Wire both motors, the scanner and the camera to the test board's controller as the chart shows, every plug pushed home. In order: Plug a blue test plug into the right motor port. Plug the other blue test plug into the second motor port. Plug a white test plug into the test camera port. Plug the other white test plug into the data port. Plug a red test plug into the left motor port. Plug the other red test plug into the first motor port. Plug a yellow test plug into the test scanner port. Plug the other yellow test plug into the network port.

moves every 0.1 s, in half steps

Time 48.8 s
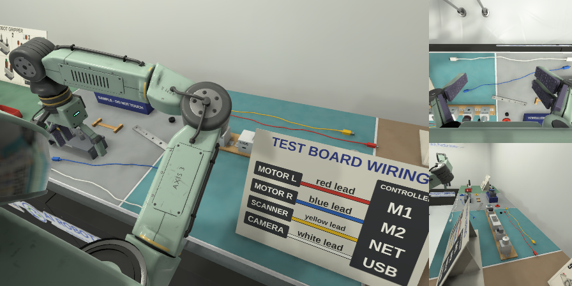C542 R407617381500600500409500542120e492578359

R500500500500500500460
R514502493502502500460
R537504482504504500460
R564506474506506500460
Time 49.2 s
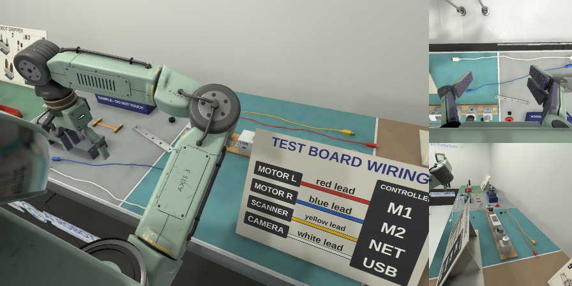C542 R413617379500600502410499544101e496579357

R582508465508508498460
R593508462510510499460
R595508460510510499460e590512431
R597508460508510498460e585516427
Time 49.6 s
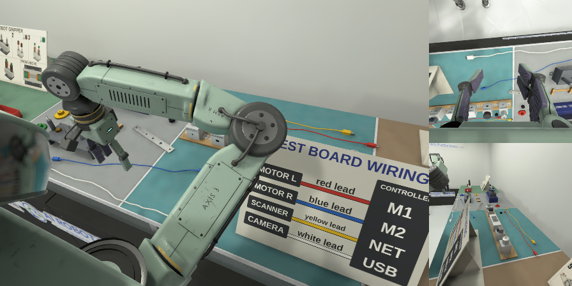C542 R432619370500599511414495550064e514581345

R595508460506510498460e579522425
R595508460506510496467
R595508460508510497500e570516400
R593508460508508498500e565512386
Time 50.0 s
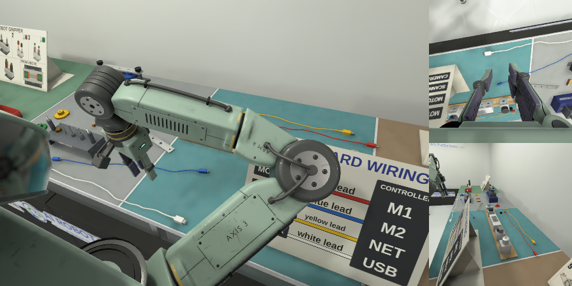C542 R453621362502598517418492556028e531586326

R595508458506508496500e558508371
R595508460506508496500e547508363
R593508460508510497500e535512352
R595508460508510497500e524514341
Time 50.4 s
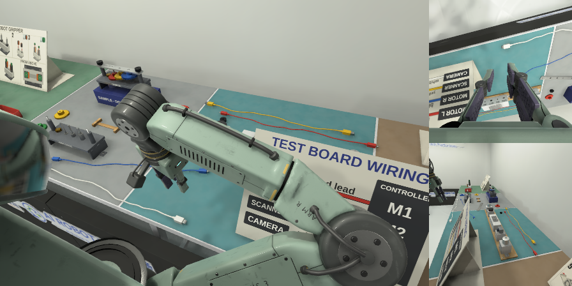C542 R473623353506597523421490561027e542589296

R595508460508508497500e508522346
R591508460508508497500e495526351
R593510458508510497500e488544367
R578508465506508496500e486546395
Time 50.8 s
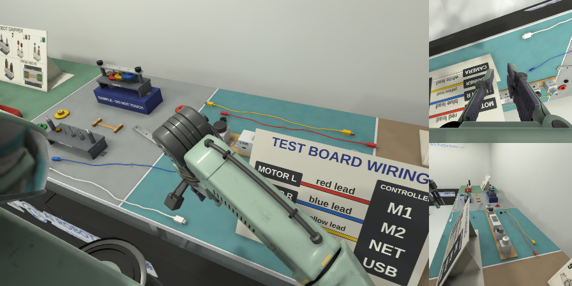C542 R493625344509595529425487565026e542597264

R564506472504506496500e477526412
R543504481504506496500e478510435
R529502486e484508461
R516502493
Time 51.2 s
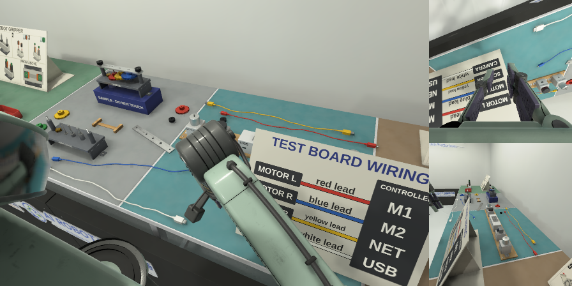C542 R502625340511594531427486567027e538602249

R510502497
hold
hold
R500500500
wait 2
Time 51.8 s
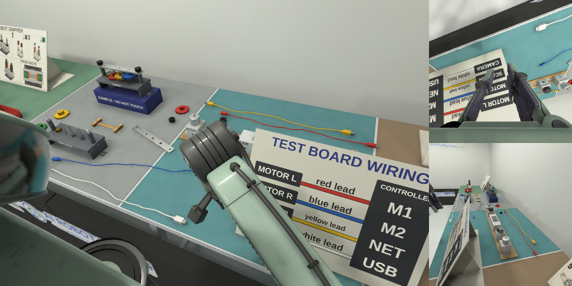C542 R503625340511594531427487567027e538602248

R490508525498510500500
R479518553496520502500
R469526574492528503500
R465530586490532505500
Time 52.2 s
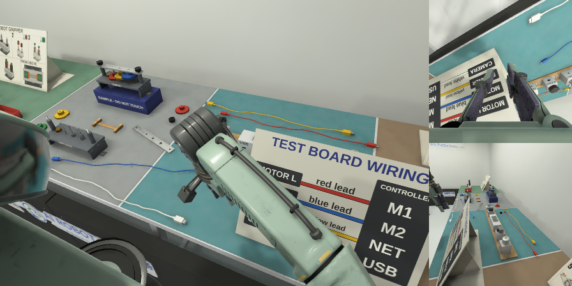C542 R498630352514596524439489578027e540592261

R460532596492534507500e507442641
R460532596494534508500e505476645
R460532596494534508500e501502650
R458534596492536507500e495516646
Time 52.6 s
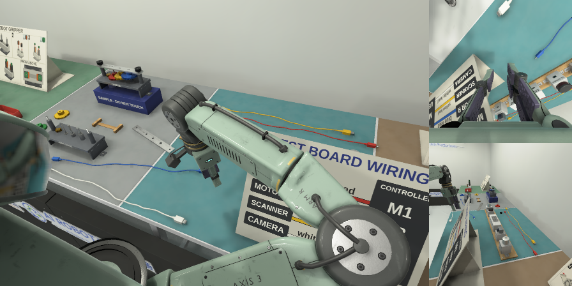C542 R489637372514598514461493592027e541584292

R460536594493534510500
R460538596493534510500
R462540594495534510500
R464544594495536510500
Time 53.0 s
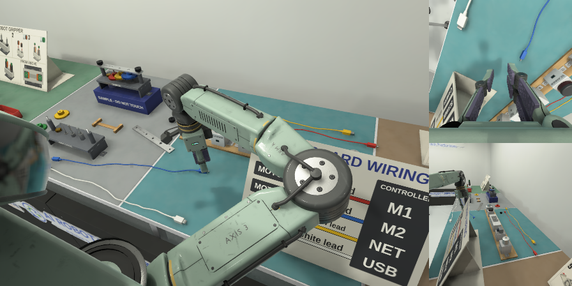C542 R481645392509599505486496599027e535587318

R468550590495534510500
R473556586497534512500
R484554567499530510500e479530551
R495548548500524508500
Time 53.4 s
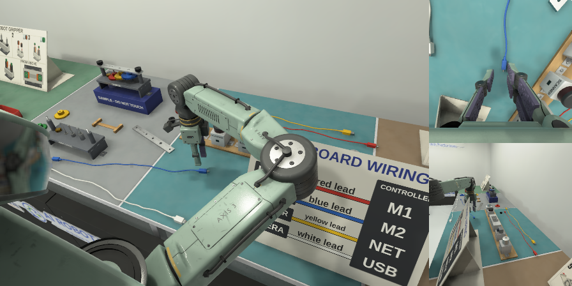C542 R477657409503600500510500599027e529593335

R501536524500514506500
R503526512502510504500
R504514504
R504506500
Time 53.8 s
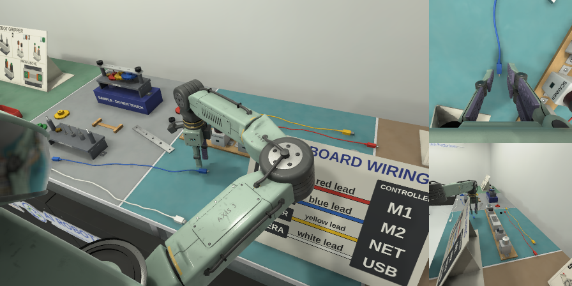C542 R477661411500600500516500599027e529597337

hold
R500502500
R500502500
hold
hold
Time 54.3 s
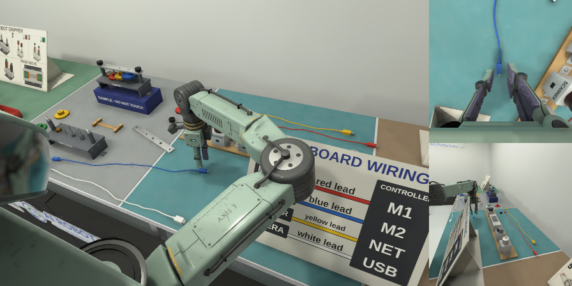C542 R477662411500600500516500599027e529597337

R492516498500504500500
R486534497500506500500
R488544497
R494540500e500516506
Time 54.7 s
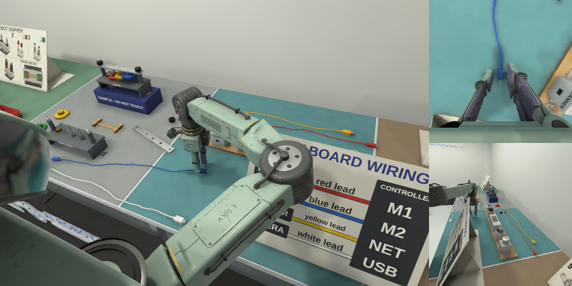C542 R475668411500600500519500598027e529600338

R498530500e498508506
R500516500
hold
R500502500
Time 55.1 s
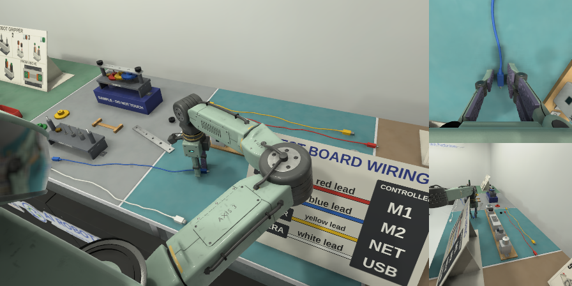C542 R475672411500600500519500598026e529602338

R500500500500500502473
hold
hold
hold
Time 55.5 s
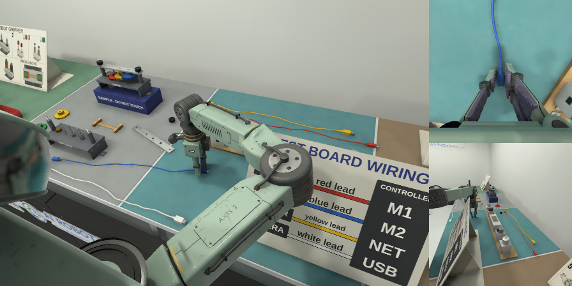C542 R475672411499600500519500598013e529602338

hold
hold
hold
hold
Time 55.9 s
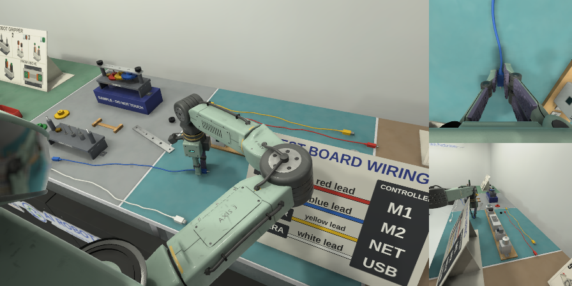C542 R475672411499600500519500598012e529602338

hold
hold
R512476501500492498500
R528452500500484498500
R560450498500474500500
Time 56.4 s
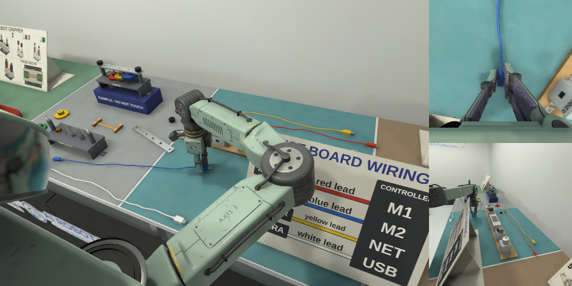C542 R478667411500600500513500599012e530600336

R588462497500468500500e525490457
R603476492498466500500e527496454
R609482489498466500500e527500452
R607490487500466500500e527506450
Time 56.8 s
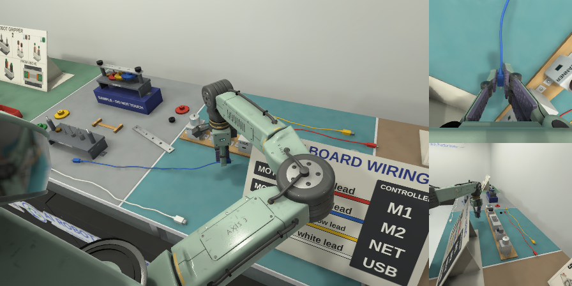C542 R499661409499600500488500599012e536599326

R607492485500468500500e523506455
R605494480500468498500e521508455
R608496477500468498500e519506457
R606498475500468498500e517506457
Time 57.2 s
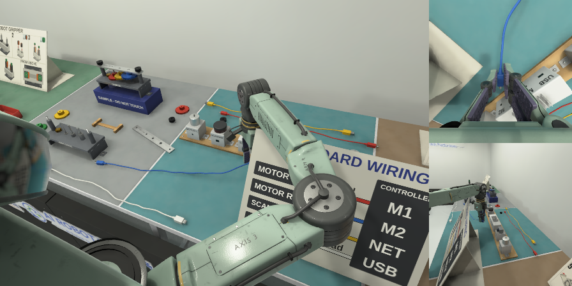C542 R522659405500600500464500593012e540601316

R608500471500468500500e517512459
R606500469500468500500e514512461
R604500466500468498500e510504465
R602500464500466498500
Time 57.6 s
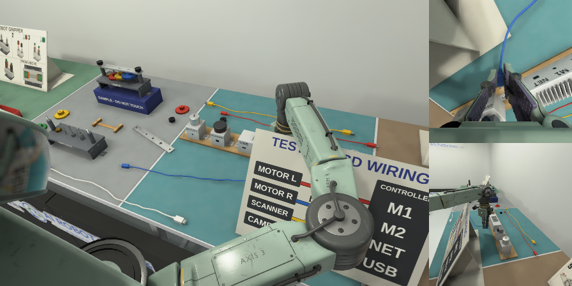C542 R545659398499600500443500582012e543603308

R594500466500468498500
R560500478500482498500
hold
R500500500
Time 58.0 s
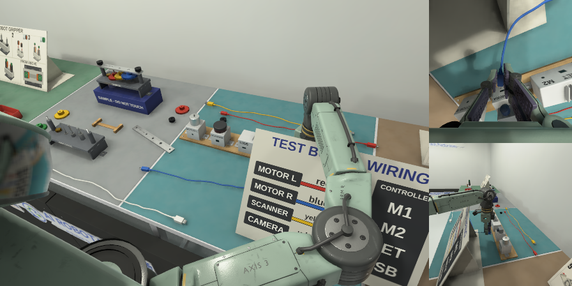C542 R558659393500600500432500573012e545605304

hold
Re498488500
Re494464502
Re488440503
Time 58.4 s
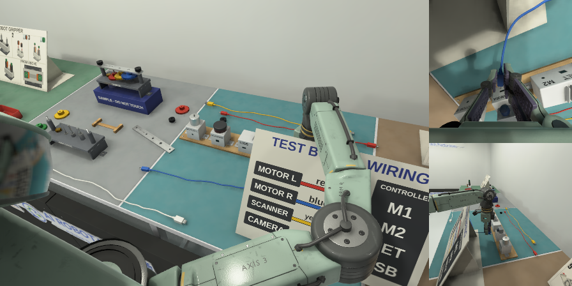C542 R558660393500600500432500573012e544601304

R500498502500498502500e482430507
Re477428509
R500500500500500500500e473430510
Re471436514
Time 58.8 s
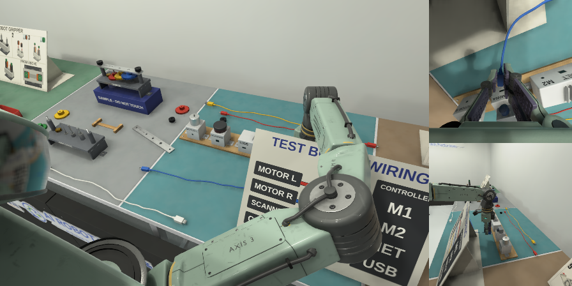C542 R558660393500600500431500573012e539586306

Re469440516
R500498500e465442520
Re465448522
R500498500e473464516
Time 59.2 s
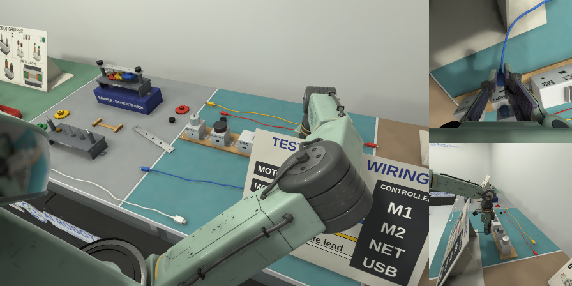C542 R558660393500600500431500573012e532574310

hold
hold
hold
R541502481500486500500e525530480
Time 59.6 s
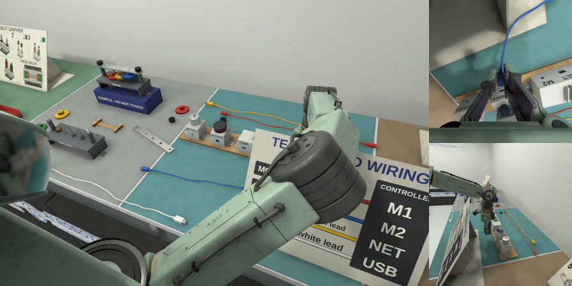C542 R558659393500600500431500573012e531572311

R582504463500472500500e547564459
R601510454500466502500e551580455
R593512456500468500500e540576464
R560508470500478498500e523548477
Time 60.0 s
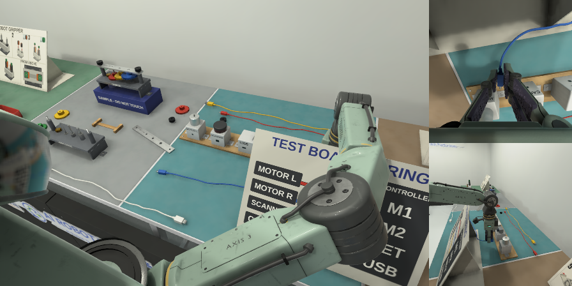C542 R577661385499600500417499555012e540587303

Re509518491
hold
hold
hold
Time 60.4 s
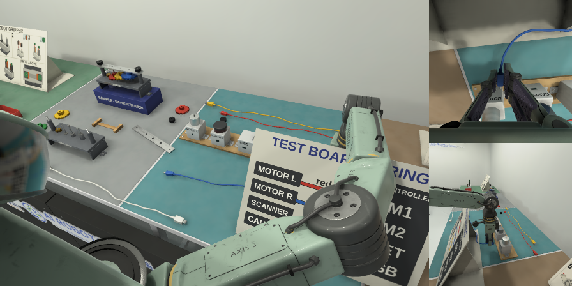C542 R579661383500600500415500552012e541589302

Re492480507
Re483462517
Re477454521
Re477460521
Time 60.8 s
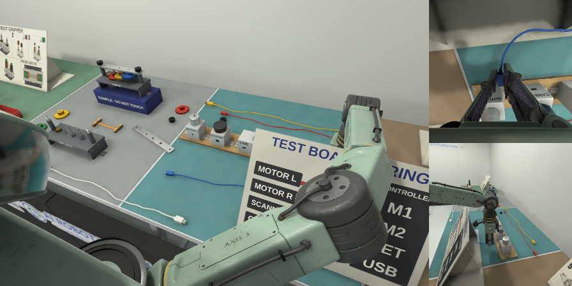C542 R579661383500600500415500552012e538583305

Re477462523
Re476464525
Re481472521
hold
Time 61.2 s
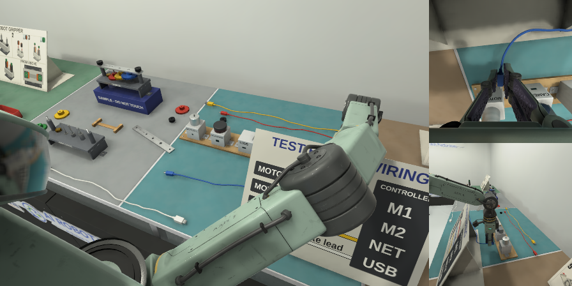C542 R579661383500600500415500552012e533576309

hold
R504500498
R521506491500492500500e515522491
R539514486500484500500e527544484
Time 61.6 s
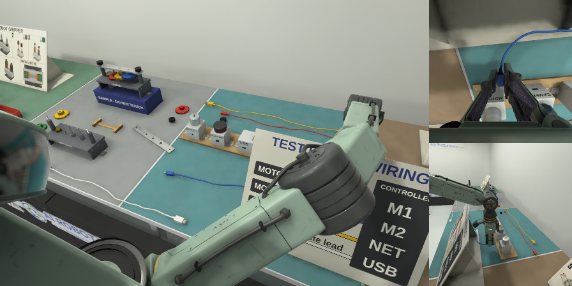C542 R581662383500600500413500550012e534577309

R537518488500484500500e525544488
R522516497500490500500e514532497
R510510503500494500500e508522500
R504506504e506514498
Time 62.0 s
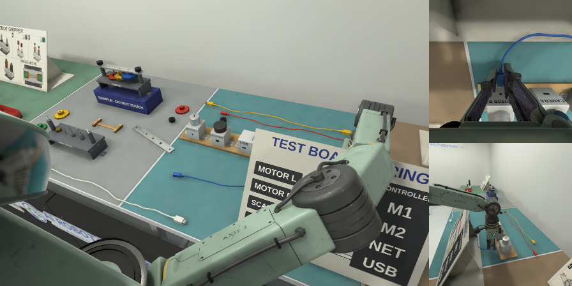C542 R587665382500600500410500543012e538585308

Re504510494
hold
hold
hold
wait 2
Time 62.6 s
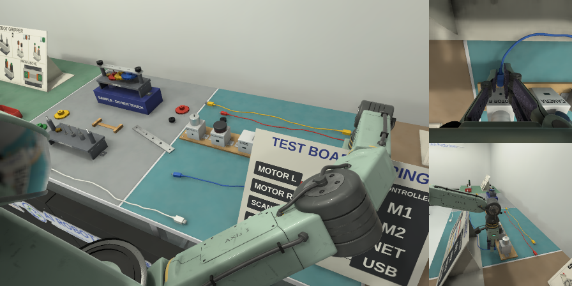C542 R587665382500600500409500542012e539586307

R503500510500498498500e504512504
R507500516500496498500e507524512
R507500516500496500500e505524514
R507500512e503518512
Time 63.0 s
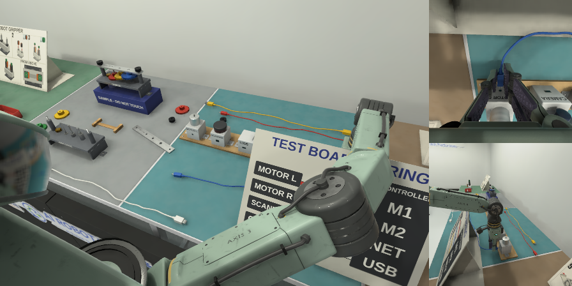C542 R588665384500600500409500540012e540590309

R505500512
R505500512
R507500514502500498500
R507500516
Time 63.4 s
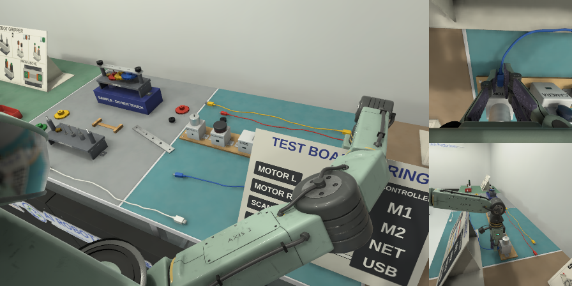C542 R589665386500600500408500540012e540592312

R509500517
R509500519504500496500
R507500514
hold
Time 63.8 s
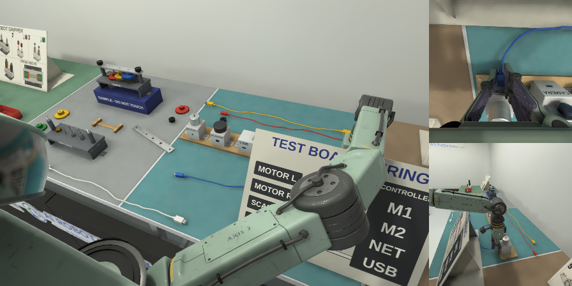C542 R589665387500600500408500540012e539593313

R504500504504500498500
R500500498502500498500
R498500498500500500500
hold
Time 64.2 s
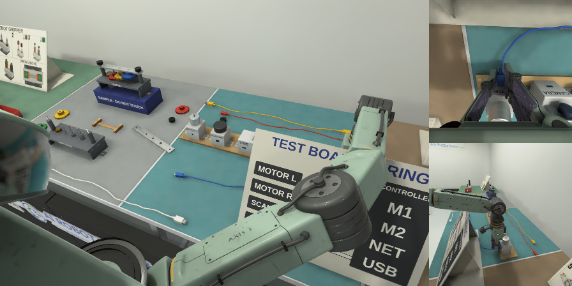C542 R589665387501600500408500540012e540593312

hold
R500500498500500500515
hold
hold
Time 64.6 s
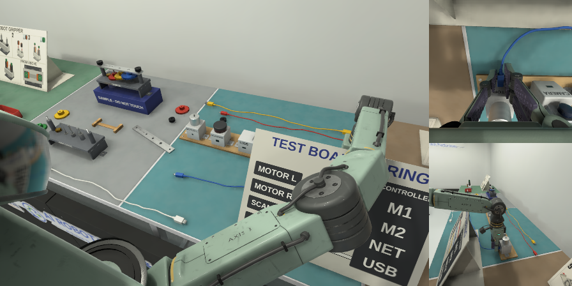C542 R589665387500600500409500540018e540593312

hold
hold
hold
R498494500
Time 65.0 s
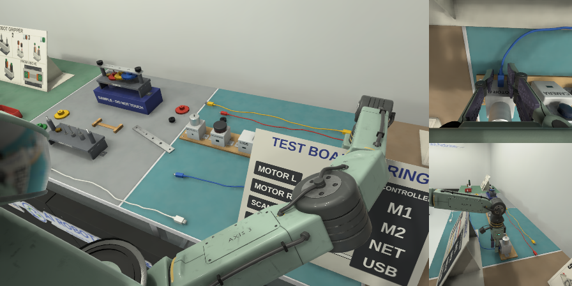C542 R589665387500600500408500540027e540593312

R488474499500492500500
R474450500500486500500
R453436509500480500500e497474482
R435432522500474502500e499486484
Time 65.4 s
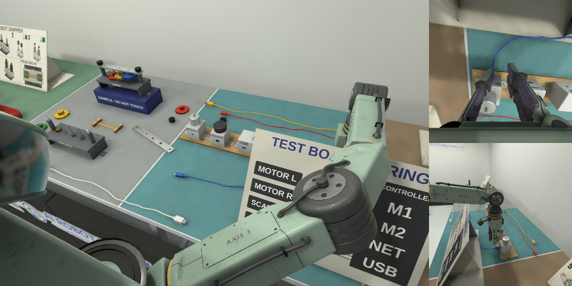C542 R582654388501600500404500529027e539588309

R424430529500474502500e500494492
R422432531500476500500e500498502
R418434533500478500500e495494510
R420438531498480502500e487480517
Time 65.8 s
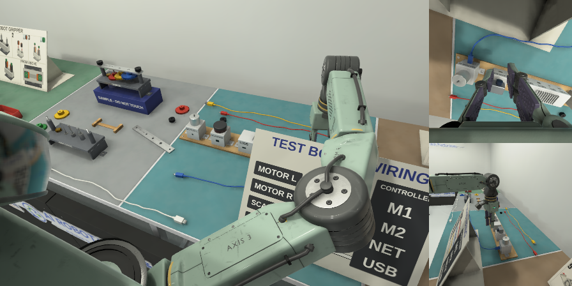C542 R564639395501600501401501512027e539586308

R418436529498482502500e483474517
R416438523500482502500e489486515
R411440520500482500500e489488513
R415444515500484500500e487480513
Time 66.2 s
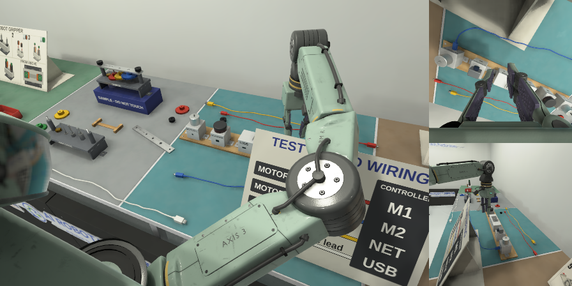C542 R546626400501600500400501498027e536582311

R425452511500488502500e485476511
R443466507500492502500e487480509
R468484502500494502500
R490494499
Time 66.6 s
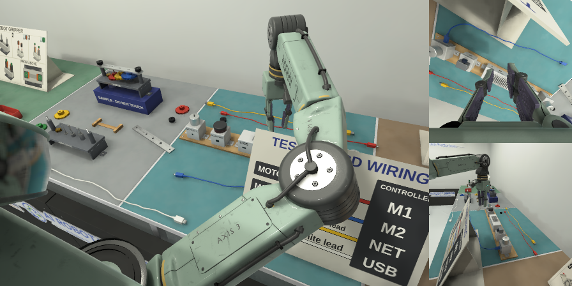C542 R536620401500600500400500492027e533578313

R500500500
hold
hold
hold
B500499500
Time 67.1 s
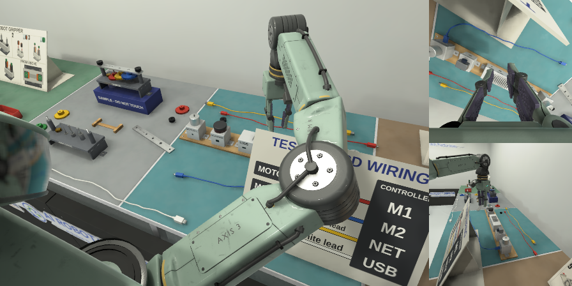C542 R536620401500600500400500492027e533578313

B500494500
B499488500
B499482500
B499477500
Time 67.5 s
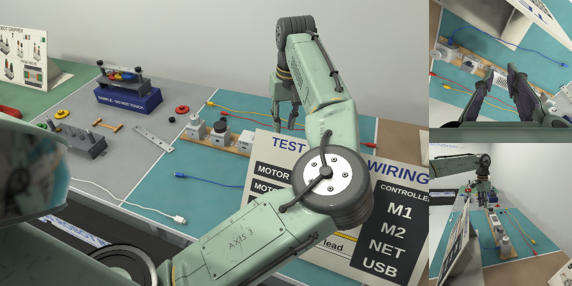C542 R541620399500600500400500492027e537578311

B498471500
B498466500
B498463500
B498461500
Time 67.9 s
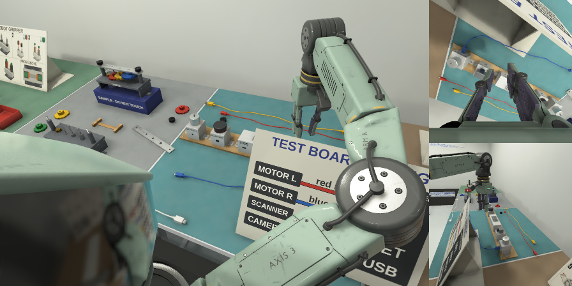C542 R554620391500600500400500492027e550578304

R500500500 B498460499
B497459499
B497459500
B498460500
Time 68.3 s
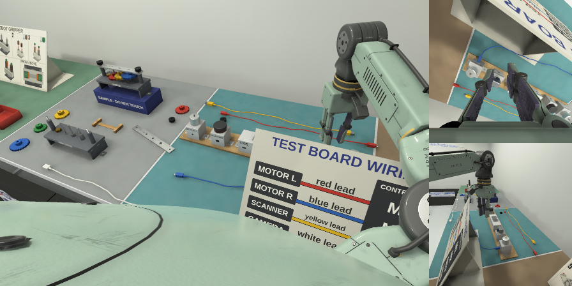C542 R570619383500600500400500492027e565578295

B498462500
B498465500
B498469500
B499474500
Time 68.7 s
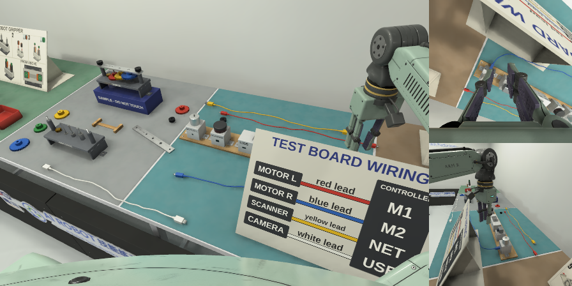C542 R583619376500600501400500492027e579578288

B499479500
B499485500
B499491500
hold
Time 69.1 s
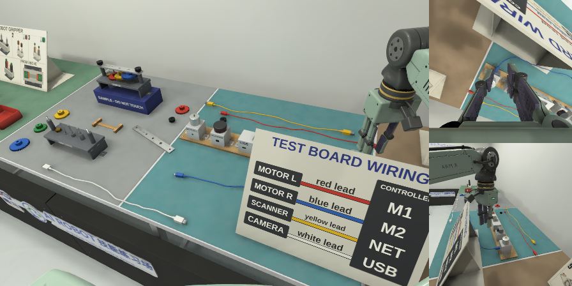C542 R588619373500600501400500492027e585578284

hold
hold
hold
hold
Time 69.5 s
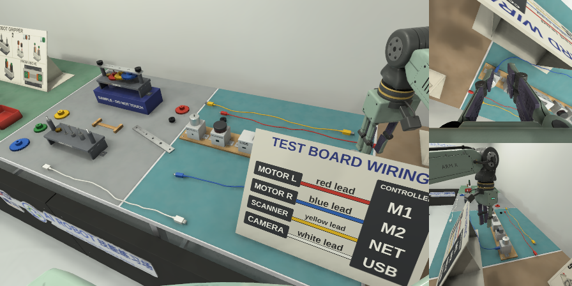C542 R588620373500600500400500492027e585578285

R477498513500494500500
R450498527500486500500
R425500539500478500500e481496541
R411502547500474500500e477496549
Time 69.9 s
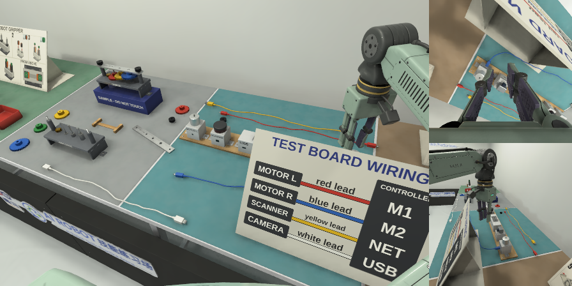C542 R576619379500600500402500481027e583578290

R405506546500472500500e475500551
R405510542500472500500e475504551
R405512540500474500500e473506550
R403514538502474500500e473508550
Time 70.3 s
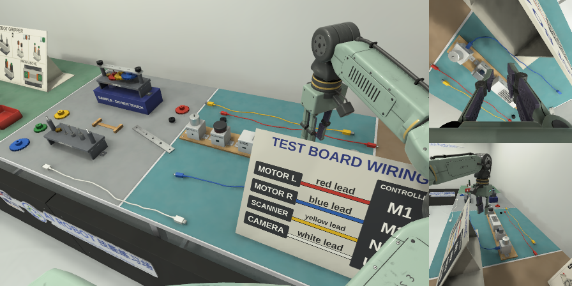C542 R555622389500600500408500461027e577578301

R404518536502474500500e471510550
R404520534500474500500e467510550
R404522532500474500500e465512550
R404522530500474502500e463512550
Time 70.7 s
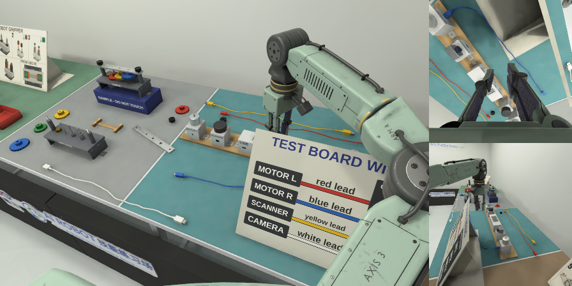C542 R534626396500600500418500443027e570580313

R404524528500474502500e461512546
R404526526502474500500e457514547
R402530524502474500500e455518547
R400530522500474500500e451518547
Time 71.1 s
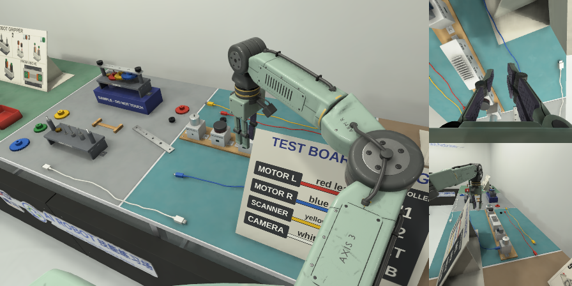C542 R512632402500600500430500428027e560584324

R403532520500476500500e449518545
R403536518502474500500e447520543
R403540514502472500500e447522539
R401540512502472502500e446522537
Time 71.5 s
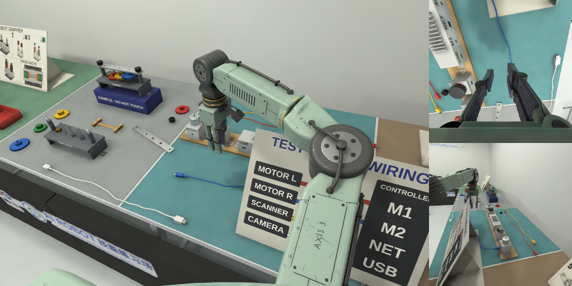C542 R491640405500600500446500416027e548588333

R405542508500474502500
R407548506500472500500
R412556503502470500500
R420560501502472500500e452530523
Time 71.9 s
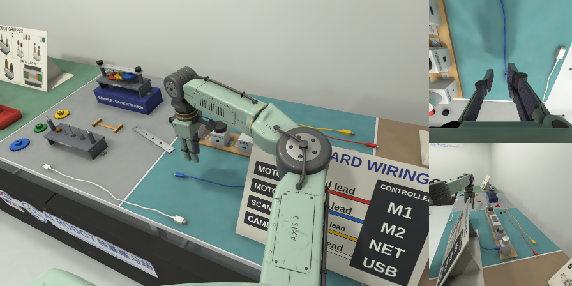C542 R472651406500600500465500406027e536595341

R438554498500476500500e463524516
R456544499500482500500e473524512
R476534501502488502500e490518507
R486524501502494502500
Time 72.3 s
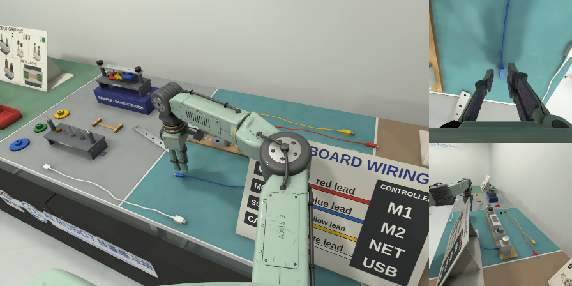C542 R463660406500600500477500403027e529599344

R494512500500498500500
R496506500500498500500
hold
hold
hold
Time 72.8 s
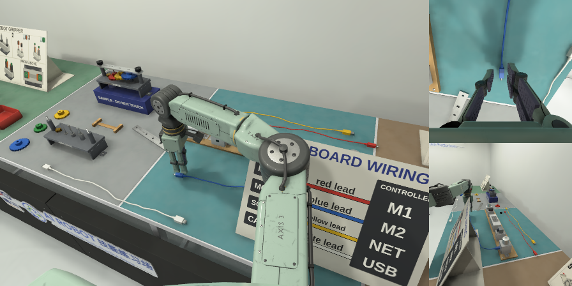C542 R462662406500600500478500402027e529601344

hold
hold
R494518500500506500500
R490536497500510500500
R492546498
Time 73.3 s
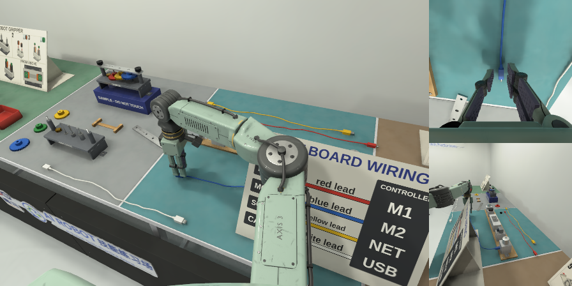C542 R461666406500600500474500404027e528602345

R496542500500502500500
R498530500
R500518500
hold
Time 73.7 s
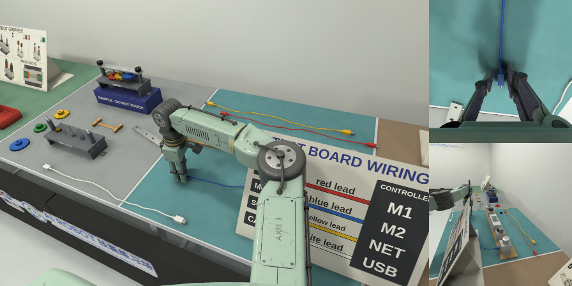C542 R461672406500600500473500404027e528606345

hold
R500500500500500500473
Re498494500
hold
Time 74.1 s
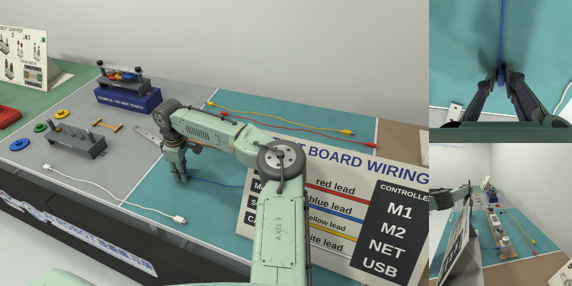C542 R461672406500600500473500404016e528606345

hold
hold
hold
hold
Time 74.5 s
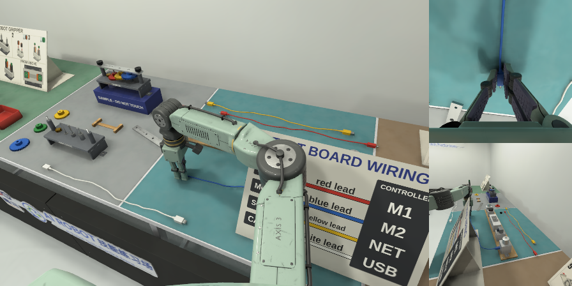C542 R461672406500600500473500404012e528606345

hold
R504482500500510500500
R510464503500520500500
R522460507500530500500
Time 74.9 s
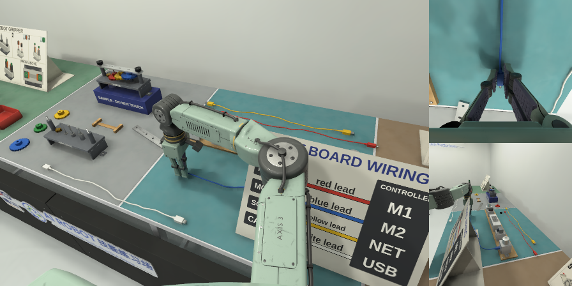C542 R462667406500600501464500407012e529604345

R533464512500534500500
R545472513498536500500e523480489
R551480511498536500500e527480488
R558486510500538500500
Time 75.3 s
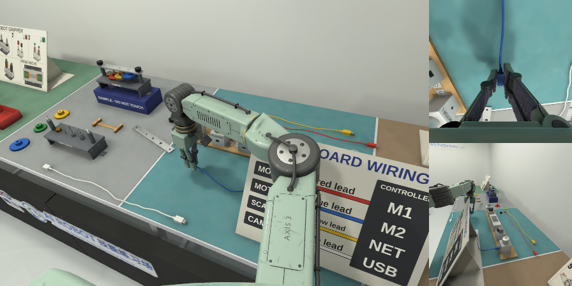C542 R472662409500600500440500420012e533600343

R562488510500538500500
R564490506500536500500
R566492504500536500500
R568494502500538500500e541490481
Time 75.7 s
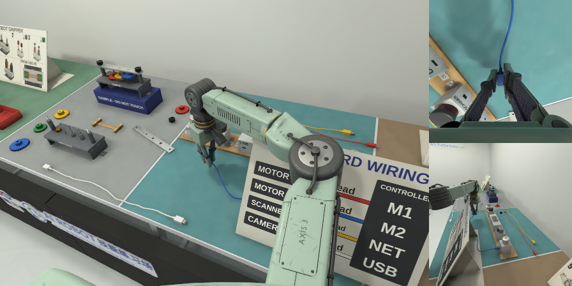C542 R486660410499600501420500440012e542599339

R568494500498536500500e537484478
R572494498498536500500
R570496496500536500500
R571498492500536500500
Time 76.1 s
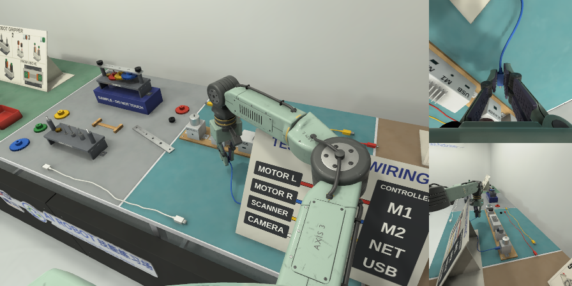C542 R502659410499600500407500464012e551596335

R573498490500538500500e542490473
R573498490500538500500e540488470
R573500488500538500500e538490472
R569502486498536500500e536494472
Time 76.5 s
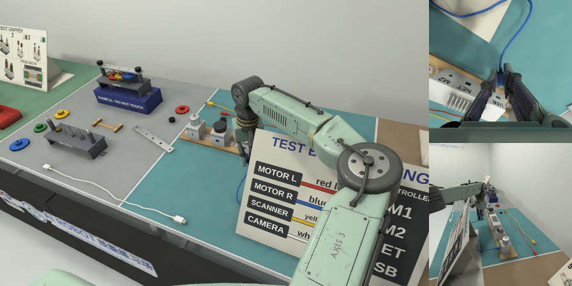C542 R517659407499600501400499492012e560594328

R567504486498536498500e534494470
R565504486500536498500e534496470
R561506486500536500500e532496470
R557510488500536500500e526496476
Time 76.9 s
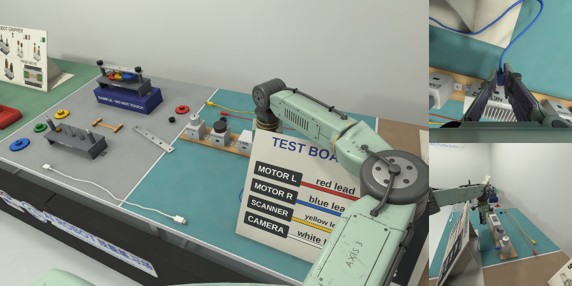C542 R531660404500600501402500519012e567593322

R553514491500536500500
R538516496500530500500
R526518502500522500500
R516514505500514500500
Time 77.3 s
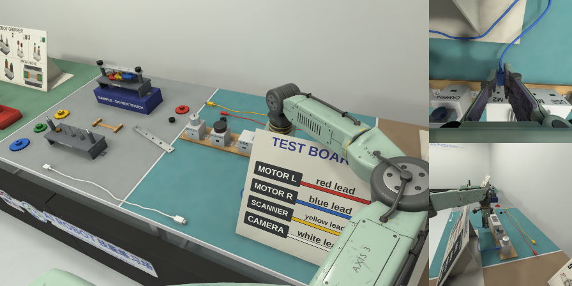C542 R539664404500600501408500538012e571594319

R508510506500510500500
R504506506
R502504504500502500500
hold
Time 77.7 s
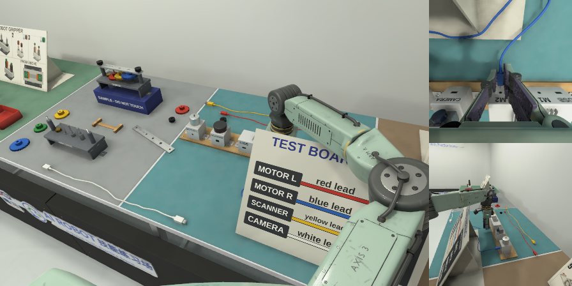C542 R540665405500600500409499542012e571596320

hold
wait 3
R502500506
R505500514
R507500516
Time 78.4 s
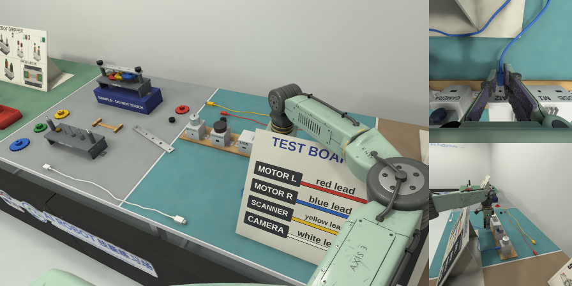C542 R540665406499600500409499542012e570596321

R507500512500500498500
R505500510
R505500510
R507500512
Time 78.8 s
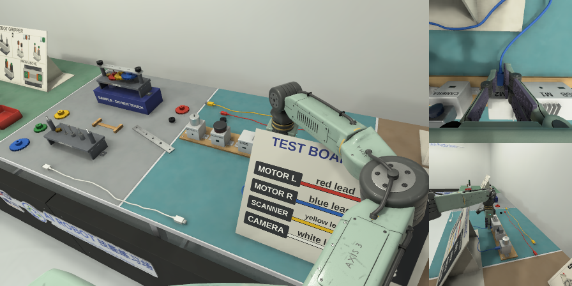C542 R541665408500600500409500542012e568597322

R507500514504500498500
R509500519
R509500519e494496504
R507500514
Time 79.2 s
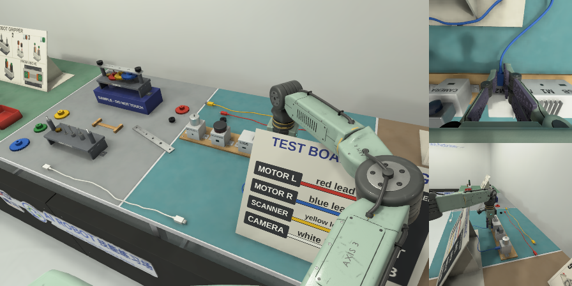C542 R542665410500600500409500542012e567597323

R505500510
R502500504
R500500498502500500500
R498498496
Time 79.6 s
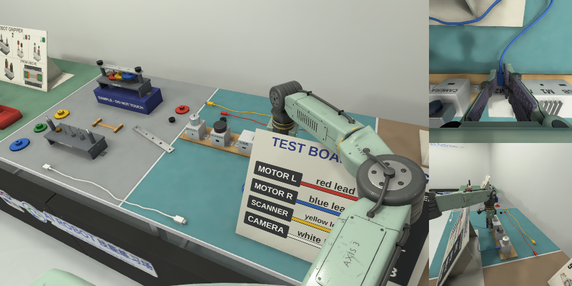C542 R542665410500600501409500542012e568597323

hold
hold
R500498498498500500515
hold
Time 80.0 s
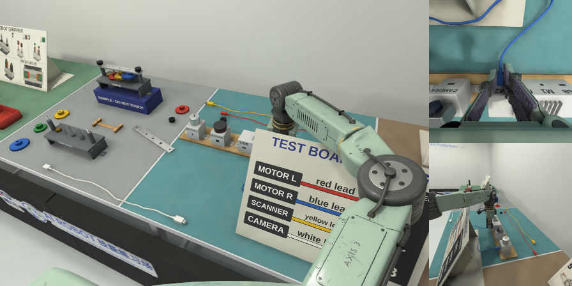C542 R542665410500600500409500541013e568597323

hold
hold
R498498498500502500500
R494476494500506500500
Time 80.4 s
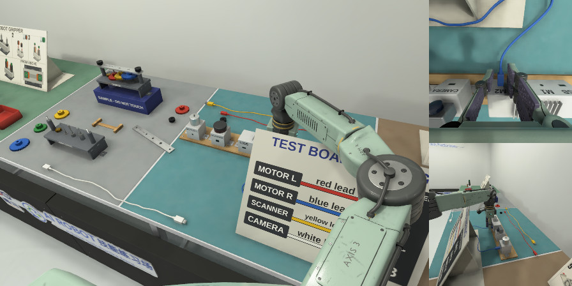C542 R542665409500600500409500542027e568597323

R491450489500512502500
R489424491500524502500e493456490
R486408497500532500500e482450495
R486398505500532500500e478462503
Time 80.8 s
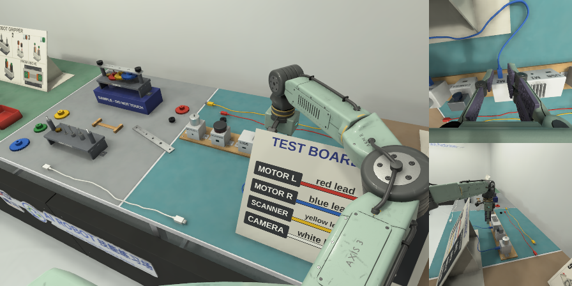C542 R539650408500600501417500556027e566589321

R487398509500530500500e475476510
R489398509500532500500e469470510
R488400505500530500500e463462508
R486416497498524500500e468464504
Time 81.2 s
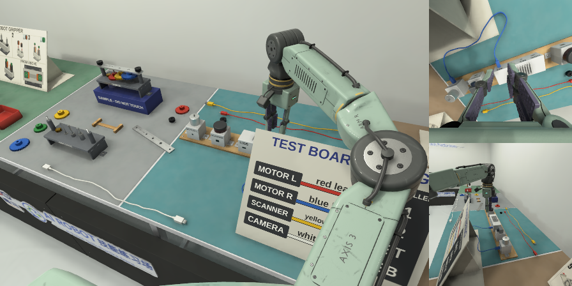C542 R537628409500600501432499573027e560582323

R486438493498518500500e476470501
R492470496500510500500e490484497
R496490498
hold
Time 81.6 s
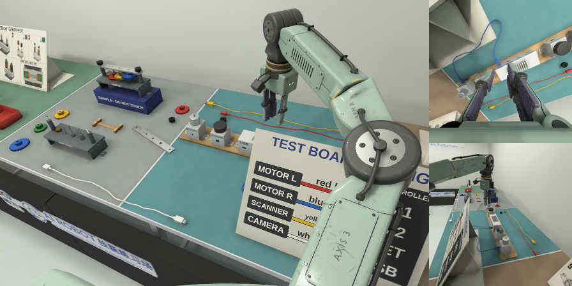C542 R535619408500600501439499579027e557578322

R500500500
hold
B500498500
B500492500
B500486500
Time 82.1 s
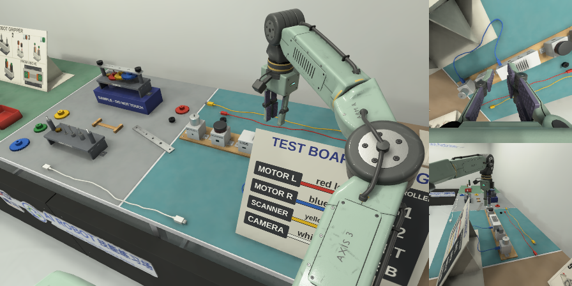C542 R536619407500600500438500579027e558578322

B500480500
B500475500
B500471500
B500468500
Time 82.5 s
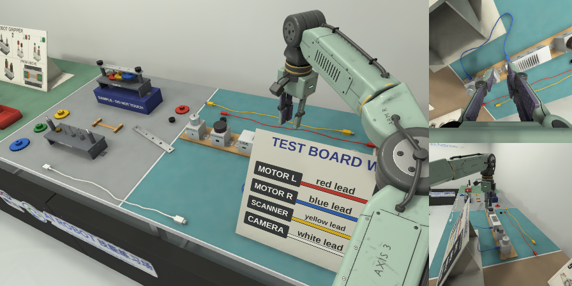C542 R547619402500600500439500579027e568578318

B500464500
B500461500
B500460500
B500459500
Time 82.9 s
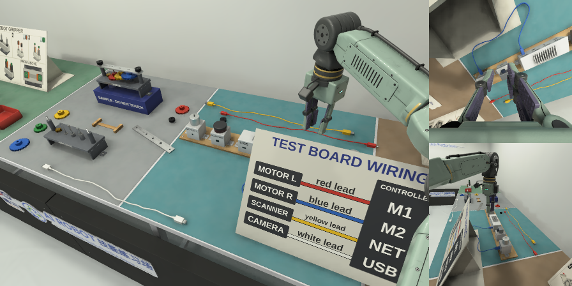C542 R563619395500600500439499579027e583578310

B500458500
B500458499
B500460499
B501462500
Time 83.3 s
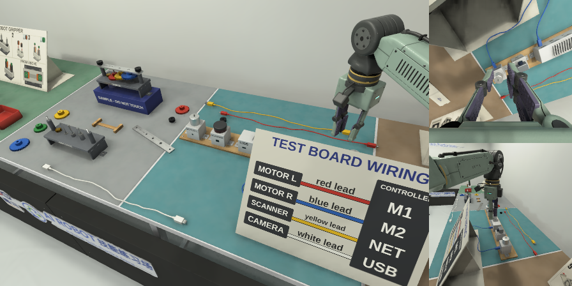C542 R579619388500600501439499579027e599578303

B501465500
B500469500
B500473500
B500478500
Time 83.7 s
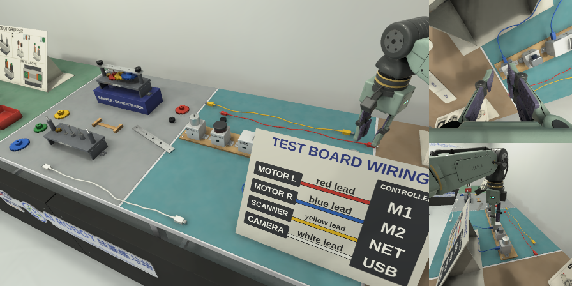C542 R591619382500600501439499579027e612578297

B500483500
B500489500
B500494500
hold
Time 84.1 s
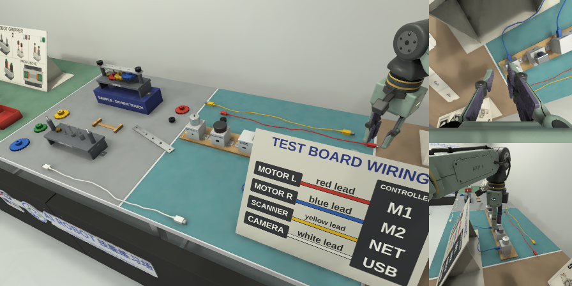C542 R595619380500600501439499579027e617578295

hold
R496498500
R476490499500502500500
R450480495
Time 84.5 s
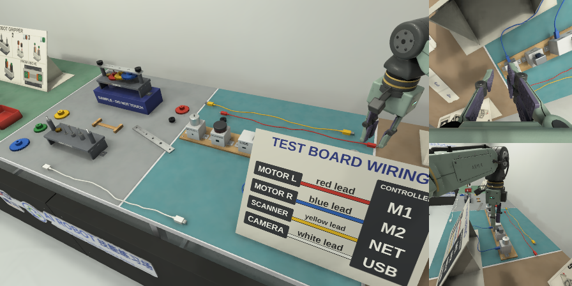C542 R591618380500600501439499579027e616577295

R426468493500504500500e475496514
R410462492500506500500e465494520
R406464492500508500500
R404464490500508500500
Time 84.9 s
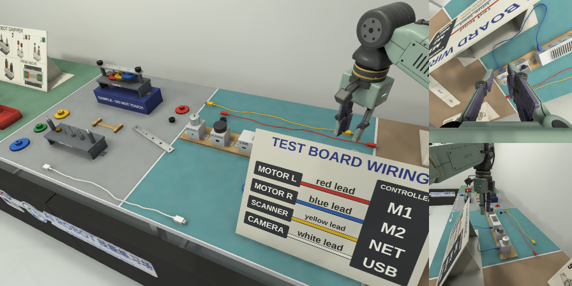C542 R572610378500600501443499582027e609575299

R405466488500510500500
R403470488500510500500
R399474488500512500500
R399480488500514500500
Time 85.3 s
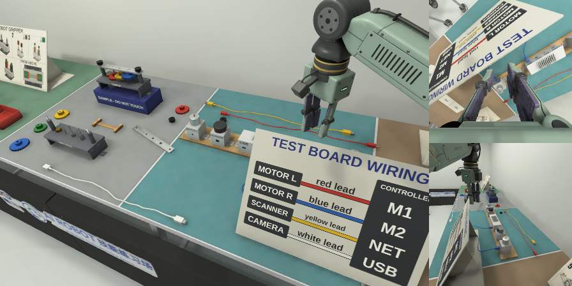C542 R550604376500600501451500587027e597572302

R399488486500516502500
R399496484500518502500
R399506482500520500500
R399516482500520500500
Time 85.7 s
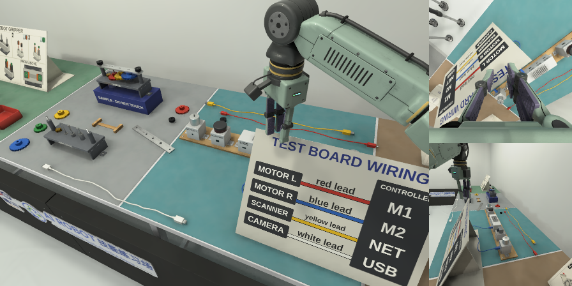C542 R528604372500600501463500593027e584572306

R401526482500522502500
R407536482500524502500
R411544480500524500500
R411552480500524500500e455514509
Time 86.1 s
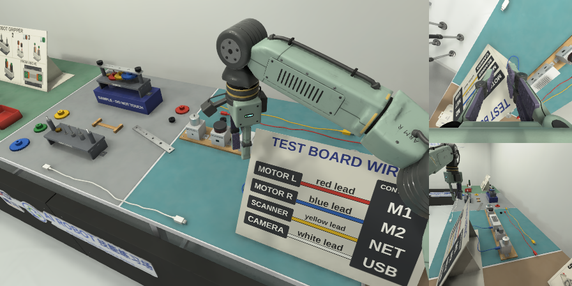C542 R508612368500600500480500598027e573575309

R417556483500522502500
R419560483500522502500
R421566485502524500500
R423568487502522500500
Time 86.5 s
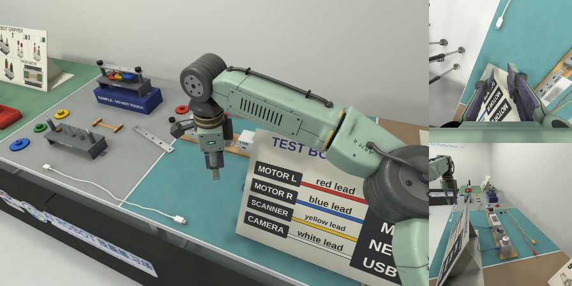C542 R490626365500600501498499600027e564580312

R423572489500522502500e449530509
R428572494500522502500e447530507
R428574494500520500500e444536503
R430574496502518500500
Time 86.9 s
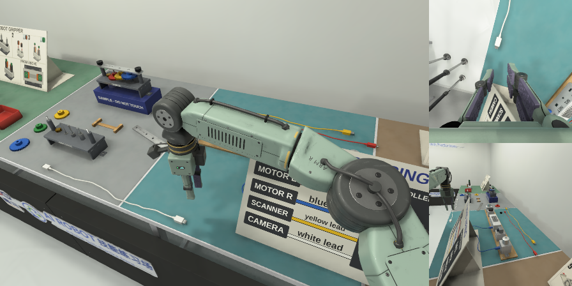C542 R474642363500600500513500599027e551587313

R430576500502518502500
R438572502502516502500
R450564503500512500500
R466552504500510500500
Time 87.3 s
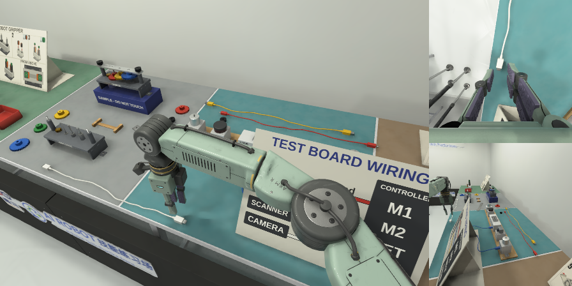C542 R462656363501600500524500597027e538598313

R484536503
R496524502502504502500
R500514500
R500508500
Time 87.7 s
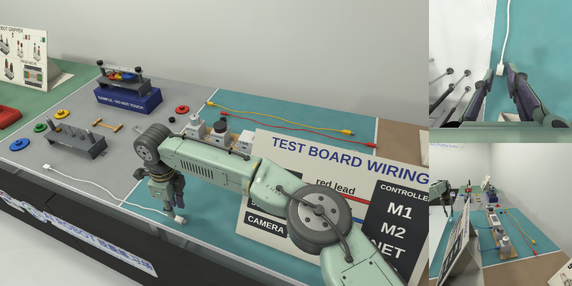C542 R461661363500600500527500596027e536601313

R500502500
hold
hold
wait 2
R498518500500502500503e496502500
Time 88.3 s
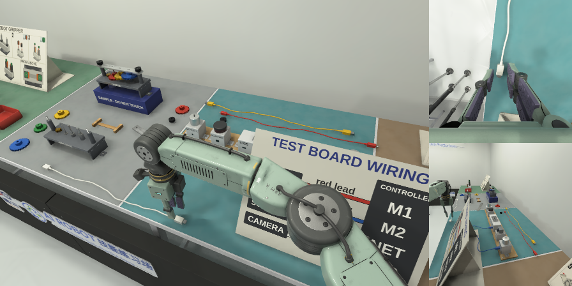C542 R461661363500600500527500596027e536601313

R496538500e492510502
R496544500500502500500
R498540500
R500528500
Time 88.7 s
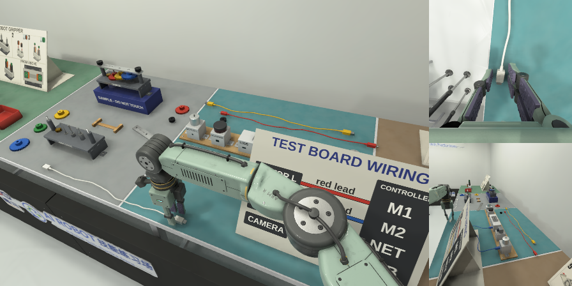C542 R460670364500600501528500596030e536604313

R500518500
R500508502
R500502500
hold
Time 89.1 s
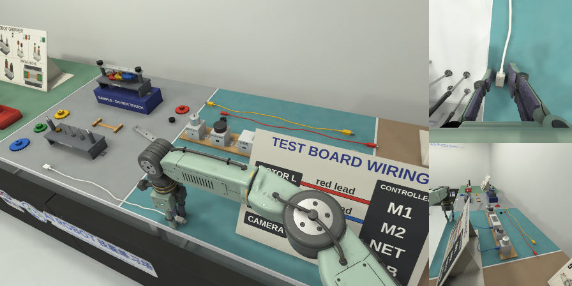C542 R460672364500600500528500596030e536606314

R500498500500500500470
hold
hold
hold
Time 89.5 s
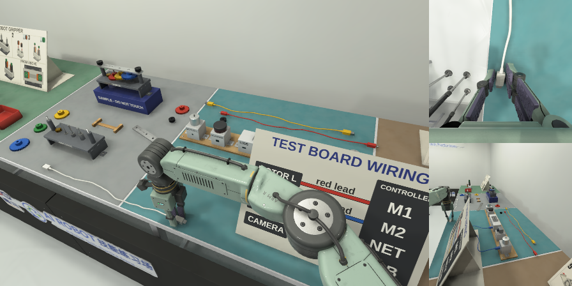C542 R460672364500600500528500596018e536606314

hold
hold
hold
hold
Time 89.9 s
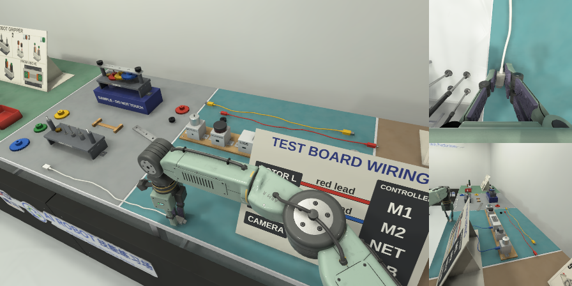C542 R460672364500600500528500596016e536606314

hold
hold
R507478490500494500500
R515454481500486500500
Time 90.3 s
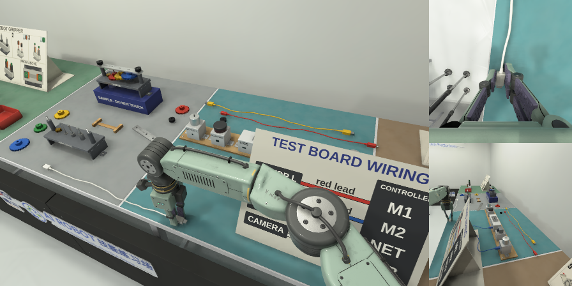C542 R461669362500600501525499597016e537605314

R538442474500476500500
R560448476498470498500e575454511
R574466507498466498500e572468508
R576486541498466500500e554492509
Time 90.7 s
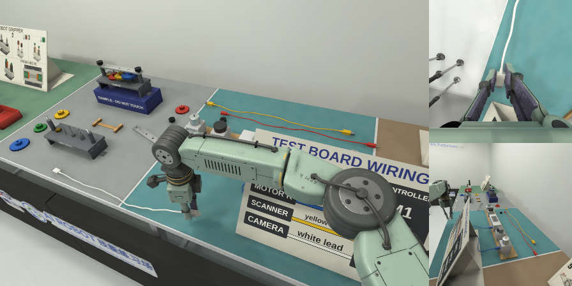C542 R474660361500600501503499600016e551596316

R572500565498468500500e535512510
R569504576498472498500e520516505
R567506578500474498500e510516505
R564508574500476500500
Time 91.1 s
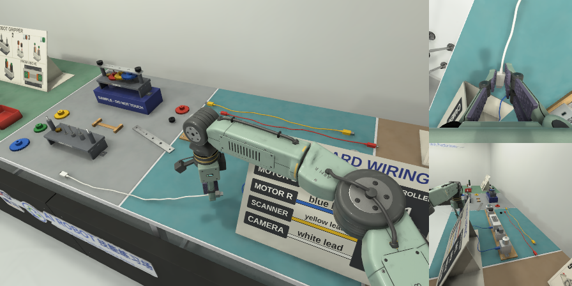C542 R489661377500600500481500598016e557599318

R537506544502484500500
R511502515
hold
hold
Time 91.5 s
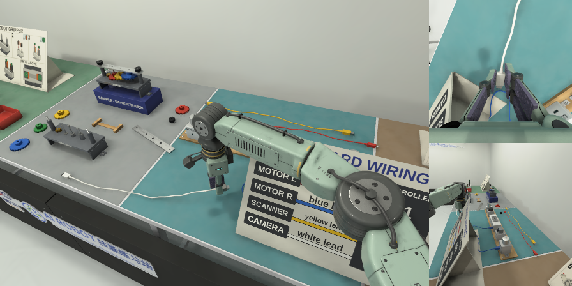C542 R492661381500600501477499597016e557601318

R500500500
hold
Re494484498
Re488468493
Re485460489
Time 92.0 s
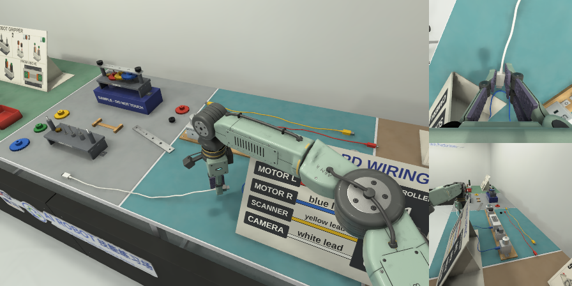C542 R492661381500600501477499597016e556597317

Re487462487
Re483466489
Re479466487
Re479470487
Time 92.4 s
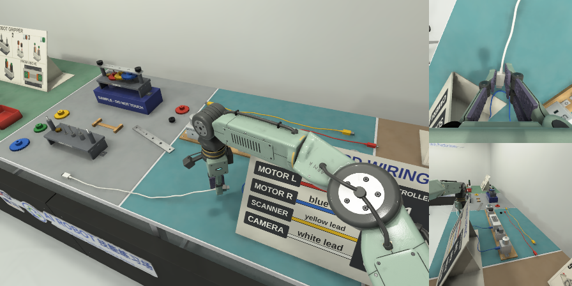C542 R492661381500600501477499597016e552590314

Re477472487
R500500500e477474485
Re479482489
R500500500
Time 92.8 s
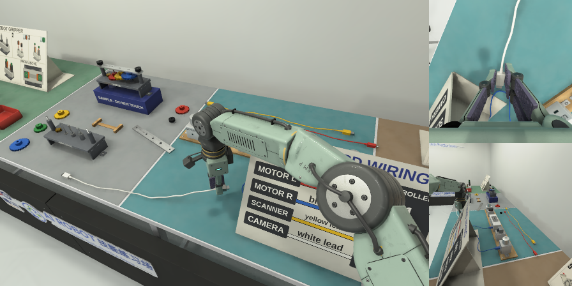C542 R492661381500600501477499597016e548584311

hold
hold
R506500504500498500500
R530502530500490500500e517526515
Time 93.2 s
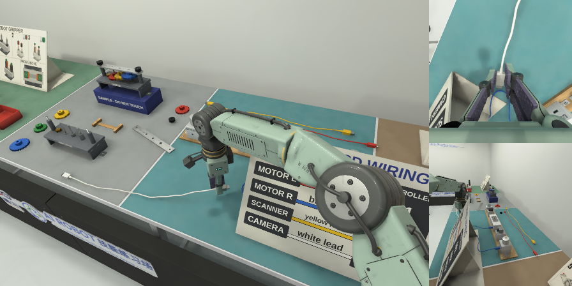C542 R492661382500600501476499597016e548584311

R559506558500480500500e526554528
R580510567498474500500e532566528
R586508561500472500500e535558524
R589504552502472500500e541544519
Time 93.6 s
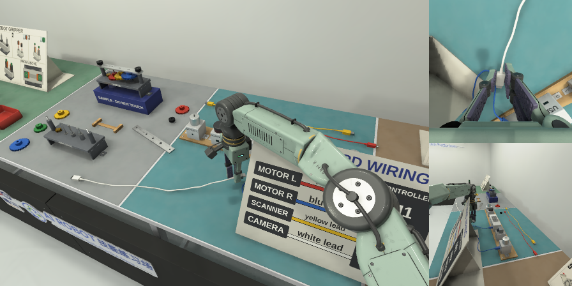C542 R508662394500600500459500591016e554597317

R594502542500472500500
R600502530500472500500
R603500516500472498500
R602498502502470498500
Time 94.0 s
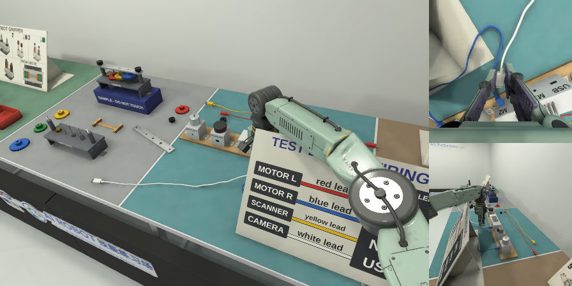C542 R529663401500600500441500581016e567599318

R601498490500470500500e593468488
R599498480500468500500e595464480
R600500472498466500500e594472476
R586502471498466500500e582480475
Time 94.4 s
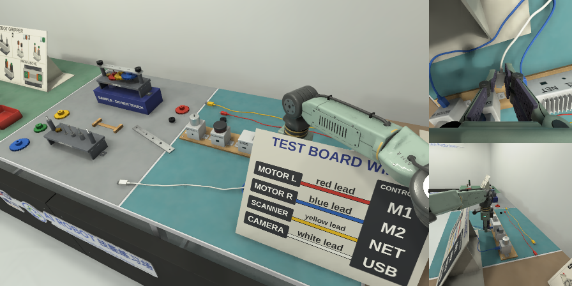C542 R551663397500600501423499564016e588593315

R572504474498468500500e568486474
R547506483498474500500e541496485
R526508494500480500500
R514506499500484500500
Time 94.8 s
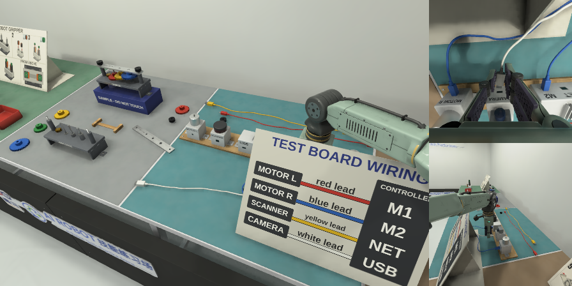C542 R562664393500600501412499547016e598591311

R506504502500490500500
R502504502
R500502500500498500500
hold
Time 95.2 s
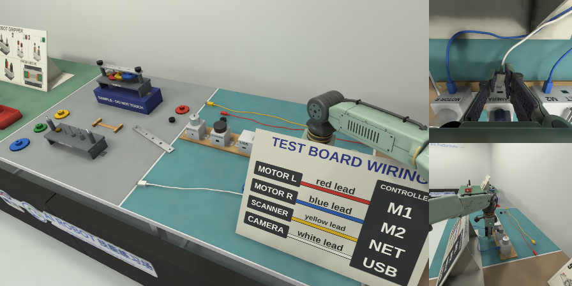C542 R563665394500600501409499542016e599592311

hold
hold
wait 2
R505502508498486500500
R511504515498474500500
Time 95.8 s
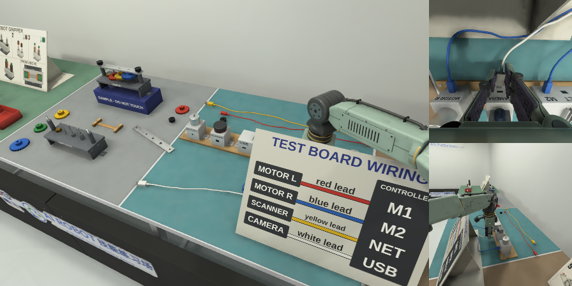C542 R563664394500600500408499539016e598593311

R509504517500482498500
R505502512
R505500510
R505500510
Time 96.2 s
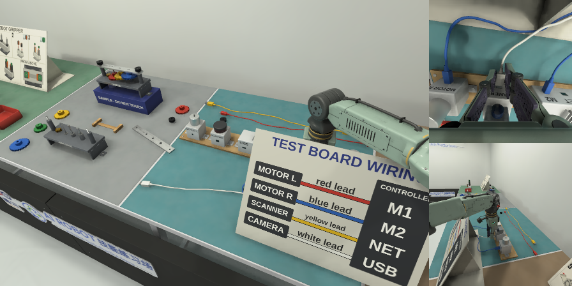C542 R565665397500600500405500531016e596595313

R505500512
R505500516504498500500
R507500518
R507502520
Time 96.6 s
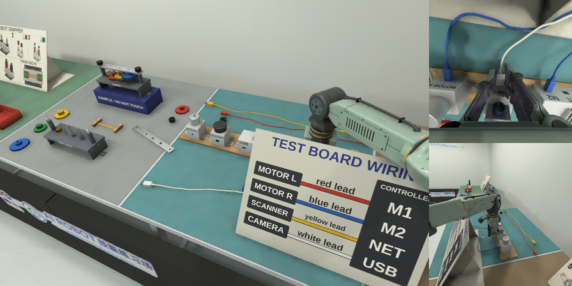C542 R566665398500600500405500531016e595597313

R505500516504500498500
R503500514
R500500506504500500500
R498500500e506488498
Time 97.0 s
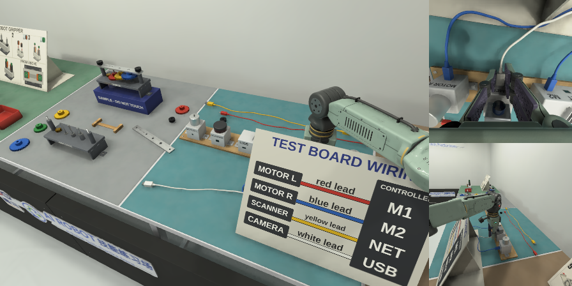C542 R566665399501600499405501531016e595597314

R496500500502498500500e502490496
Re498496500
R498500500
hold
hold
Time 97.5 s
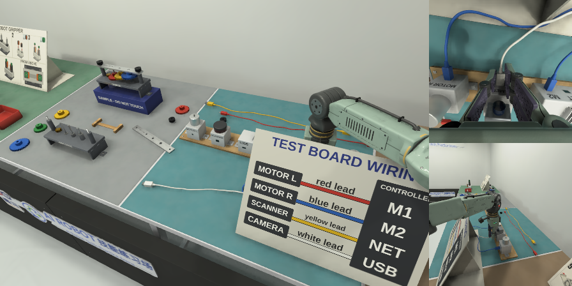C542 R566665398501600500405501531016e595595313

R496500500500500502511
hold
hold
hold
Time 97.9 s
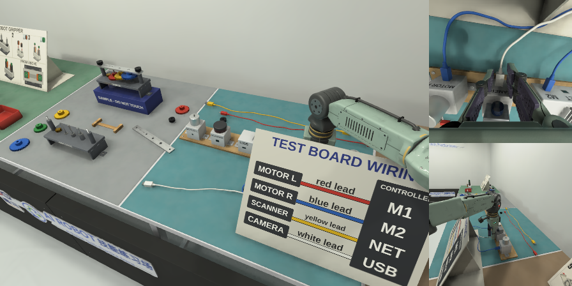C542 R565665398500600500405500531027e595596313

hold
hold
R500490498500496500500
R500474496500488500500
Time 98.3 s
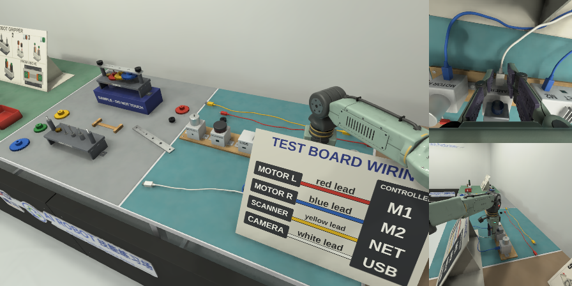C542 R565664398500600500404500529027e595595313

R498458492500482500500
R499450490500476500500
R501442490500470500500
R505434490500468500500e501466488
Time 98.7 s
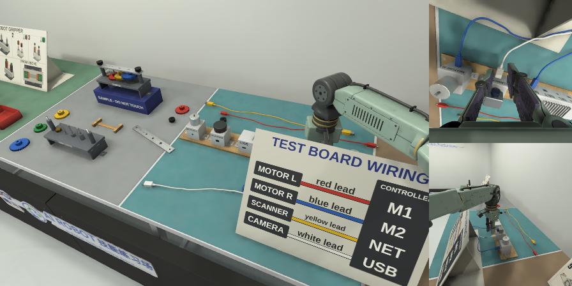C542 R565652396500600501400500510027e597591311

R507434490500470500500
R506438494500470500500
R506448496500474500500
R504456496500480500500
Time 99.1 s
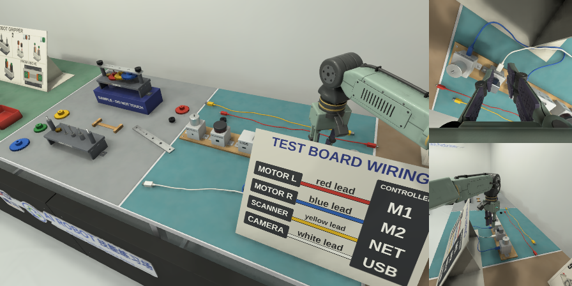C542 R567640395500600501401500489027e597585309

R504468496500488500500
R502486498
R500498500
hold
hold
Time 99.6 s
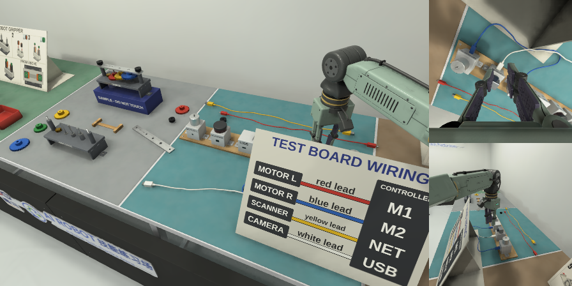C542 R567636394500600501401500486027e597584309

hold
B500502500
B500505500
B500508500
B500510500
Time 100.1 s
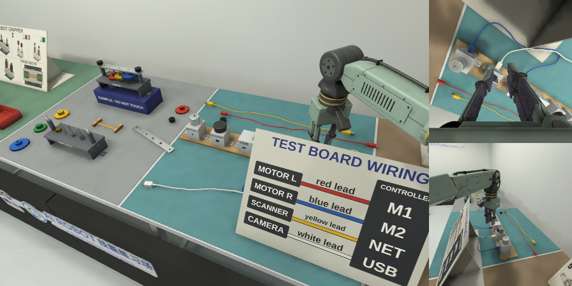C542 R566637395500600501401500486027e595584309

B500513500
B500515500
B500517500
B500520500
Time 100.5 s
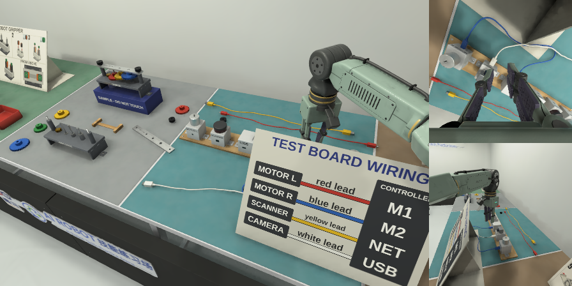C542 R560636398499600501401500486027e589584312

B500523500
B500525500
B500526500
B500528500
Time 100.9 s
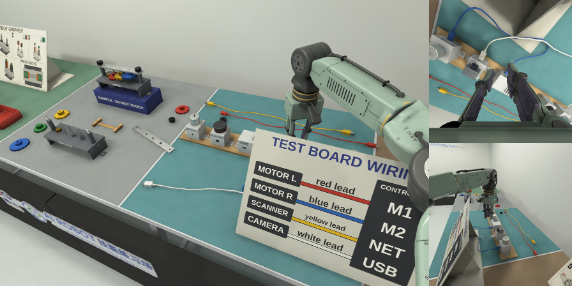C542 R550637402500600501401500486027e579584317

B500531500
B499533500
B499535500
B500536500
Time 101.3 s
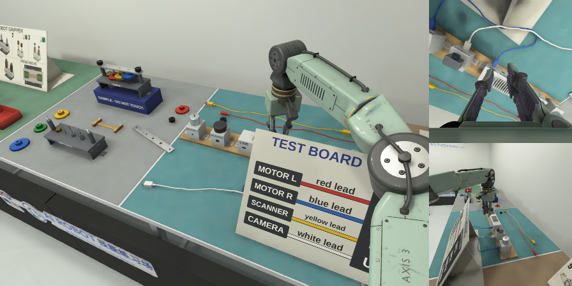C542 R537637408499600501401500486027e567584323

B500538501
B500539501
B500540500
B500541500
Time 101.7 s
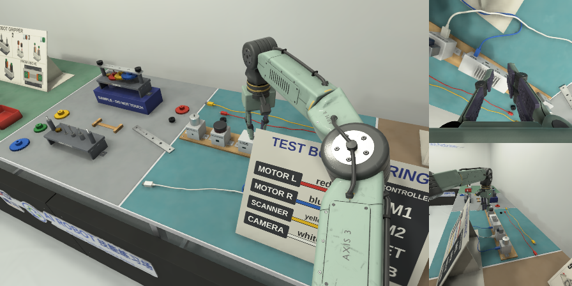C542 R521636416500600501401500486027e551584330

B500542500
B500543500
B500544500
B500545500
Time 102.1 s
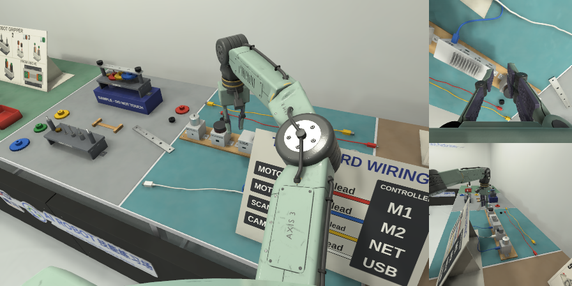C542 R504636424499600501401500486027e534584338

B500545500
B499546500
B499546500
B500547500
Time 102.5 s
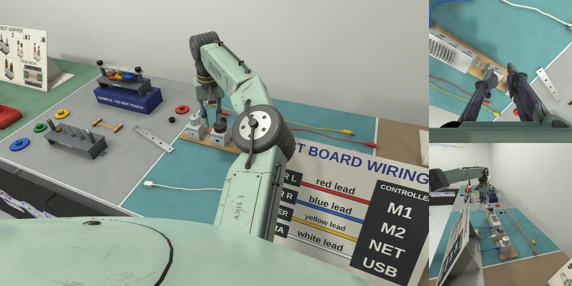C542 R486636432500600501401500486027e516584346

B500546500
B500546500
B500545501
B500545501
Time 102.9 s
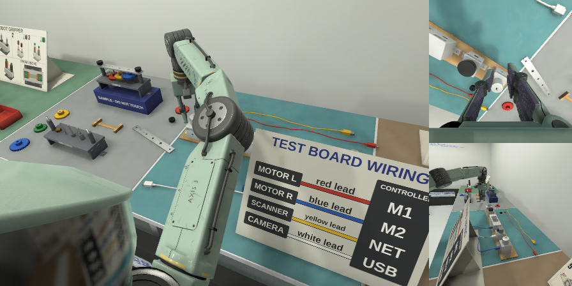C542 R468636440500600501401500485027e498584355

B500545500
B500544500
B500543500
B500541500
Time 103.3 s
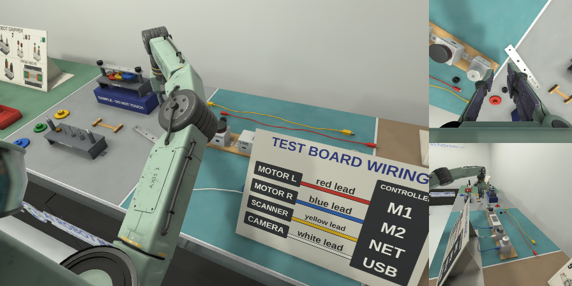C542 R451637448500600501401500485027e481584363

B500540500
B499539500
B499537500
B500535500
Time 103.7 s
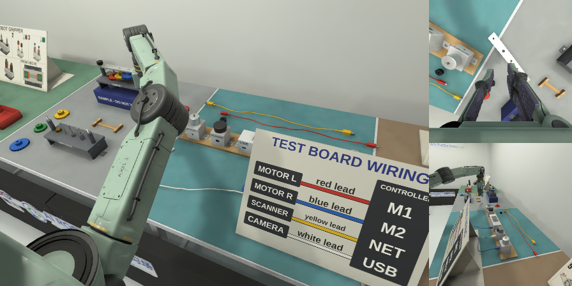C542 R436637455500600501401500485027e465584370

B500534500
B500532500
B500530500
B500527500
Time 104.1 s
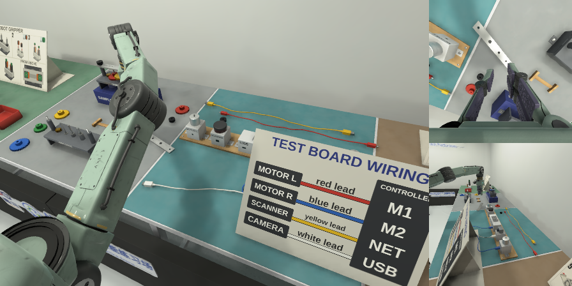C542 R423636461500600501401500485027e453584376

B500525500
B500523500
B500521500
B500519500
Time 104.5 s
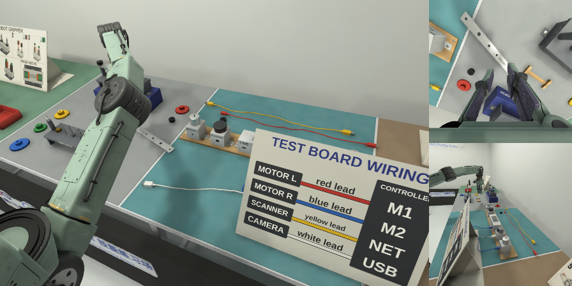C542 R414637466500600501401500485027e443584380

B500516501
B500514500
B500511500
B500508500
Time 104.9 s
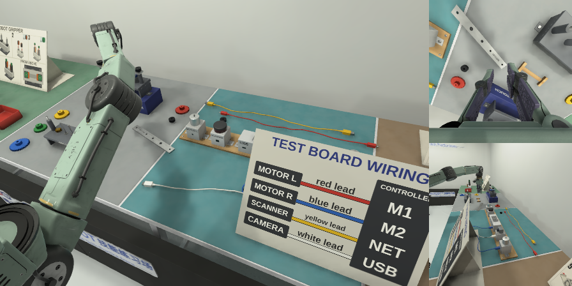C542 R408637468500600501401500485027e438584383

B500505500
B500503500
hold
hold
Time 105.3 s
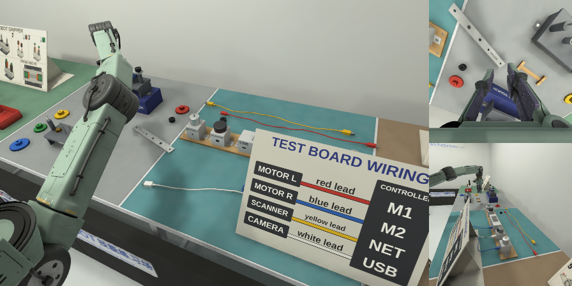C542 R407637469500600501401500485027e436584383

hold
R509504481500490500500e531500488
R521506459500480500500e564500474
R534508440500472500500e586508463
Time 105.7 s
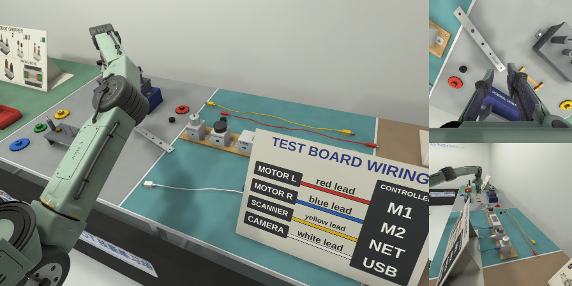C542 R409637463500600501403500476027e443584381

R539510428500466500500e595520456
R539512422500464500500e593524452
R541510422498464500500
R541510422498464500500
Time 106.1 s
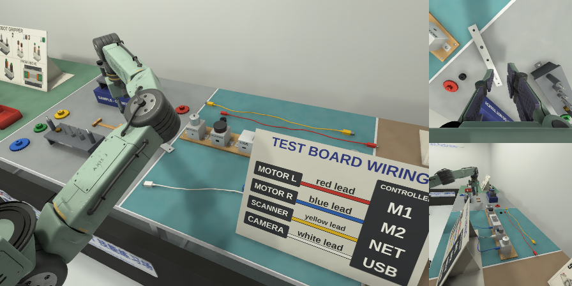C542 R418640447500600502413501451027e462587370

R541514422498462500500
R539514424498462500500e558504441
R539516424498462500500e554502437
R537516424498464500500
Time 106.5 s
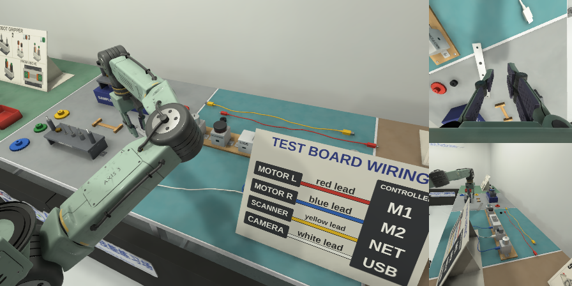C542 R426643430500600502430501429027e476588356

R537520422496464500500
R535522426498464500500
R533526426498462500500e542518434
R531530426498462500500e538520434
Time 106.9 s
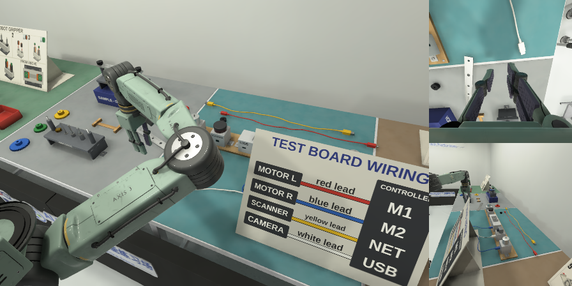C542 R433648414500600502452502412027e486592342

R528534430498464500500e534524438
R522538433498464500500
R516542439498464500500
R509542456498470500500
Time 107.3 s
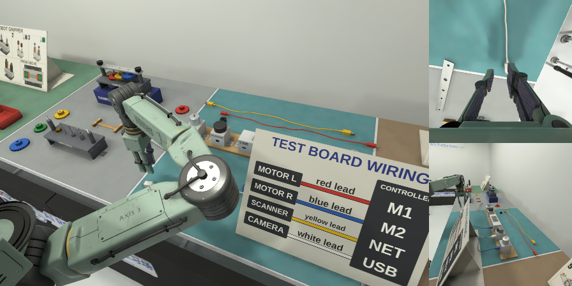C542 R438656400499600502477501403027e493598329

R502538472498478500500
R497528486498486500500
R494520494500490500500
R494512498
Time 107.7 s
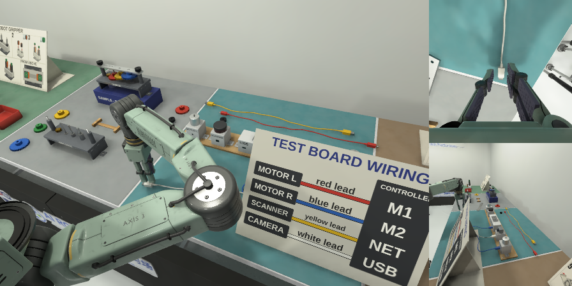C542 R437662398499600501487501401027e494603327

R498506500
R500502500498500500500
hold
hold
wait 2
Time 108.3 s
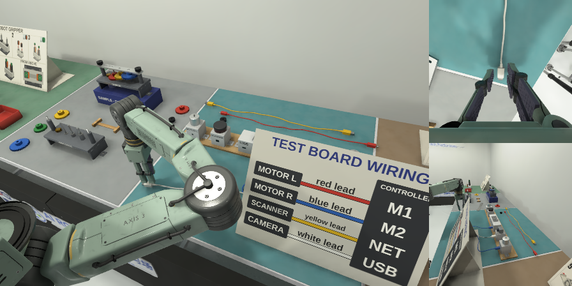C542 R437662398499600501487501401027e494603327

R496518500500504500500e500502502
R492534500500506500500e500504504
R494540500500504500500
R498538500
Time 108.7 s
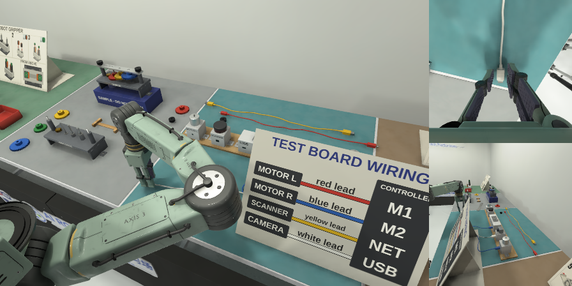C542 R436668398500600501484500401027e494604328

R500528500500502500500
R500514500
R498506500
hold
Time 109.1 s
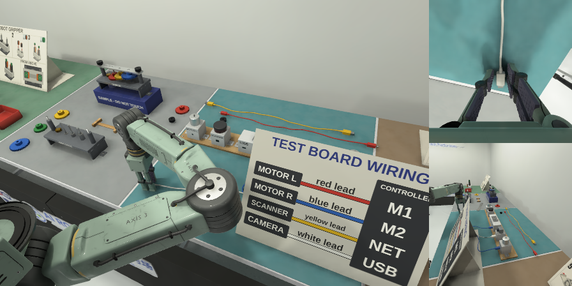C542 R436672398500600500483500401027e495607329

hold
R502500500500500500473
hold
R500500500
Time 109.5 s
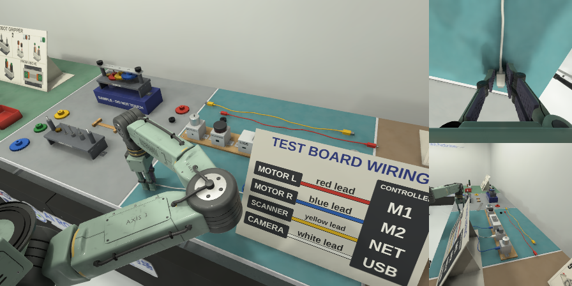C542 R436672398500600500483500401019e495607328

hold
hold
hold
hold
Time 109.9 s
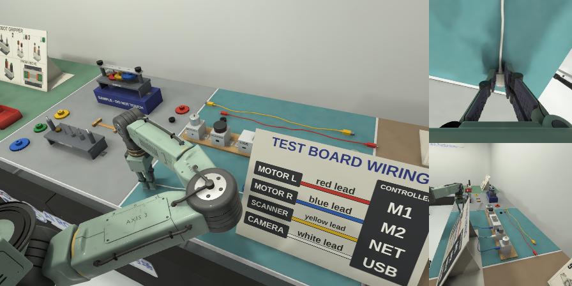C542 R436672398500600500483500401016e494607329

hold
R504486500500508500500
R510474501500520500500
R520466501500528500500
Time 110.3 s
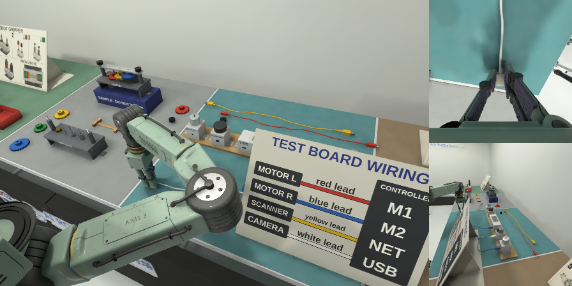C542 R437669398500600501474500404016e495605328

R530466504500534500500
R540472504500536500500e501478478
R548478507500536500500e501480476
R554482507500536500500
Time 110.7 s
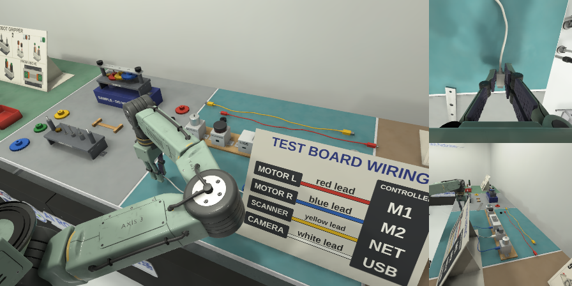C542 R446663399499600501449500414016e495601323

R554486509500536500500
R557488512500536500500
R559492512500536500500
R562494510500536500500e501492482
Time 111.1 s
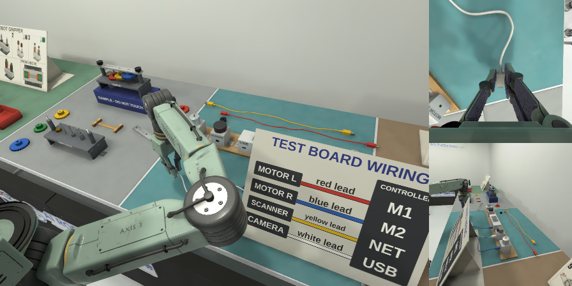C542 R459660401499600501428500431016e496601318

R559496512500536500500e499488490
R561498514500536498500
R563498514500536498500
R563500514500536500500
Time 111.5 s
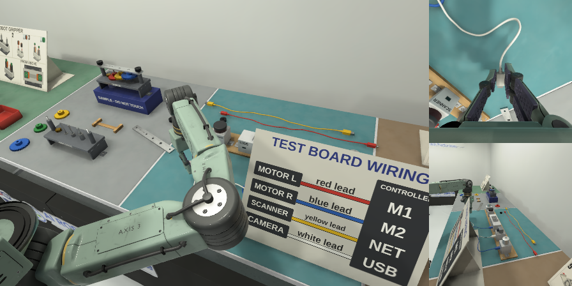C542 R472660404499600501412500453016e496599316

R559500514500536500500
R561500514500536500500
R559500516500536498500e498494504
R559502516500536498500e498494508
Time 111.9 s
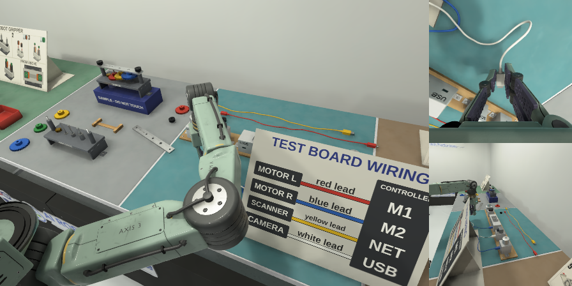C542 R485660407499600500402499479016e496600317

R557502518500534498500e497496510
R557502518500536500500
R553502517500536500500
R551504517500536500500
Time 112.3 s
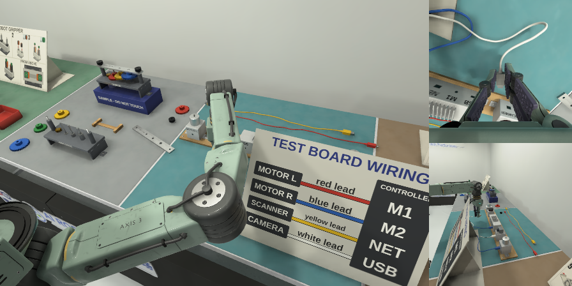C542 R498661411499600500400499506016e495600320

R547506519502536498500
R545508521502536498500
R541510523500534498500e494502526
R531514522500528500500e494502526
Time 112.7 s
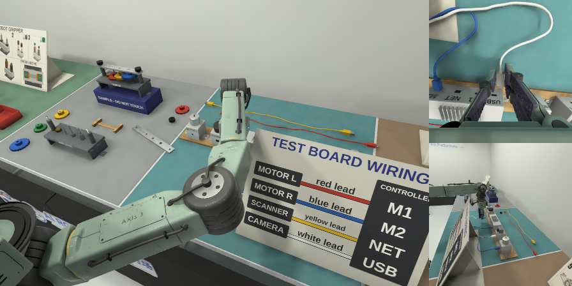C542 R507663416499600500405499532016e495602325

R521516519500522498500
R513514515500514498500
R507510510500508500500
R504506506502506500500
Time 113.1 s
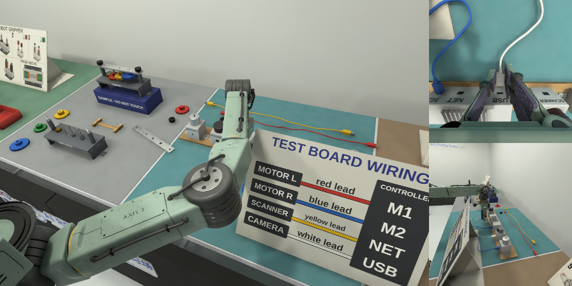C542 R510665418499600500409499542016e494603329

R500504504
hold
hold
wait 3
R506498506498500500500
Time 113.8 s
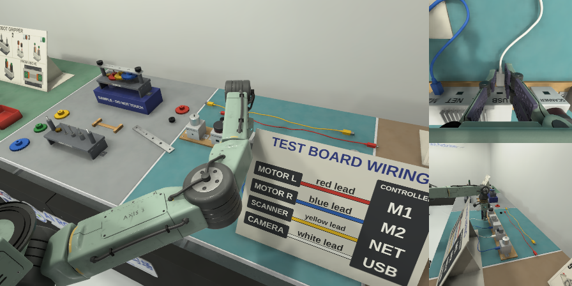C542 R509666419500600501409499542016e494603329

R509496513
R509496515498498500500
R507498512
R505500512
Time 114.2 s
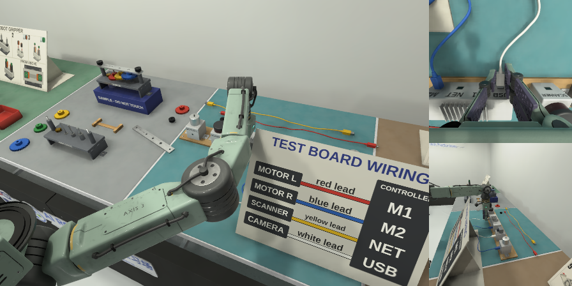C542 R511665421499600500409500541016e493604333

R505500512502500498500
R505500512
R507500514
R509500517504502498500
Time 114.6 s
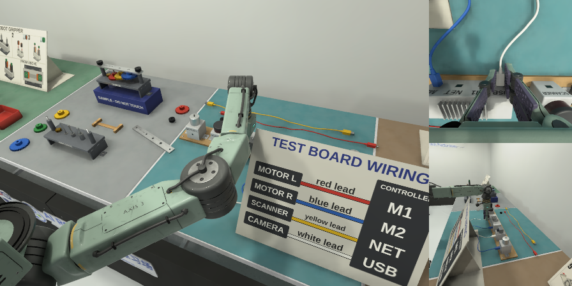C542 R512665423499600499409500541016e492604335

R509500519
R507500512504500498500
hold
R504500504504500498500
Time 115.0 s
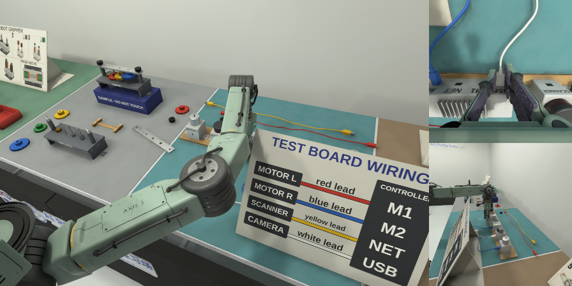C542 R512665424499600500409500541016e492605336

R500500498502500498500
hold
R500498498
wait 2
R500498498498500502511
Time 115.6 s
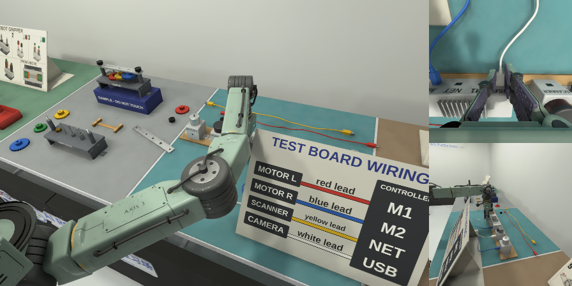C542 R512665424500600501409500541016e492605335

hold
R500500498500500500500
R500500500
Re498490498
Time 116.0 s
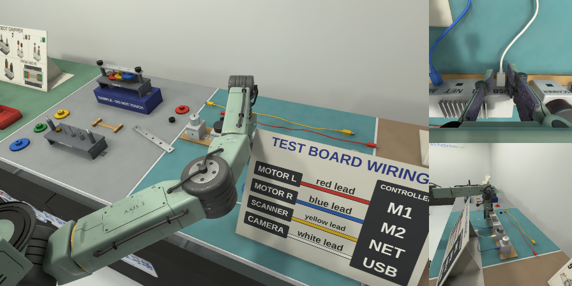C542 R512665423500600500409500541027e492605335

hold
R498492500500496500500
R498480498500488500500
R498470498500478500500
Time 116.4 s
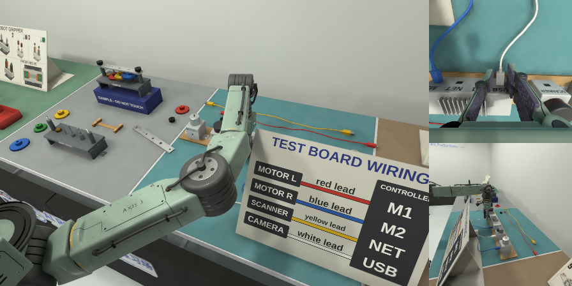C542 R512663423500600500407500538027e492603335

R496470500500470500500
R496476502500468500500
R496478504500466500500
R494476508500466500500
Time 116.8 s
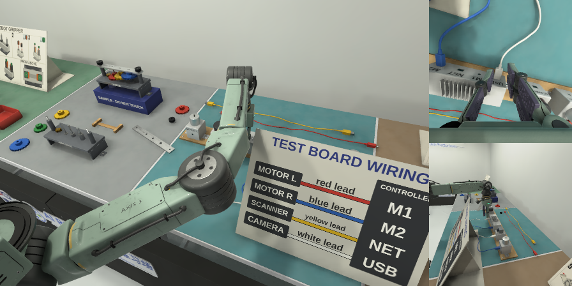C542 R511657423500600500401500515027e491601335

R493474512500464500500
R493472512500464500500e491484511
R493468514502466500500
R491464517502466500500
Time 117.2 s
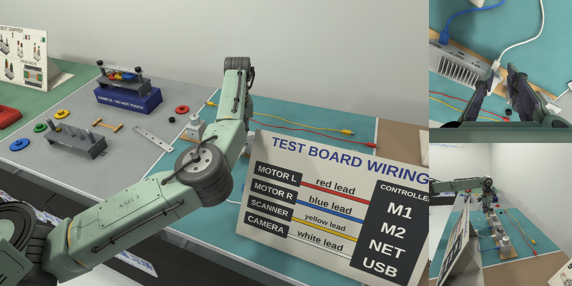C542 R510651426500600501401500489027e490598338

R489464521500464500500
R489462523500464500500
R486458527500466500500
R486460527500470498500
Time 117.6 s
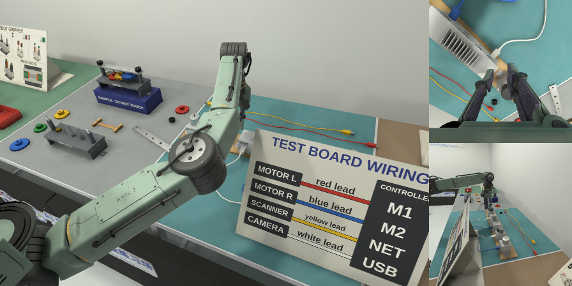C542 R507642431499600501407499462027e486596344

R486468527500476498500
R491476519500484500500
R495488510
hold
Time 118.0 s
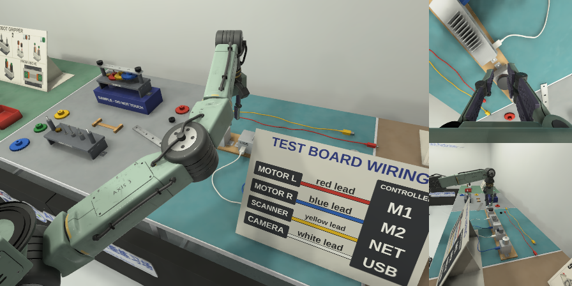C542 R505637435499600501413500451027e483594349

hold
B501500500
B507503500
B519509500
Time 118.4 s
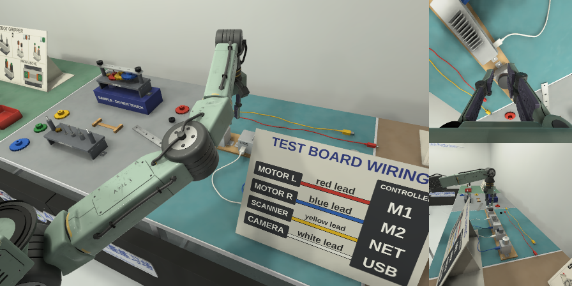C542 R505637437499600501413500451027e483594350

B532515500
B544519500
B551522500
B553524500
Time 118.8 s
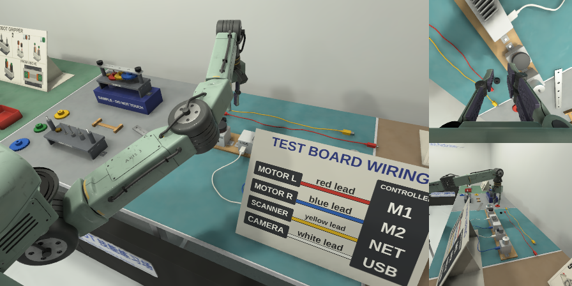C542 R506637458499600501413500451027e484594369

B553524500
B550522500
B542519500
B530514500
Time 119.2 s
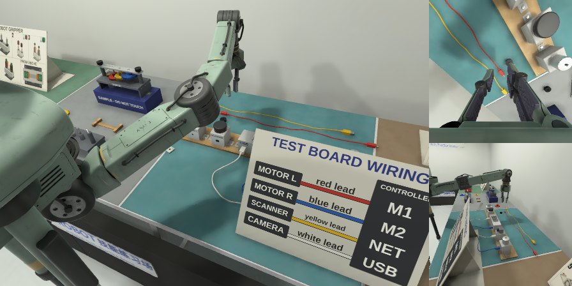C542 R506638481499600500413499451027e484594393

B518508500
hold
hold
hold
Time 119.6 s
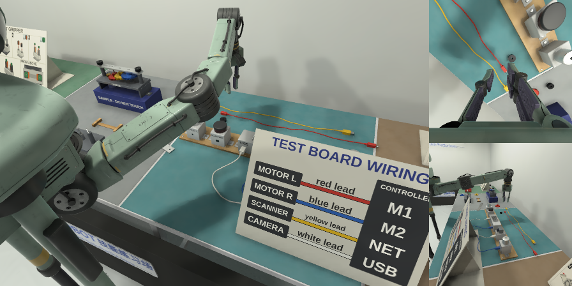C542 R506637483499600501413500452027e484594398

hold
hold
hold
hold
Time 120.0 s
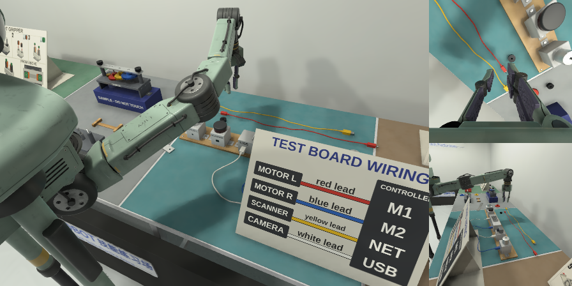C542 R506637483499600501413500451027e484594397

R496518506500490500500
R493536514500480500500
R491544515500470500500
R491542515500464500500
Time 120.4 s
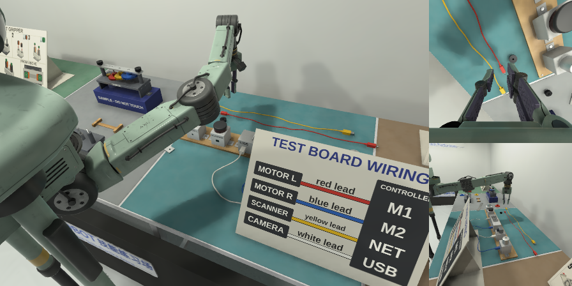C542 R504644486499600500422500437027e484598399

R491544515500464500500
R489548515500464500500
R491548515502462500500e500516506
R491544515502464500500e500518506
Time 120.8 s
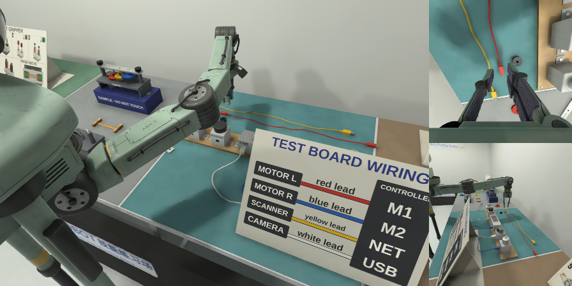C542 R502655489499600501443500418027e484603401

R489536511500468498500e500520506
R490530507500476498500e502518502
R492524503500484500500e500508500
R494516504500490500500e500508502
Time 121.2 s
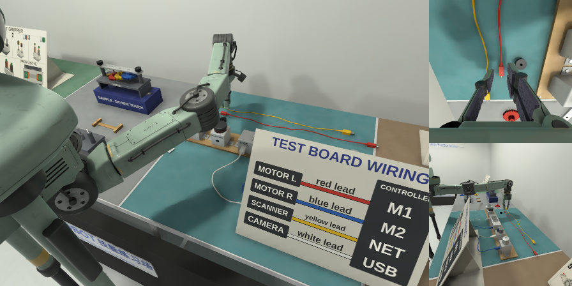C542 R500661491500600500457500410027e484606402

R496512502e500504500
R498506502502498500500e502500498
R500504500e502502498
Re502502500
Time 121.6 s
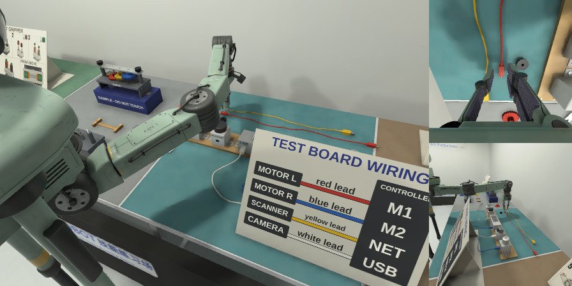C542 R500662491500600501458501409027e484607402

hold
hold
hold
hold
hold
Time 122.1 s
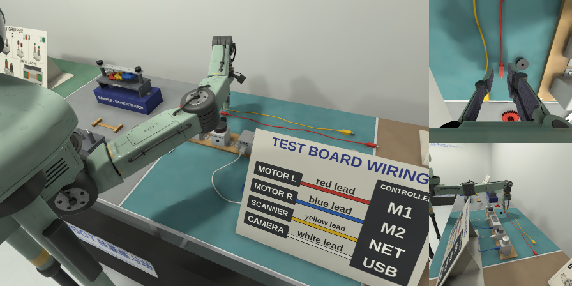C542 R500662491500600501458501409027e484607402

R500516498498500500492
R500534496498502500500
R502544498
R502538500
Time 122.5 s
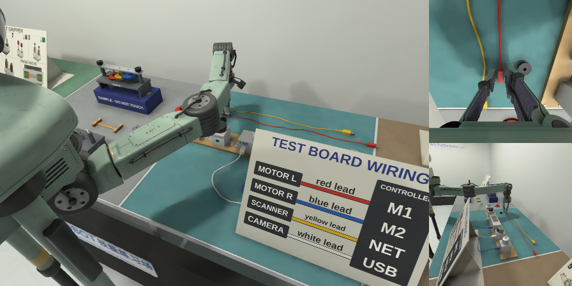C542 R500669491500600500457500410019e485610402

R500526500
R500516500
hold
hold
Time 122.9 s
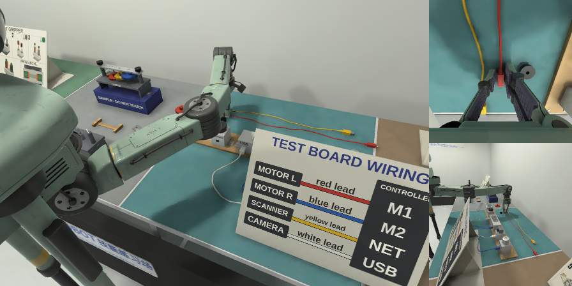C542 R500672491500600500457500410019e485613402

R500500500500500500481
hold
hold
hold
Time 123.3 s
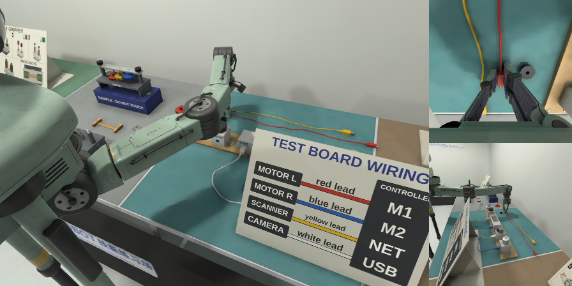C542 R500672491500600500457500410012e485613402

hold
hold
hold
hold
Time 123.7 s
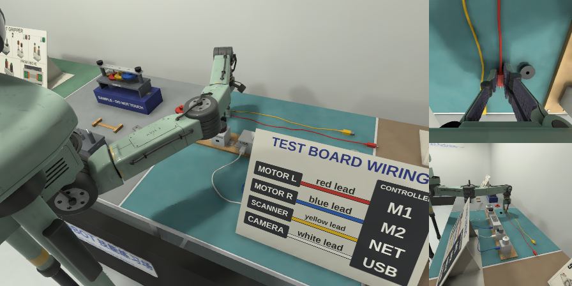C542 R500672491500600500457500410012e485613402

R500472496500508500500
R502440492500516500500e500464494
R507414478500524500500
R512408463500532500500
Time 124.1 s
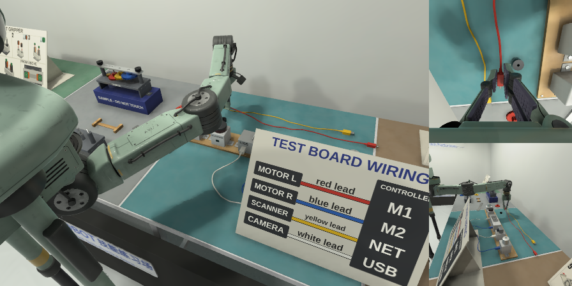C542 R501658488500600501445501416012e486606400

R516416441498536502500
R519430423498536502500e526458430
R520444407500536502500e532462410
R514460401500536502500e530474404
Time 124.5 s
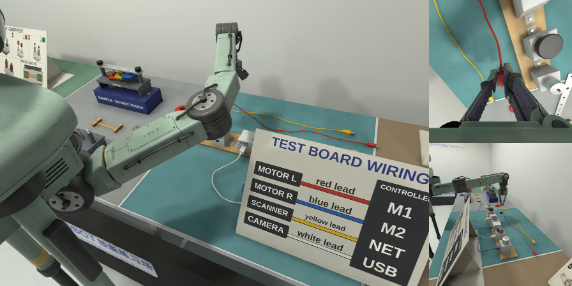C542 R505644470500600501425501434012e491598384

R506474396498536502500e524480399
R501482392498536502500e519482395
R491490393498534502500e513488395
R483496393498536502500e506490396
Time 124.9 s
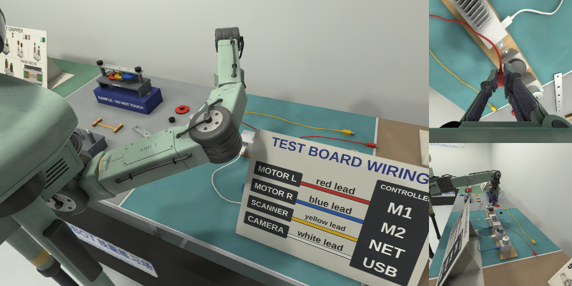C542 R504641447500600501410501457012e496594361

R468502400498536502500e498488400
R457508411498536502500e494492409
R444514426498538504500e491492425
R431520442500538504500e488490437
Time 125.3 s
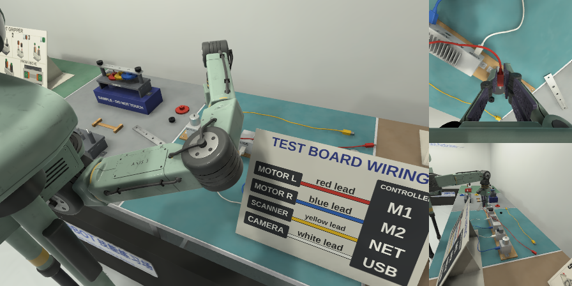C542 R494643429500600501401500484012e494591341

R420526461500538502500
R415530483500538502500
R412538505498538502500
R412546523498538502500e504488540
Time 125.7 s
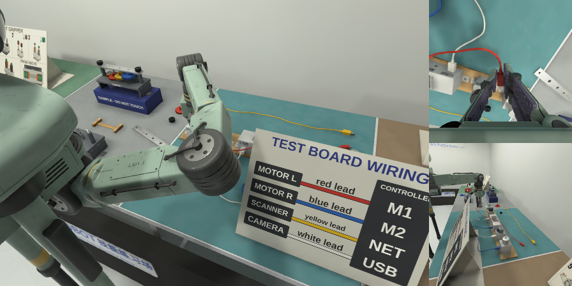C542 R476650427500600500401500512012e493590337

R417554541500538502500e506490561
R429556552502536502500e508500573
R451552549502530502500e506506566
R471544542502524500500
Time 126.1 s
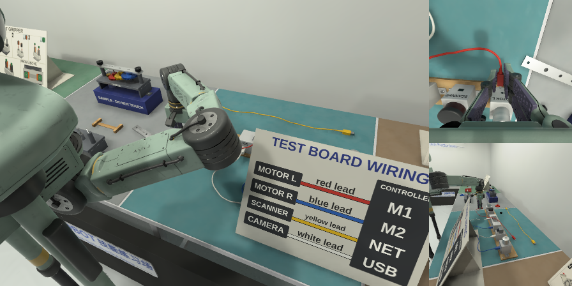C542 R462661437500600500407500536012e494588351

R488530531502516500500
R497518518500510500500
R501510510500506500500
R502506506
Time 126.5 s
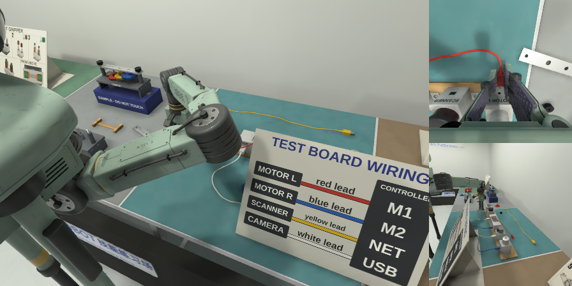C542 R462665441500600500410500543012e495590357

hold
hold
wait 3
R506500506
R511498511500498500500
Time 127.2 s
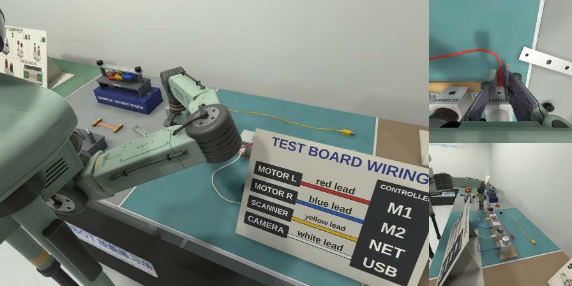C542 R462665441500600501409500542012e495590358

R511498513
R507500512
R505500510
R507500510
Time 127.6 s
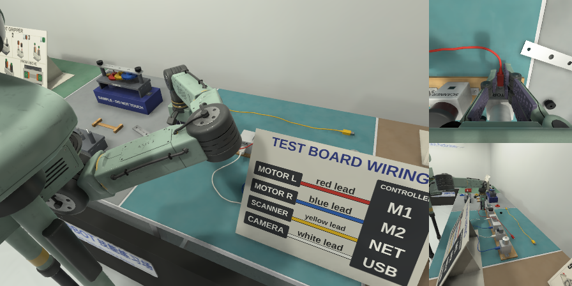C542 R464665444499600500409499542012e495591359

R507500514
R509502517504500498500
R511502519
R511502519
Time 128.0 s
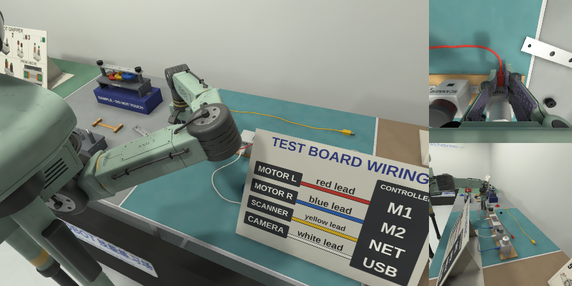C542 R465665445499600501409499541012e495592361

hold
hold
R504500506502502498500
R502500500e496490496
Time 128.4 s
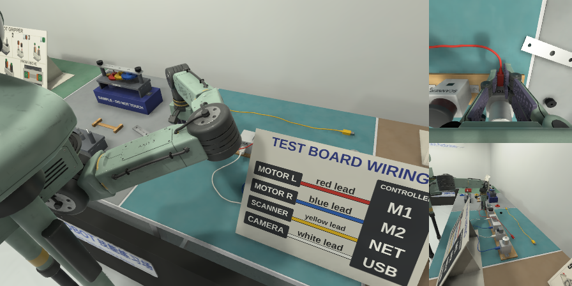C542 R465665445499600500409499541012e495592361

R500500498
R502500498500500500500
hold
hold
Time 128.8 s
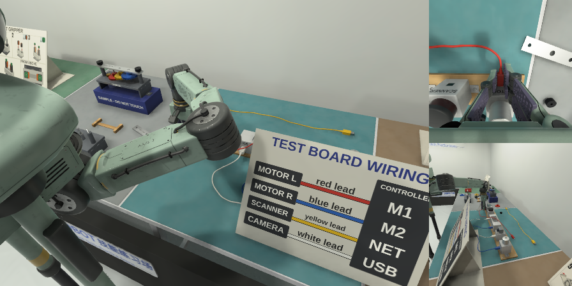C542 R465665445499600501409499541012e495591361

hold
R500500498500502500515
hold
hold
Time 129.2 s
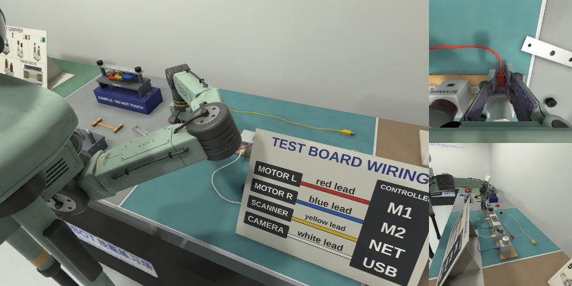C542 R465665445499600501409499542019e495591360

R500500500
hold
hold
R500496498
R502476492500504500500
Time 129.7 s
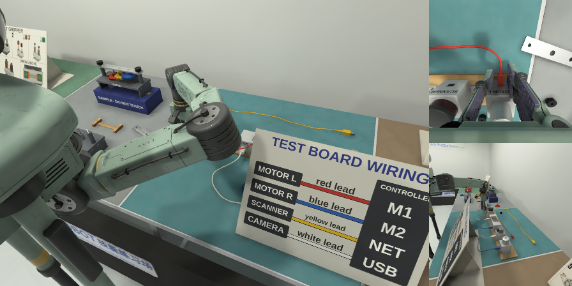C542 R465665445499600501409499542027e495591360

R509454485500508500500e501498476
R526438476500514500500e502502466
R546430475498522500500e498492460
R565434484498526500500e494482468
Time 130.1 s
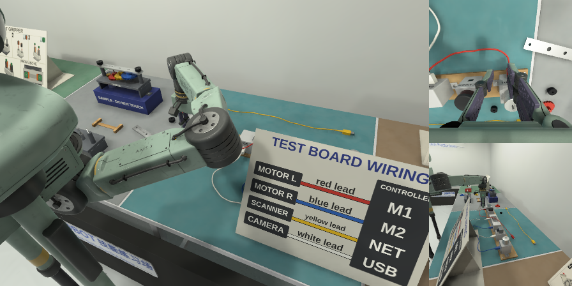C542 R470652441500600501414499551027e495590353

R578444499500526500500e493480482
R587456515500526500500e494482500
R593464526500526500500
R590474534500526500500
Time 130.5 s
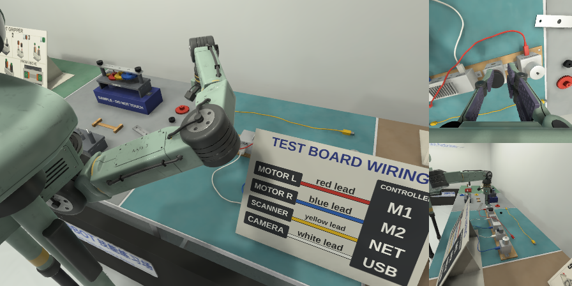C542 R488642443499600501426499567027e494587352

R590482540498524500500
R587488544500522498500
R589492548500524498500e496504558
R589498548500524498500e494504564
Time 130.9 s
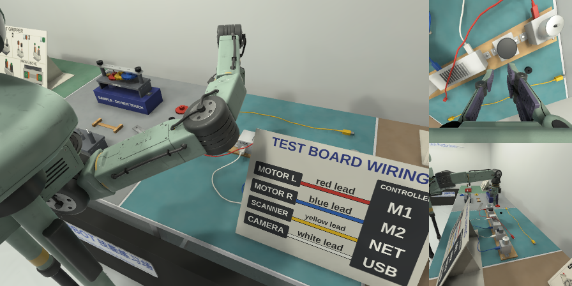C542 R507639452498600500439499579027e494588363

R589502550500522498500e492512572
R587508546500520498500e489520573
R585512543500518496500e485522575
R572512537502514496500e486520569
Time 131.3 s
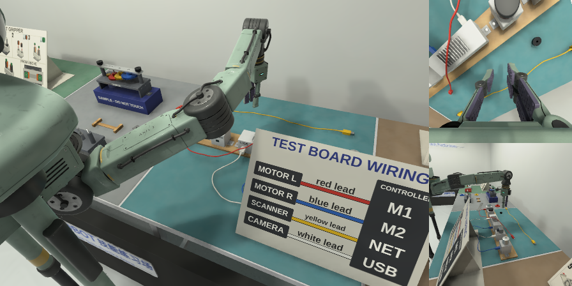C542 R526640461498600500452499588027e491592380

R554510527502508496500e484514557
R529506514500504496500e490508531
hold
hold
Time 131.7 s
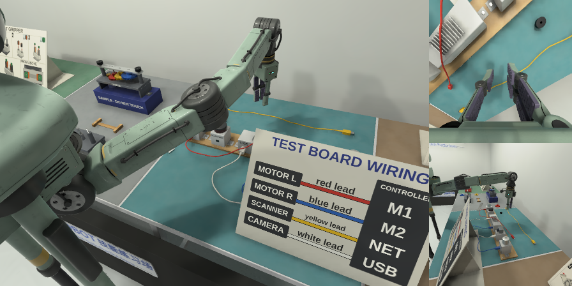C542 R534641465499600500456499590027e489594388

hold
hold
Re494482500
Re490470501
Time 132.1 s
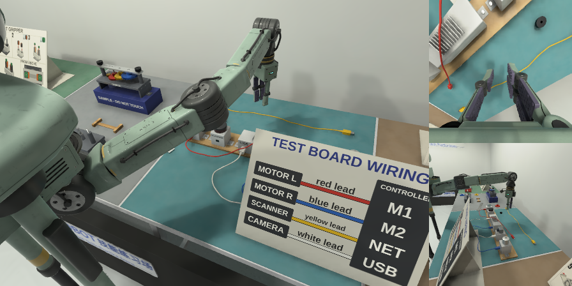C542 R534641465500600500456499590027e489593387

Re486464505
Re484464507
Re483466509
Re481468509
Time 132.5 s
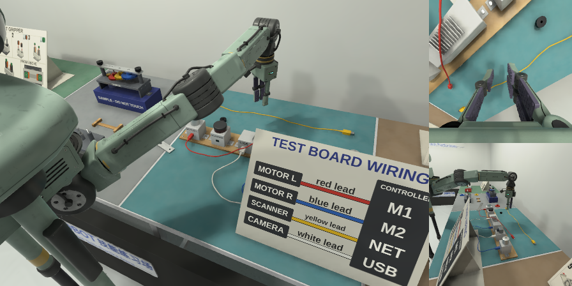C542 R534641465500600500456500590027e485585389

Re481470511
Re479472513
Re479474517
Re479476517
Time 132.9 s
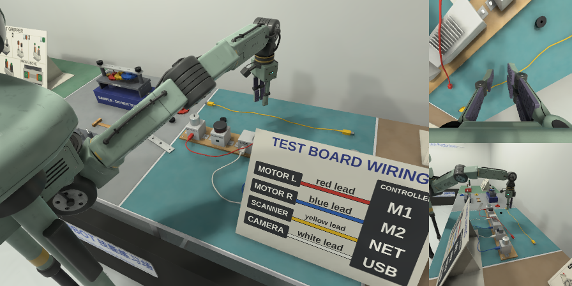C542 R534641465500600500456500590027e481579391

Re477476519
Re477480519
hold
hold
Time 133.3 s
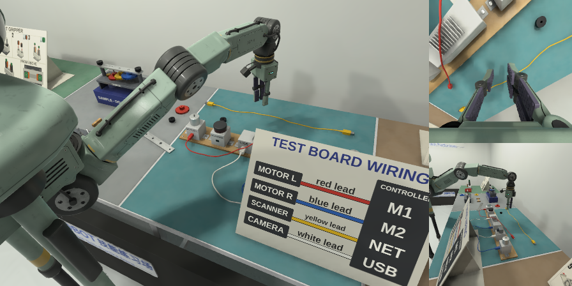C542 R534641465500600500456499590027e477575395

hold
B499499500
B499494500
B500486500
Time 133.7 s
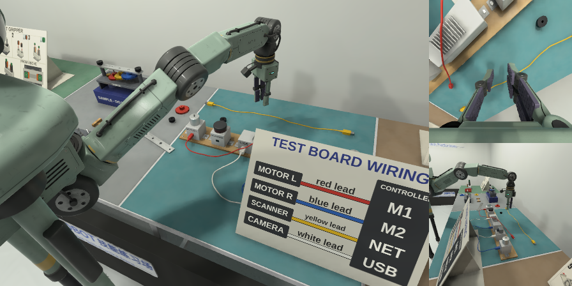C542 R535641464500600500456500590027e477575394

B500477500
B500470500
B500465500
B500464500
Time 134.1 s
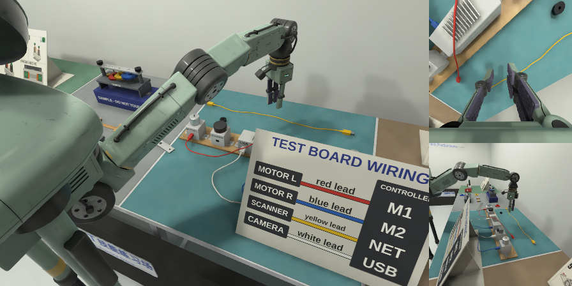C542 R547641458500600500456500590027e488575389

B500464501
B500467501
B499471500
B499479500
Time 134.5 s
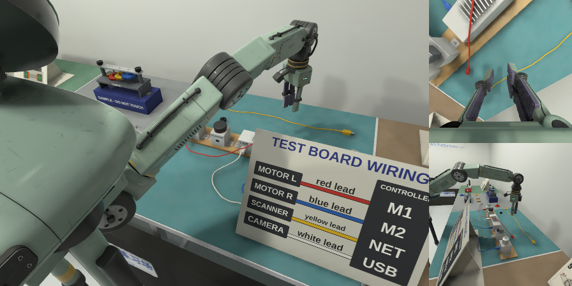C542 R559641453500600500456499590027e501575383

B500487500
hold
R500500502500500500500
hold
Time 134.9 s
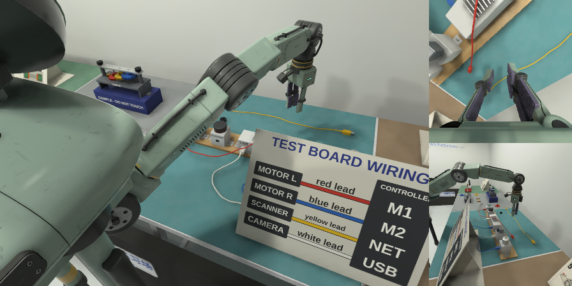C542 R561641452500600501456499590027e504576382

hold
hold
R515510479500508502500e515508481
R531518456502518506500e532518462
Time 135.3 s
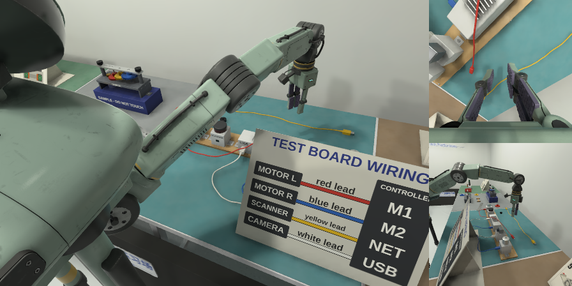C542 R563642449499600501459499591027e505576380

R544530439503528510500e543528447
R548534437505532512500e546538443
R550540435505536512500e546548443
R550542439505534510500e541552446
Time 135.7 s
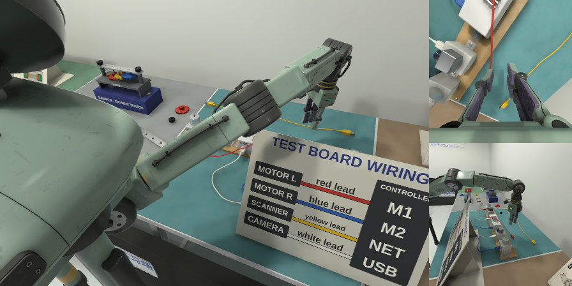C542 R574650435491599506483493598027e515584369

R543544453505530508500e533550460
R532542472504522506500e520544475
R519534487502514504500e513534491
R510524497502510502500e508522495
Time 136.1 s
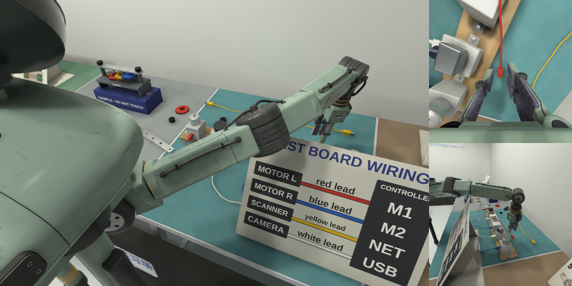C542 R580658430487599510499490599027e520594363

R506514500e506518496
R502508500
hold
hold
hold
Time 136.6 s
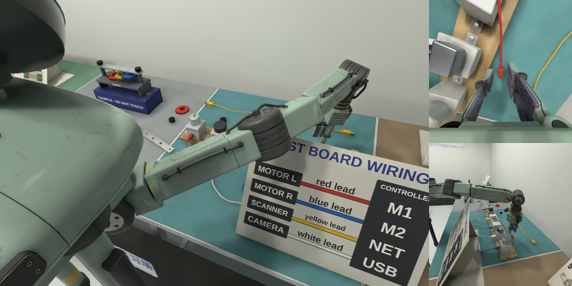C542 R580660430487599511500489599027e521596362

hold
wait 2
Re496490506
Re491480511
Re489476515
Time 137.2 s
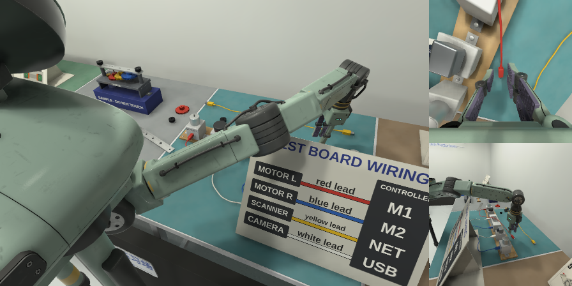C542 R580660430487599510500490599027e520594363

Re489478517
Re489480517
Re489482517
Re487482517
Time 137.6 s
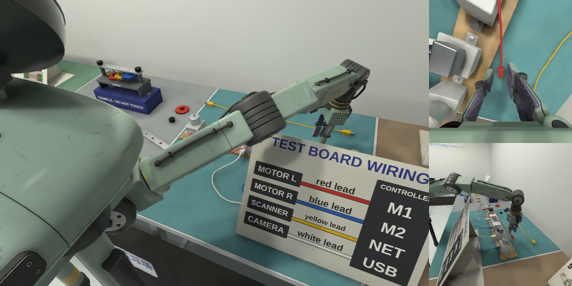C542 R580660430487599511500489599027e518590367

Re489486519
R500500500
hold
hold
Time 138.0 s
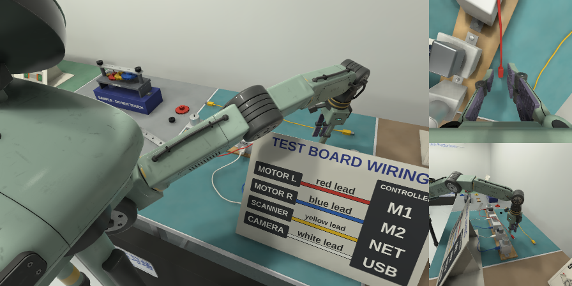C542 R580660430487599511500489599027e516588369

R502516502502500502500
R502532506502500504500
R500538506500500504500e512536499
R496536506e512528493
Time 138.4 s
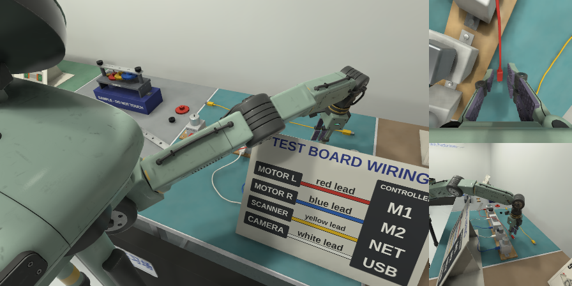C542 R580666431485598511500489599027e518593370

R496526502e509516491
R496516502e504506492
Re504504494
hold
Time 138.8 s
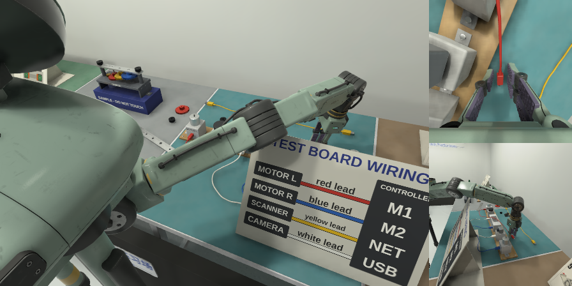C542 R580669431485598511500489599027e519595368

hold
R500500502500500500473
hold
hold
hold
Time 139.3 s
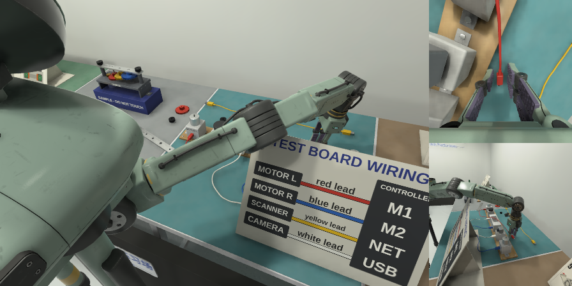C542 R580669431485598511500489599027e519596368

hold
hold
hold
hold
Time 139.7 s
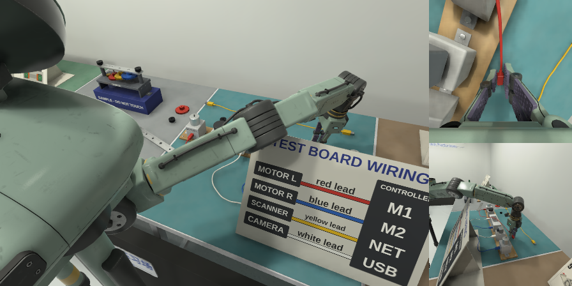C542 R580669431485598511500489599013e519596368

hold
hold
hold
hold
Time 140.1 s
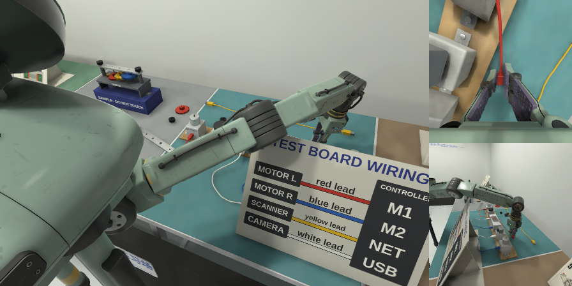C542 R580669431485598511500489599012e519596368

hold
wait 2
Re507512488
Re511522481
Re511526481
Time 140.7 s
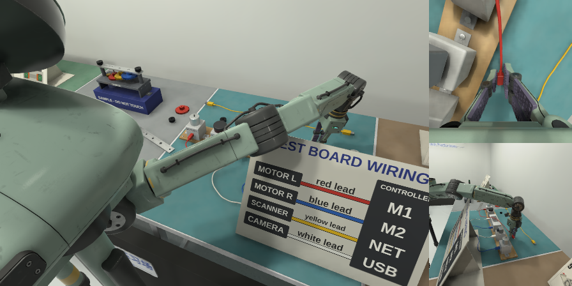C542 R579669431485598511500489599012e520598366

Re511526485
Re511530487
Re509528489
Re507530488
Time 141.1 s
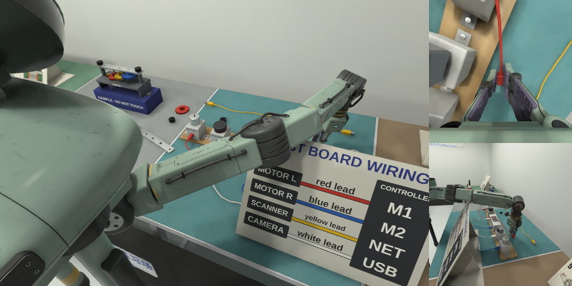C542 R580668431486598511500489599012e523603363

Re507534490
Re506542492
R502506502500500500500e500496500
hold
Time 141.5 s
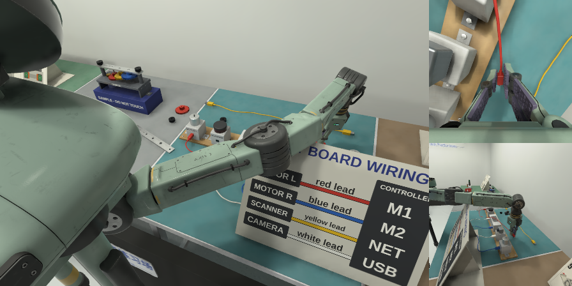C542 R580666431487598512500488599012e523606362

R500510502500500502500e498492502
hold
hold
R502504500500500500500
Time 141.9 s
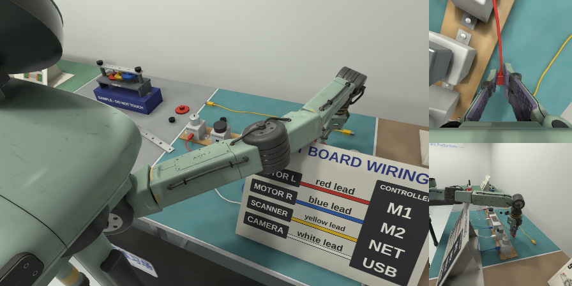C542 R580666432487598512500488599012e523605362

R502506500e500492502
Re498488504
hold
hold
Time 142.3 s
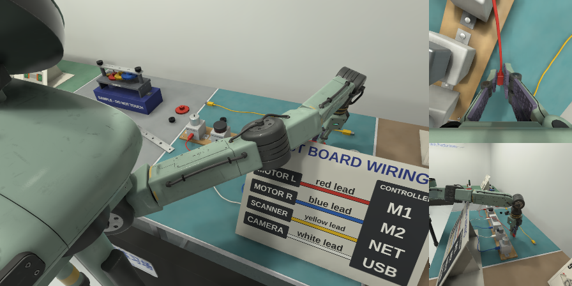C542 R580666432487598512500488599012e522603362

hold
hold
hold
R502502500
Re496490504
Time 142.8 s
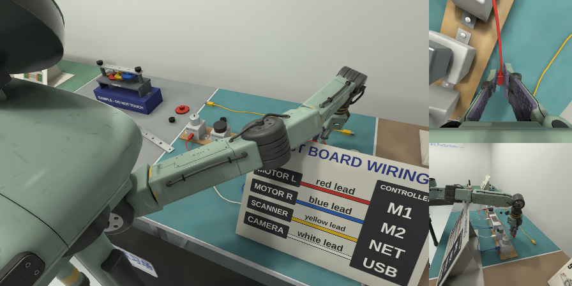C542 R580665432487598512500488599012e522603362

Re492478507
Re489472511
Re489474513
Re489476513
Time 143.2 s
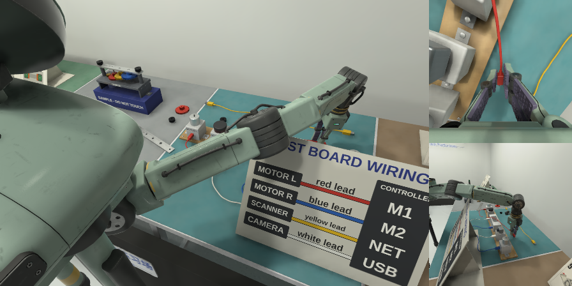C542 R580666432487598512500488599012e521598365

R500502500e489478515
Re487478517
Re487480519
Re485480519
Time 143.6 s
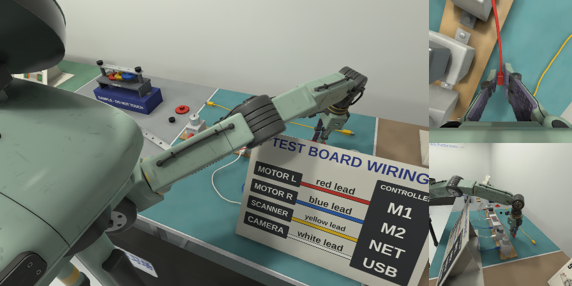C542 R580666432487598512500488599012e518593369

hold
hold
hold
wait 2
Re509514483
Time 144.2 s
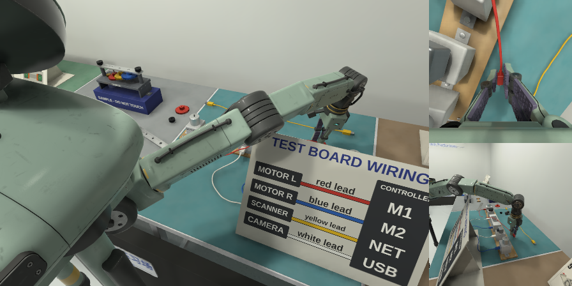C542 R580666432487598512500488599012e517592370

Re513520479
Re513524477
Re513526481
Re511526481
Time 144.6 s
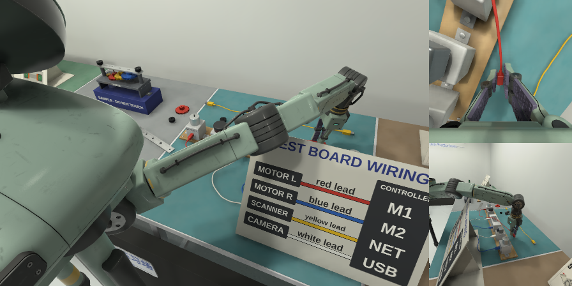C542 R580666432487598512500488599012e520597366

Re509524485
Re509528485
Re509530489
Re507532488
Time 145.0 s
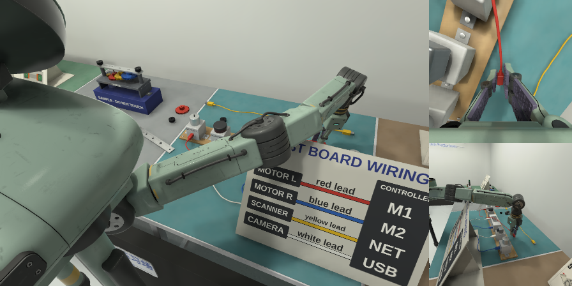C542 R580665432487598512500488599012e522603362

Re506534492
Re506536496
R496514500e506536496
R502506502500500500500e500496498
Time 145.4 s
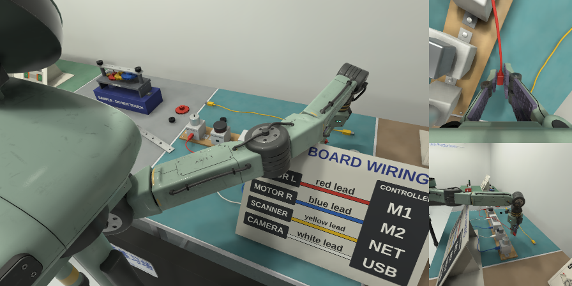C542 R581662432489598514500486599012e524607361

hold
R500520502498500502500e498492504
hold
hold
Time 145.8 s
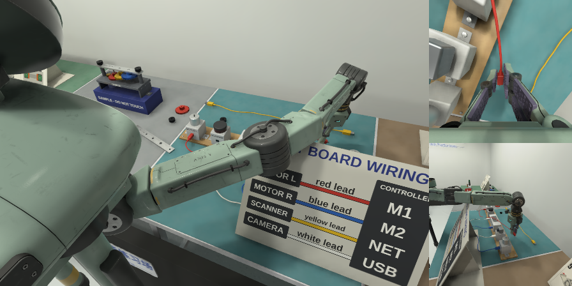C542 R581662432489599513500487599012e523605361

R502506502500500500500
Re500492500
hold
Re498488504
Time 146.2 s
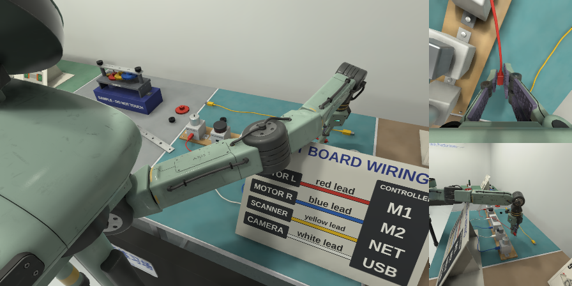C542 R581662432490599513500487599012e523604361

hold
hold
hold
hold
R500500500
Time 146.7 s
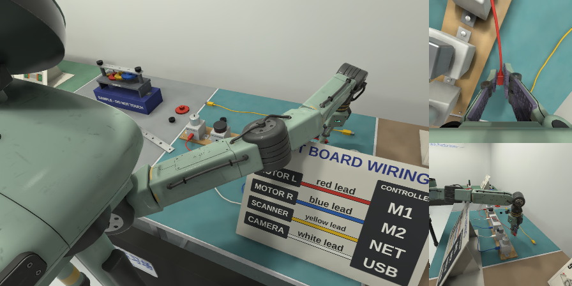C542 R581663432489599513500487599012e523603362

Re498490504
Re494480506
Re493476510
R500500500e493476510
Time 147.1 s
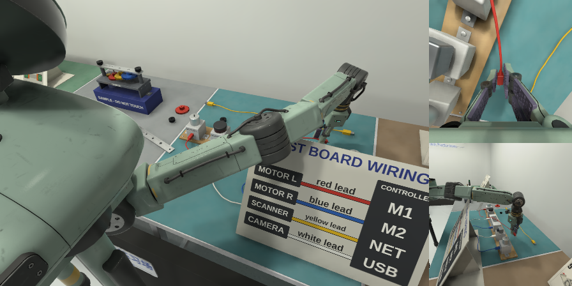C542 R581663432489599513500487599012e522600363

Re493480510
hold
hold
hold
hold
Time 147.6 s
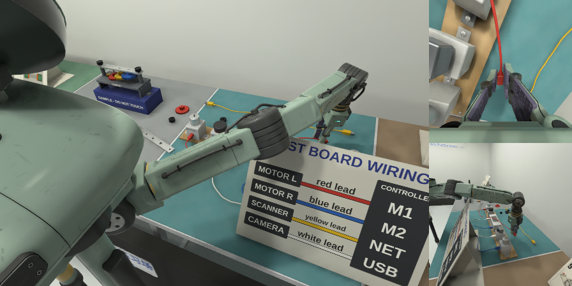C542 R581663432489599513500487599012e521597364

B500504500
B500510500
B500517500
B500523500
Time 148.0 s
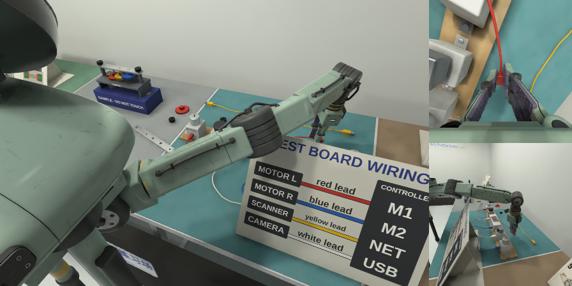C542 R577663434489599513500487599012e517597365

B500528500
B500533500
B500536499
B500539499
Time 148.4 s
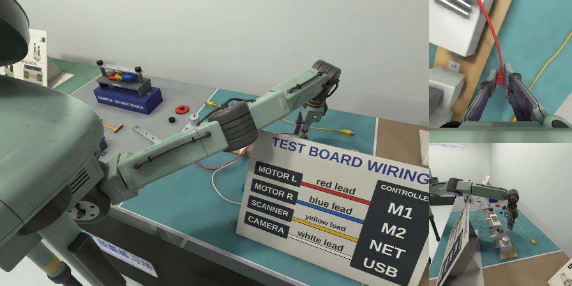C542 R564663440489599513500487599012e505597371

B500540500
B500540500
B501540500
B501539500
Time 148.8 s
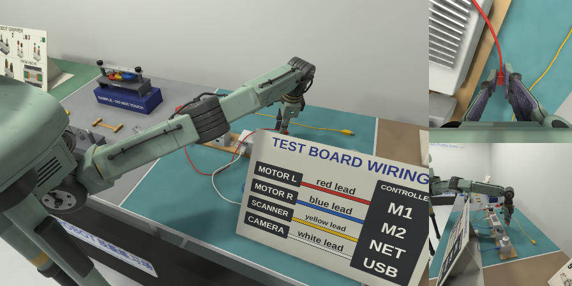C542 R548663448489599513500487599012e489597379

B500535500
B500531499
B500526499
B500520500
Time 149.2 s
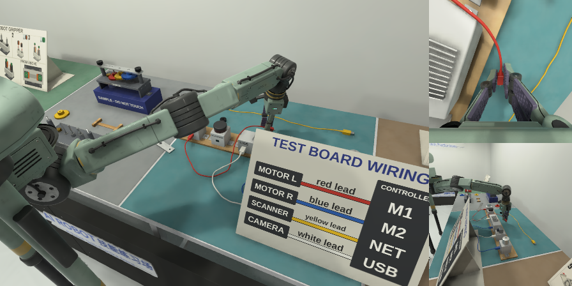C542 R537663453489599513501487599012e477597384

B500515500
B500508500
hold
hold
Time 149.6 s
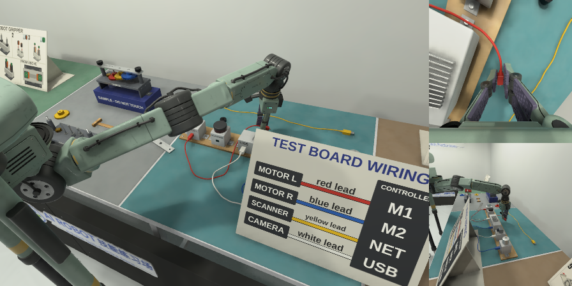C542 R534663454489599513501487599012e473597386

hold
hold
hold
hold
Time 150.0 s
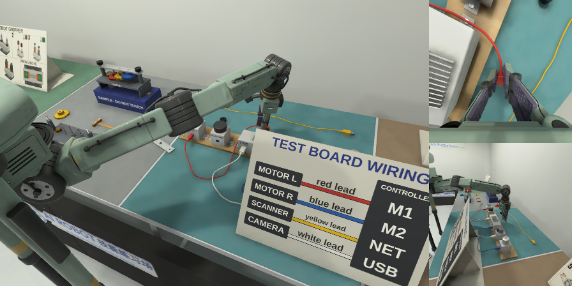C542 R534663454489599513501487599012e473597386

R496474498498498498500
R490444495496496498500e495476492
R475424482494494496500e496460466
R458424467492490496500e498454436
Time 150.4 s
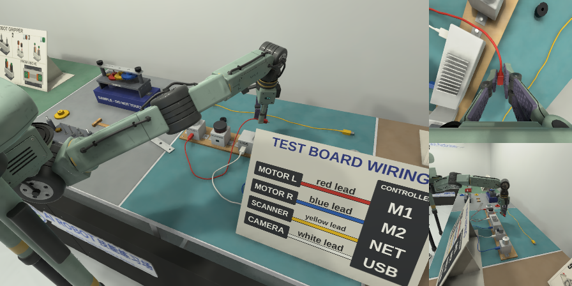C542 R530651452492599509496490599012e472592383

R441434452492488496500e502460410
R429456444494488498500e502476398
R422478437494488498500e503496392
R418494433494486498500e504518396
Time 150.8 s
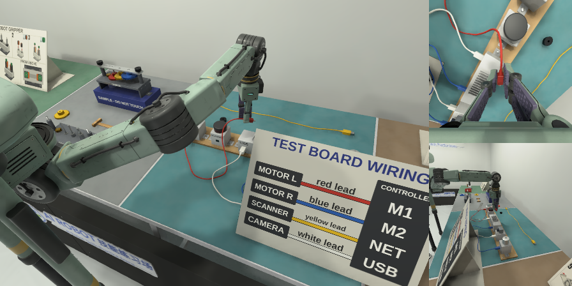C542 R515643439496600505487495599012e473585361

R418506431494484498500e500524400
R422514429494484500500e490510409
R426524427496482500500e481502413
R429532423496478500500e477502414
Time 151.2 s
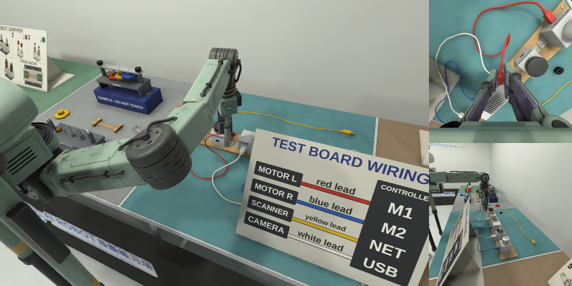C542 R498646424499600501474499597012e470587340

R441538424496474498500e475508418
R456544427496470496500e475514424
R478542439498466494500
R501536450498466492500
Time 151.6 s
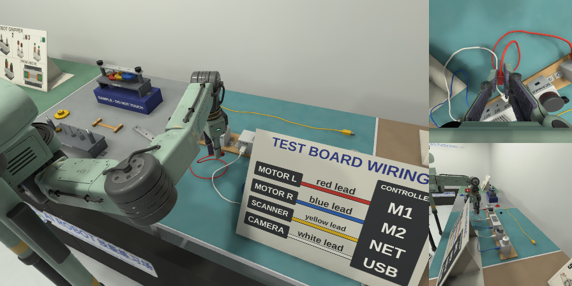C542 R491654409504600500453502588012e465590324

R520530465501466490500
R534526476503466490500
R543518487503466488500
R550516495505466488500e499518488
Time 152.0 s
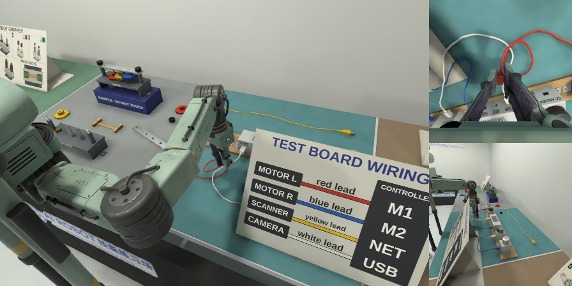C542 R498659405511599504432505573012e463596317

R556514503507468488500e500518492
R560512510507466486500
R561510516509468487500
R559510522509470489500
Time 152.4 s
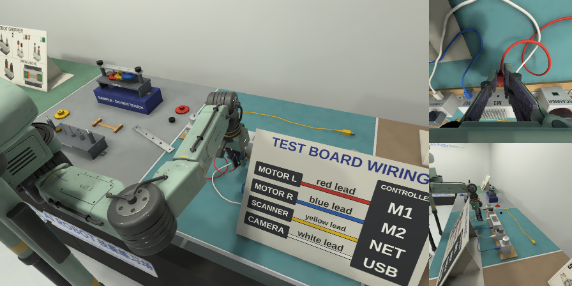C542 R511662407518598513417508555012e464601316

R549512523509474491500
R535512522507480490500
R519508517506488492500
R511508513504492496500
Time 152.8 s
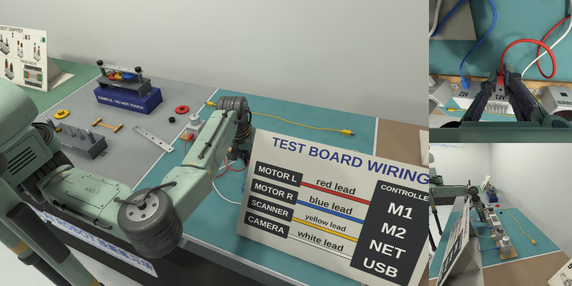C542 R518664412521596520411510544012e466606318

R506506506502496498500
R502504504e500498500
Re500492502
R500500500500498500500
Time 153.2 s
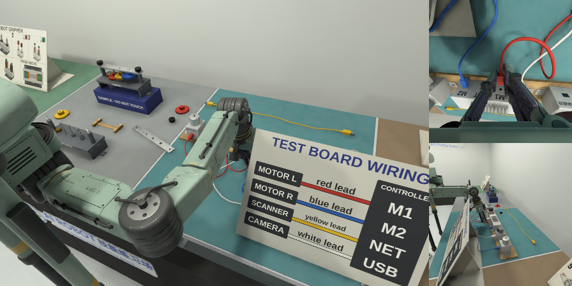C542 R519665412521596521410511542012e467606318

R500500500
hold
hold
R504498506500496500500
R507498512500490502500
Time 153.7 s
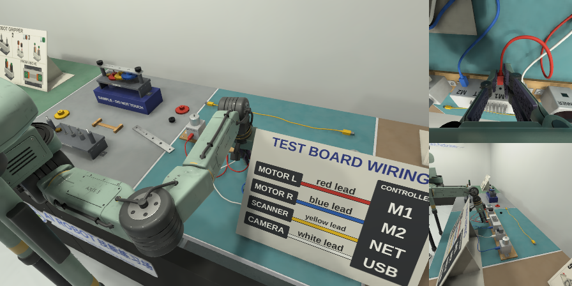C542 R519665413520596521409511540012e467607318

R507498514
R505500512
R505500512
R505500512502500498500
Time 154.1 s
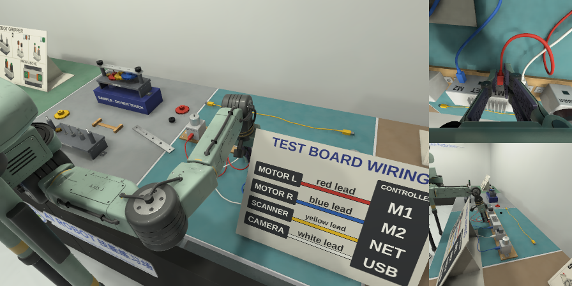C542 R520665416519596521408510538012e468607321

R507500512
R507500514
R509500517504500498500
R509500519
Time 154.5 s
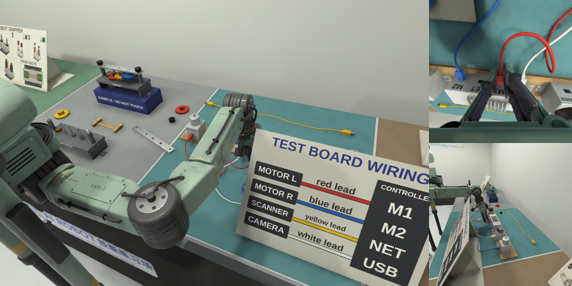C542 R521665417519596522408510537012e469608323

R507500516
R505500510
R502500504502500498500
R500500498500500498500
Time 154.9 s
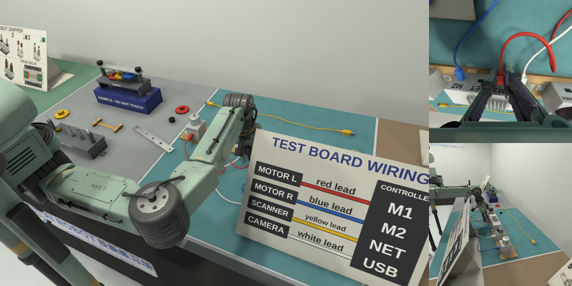C542 R521665417519596522408510538012e469608323

R498498498
R498498498
hold
hold
R498498498500498502515
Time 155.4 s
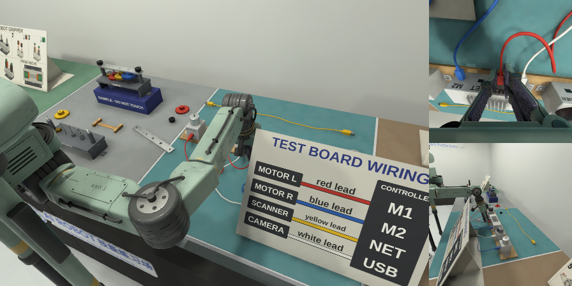C542 R521665417520596522408510538012e469608323

hold
R500500498500500500500
hold
R500500500
hold
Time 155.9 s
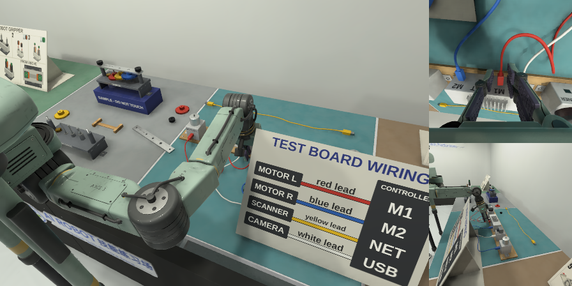C542 R521665417519596522408510537027e469608322

R498486500e498486500
R494460498500498500500e494476496
R488432497500496502500e494466500
R482410501500490504500e494460504
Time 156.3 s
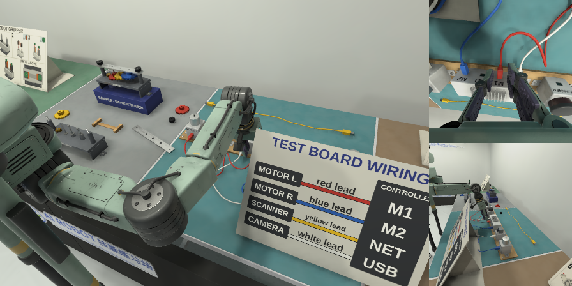C542 R520657416519596522407510536027e468603322

R479404517500484506500e501460520
R476408535500476508500e508466535
R476420559499470510500e518472559
R479442577499466510500e525482578
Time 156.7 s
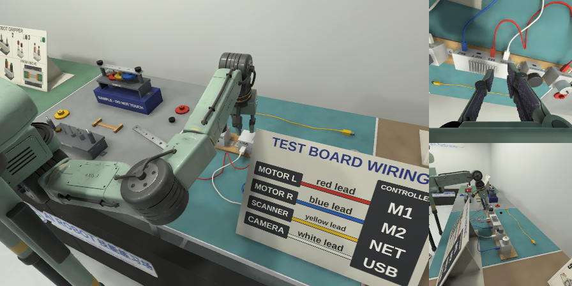C542 R515637423509597524402505520027e470596329

R485464583498468508500e525490584
R491484574498474506500e521496577
R497496548500484502500
R499500522
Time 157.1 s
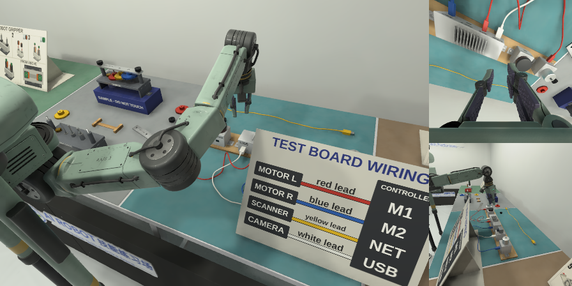C542 R512632439500597524400500501027e474594345

R500500504500498500500
R500500500500500500500
R500500500
R500498502
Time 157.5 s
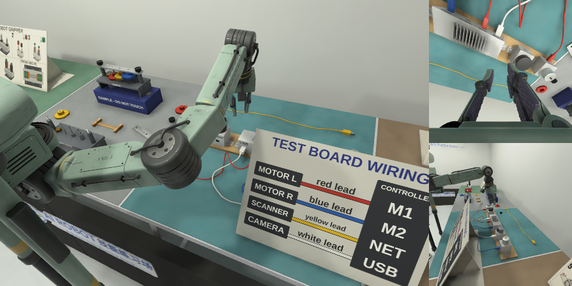C542 R512632439500597524400500500027e474595345

R503492508502498496500
R509482523505492490500e505506516
R515470541505486484500e508514531
R518456557507482478500e511518547
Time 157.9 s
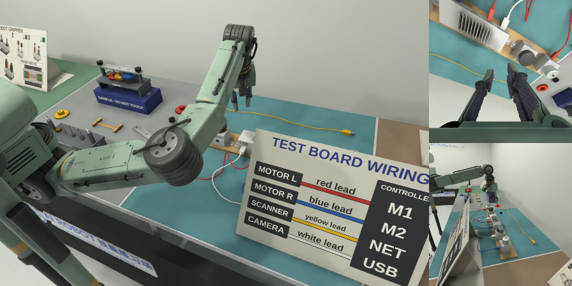C542 R514628444505596527400507494027e475596349

R522444569512480473500e511520553
R525434578514480467500e512526565
R529426582514480465500e509528575
R529426582514480465500e505532580
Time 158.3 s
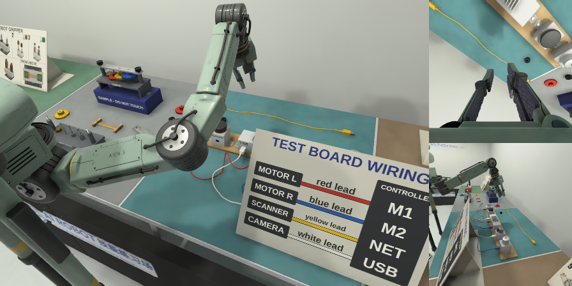C542 R520614460521590537406529481027e477601363

R529430578514484467500e501536586
R532440572512488469500e495542588
R532452568510490473500e488542595
R532476560505494478500e482542597
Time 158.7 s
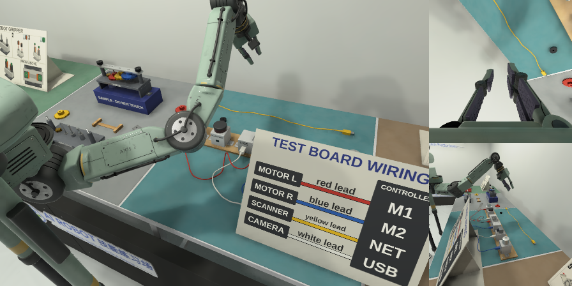C542 R526601476534581547417550474027e476608383

R531500552501496482500e476548593
R525524544497498488500e470550588
R518546537490500493500e467548582
R510564535486500497500
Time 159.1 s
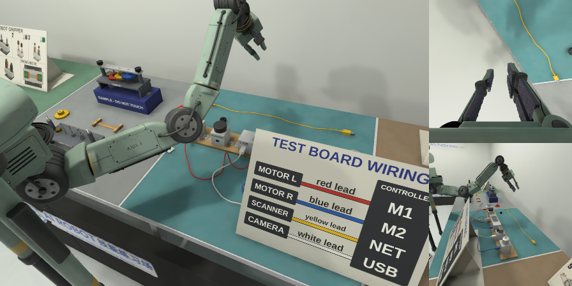C542 R531605485539580546422555471027e470618402

R504574530484498499500
R499576524484498501500
R491574521484496503500e449548579
R487564515486496505500e443548585
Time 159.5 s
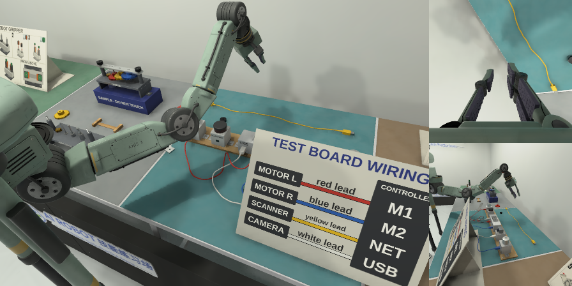C542 R532620491538584538423551463027e465623411

R483564513486498507500e459532554
R492540505490500501500e485514521
R496512502e495504510
R498504502498500500500e496500506
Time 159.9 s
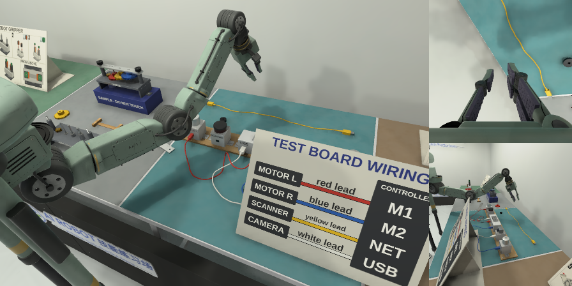C542 R529629493535588532422546458027e459628418

hold
hold
hold
hold
R502494500
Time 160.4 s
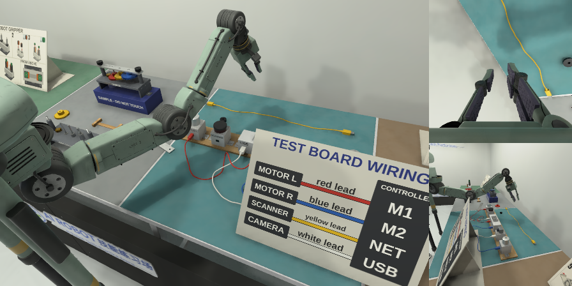C542 R529629493534588532422546458027e459628419

R504484500502500498500
R506474500504500494500e493494512
R508466498504500492500e489492517
R510458499504500492500e483486521
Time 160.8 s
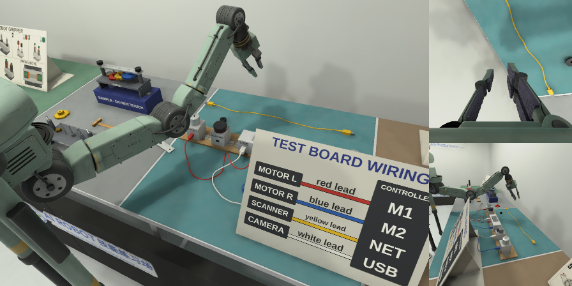C542 R530624493537586534423549459027e457626421

R512452497504502492500e483480519
R510450495504502492500e483478519
R510450493504502492500e480480525
R511454491504502492500e474476528
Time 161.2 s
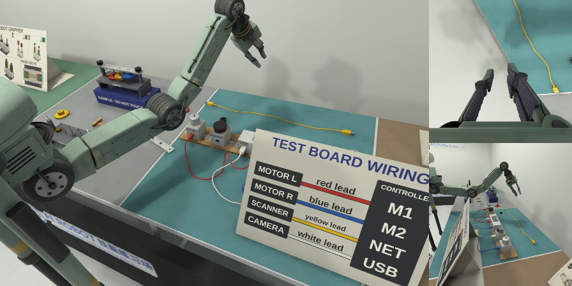C542 R533613492542583537426555462027e454621425

R509464489502502494500
R507472488e466472530
R503480486498500498500e453464543
R490500493494498502500e456470537
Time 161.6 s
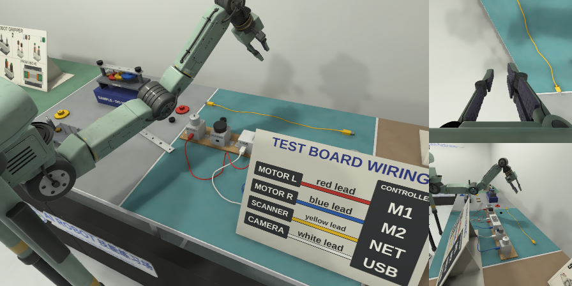C542 R534607489544581538427557462027e447615432

R488514493492498503500e458474531
R482526497490494507500e454470529
R470540504485490509500e454470529
R459550511483488511500e454474527
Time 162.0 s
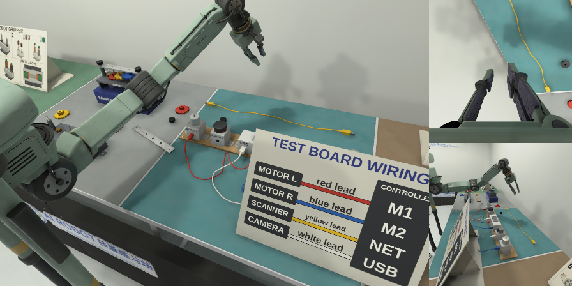C542 R530612488538586534426550455027e437609438

R449560517481484513500e452478525
R443562518481482513500e452478523
R432564524479478515500e453478519
R426564527477474515500e457476515
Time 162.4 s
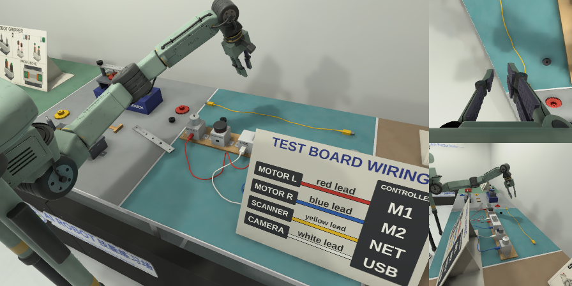C542 R518626492525593526430536439027e427605443

R422562527479472513500e457478517
R422558525481474513500e457482513
R422552525481474511500e463484512
R428544524483474509500e467486508
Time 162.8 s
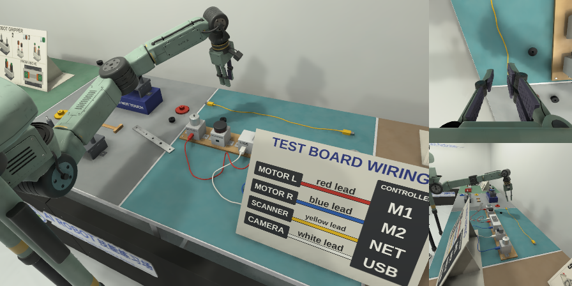C542 R501639498512598516442520421027e417601446

R433538520485476509500e470488506
R443530516488480507500e476490505
R451524513490482505500e480492505
R465518510492486503500e486494501
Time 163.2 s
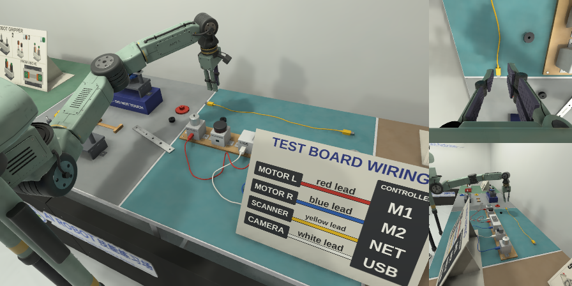C542 R488646502505600508454509411027e411598447

R478510507496492504500
hold
R498500500
R500500500500500500500
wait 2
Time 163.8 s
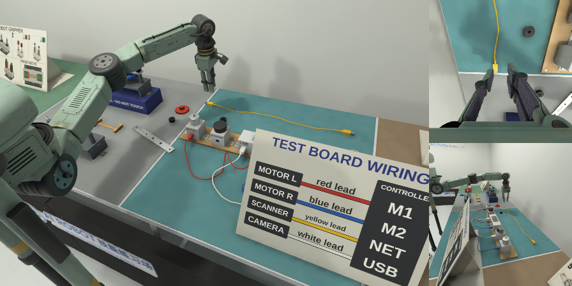C542 R485647503503600507458507410027e410598448

R503514508
R509538523498500500500
R508554531494500502500
R500558528492500503500
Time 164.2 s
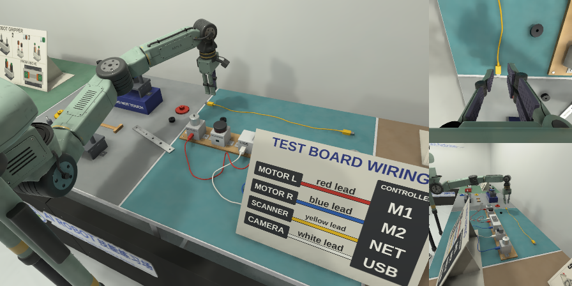C542 R487654507502600504458505410027e416603447

R495546518
R491530509
R492518505500500500500
R496510502
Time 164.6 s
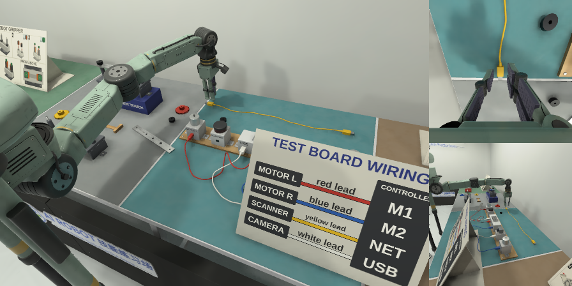C542 R485661510501600502458502409027e419607447

R500504500
hold
hold
hold
hold
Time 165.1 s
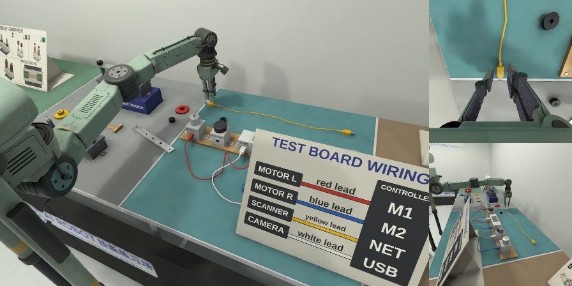C542 R485662510501600502458502409027e419608447

R500518500
R500536502
R502544502e500514502
R502540502
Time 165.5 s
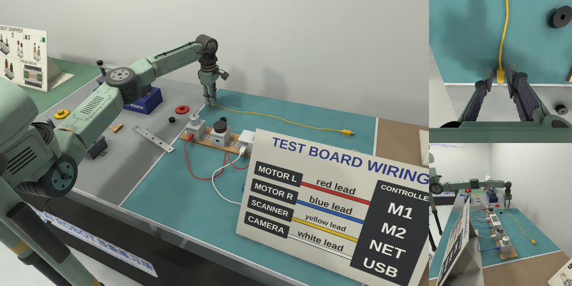C542 R485669510501600501458502409027e418610447

R500526500
R498516500
R500506500
hold
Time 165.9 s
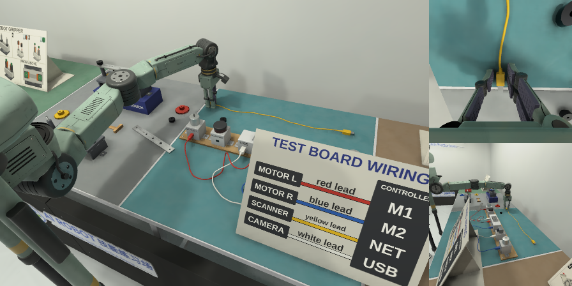C542 R485672510501600501458502409027e418612448

R500500500500500502473
hold
hold
hold
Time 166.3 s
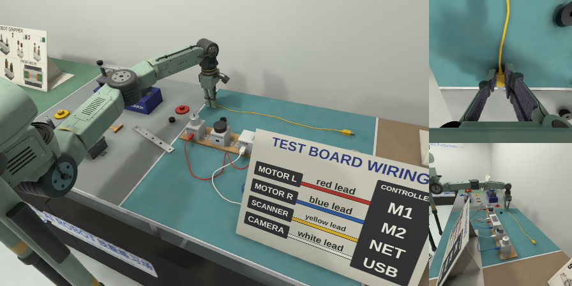C542 R485672510501600501458502409016e419612447

hold
hold
hold
hold
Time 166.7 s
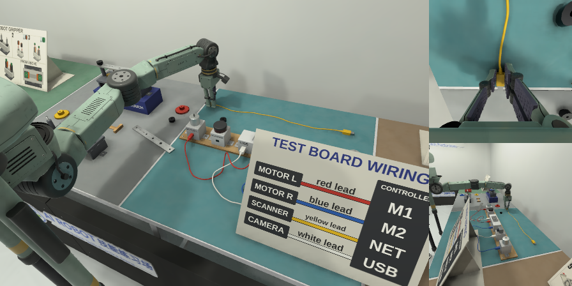C542 R485672510500600501458501409016e419612447

R509476489500506500500
R518452475500514500500
R531438454500520500500
R540436436500522500500
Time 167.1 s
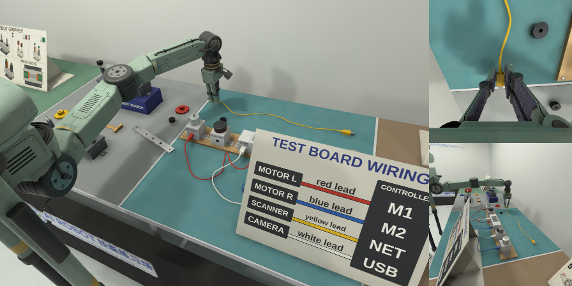C542 R490662503501600502448502415016e418608447

R543440425500522500500e494460496
R543444417498524500500e498464494
R542450410498524500500e498468494
R540456408498524500500e502474494
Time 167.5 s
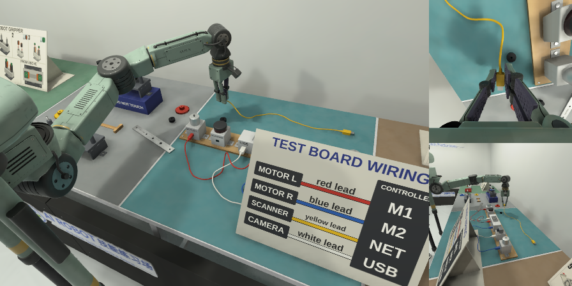C542 R499650484501600502433502425016e417600446

R532462406498522500500e498474494
R530468402498522500500
R524472399498524500500
R520476397498524500500
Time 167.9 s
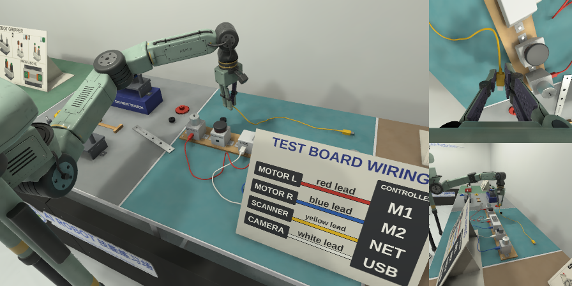C542 R505643463502600502421502438016e416595445

R514482397498524500500e500484496
R509486394498526502500e500482494
R501492394498526502500e498488496
R492498395498524500500e494494500
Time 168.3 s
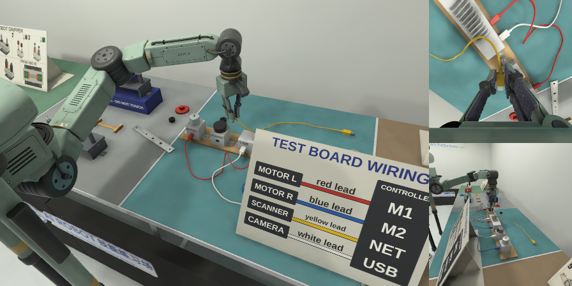C542 R506641440501600501411502454016e416592444

R485502393498524500500e496494500
R479508394498526502500e496496500
R470512398498526502500e494500502
R462516399498526500500e492504503
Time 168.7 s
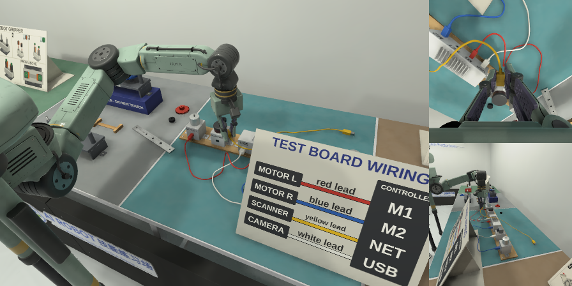C542 R501643417501600501404502472016e415590444

R454520405498526500500e490506505
R447524411498524502500e488506507
R437526418498524502500e481508509
R428526425498526502500e475510510
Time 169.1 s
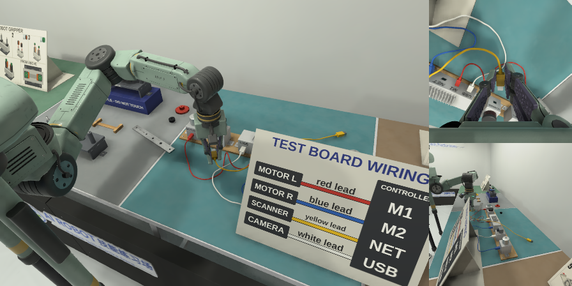C542 R488648398502600501400502491016e412591445

R419526445498530502500e463514514
R416524469498532502500e449518517
R441516518498532502500e441526518
R476508567498532502500e443532516
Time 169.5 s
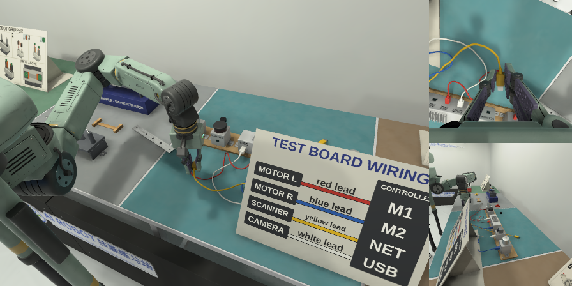C542 R474652397501600500401501515016e402595449

R508512593498530502500e459536513
R530520596500524502500e488530507
R542532593502522500500e502530506
R544540591502520500500e510530505
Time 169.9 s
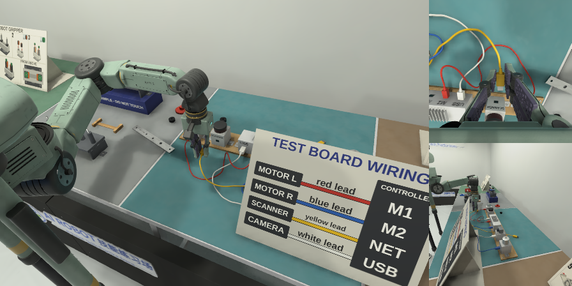C542 R480657417500600499406500533016e396602451

R536540572502516500500
R527536554502514498500
R518526535502510498500
R511518523502506498500
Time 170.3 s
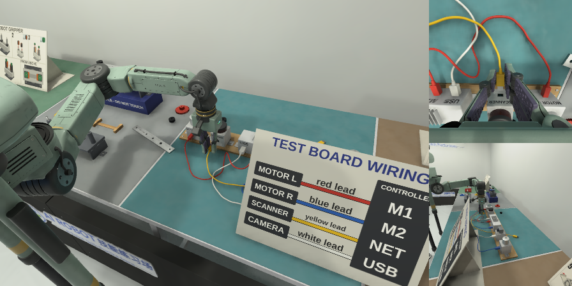C542 R485664427500600499409500541016e398608452

R505510512
R502504506
R502502502
hold
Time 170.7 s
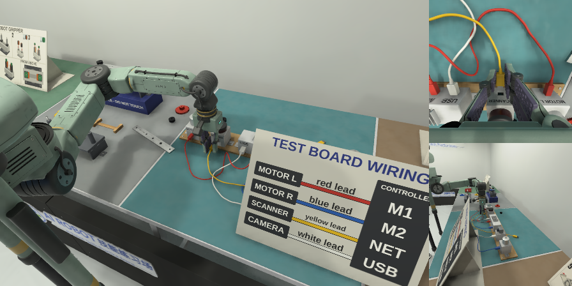C542 R486665428501600500409501542016e398609452

hold
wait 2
R503500508500500502500
R505500516
R505500516
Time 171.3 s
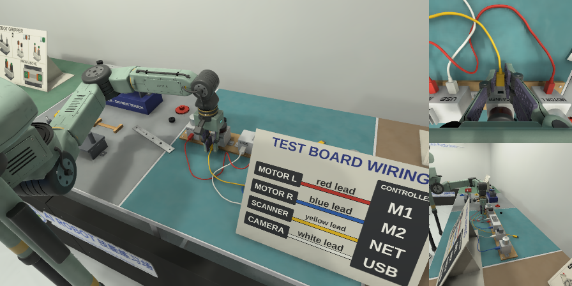C542 R487665430500600500409500542016e399609452

R505500512
R507500512
R507502514
R507500516502500498500
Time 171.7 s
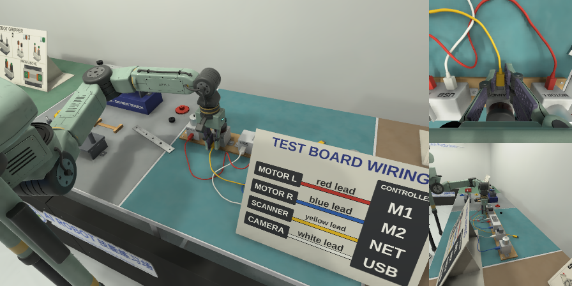C542 R488665433499600499409500542016e400609452

R509502517e504490498
R509502519504498498500e504490498
R511502521
hold
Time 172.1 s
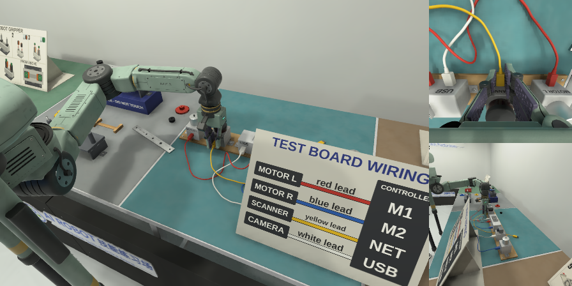C542 R488665434499600500409499542016e400608451

hold
R504500506
R500500500500500498500
R500500498
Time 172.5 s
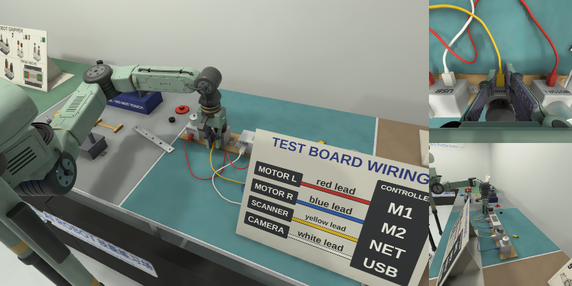C542 R488665434500600500409500541016e400608451

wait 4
R500500498
hold
R500500496
hold
hold
R500500496498500500511
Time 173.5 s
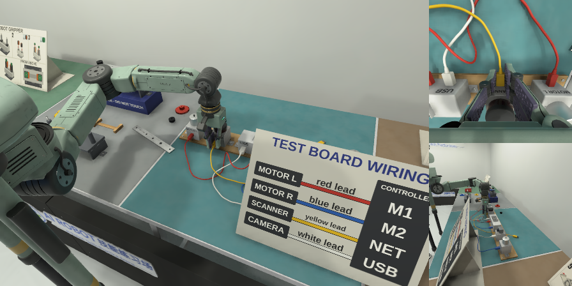C542 R488665434500600500409500541016e400608451

hold
hold
hold
R496486498500502500500
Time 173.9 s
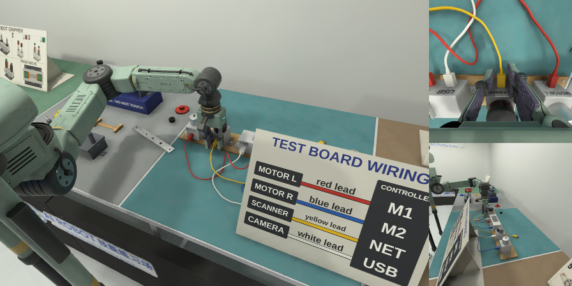C542 R488665434500600500409500541027e400609451

R492460494
R486434497500504500500
R481414509500508500500e484458495
R486414533500510500500e486456493
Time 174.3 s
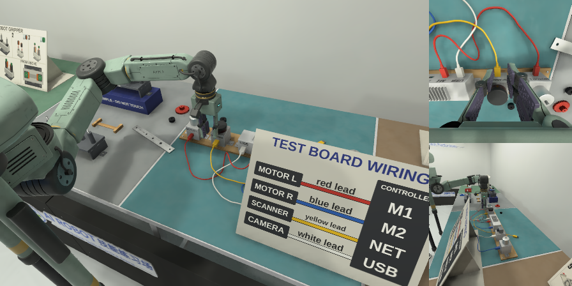C542 R485649435501600500411501546027e398603451

R498428560500510500500
R511446583500508502500
R516462595500508502500
R518480599500506500500e524492495
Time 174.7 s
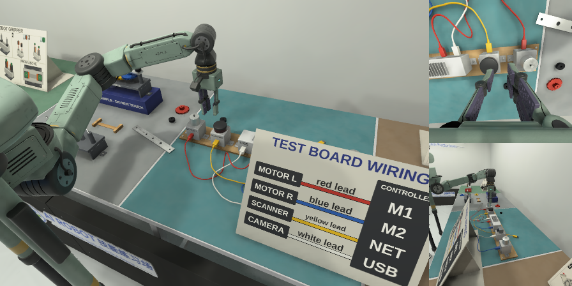C542 R488639453500600499414500551027e399598450

R522492604502506500500e528494494
R522502604502504500500e536502494
R522510602502504500500e541506492
R518514593
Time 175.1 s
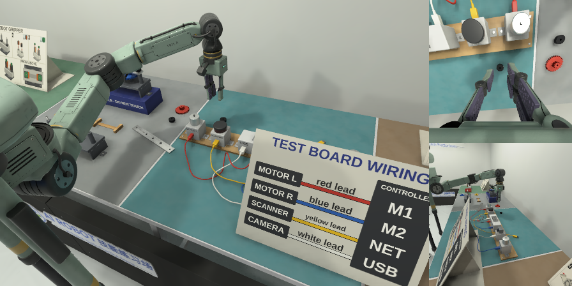C542 R492639475500600499416500554027e407598448

R513514577502502498500
R509512551
R505506522
hold
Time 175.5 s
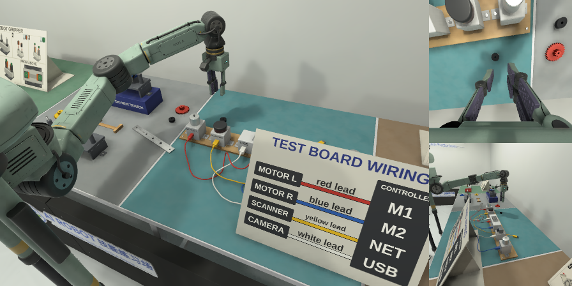C542 R494641483500600499416501554027e413600447

hold
R500502502502500500500
B500498500
B500495500
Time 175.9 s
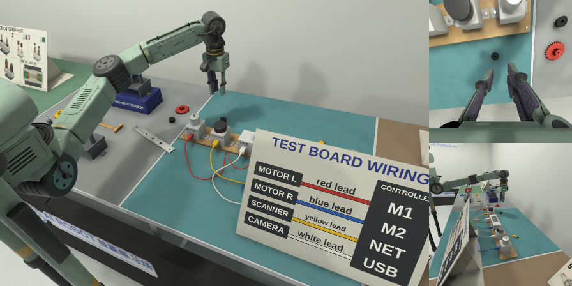C542 R494641483500600500416500554027e413600447

B500490500
B500484500
B500479500
B500474500
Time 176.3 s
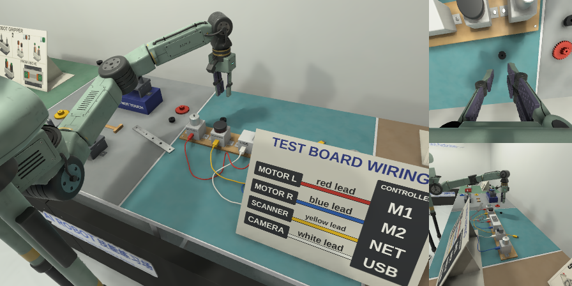C542 R501641480500600500416500554027e419600445

B500470499
B500467499
B500464500
B500461500
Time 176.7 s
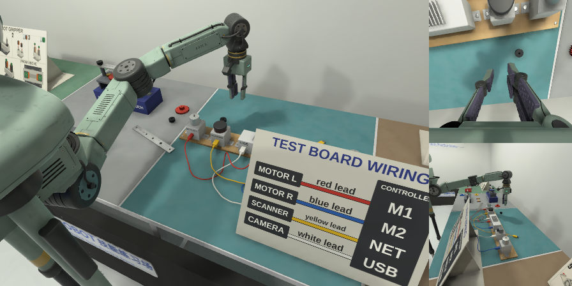C542 R514641474500600500416500555027e432600438

B500459499
B500458499
B500457500
B500458500
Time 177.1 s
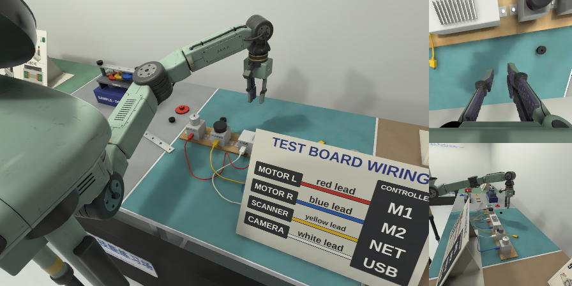C542 R531641466500600500416500555027e448600431

B500458499
B500460499
B500462500
B500466500
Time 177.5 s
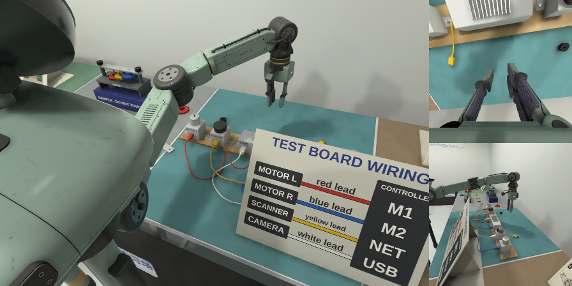C542 R547641458500600500416500555027e465600423

B500470499
B500473499
B500477500
B500482500
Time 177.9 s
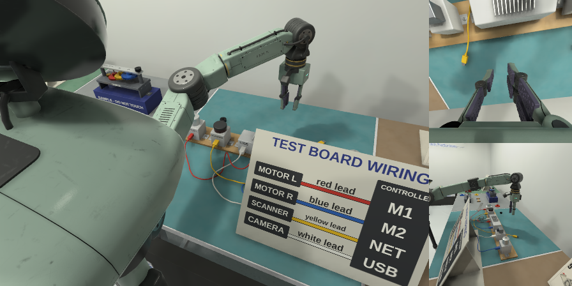C542 R557641453500600500416500555027e476600418

B500488500
B500493500
hold
hold
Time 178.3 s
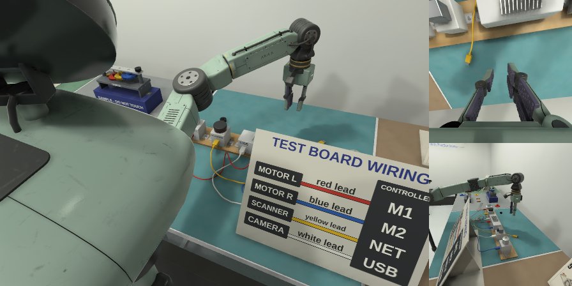C542 R560641452500600500416500555027e479600416

hold
hold
hold
R515512483500506500500
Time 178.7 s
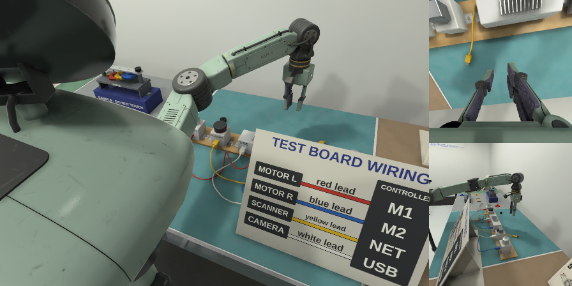C542 R560641452500600500417500555027e479600416

R532524466500514500500
R549536451500522500500
R558546443500528500500
R562550444500532500500e541522489
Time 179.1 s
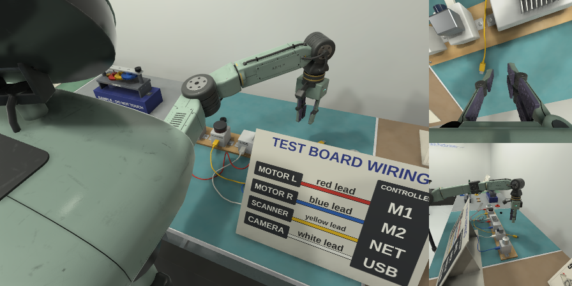C542 R571649441500600500428500569027e484604415

R559554446500532500500e541520487
R546548463500524500500
R533542480500518500500
R520532495500512498500
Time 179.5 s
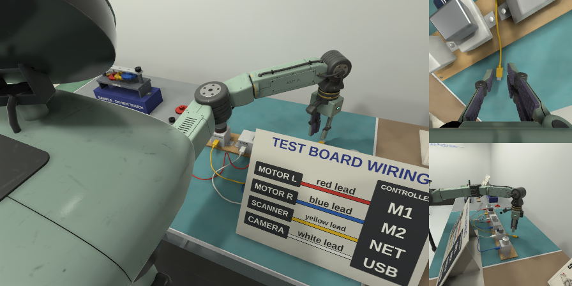C542 R580659434500600500441500581027e492609413

R512522501500506498500
R504512502
R502506500500502500500
hold
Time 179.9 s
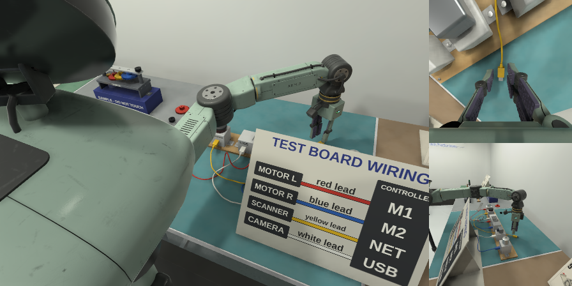C542 R581662434500600500443500582027e494610412

hold
R500500502
hold
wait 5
R498500502
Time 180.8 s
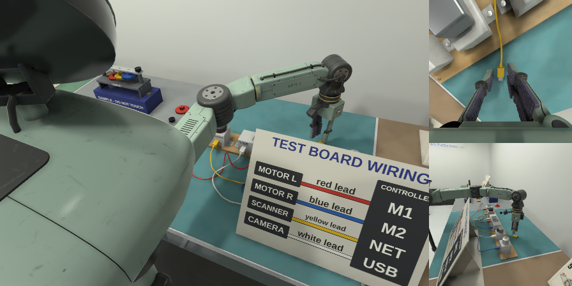C542 R581662434500600500443500582027e494611412

hold
hold
hold
R500518500500502500500
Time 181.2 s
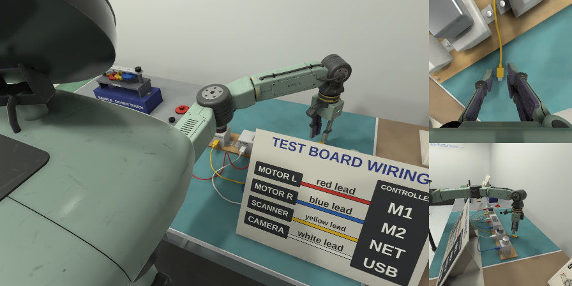C542 R581662435500600500443500582027e494611412

R500536500
R500544502500502500500
R500540502
R500530500
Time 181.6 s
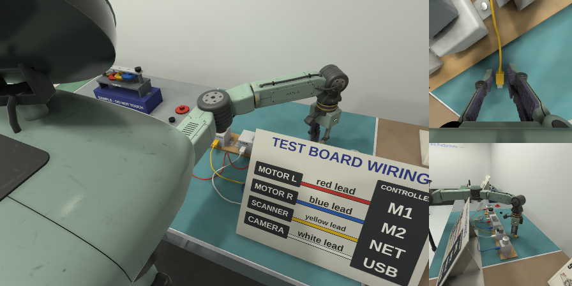C542 R581671435500600500444500583027e493615413

R500516500e498502502
R500506500
hold
hold
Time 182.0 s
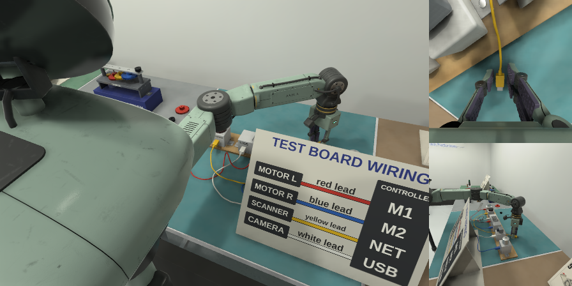C542 R581672435500600500444500583027e493616413

R500500500500500500473
hold
hold
hold
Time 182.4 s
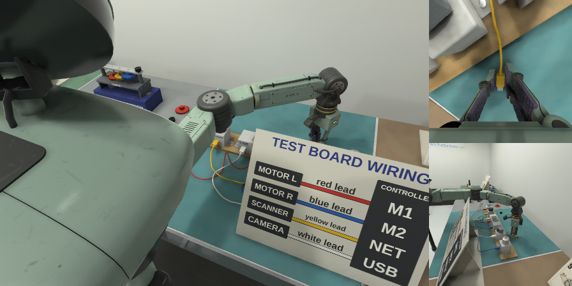C542 R581672435500600500444500583016e493616413

hold
hold
hold
hold
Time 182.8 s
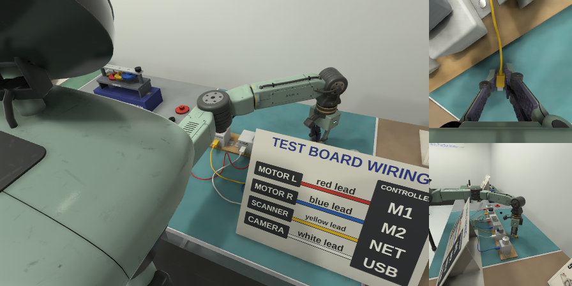C542 R581672435500600500444500583016e493616413

R500468500
R498438500
R488416497
R472406494500502500500e478450507
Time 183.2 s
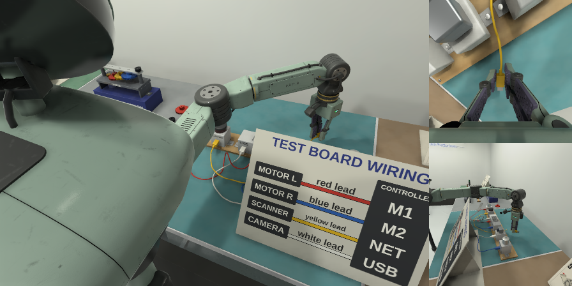C542 R579658434501600500444500583016e492611413

R453410487e455450515
R435422482
R419440477498502502500
R410454472e411476520
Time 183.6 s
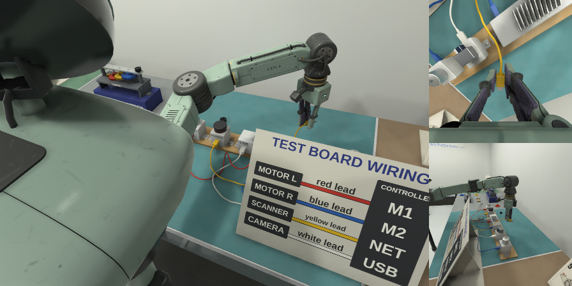C542 R564643430501600501446500584016e479602417

R404470470498502502500e401464514
R402482466498502502500e397466508
R400492464e399486506
R400498462e402500502
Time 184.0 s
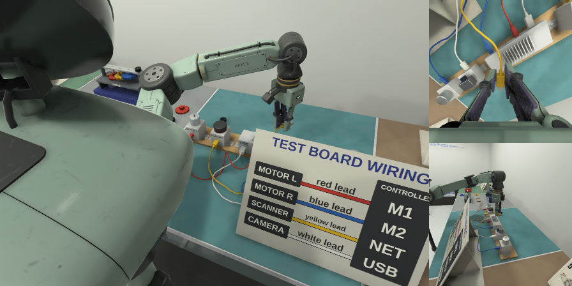C542 R543639423501600501446500584016e457596419

R398506462e402508498
R400510460e404510494
R402514460e401492482
R403518456e398480472
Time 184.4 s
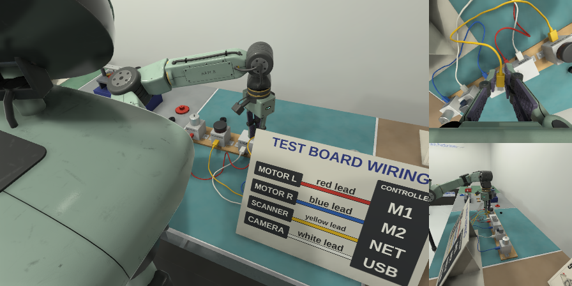C542 R522641414501600501446500584016e435597417

R403522454496498500500e400492468
R405526454496496500500e404512468
R411530454496494500500e412524466
R413536451496490500500e412528460
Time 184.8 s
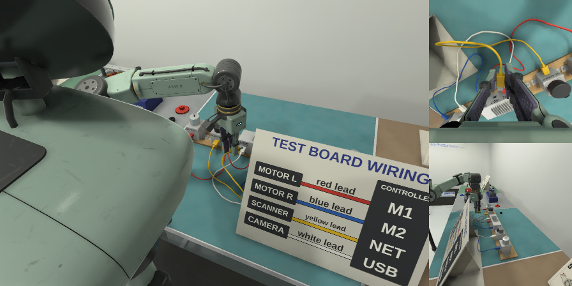C542 R502647404502600500443501582016e414598410

R427546449494484500500e424528461
R449554453494478500500
R502550474494472500500
R550542499496466500500
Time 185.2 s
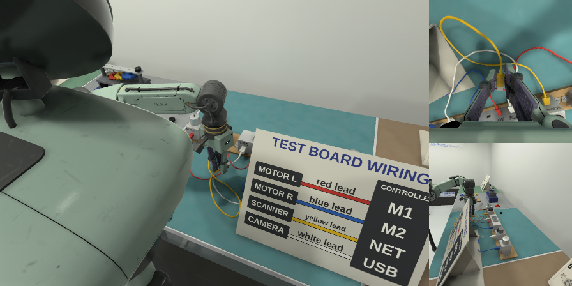C542 R496658397502600496430504571016e403603405

R583528519498468500500
R598518530500470498500e593506550
R600512534502472500500e597510546
R596512536502474500500e596504536
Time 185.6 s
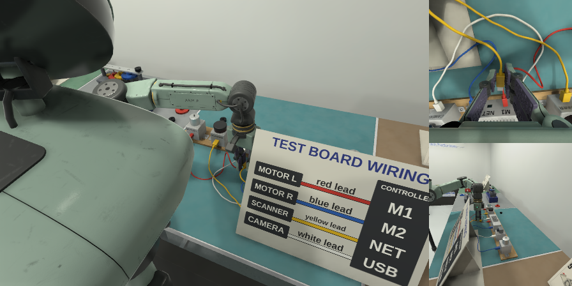C542 R516662403502600496416504553016e422603415

R582512531504478500500e581496525
R561510524506484500500
R541508515504488502500
R525508510504492502500
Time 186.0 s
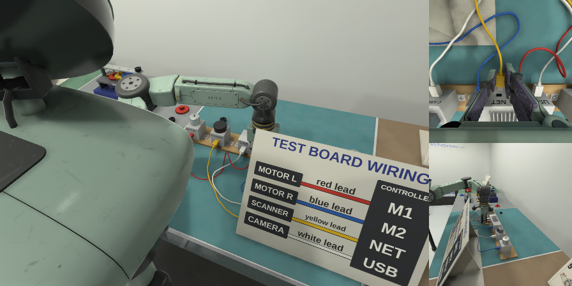C542 R528664407500600499410501543016e437603419

R512504505
R504502502502498500500
hold
hold
hold
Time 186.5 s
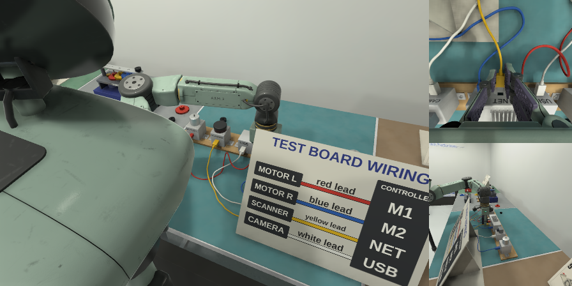C542 R529665408500600500409500542016e439603420

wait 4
R502504500
hold
R500502500
hold
hold
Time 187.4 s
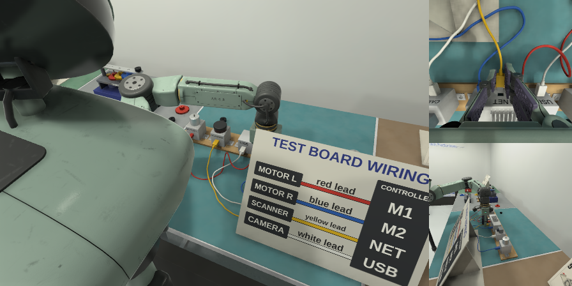C542 R529665408500600500409500542016e440603420

R500502500506496496500
R500504500512494493500
R502502506
R503500512
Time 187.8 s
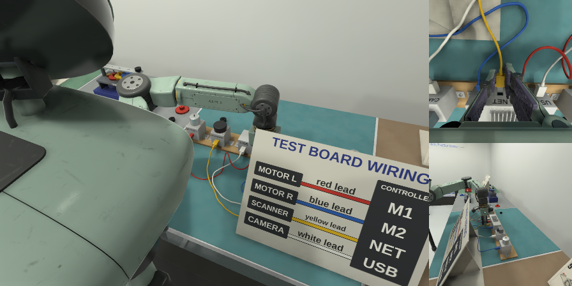C542 R529666408503600506408501540016e438602419

R505502514
R507502512502500500500
R507500512
R507498514
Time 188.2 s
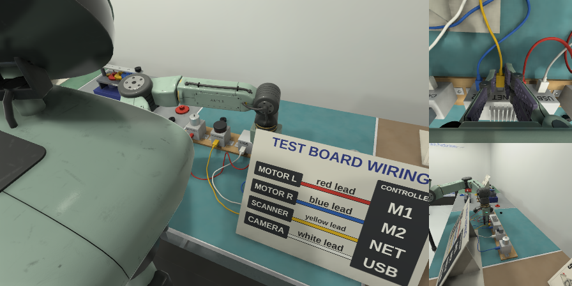C542 R531666411503600506408500540016e439603420

R507500516
R509500519502500498500e504494500
R507502518504500498500
R509502519
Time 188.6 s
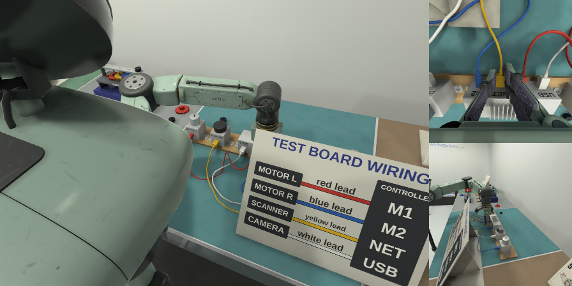C542 R532666413503600506408500540016e440602420

R507500514
R505500510
R502500504
R498500498500500498500
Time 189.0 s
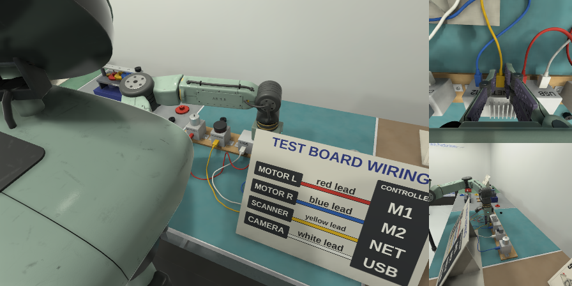C542 R532666414503600507408500540016e440602420

hold
hold
hold
R498500498500498502511
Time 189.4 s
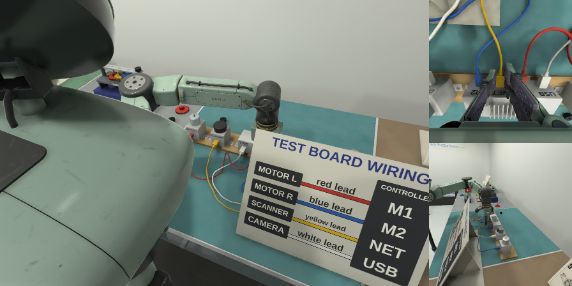C542 R532666414504600506408501540016e440602420

hold
hold
hold
hold
hold
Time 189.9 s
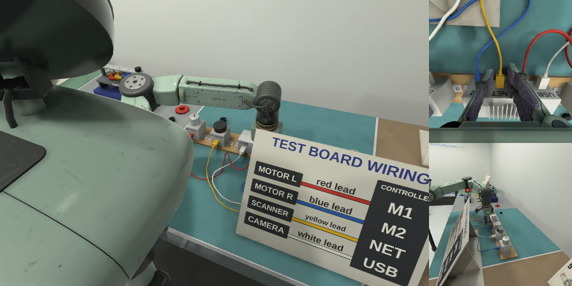C542 R531666413503600506408500539027e440602420

R498486500498502500500
R494464504
R479444509496502502500
R459432515494504504500e465468486
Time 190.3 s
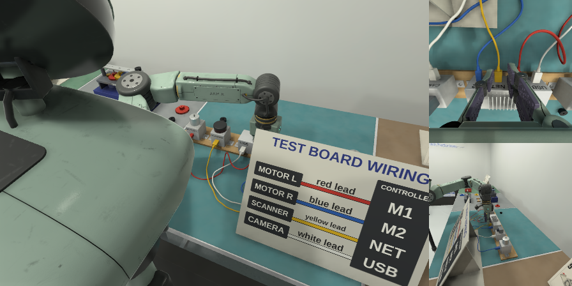C542 R530659414502600505409500541027e438600419

R441432518494506504500
R429436518496506502500
R423444509496504502500
R420448499
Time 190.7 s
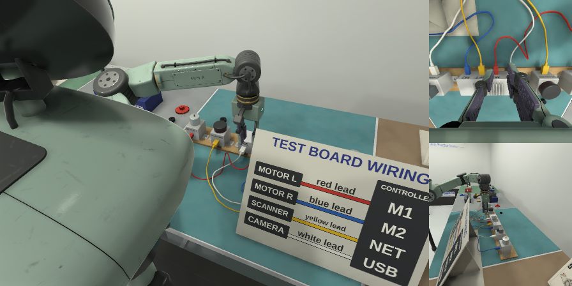C542 R515645417501600501410501544027e425595414

R429456490498498502500e438482470
R443466480498496502500
R465480482
R487492491
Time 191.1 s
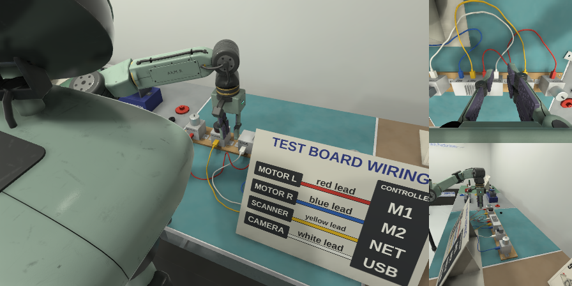C542 R503637414501600500409501542027e413593409

hold
hold
hold
hold
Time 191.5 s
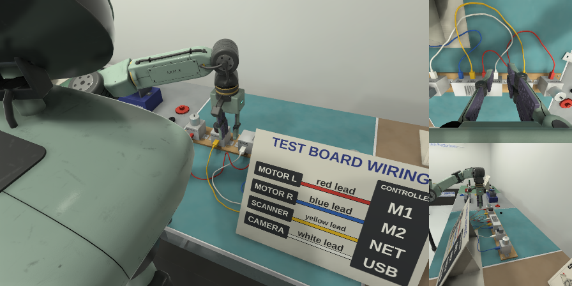C542 R503637414501600500409501542027e413592408

hold
hold
hold
hold
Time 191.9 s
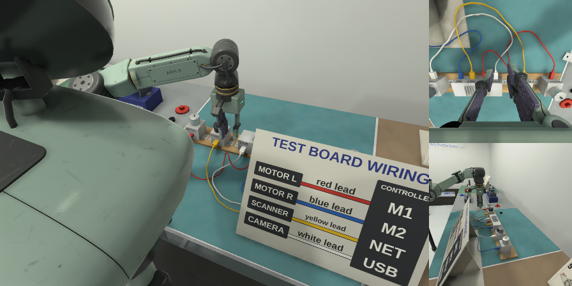C542 R503637414501600500409500542027e414592409

hold
hold
hold
hold
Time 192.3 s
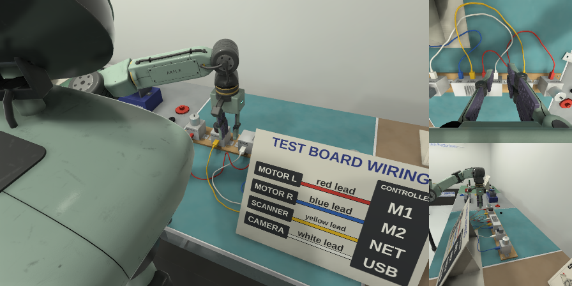C542 R503637414501600500409500542027e414592409

done
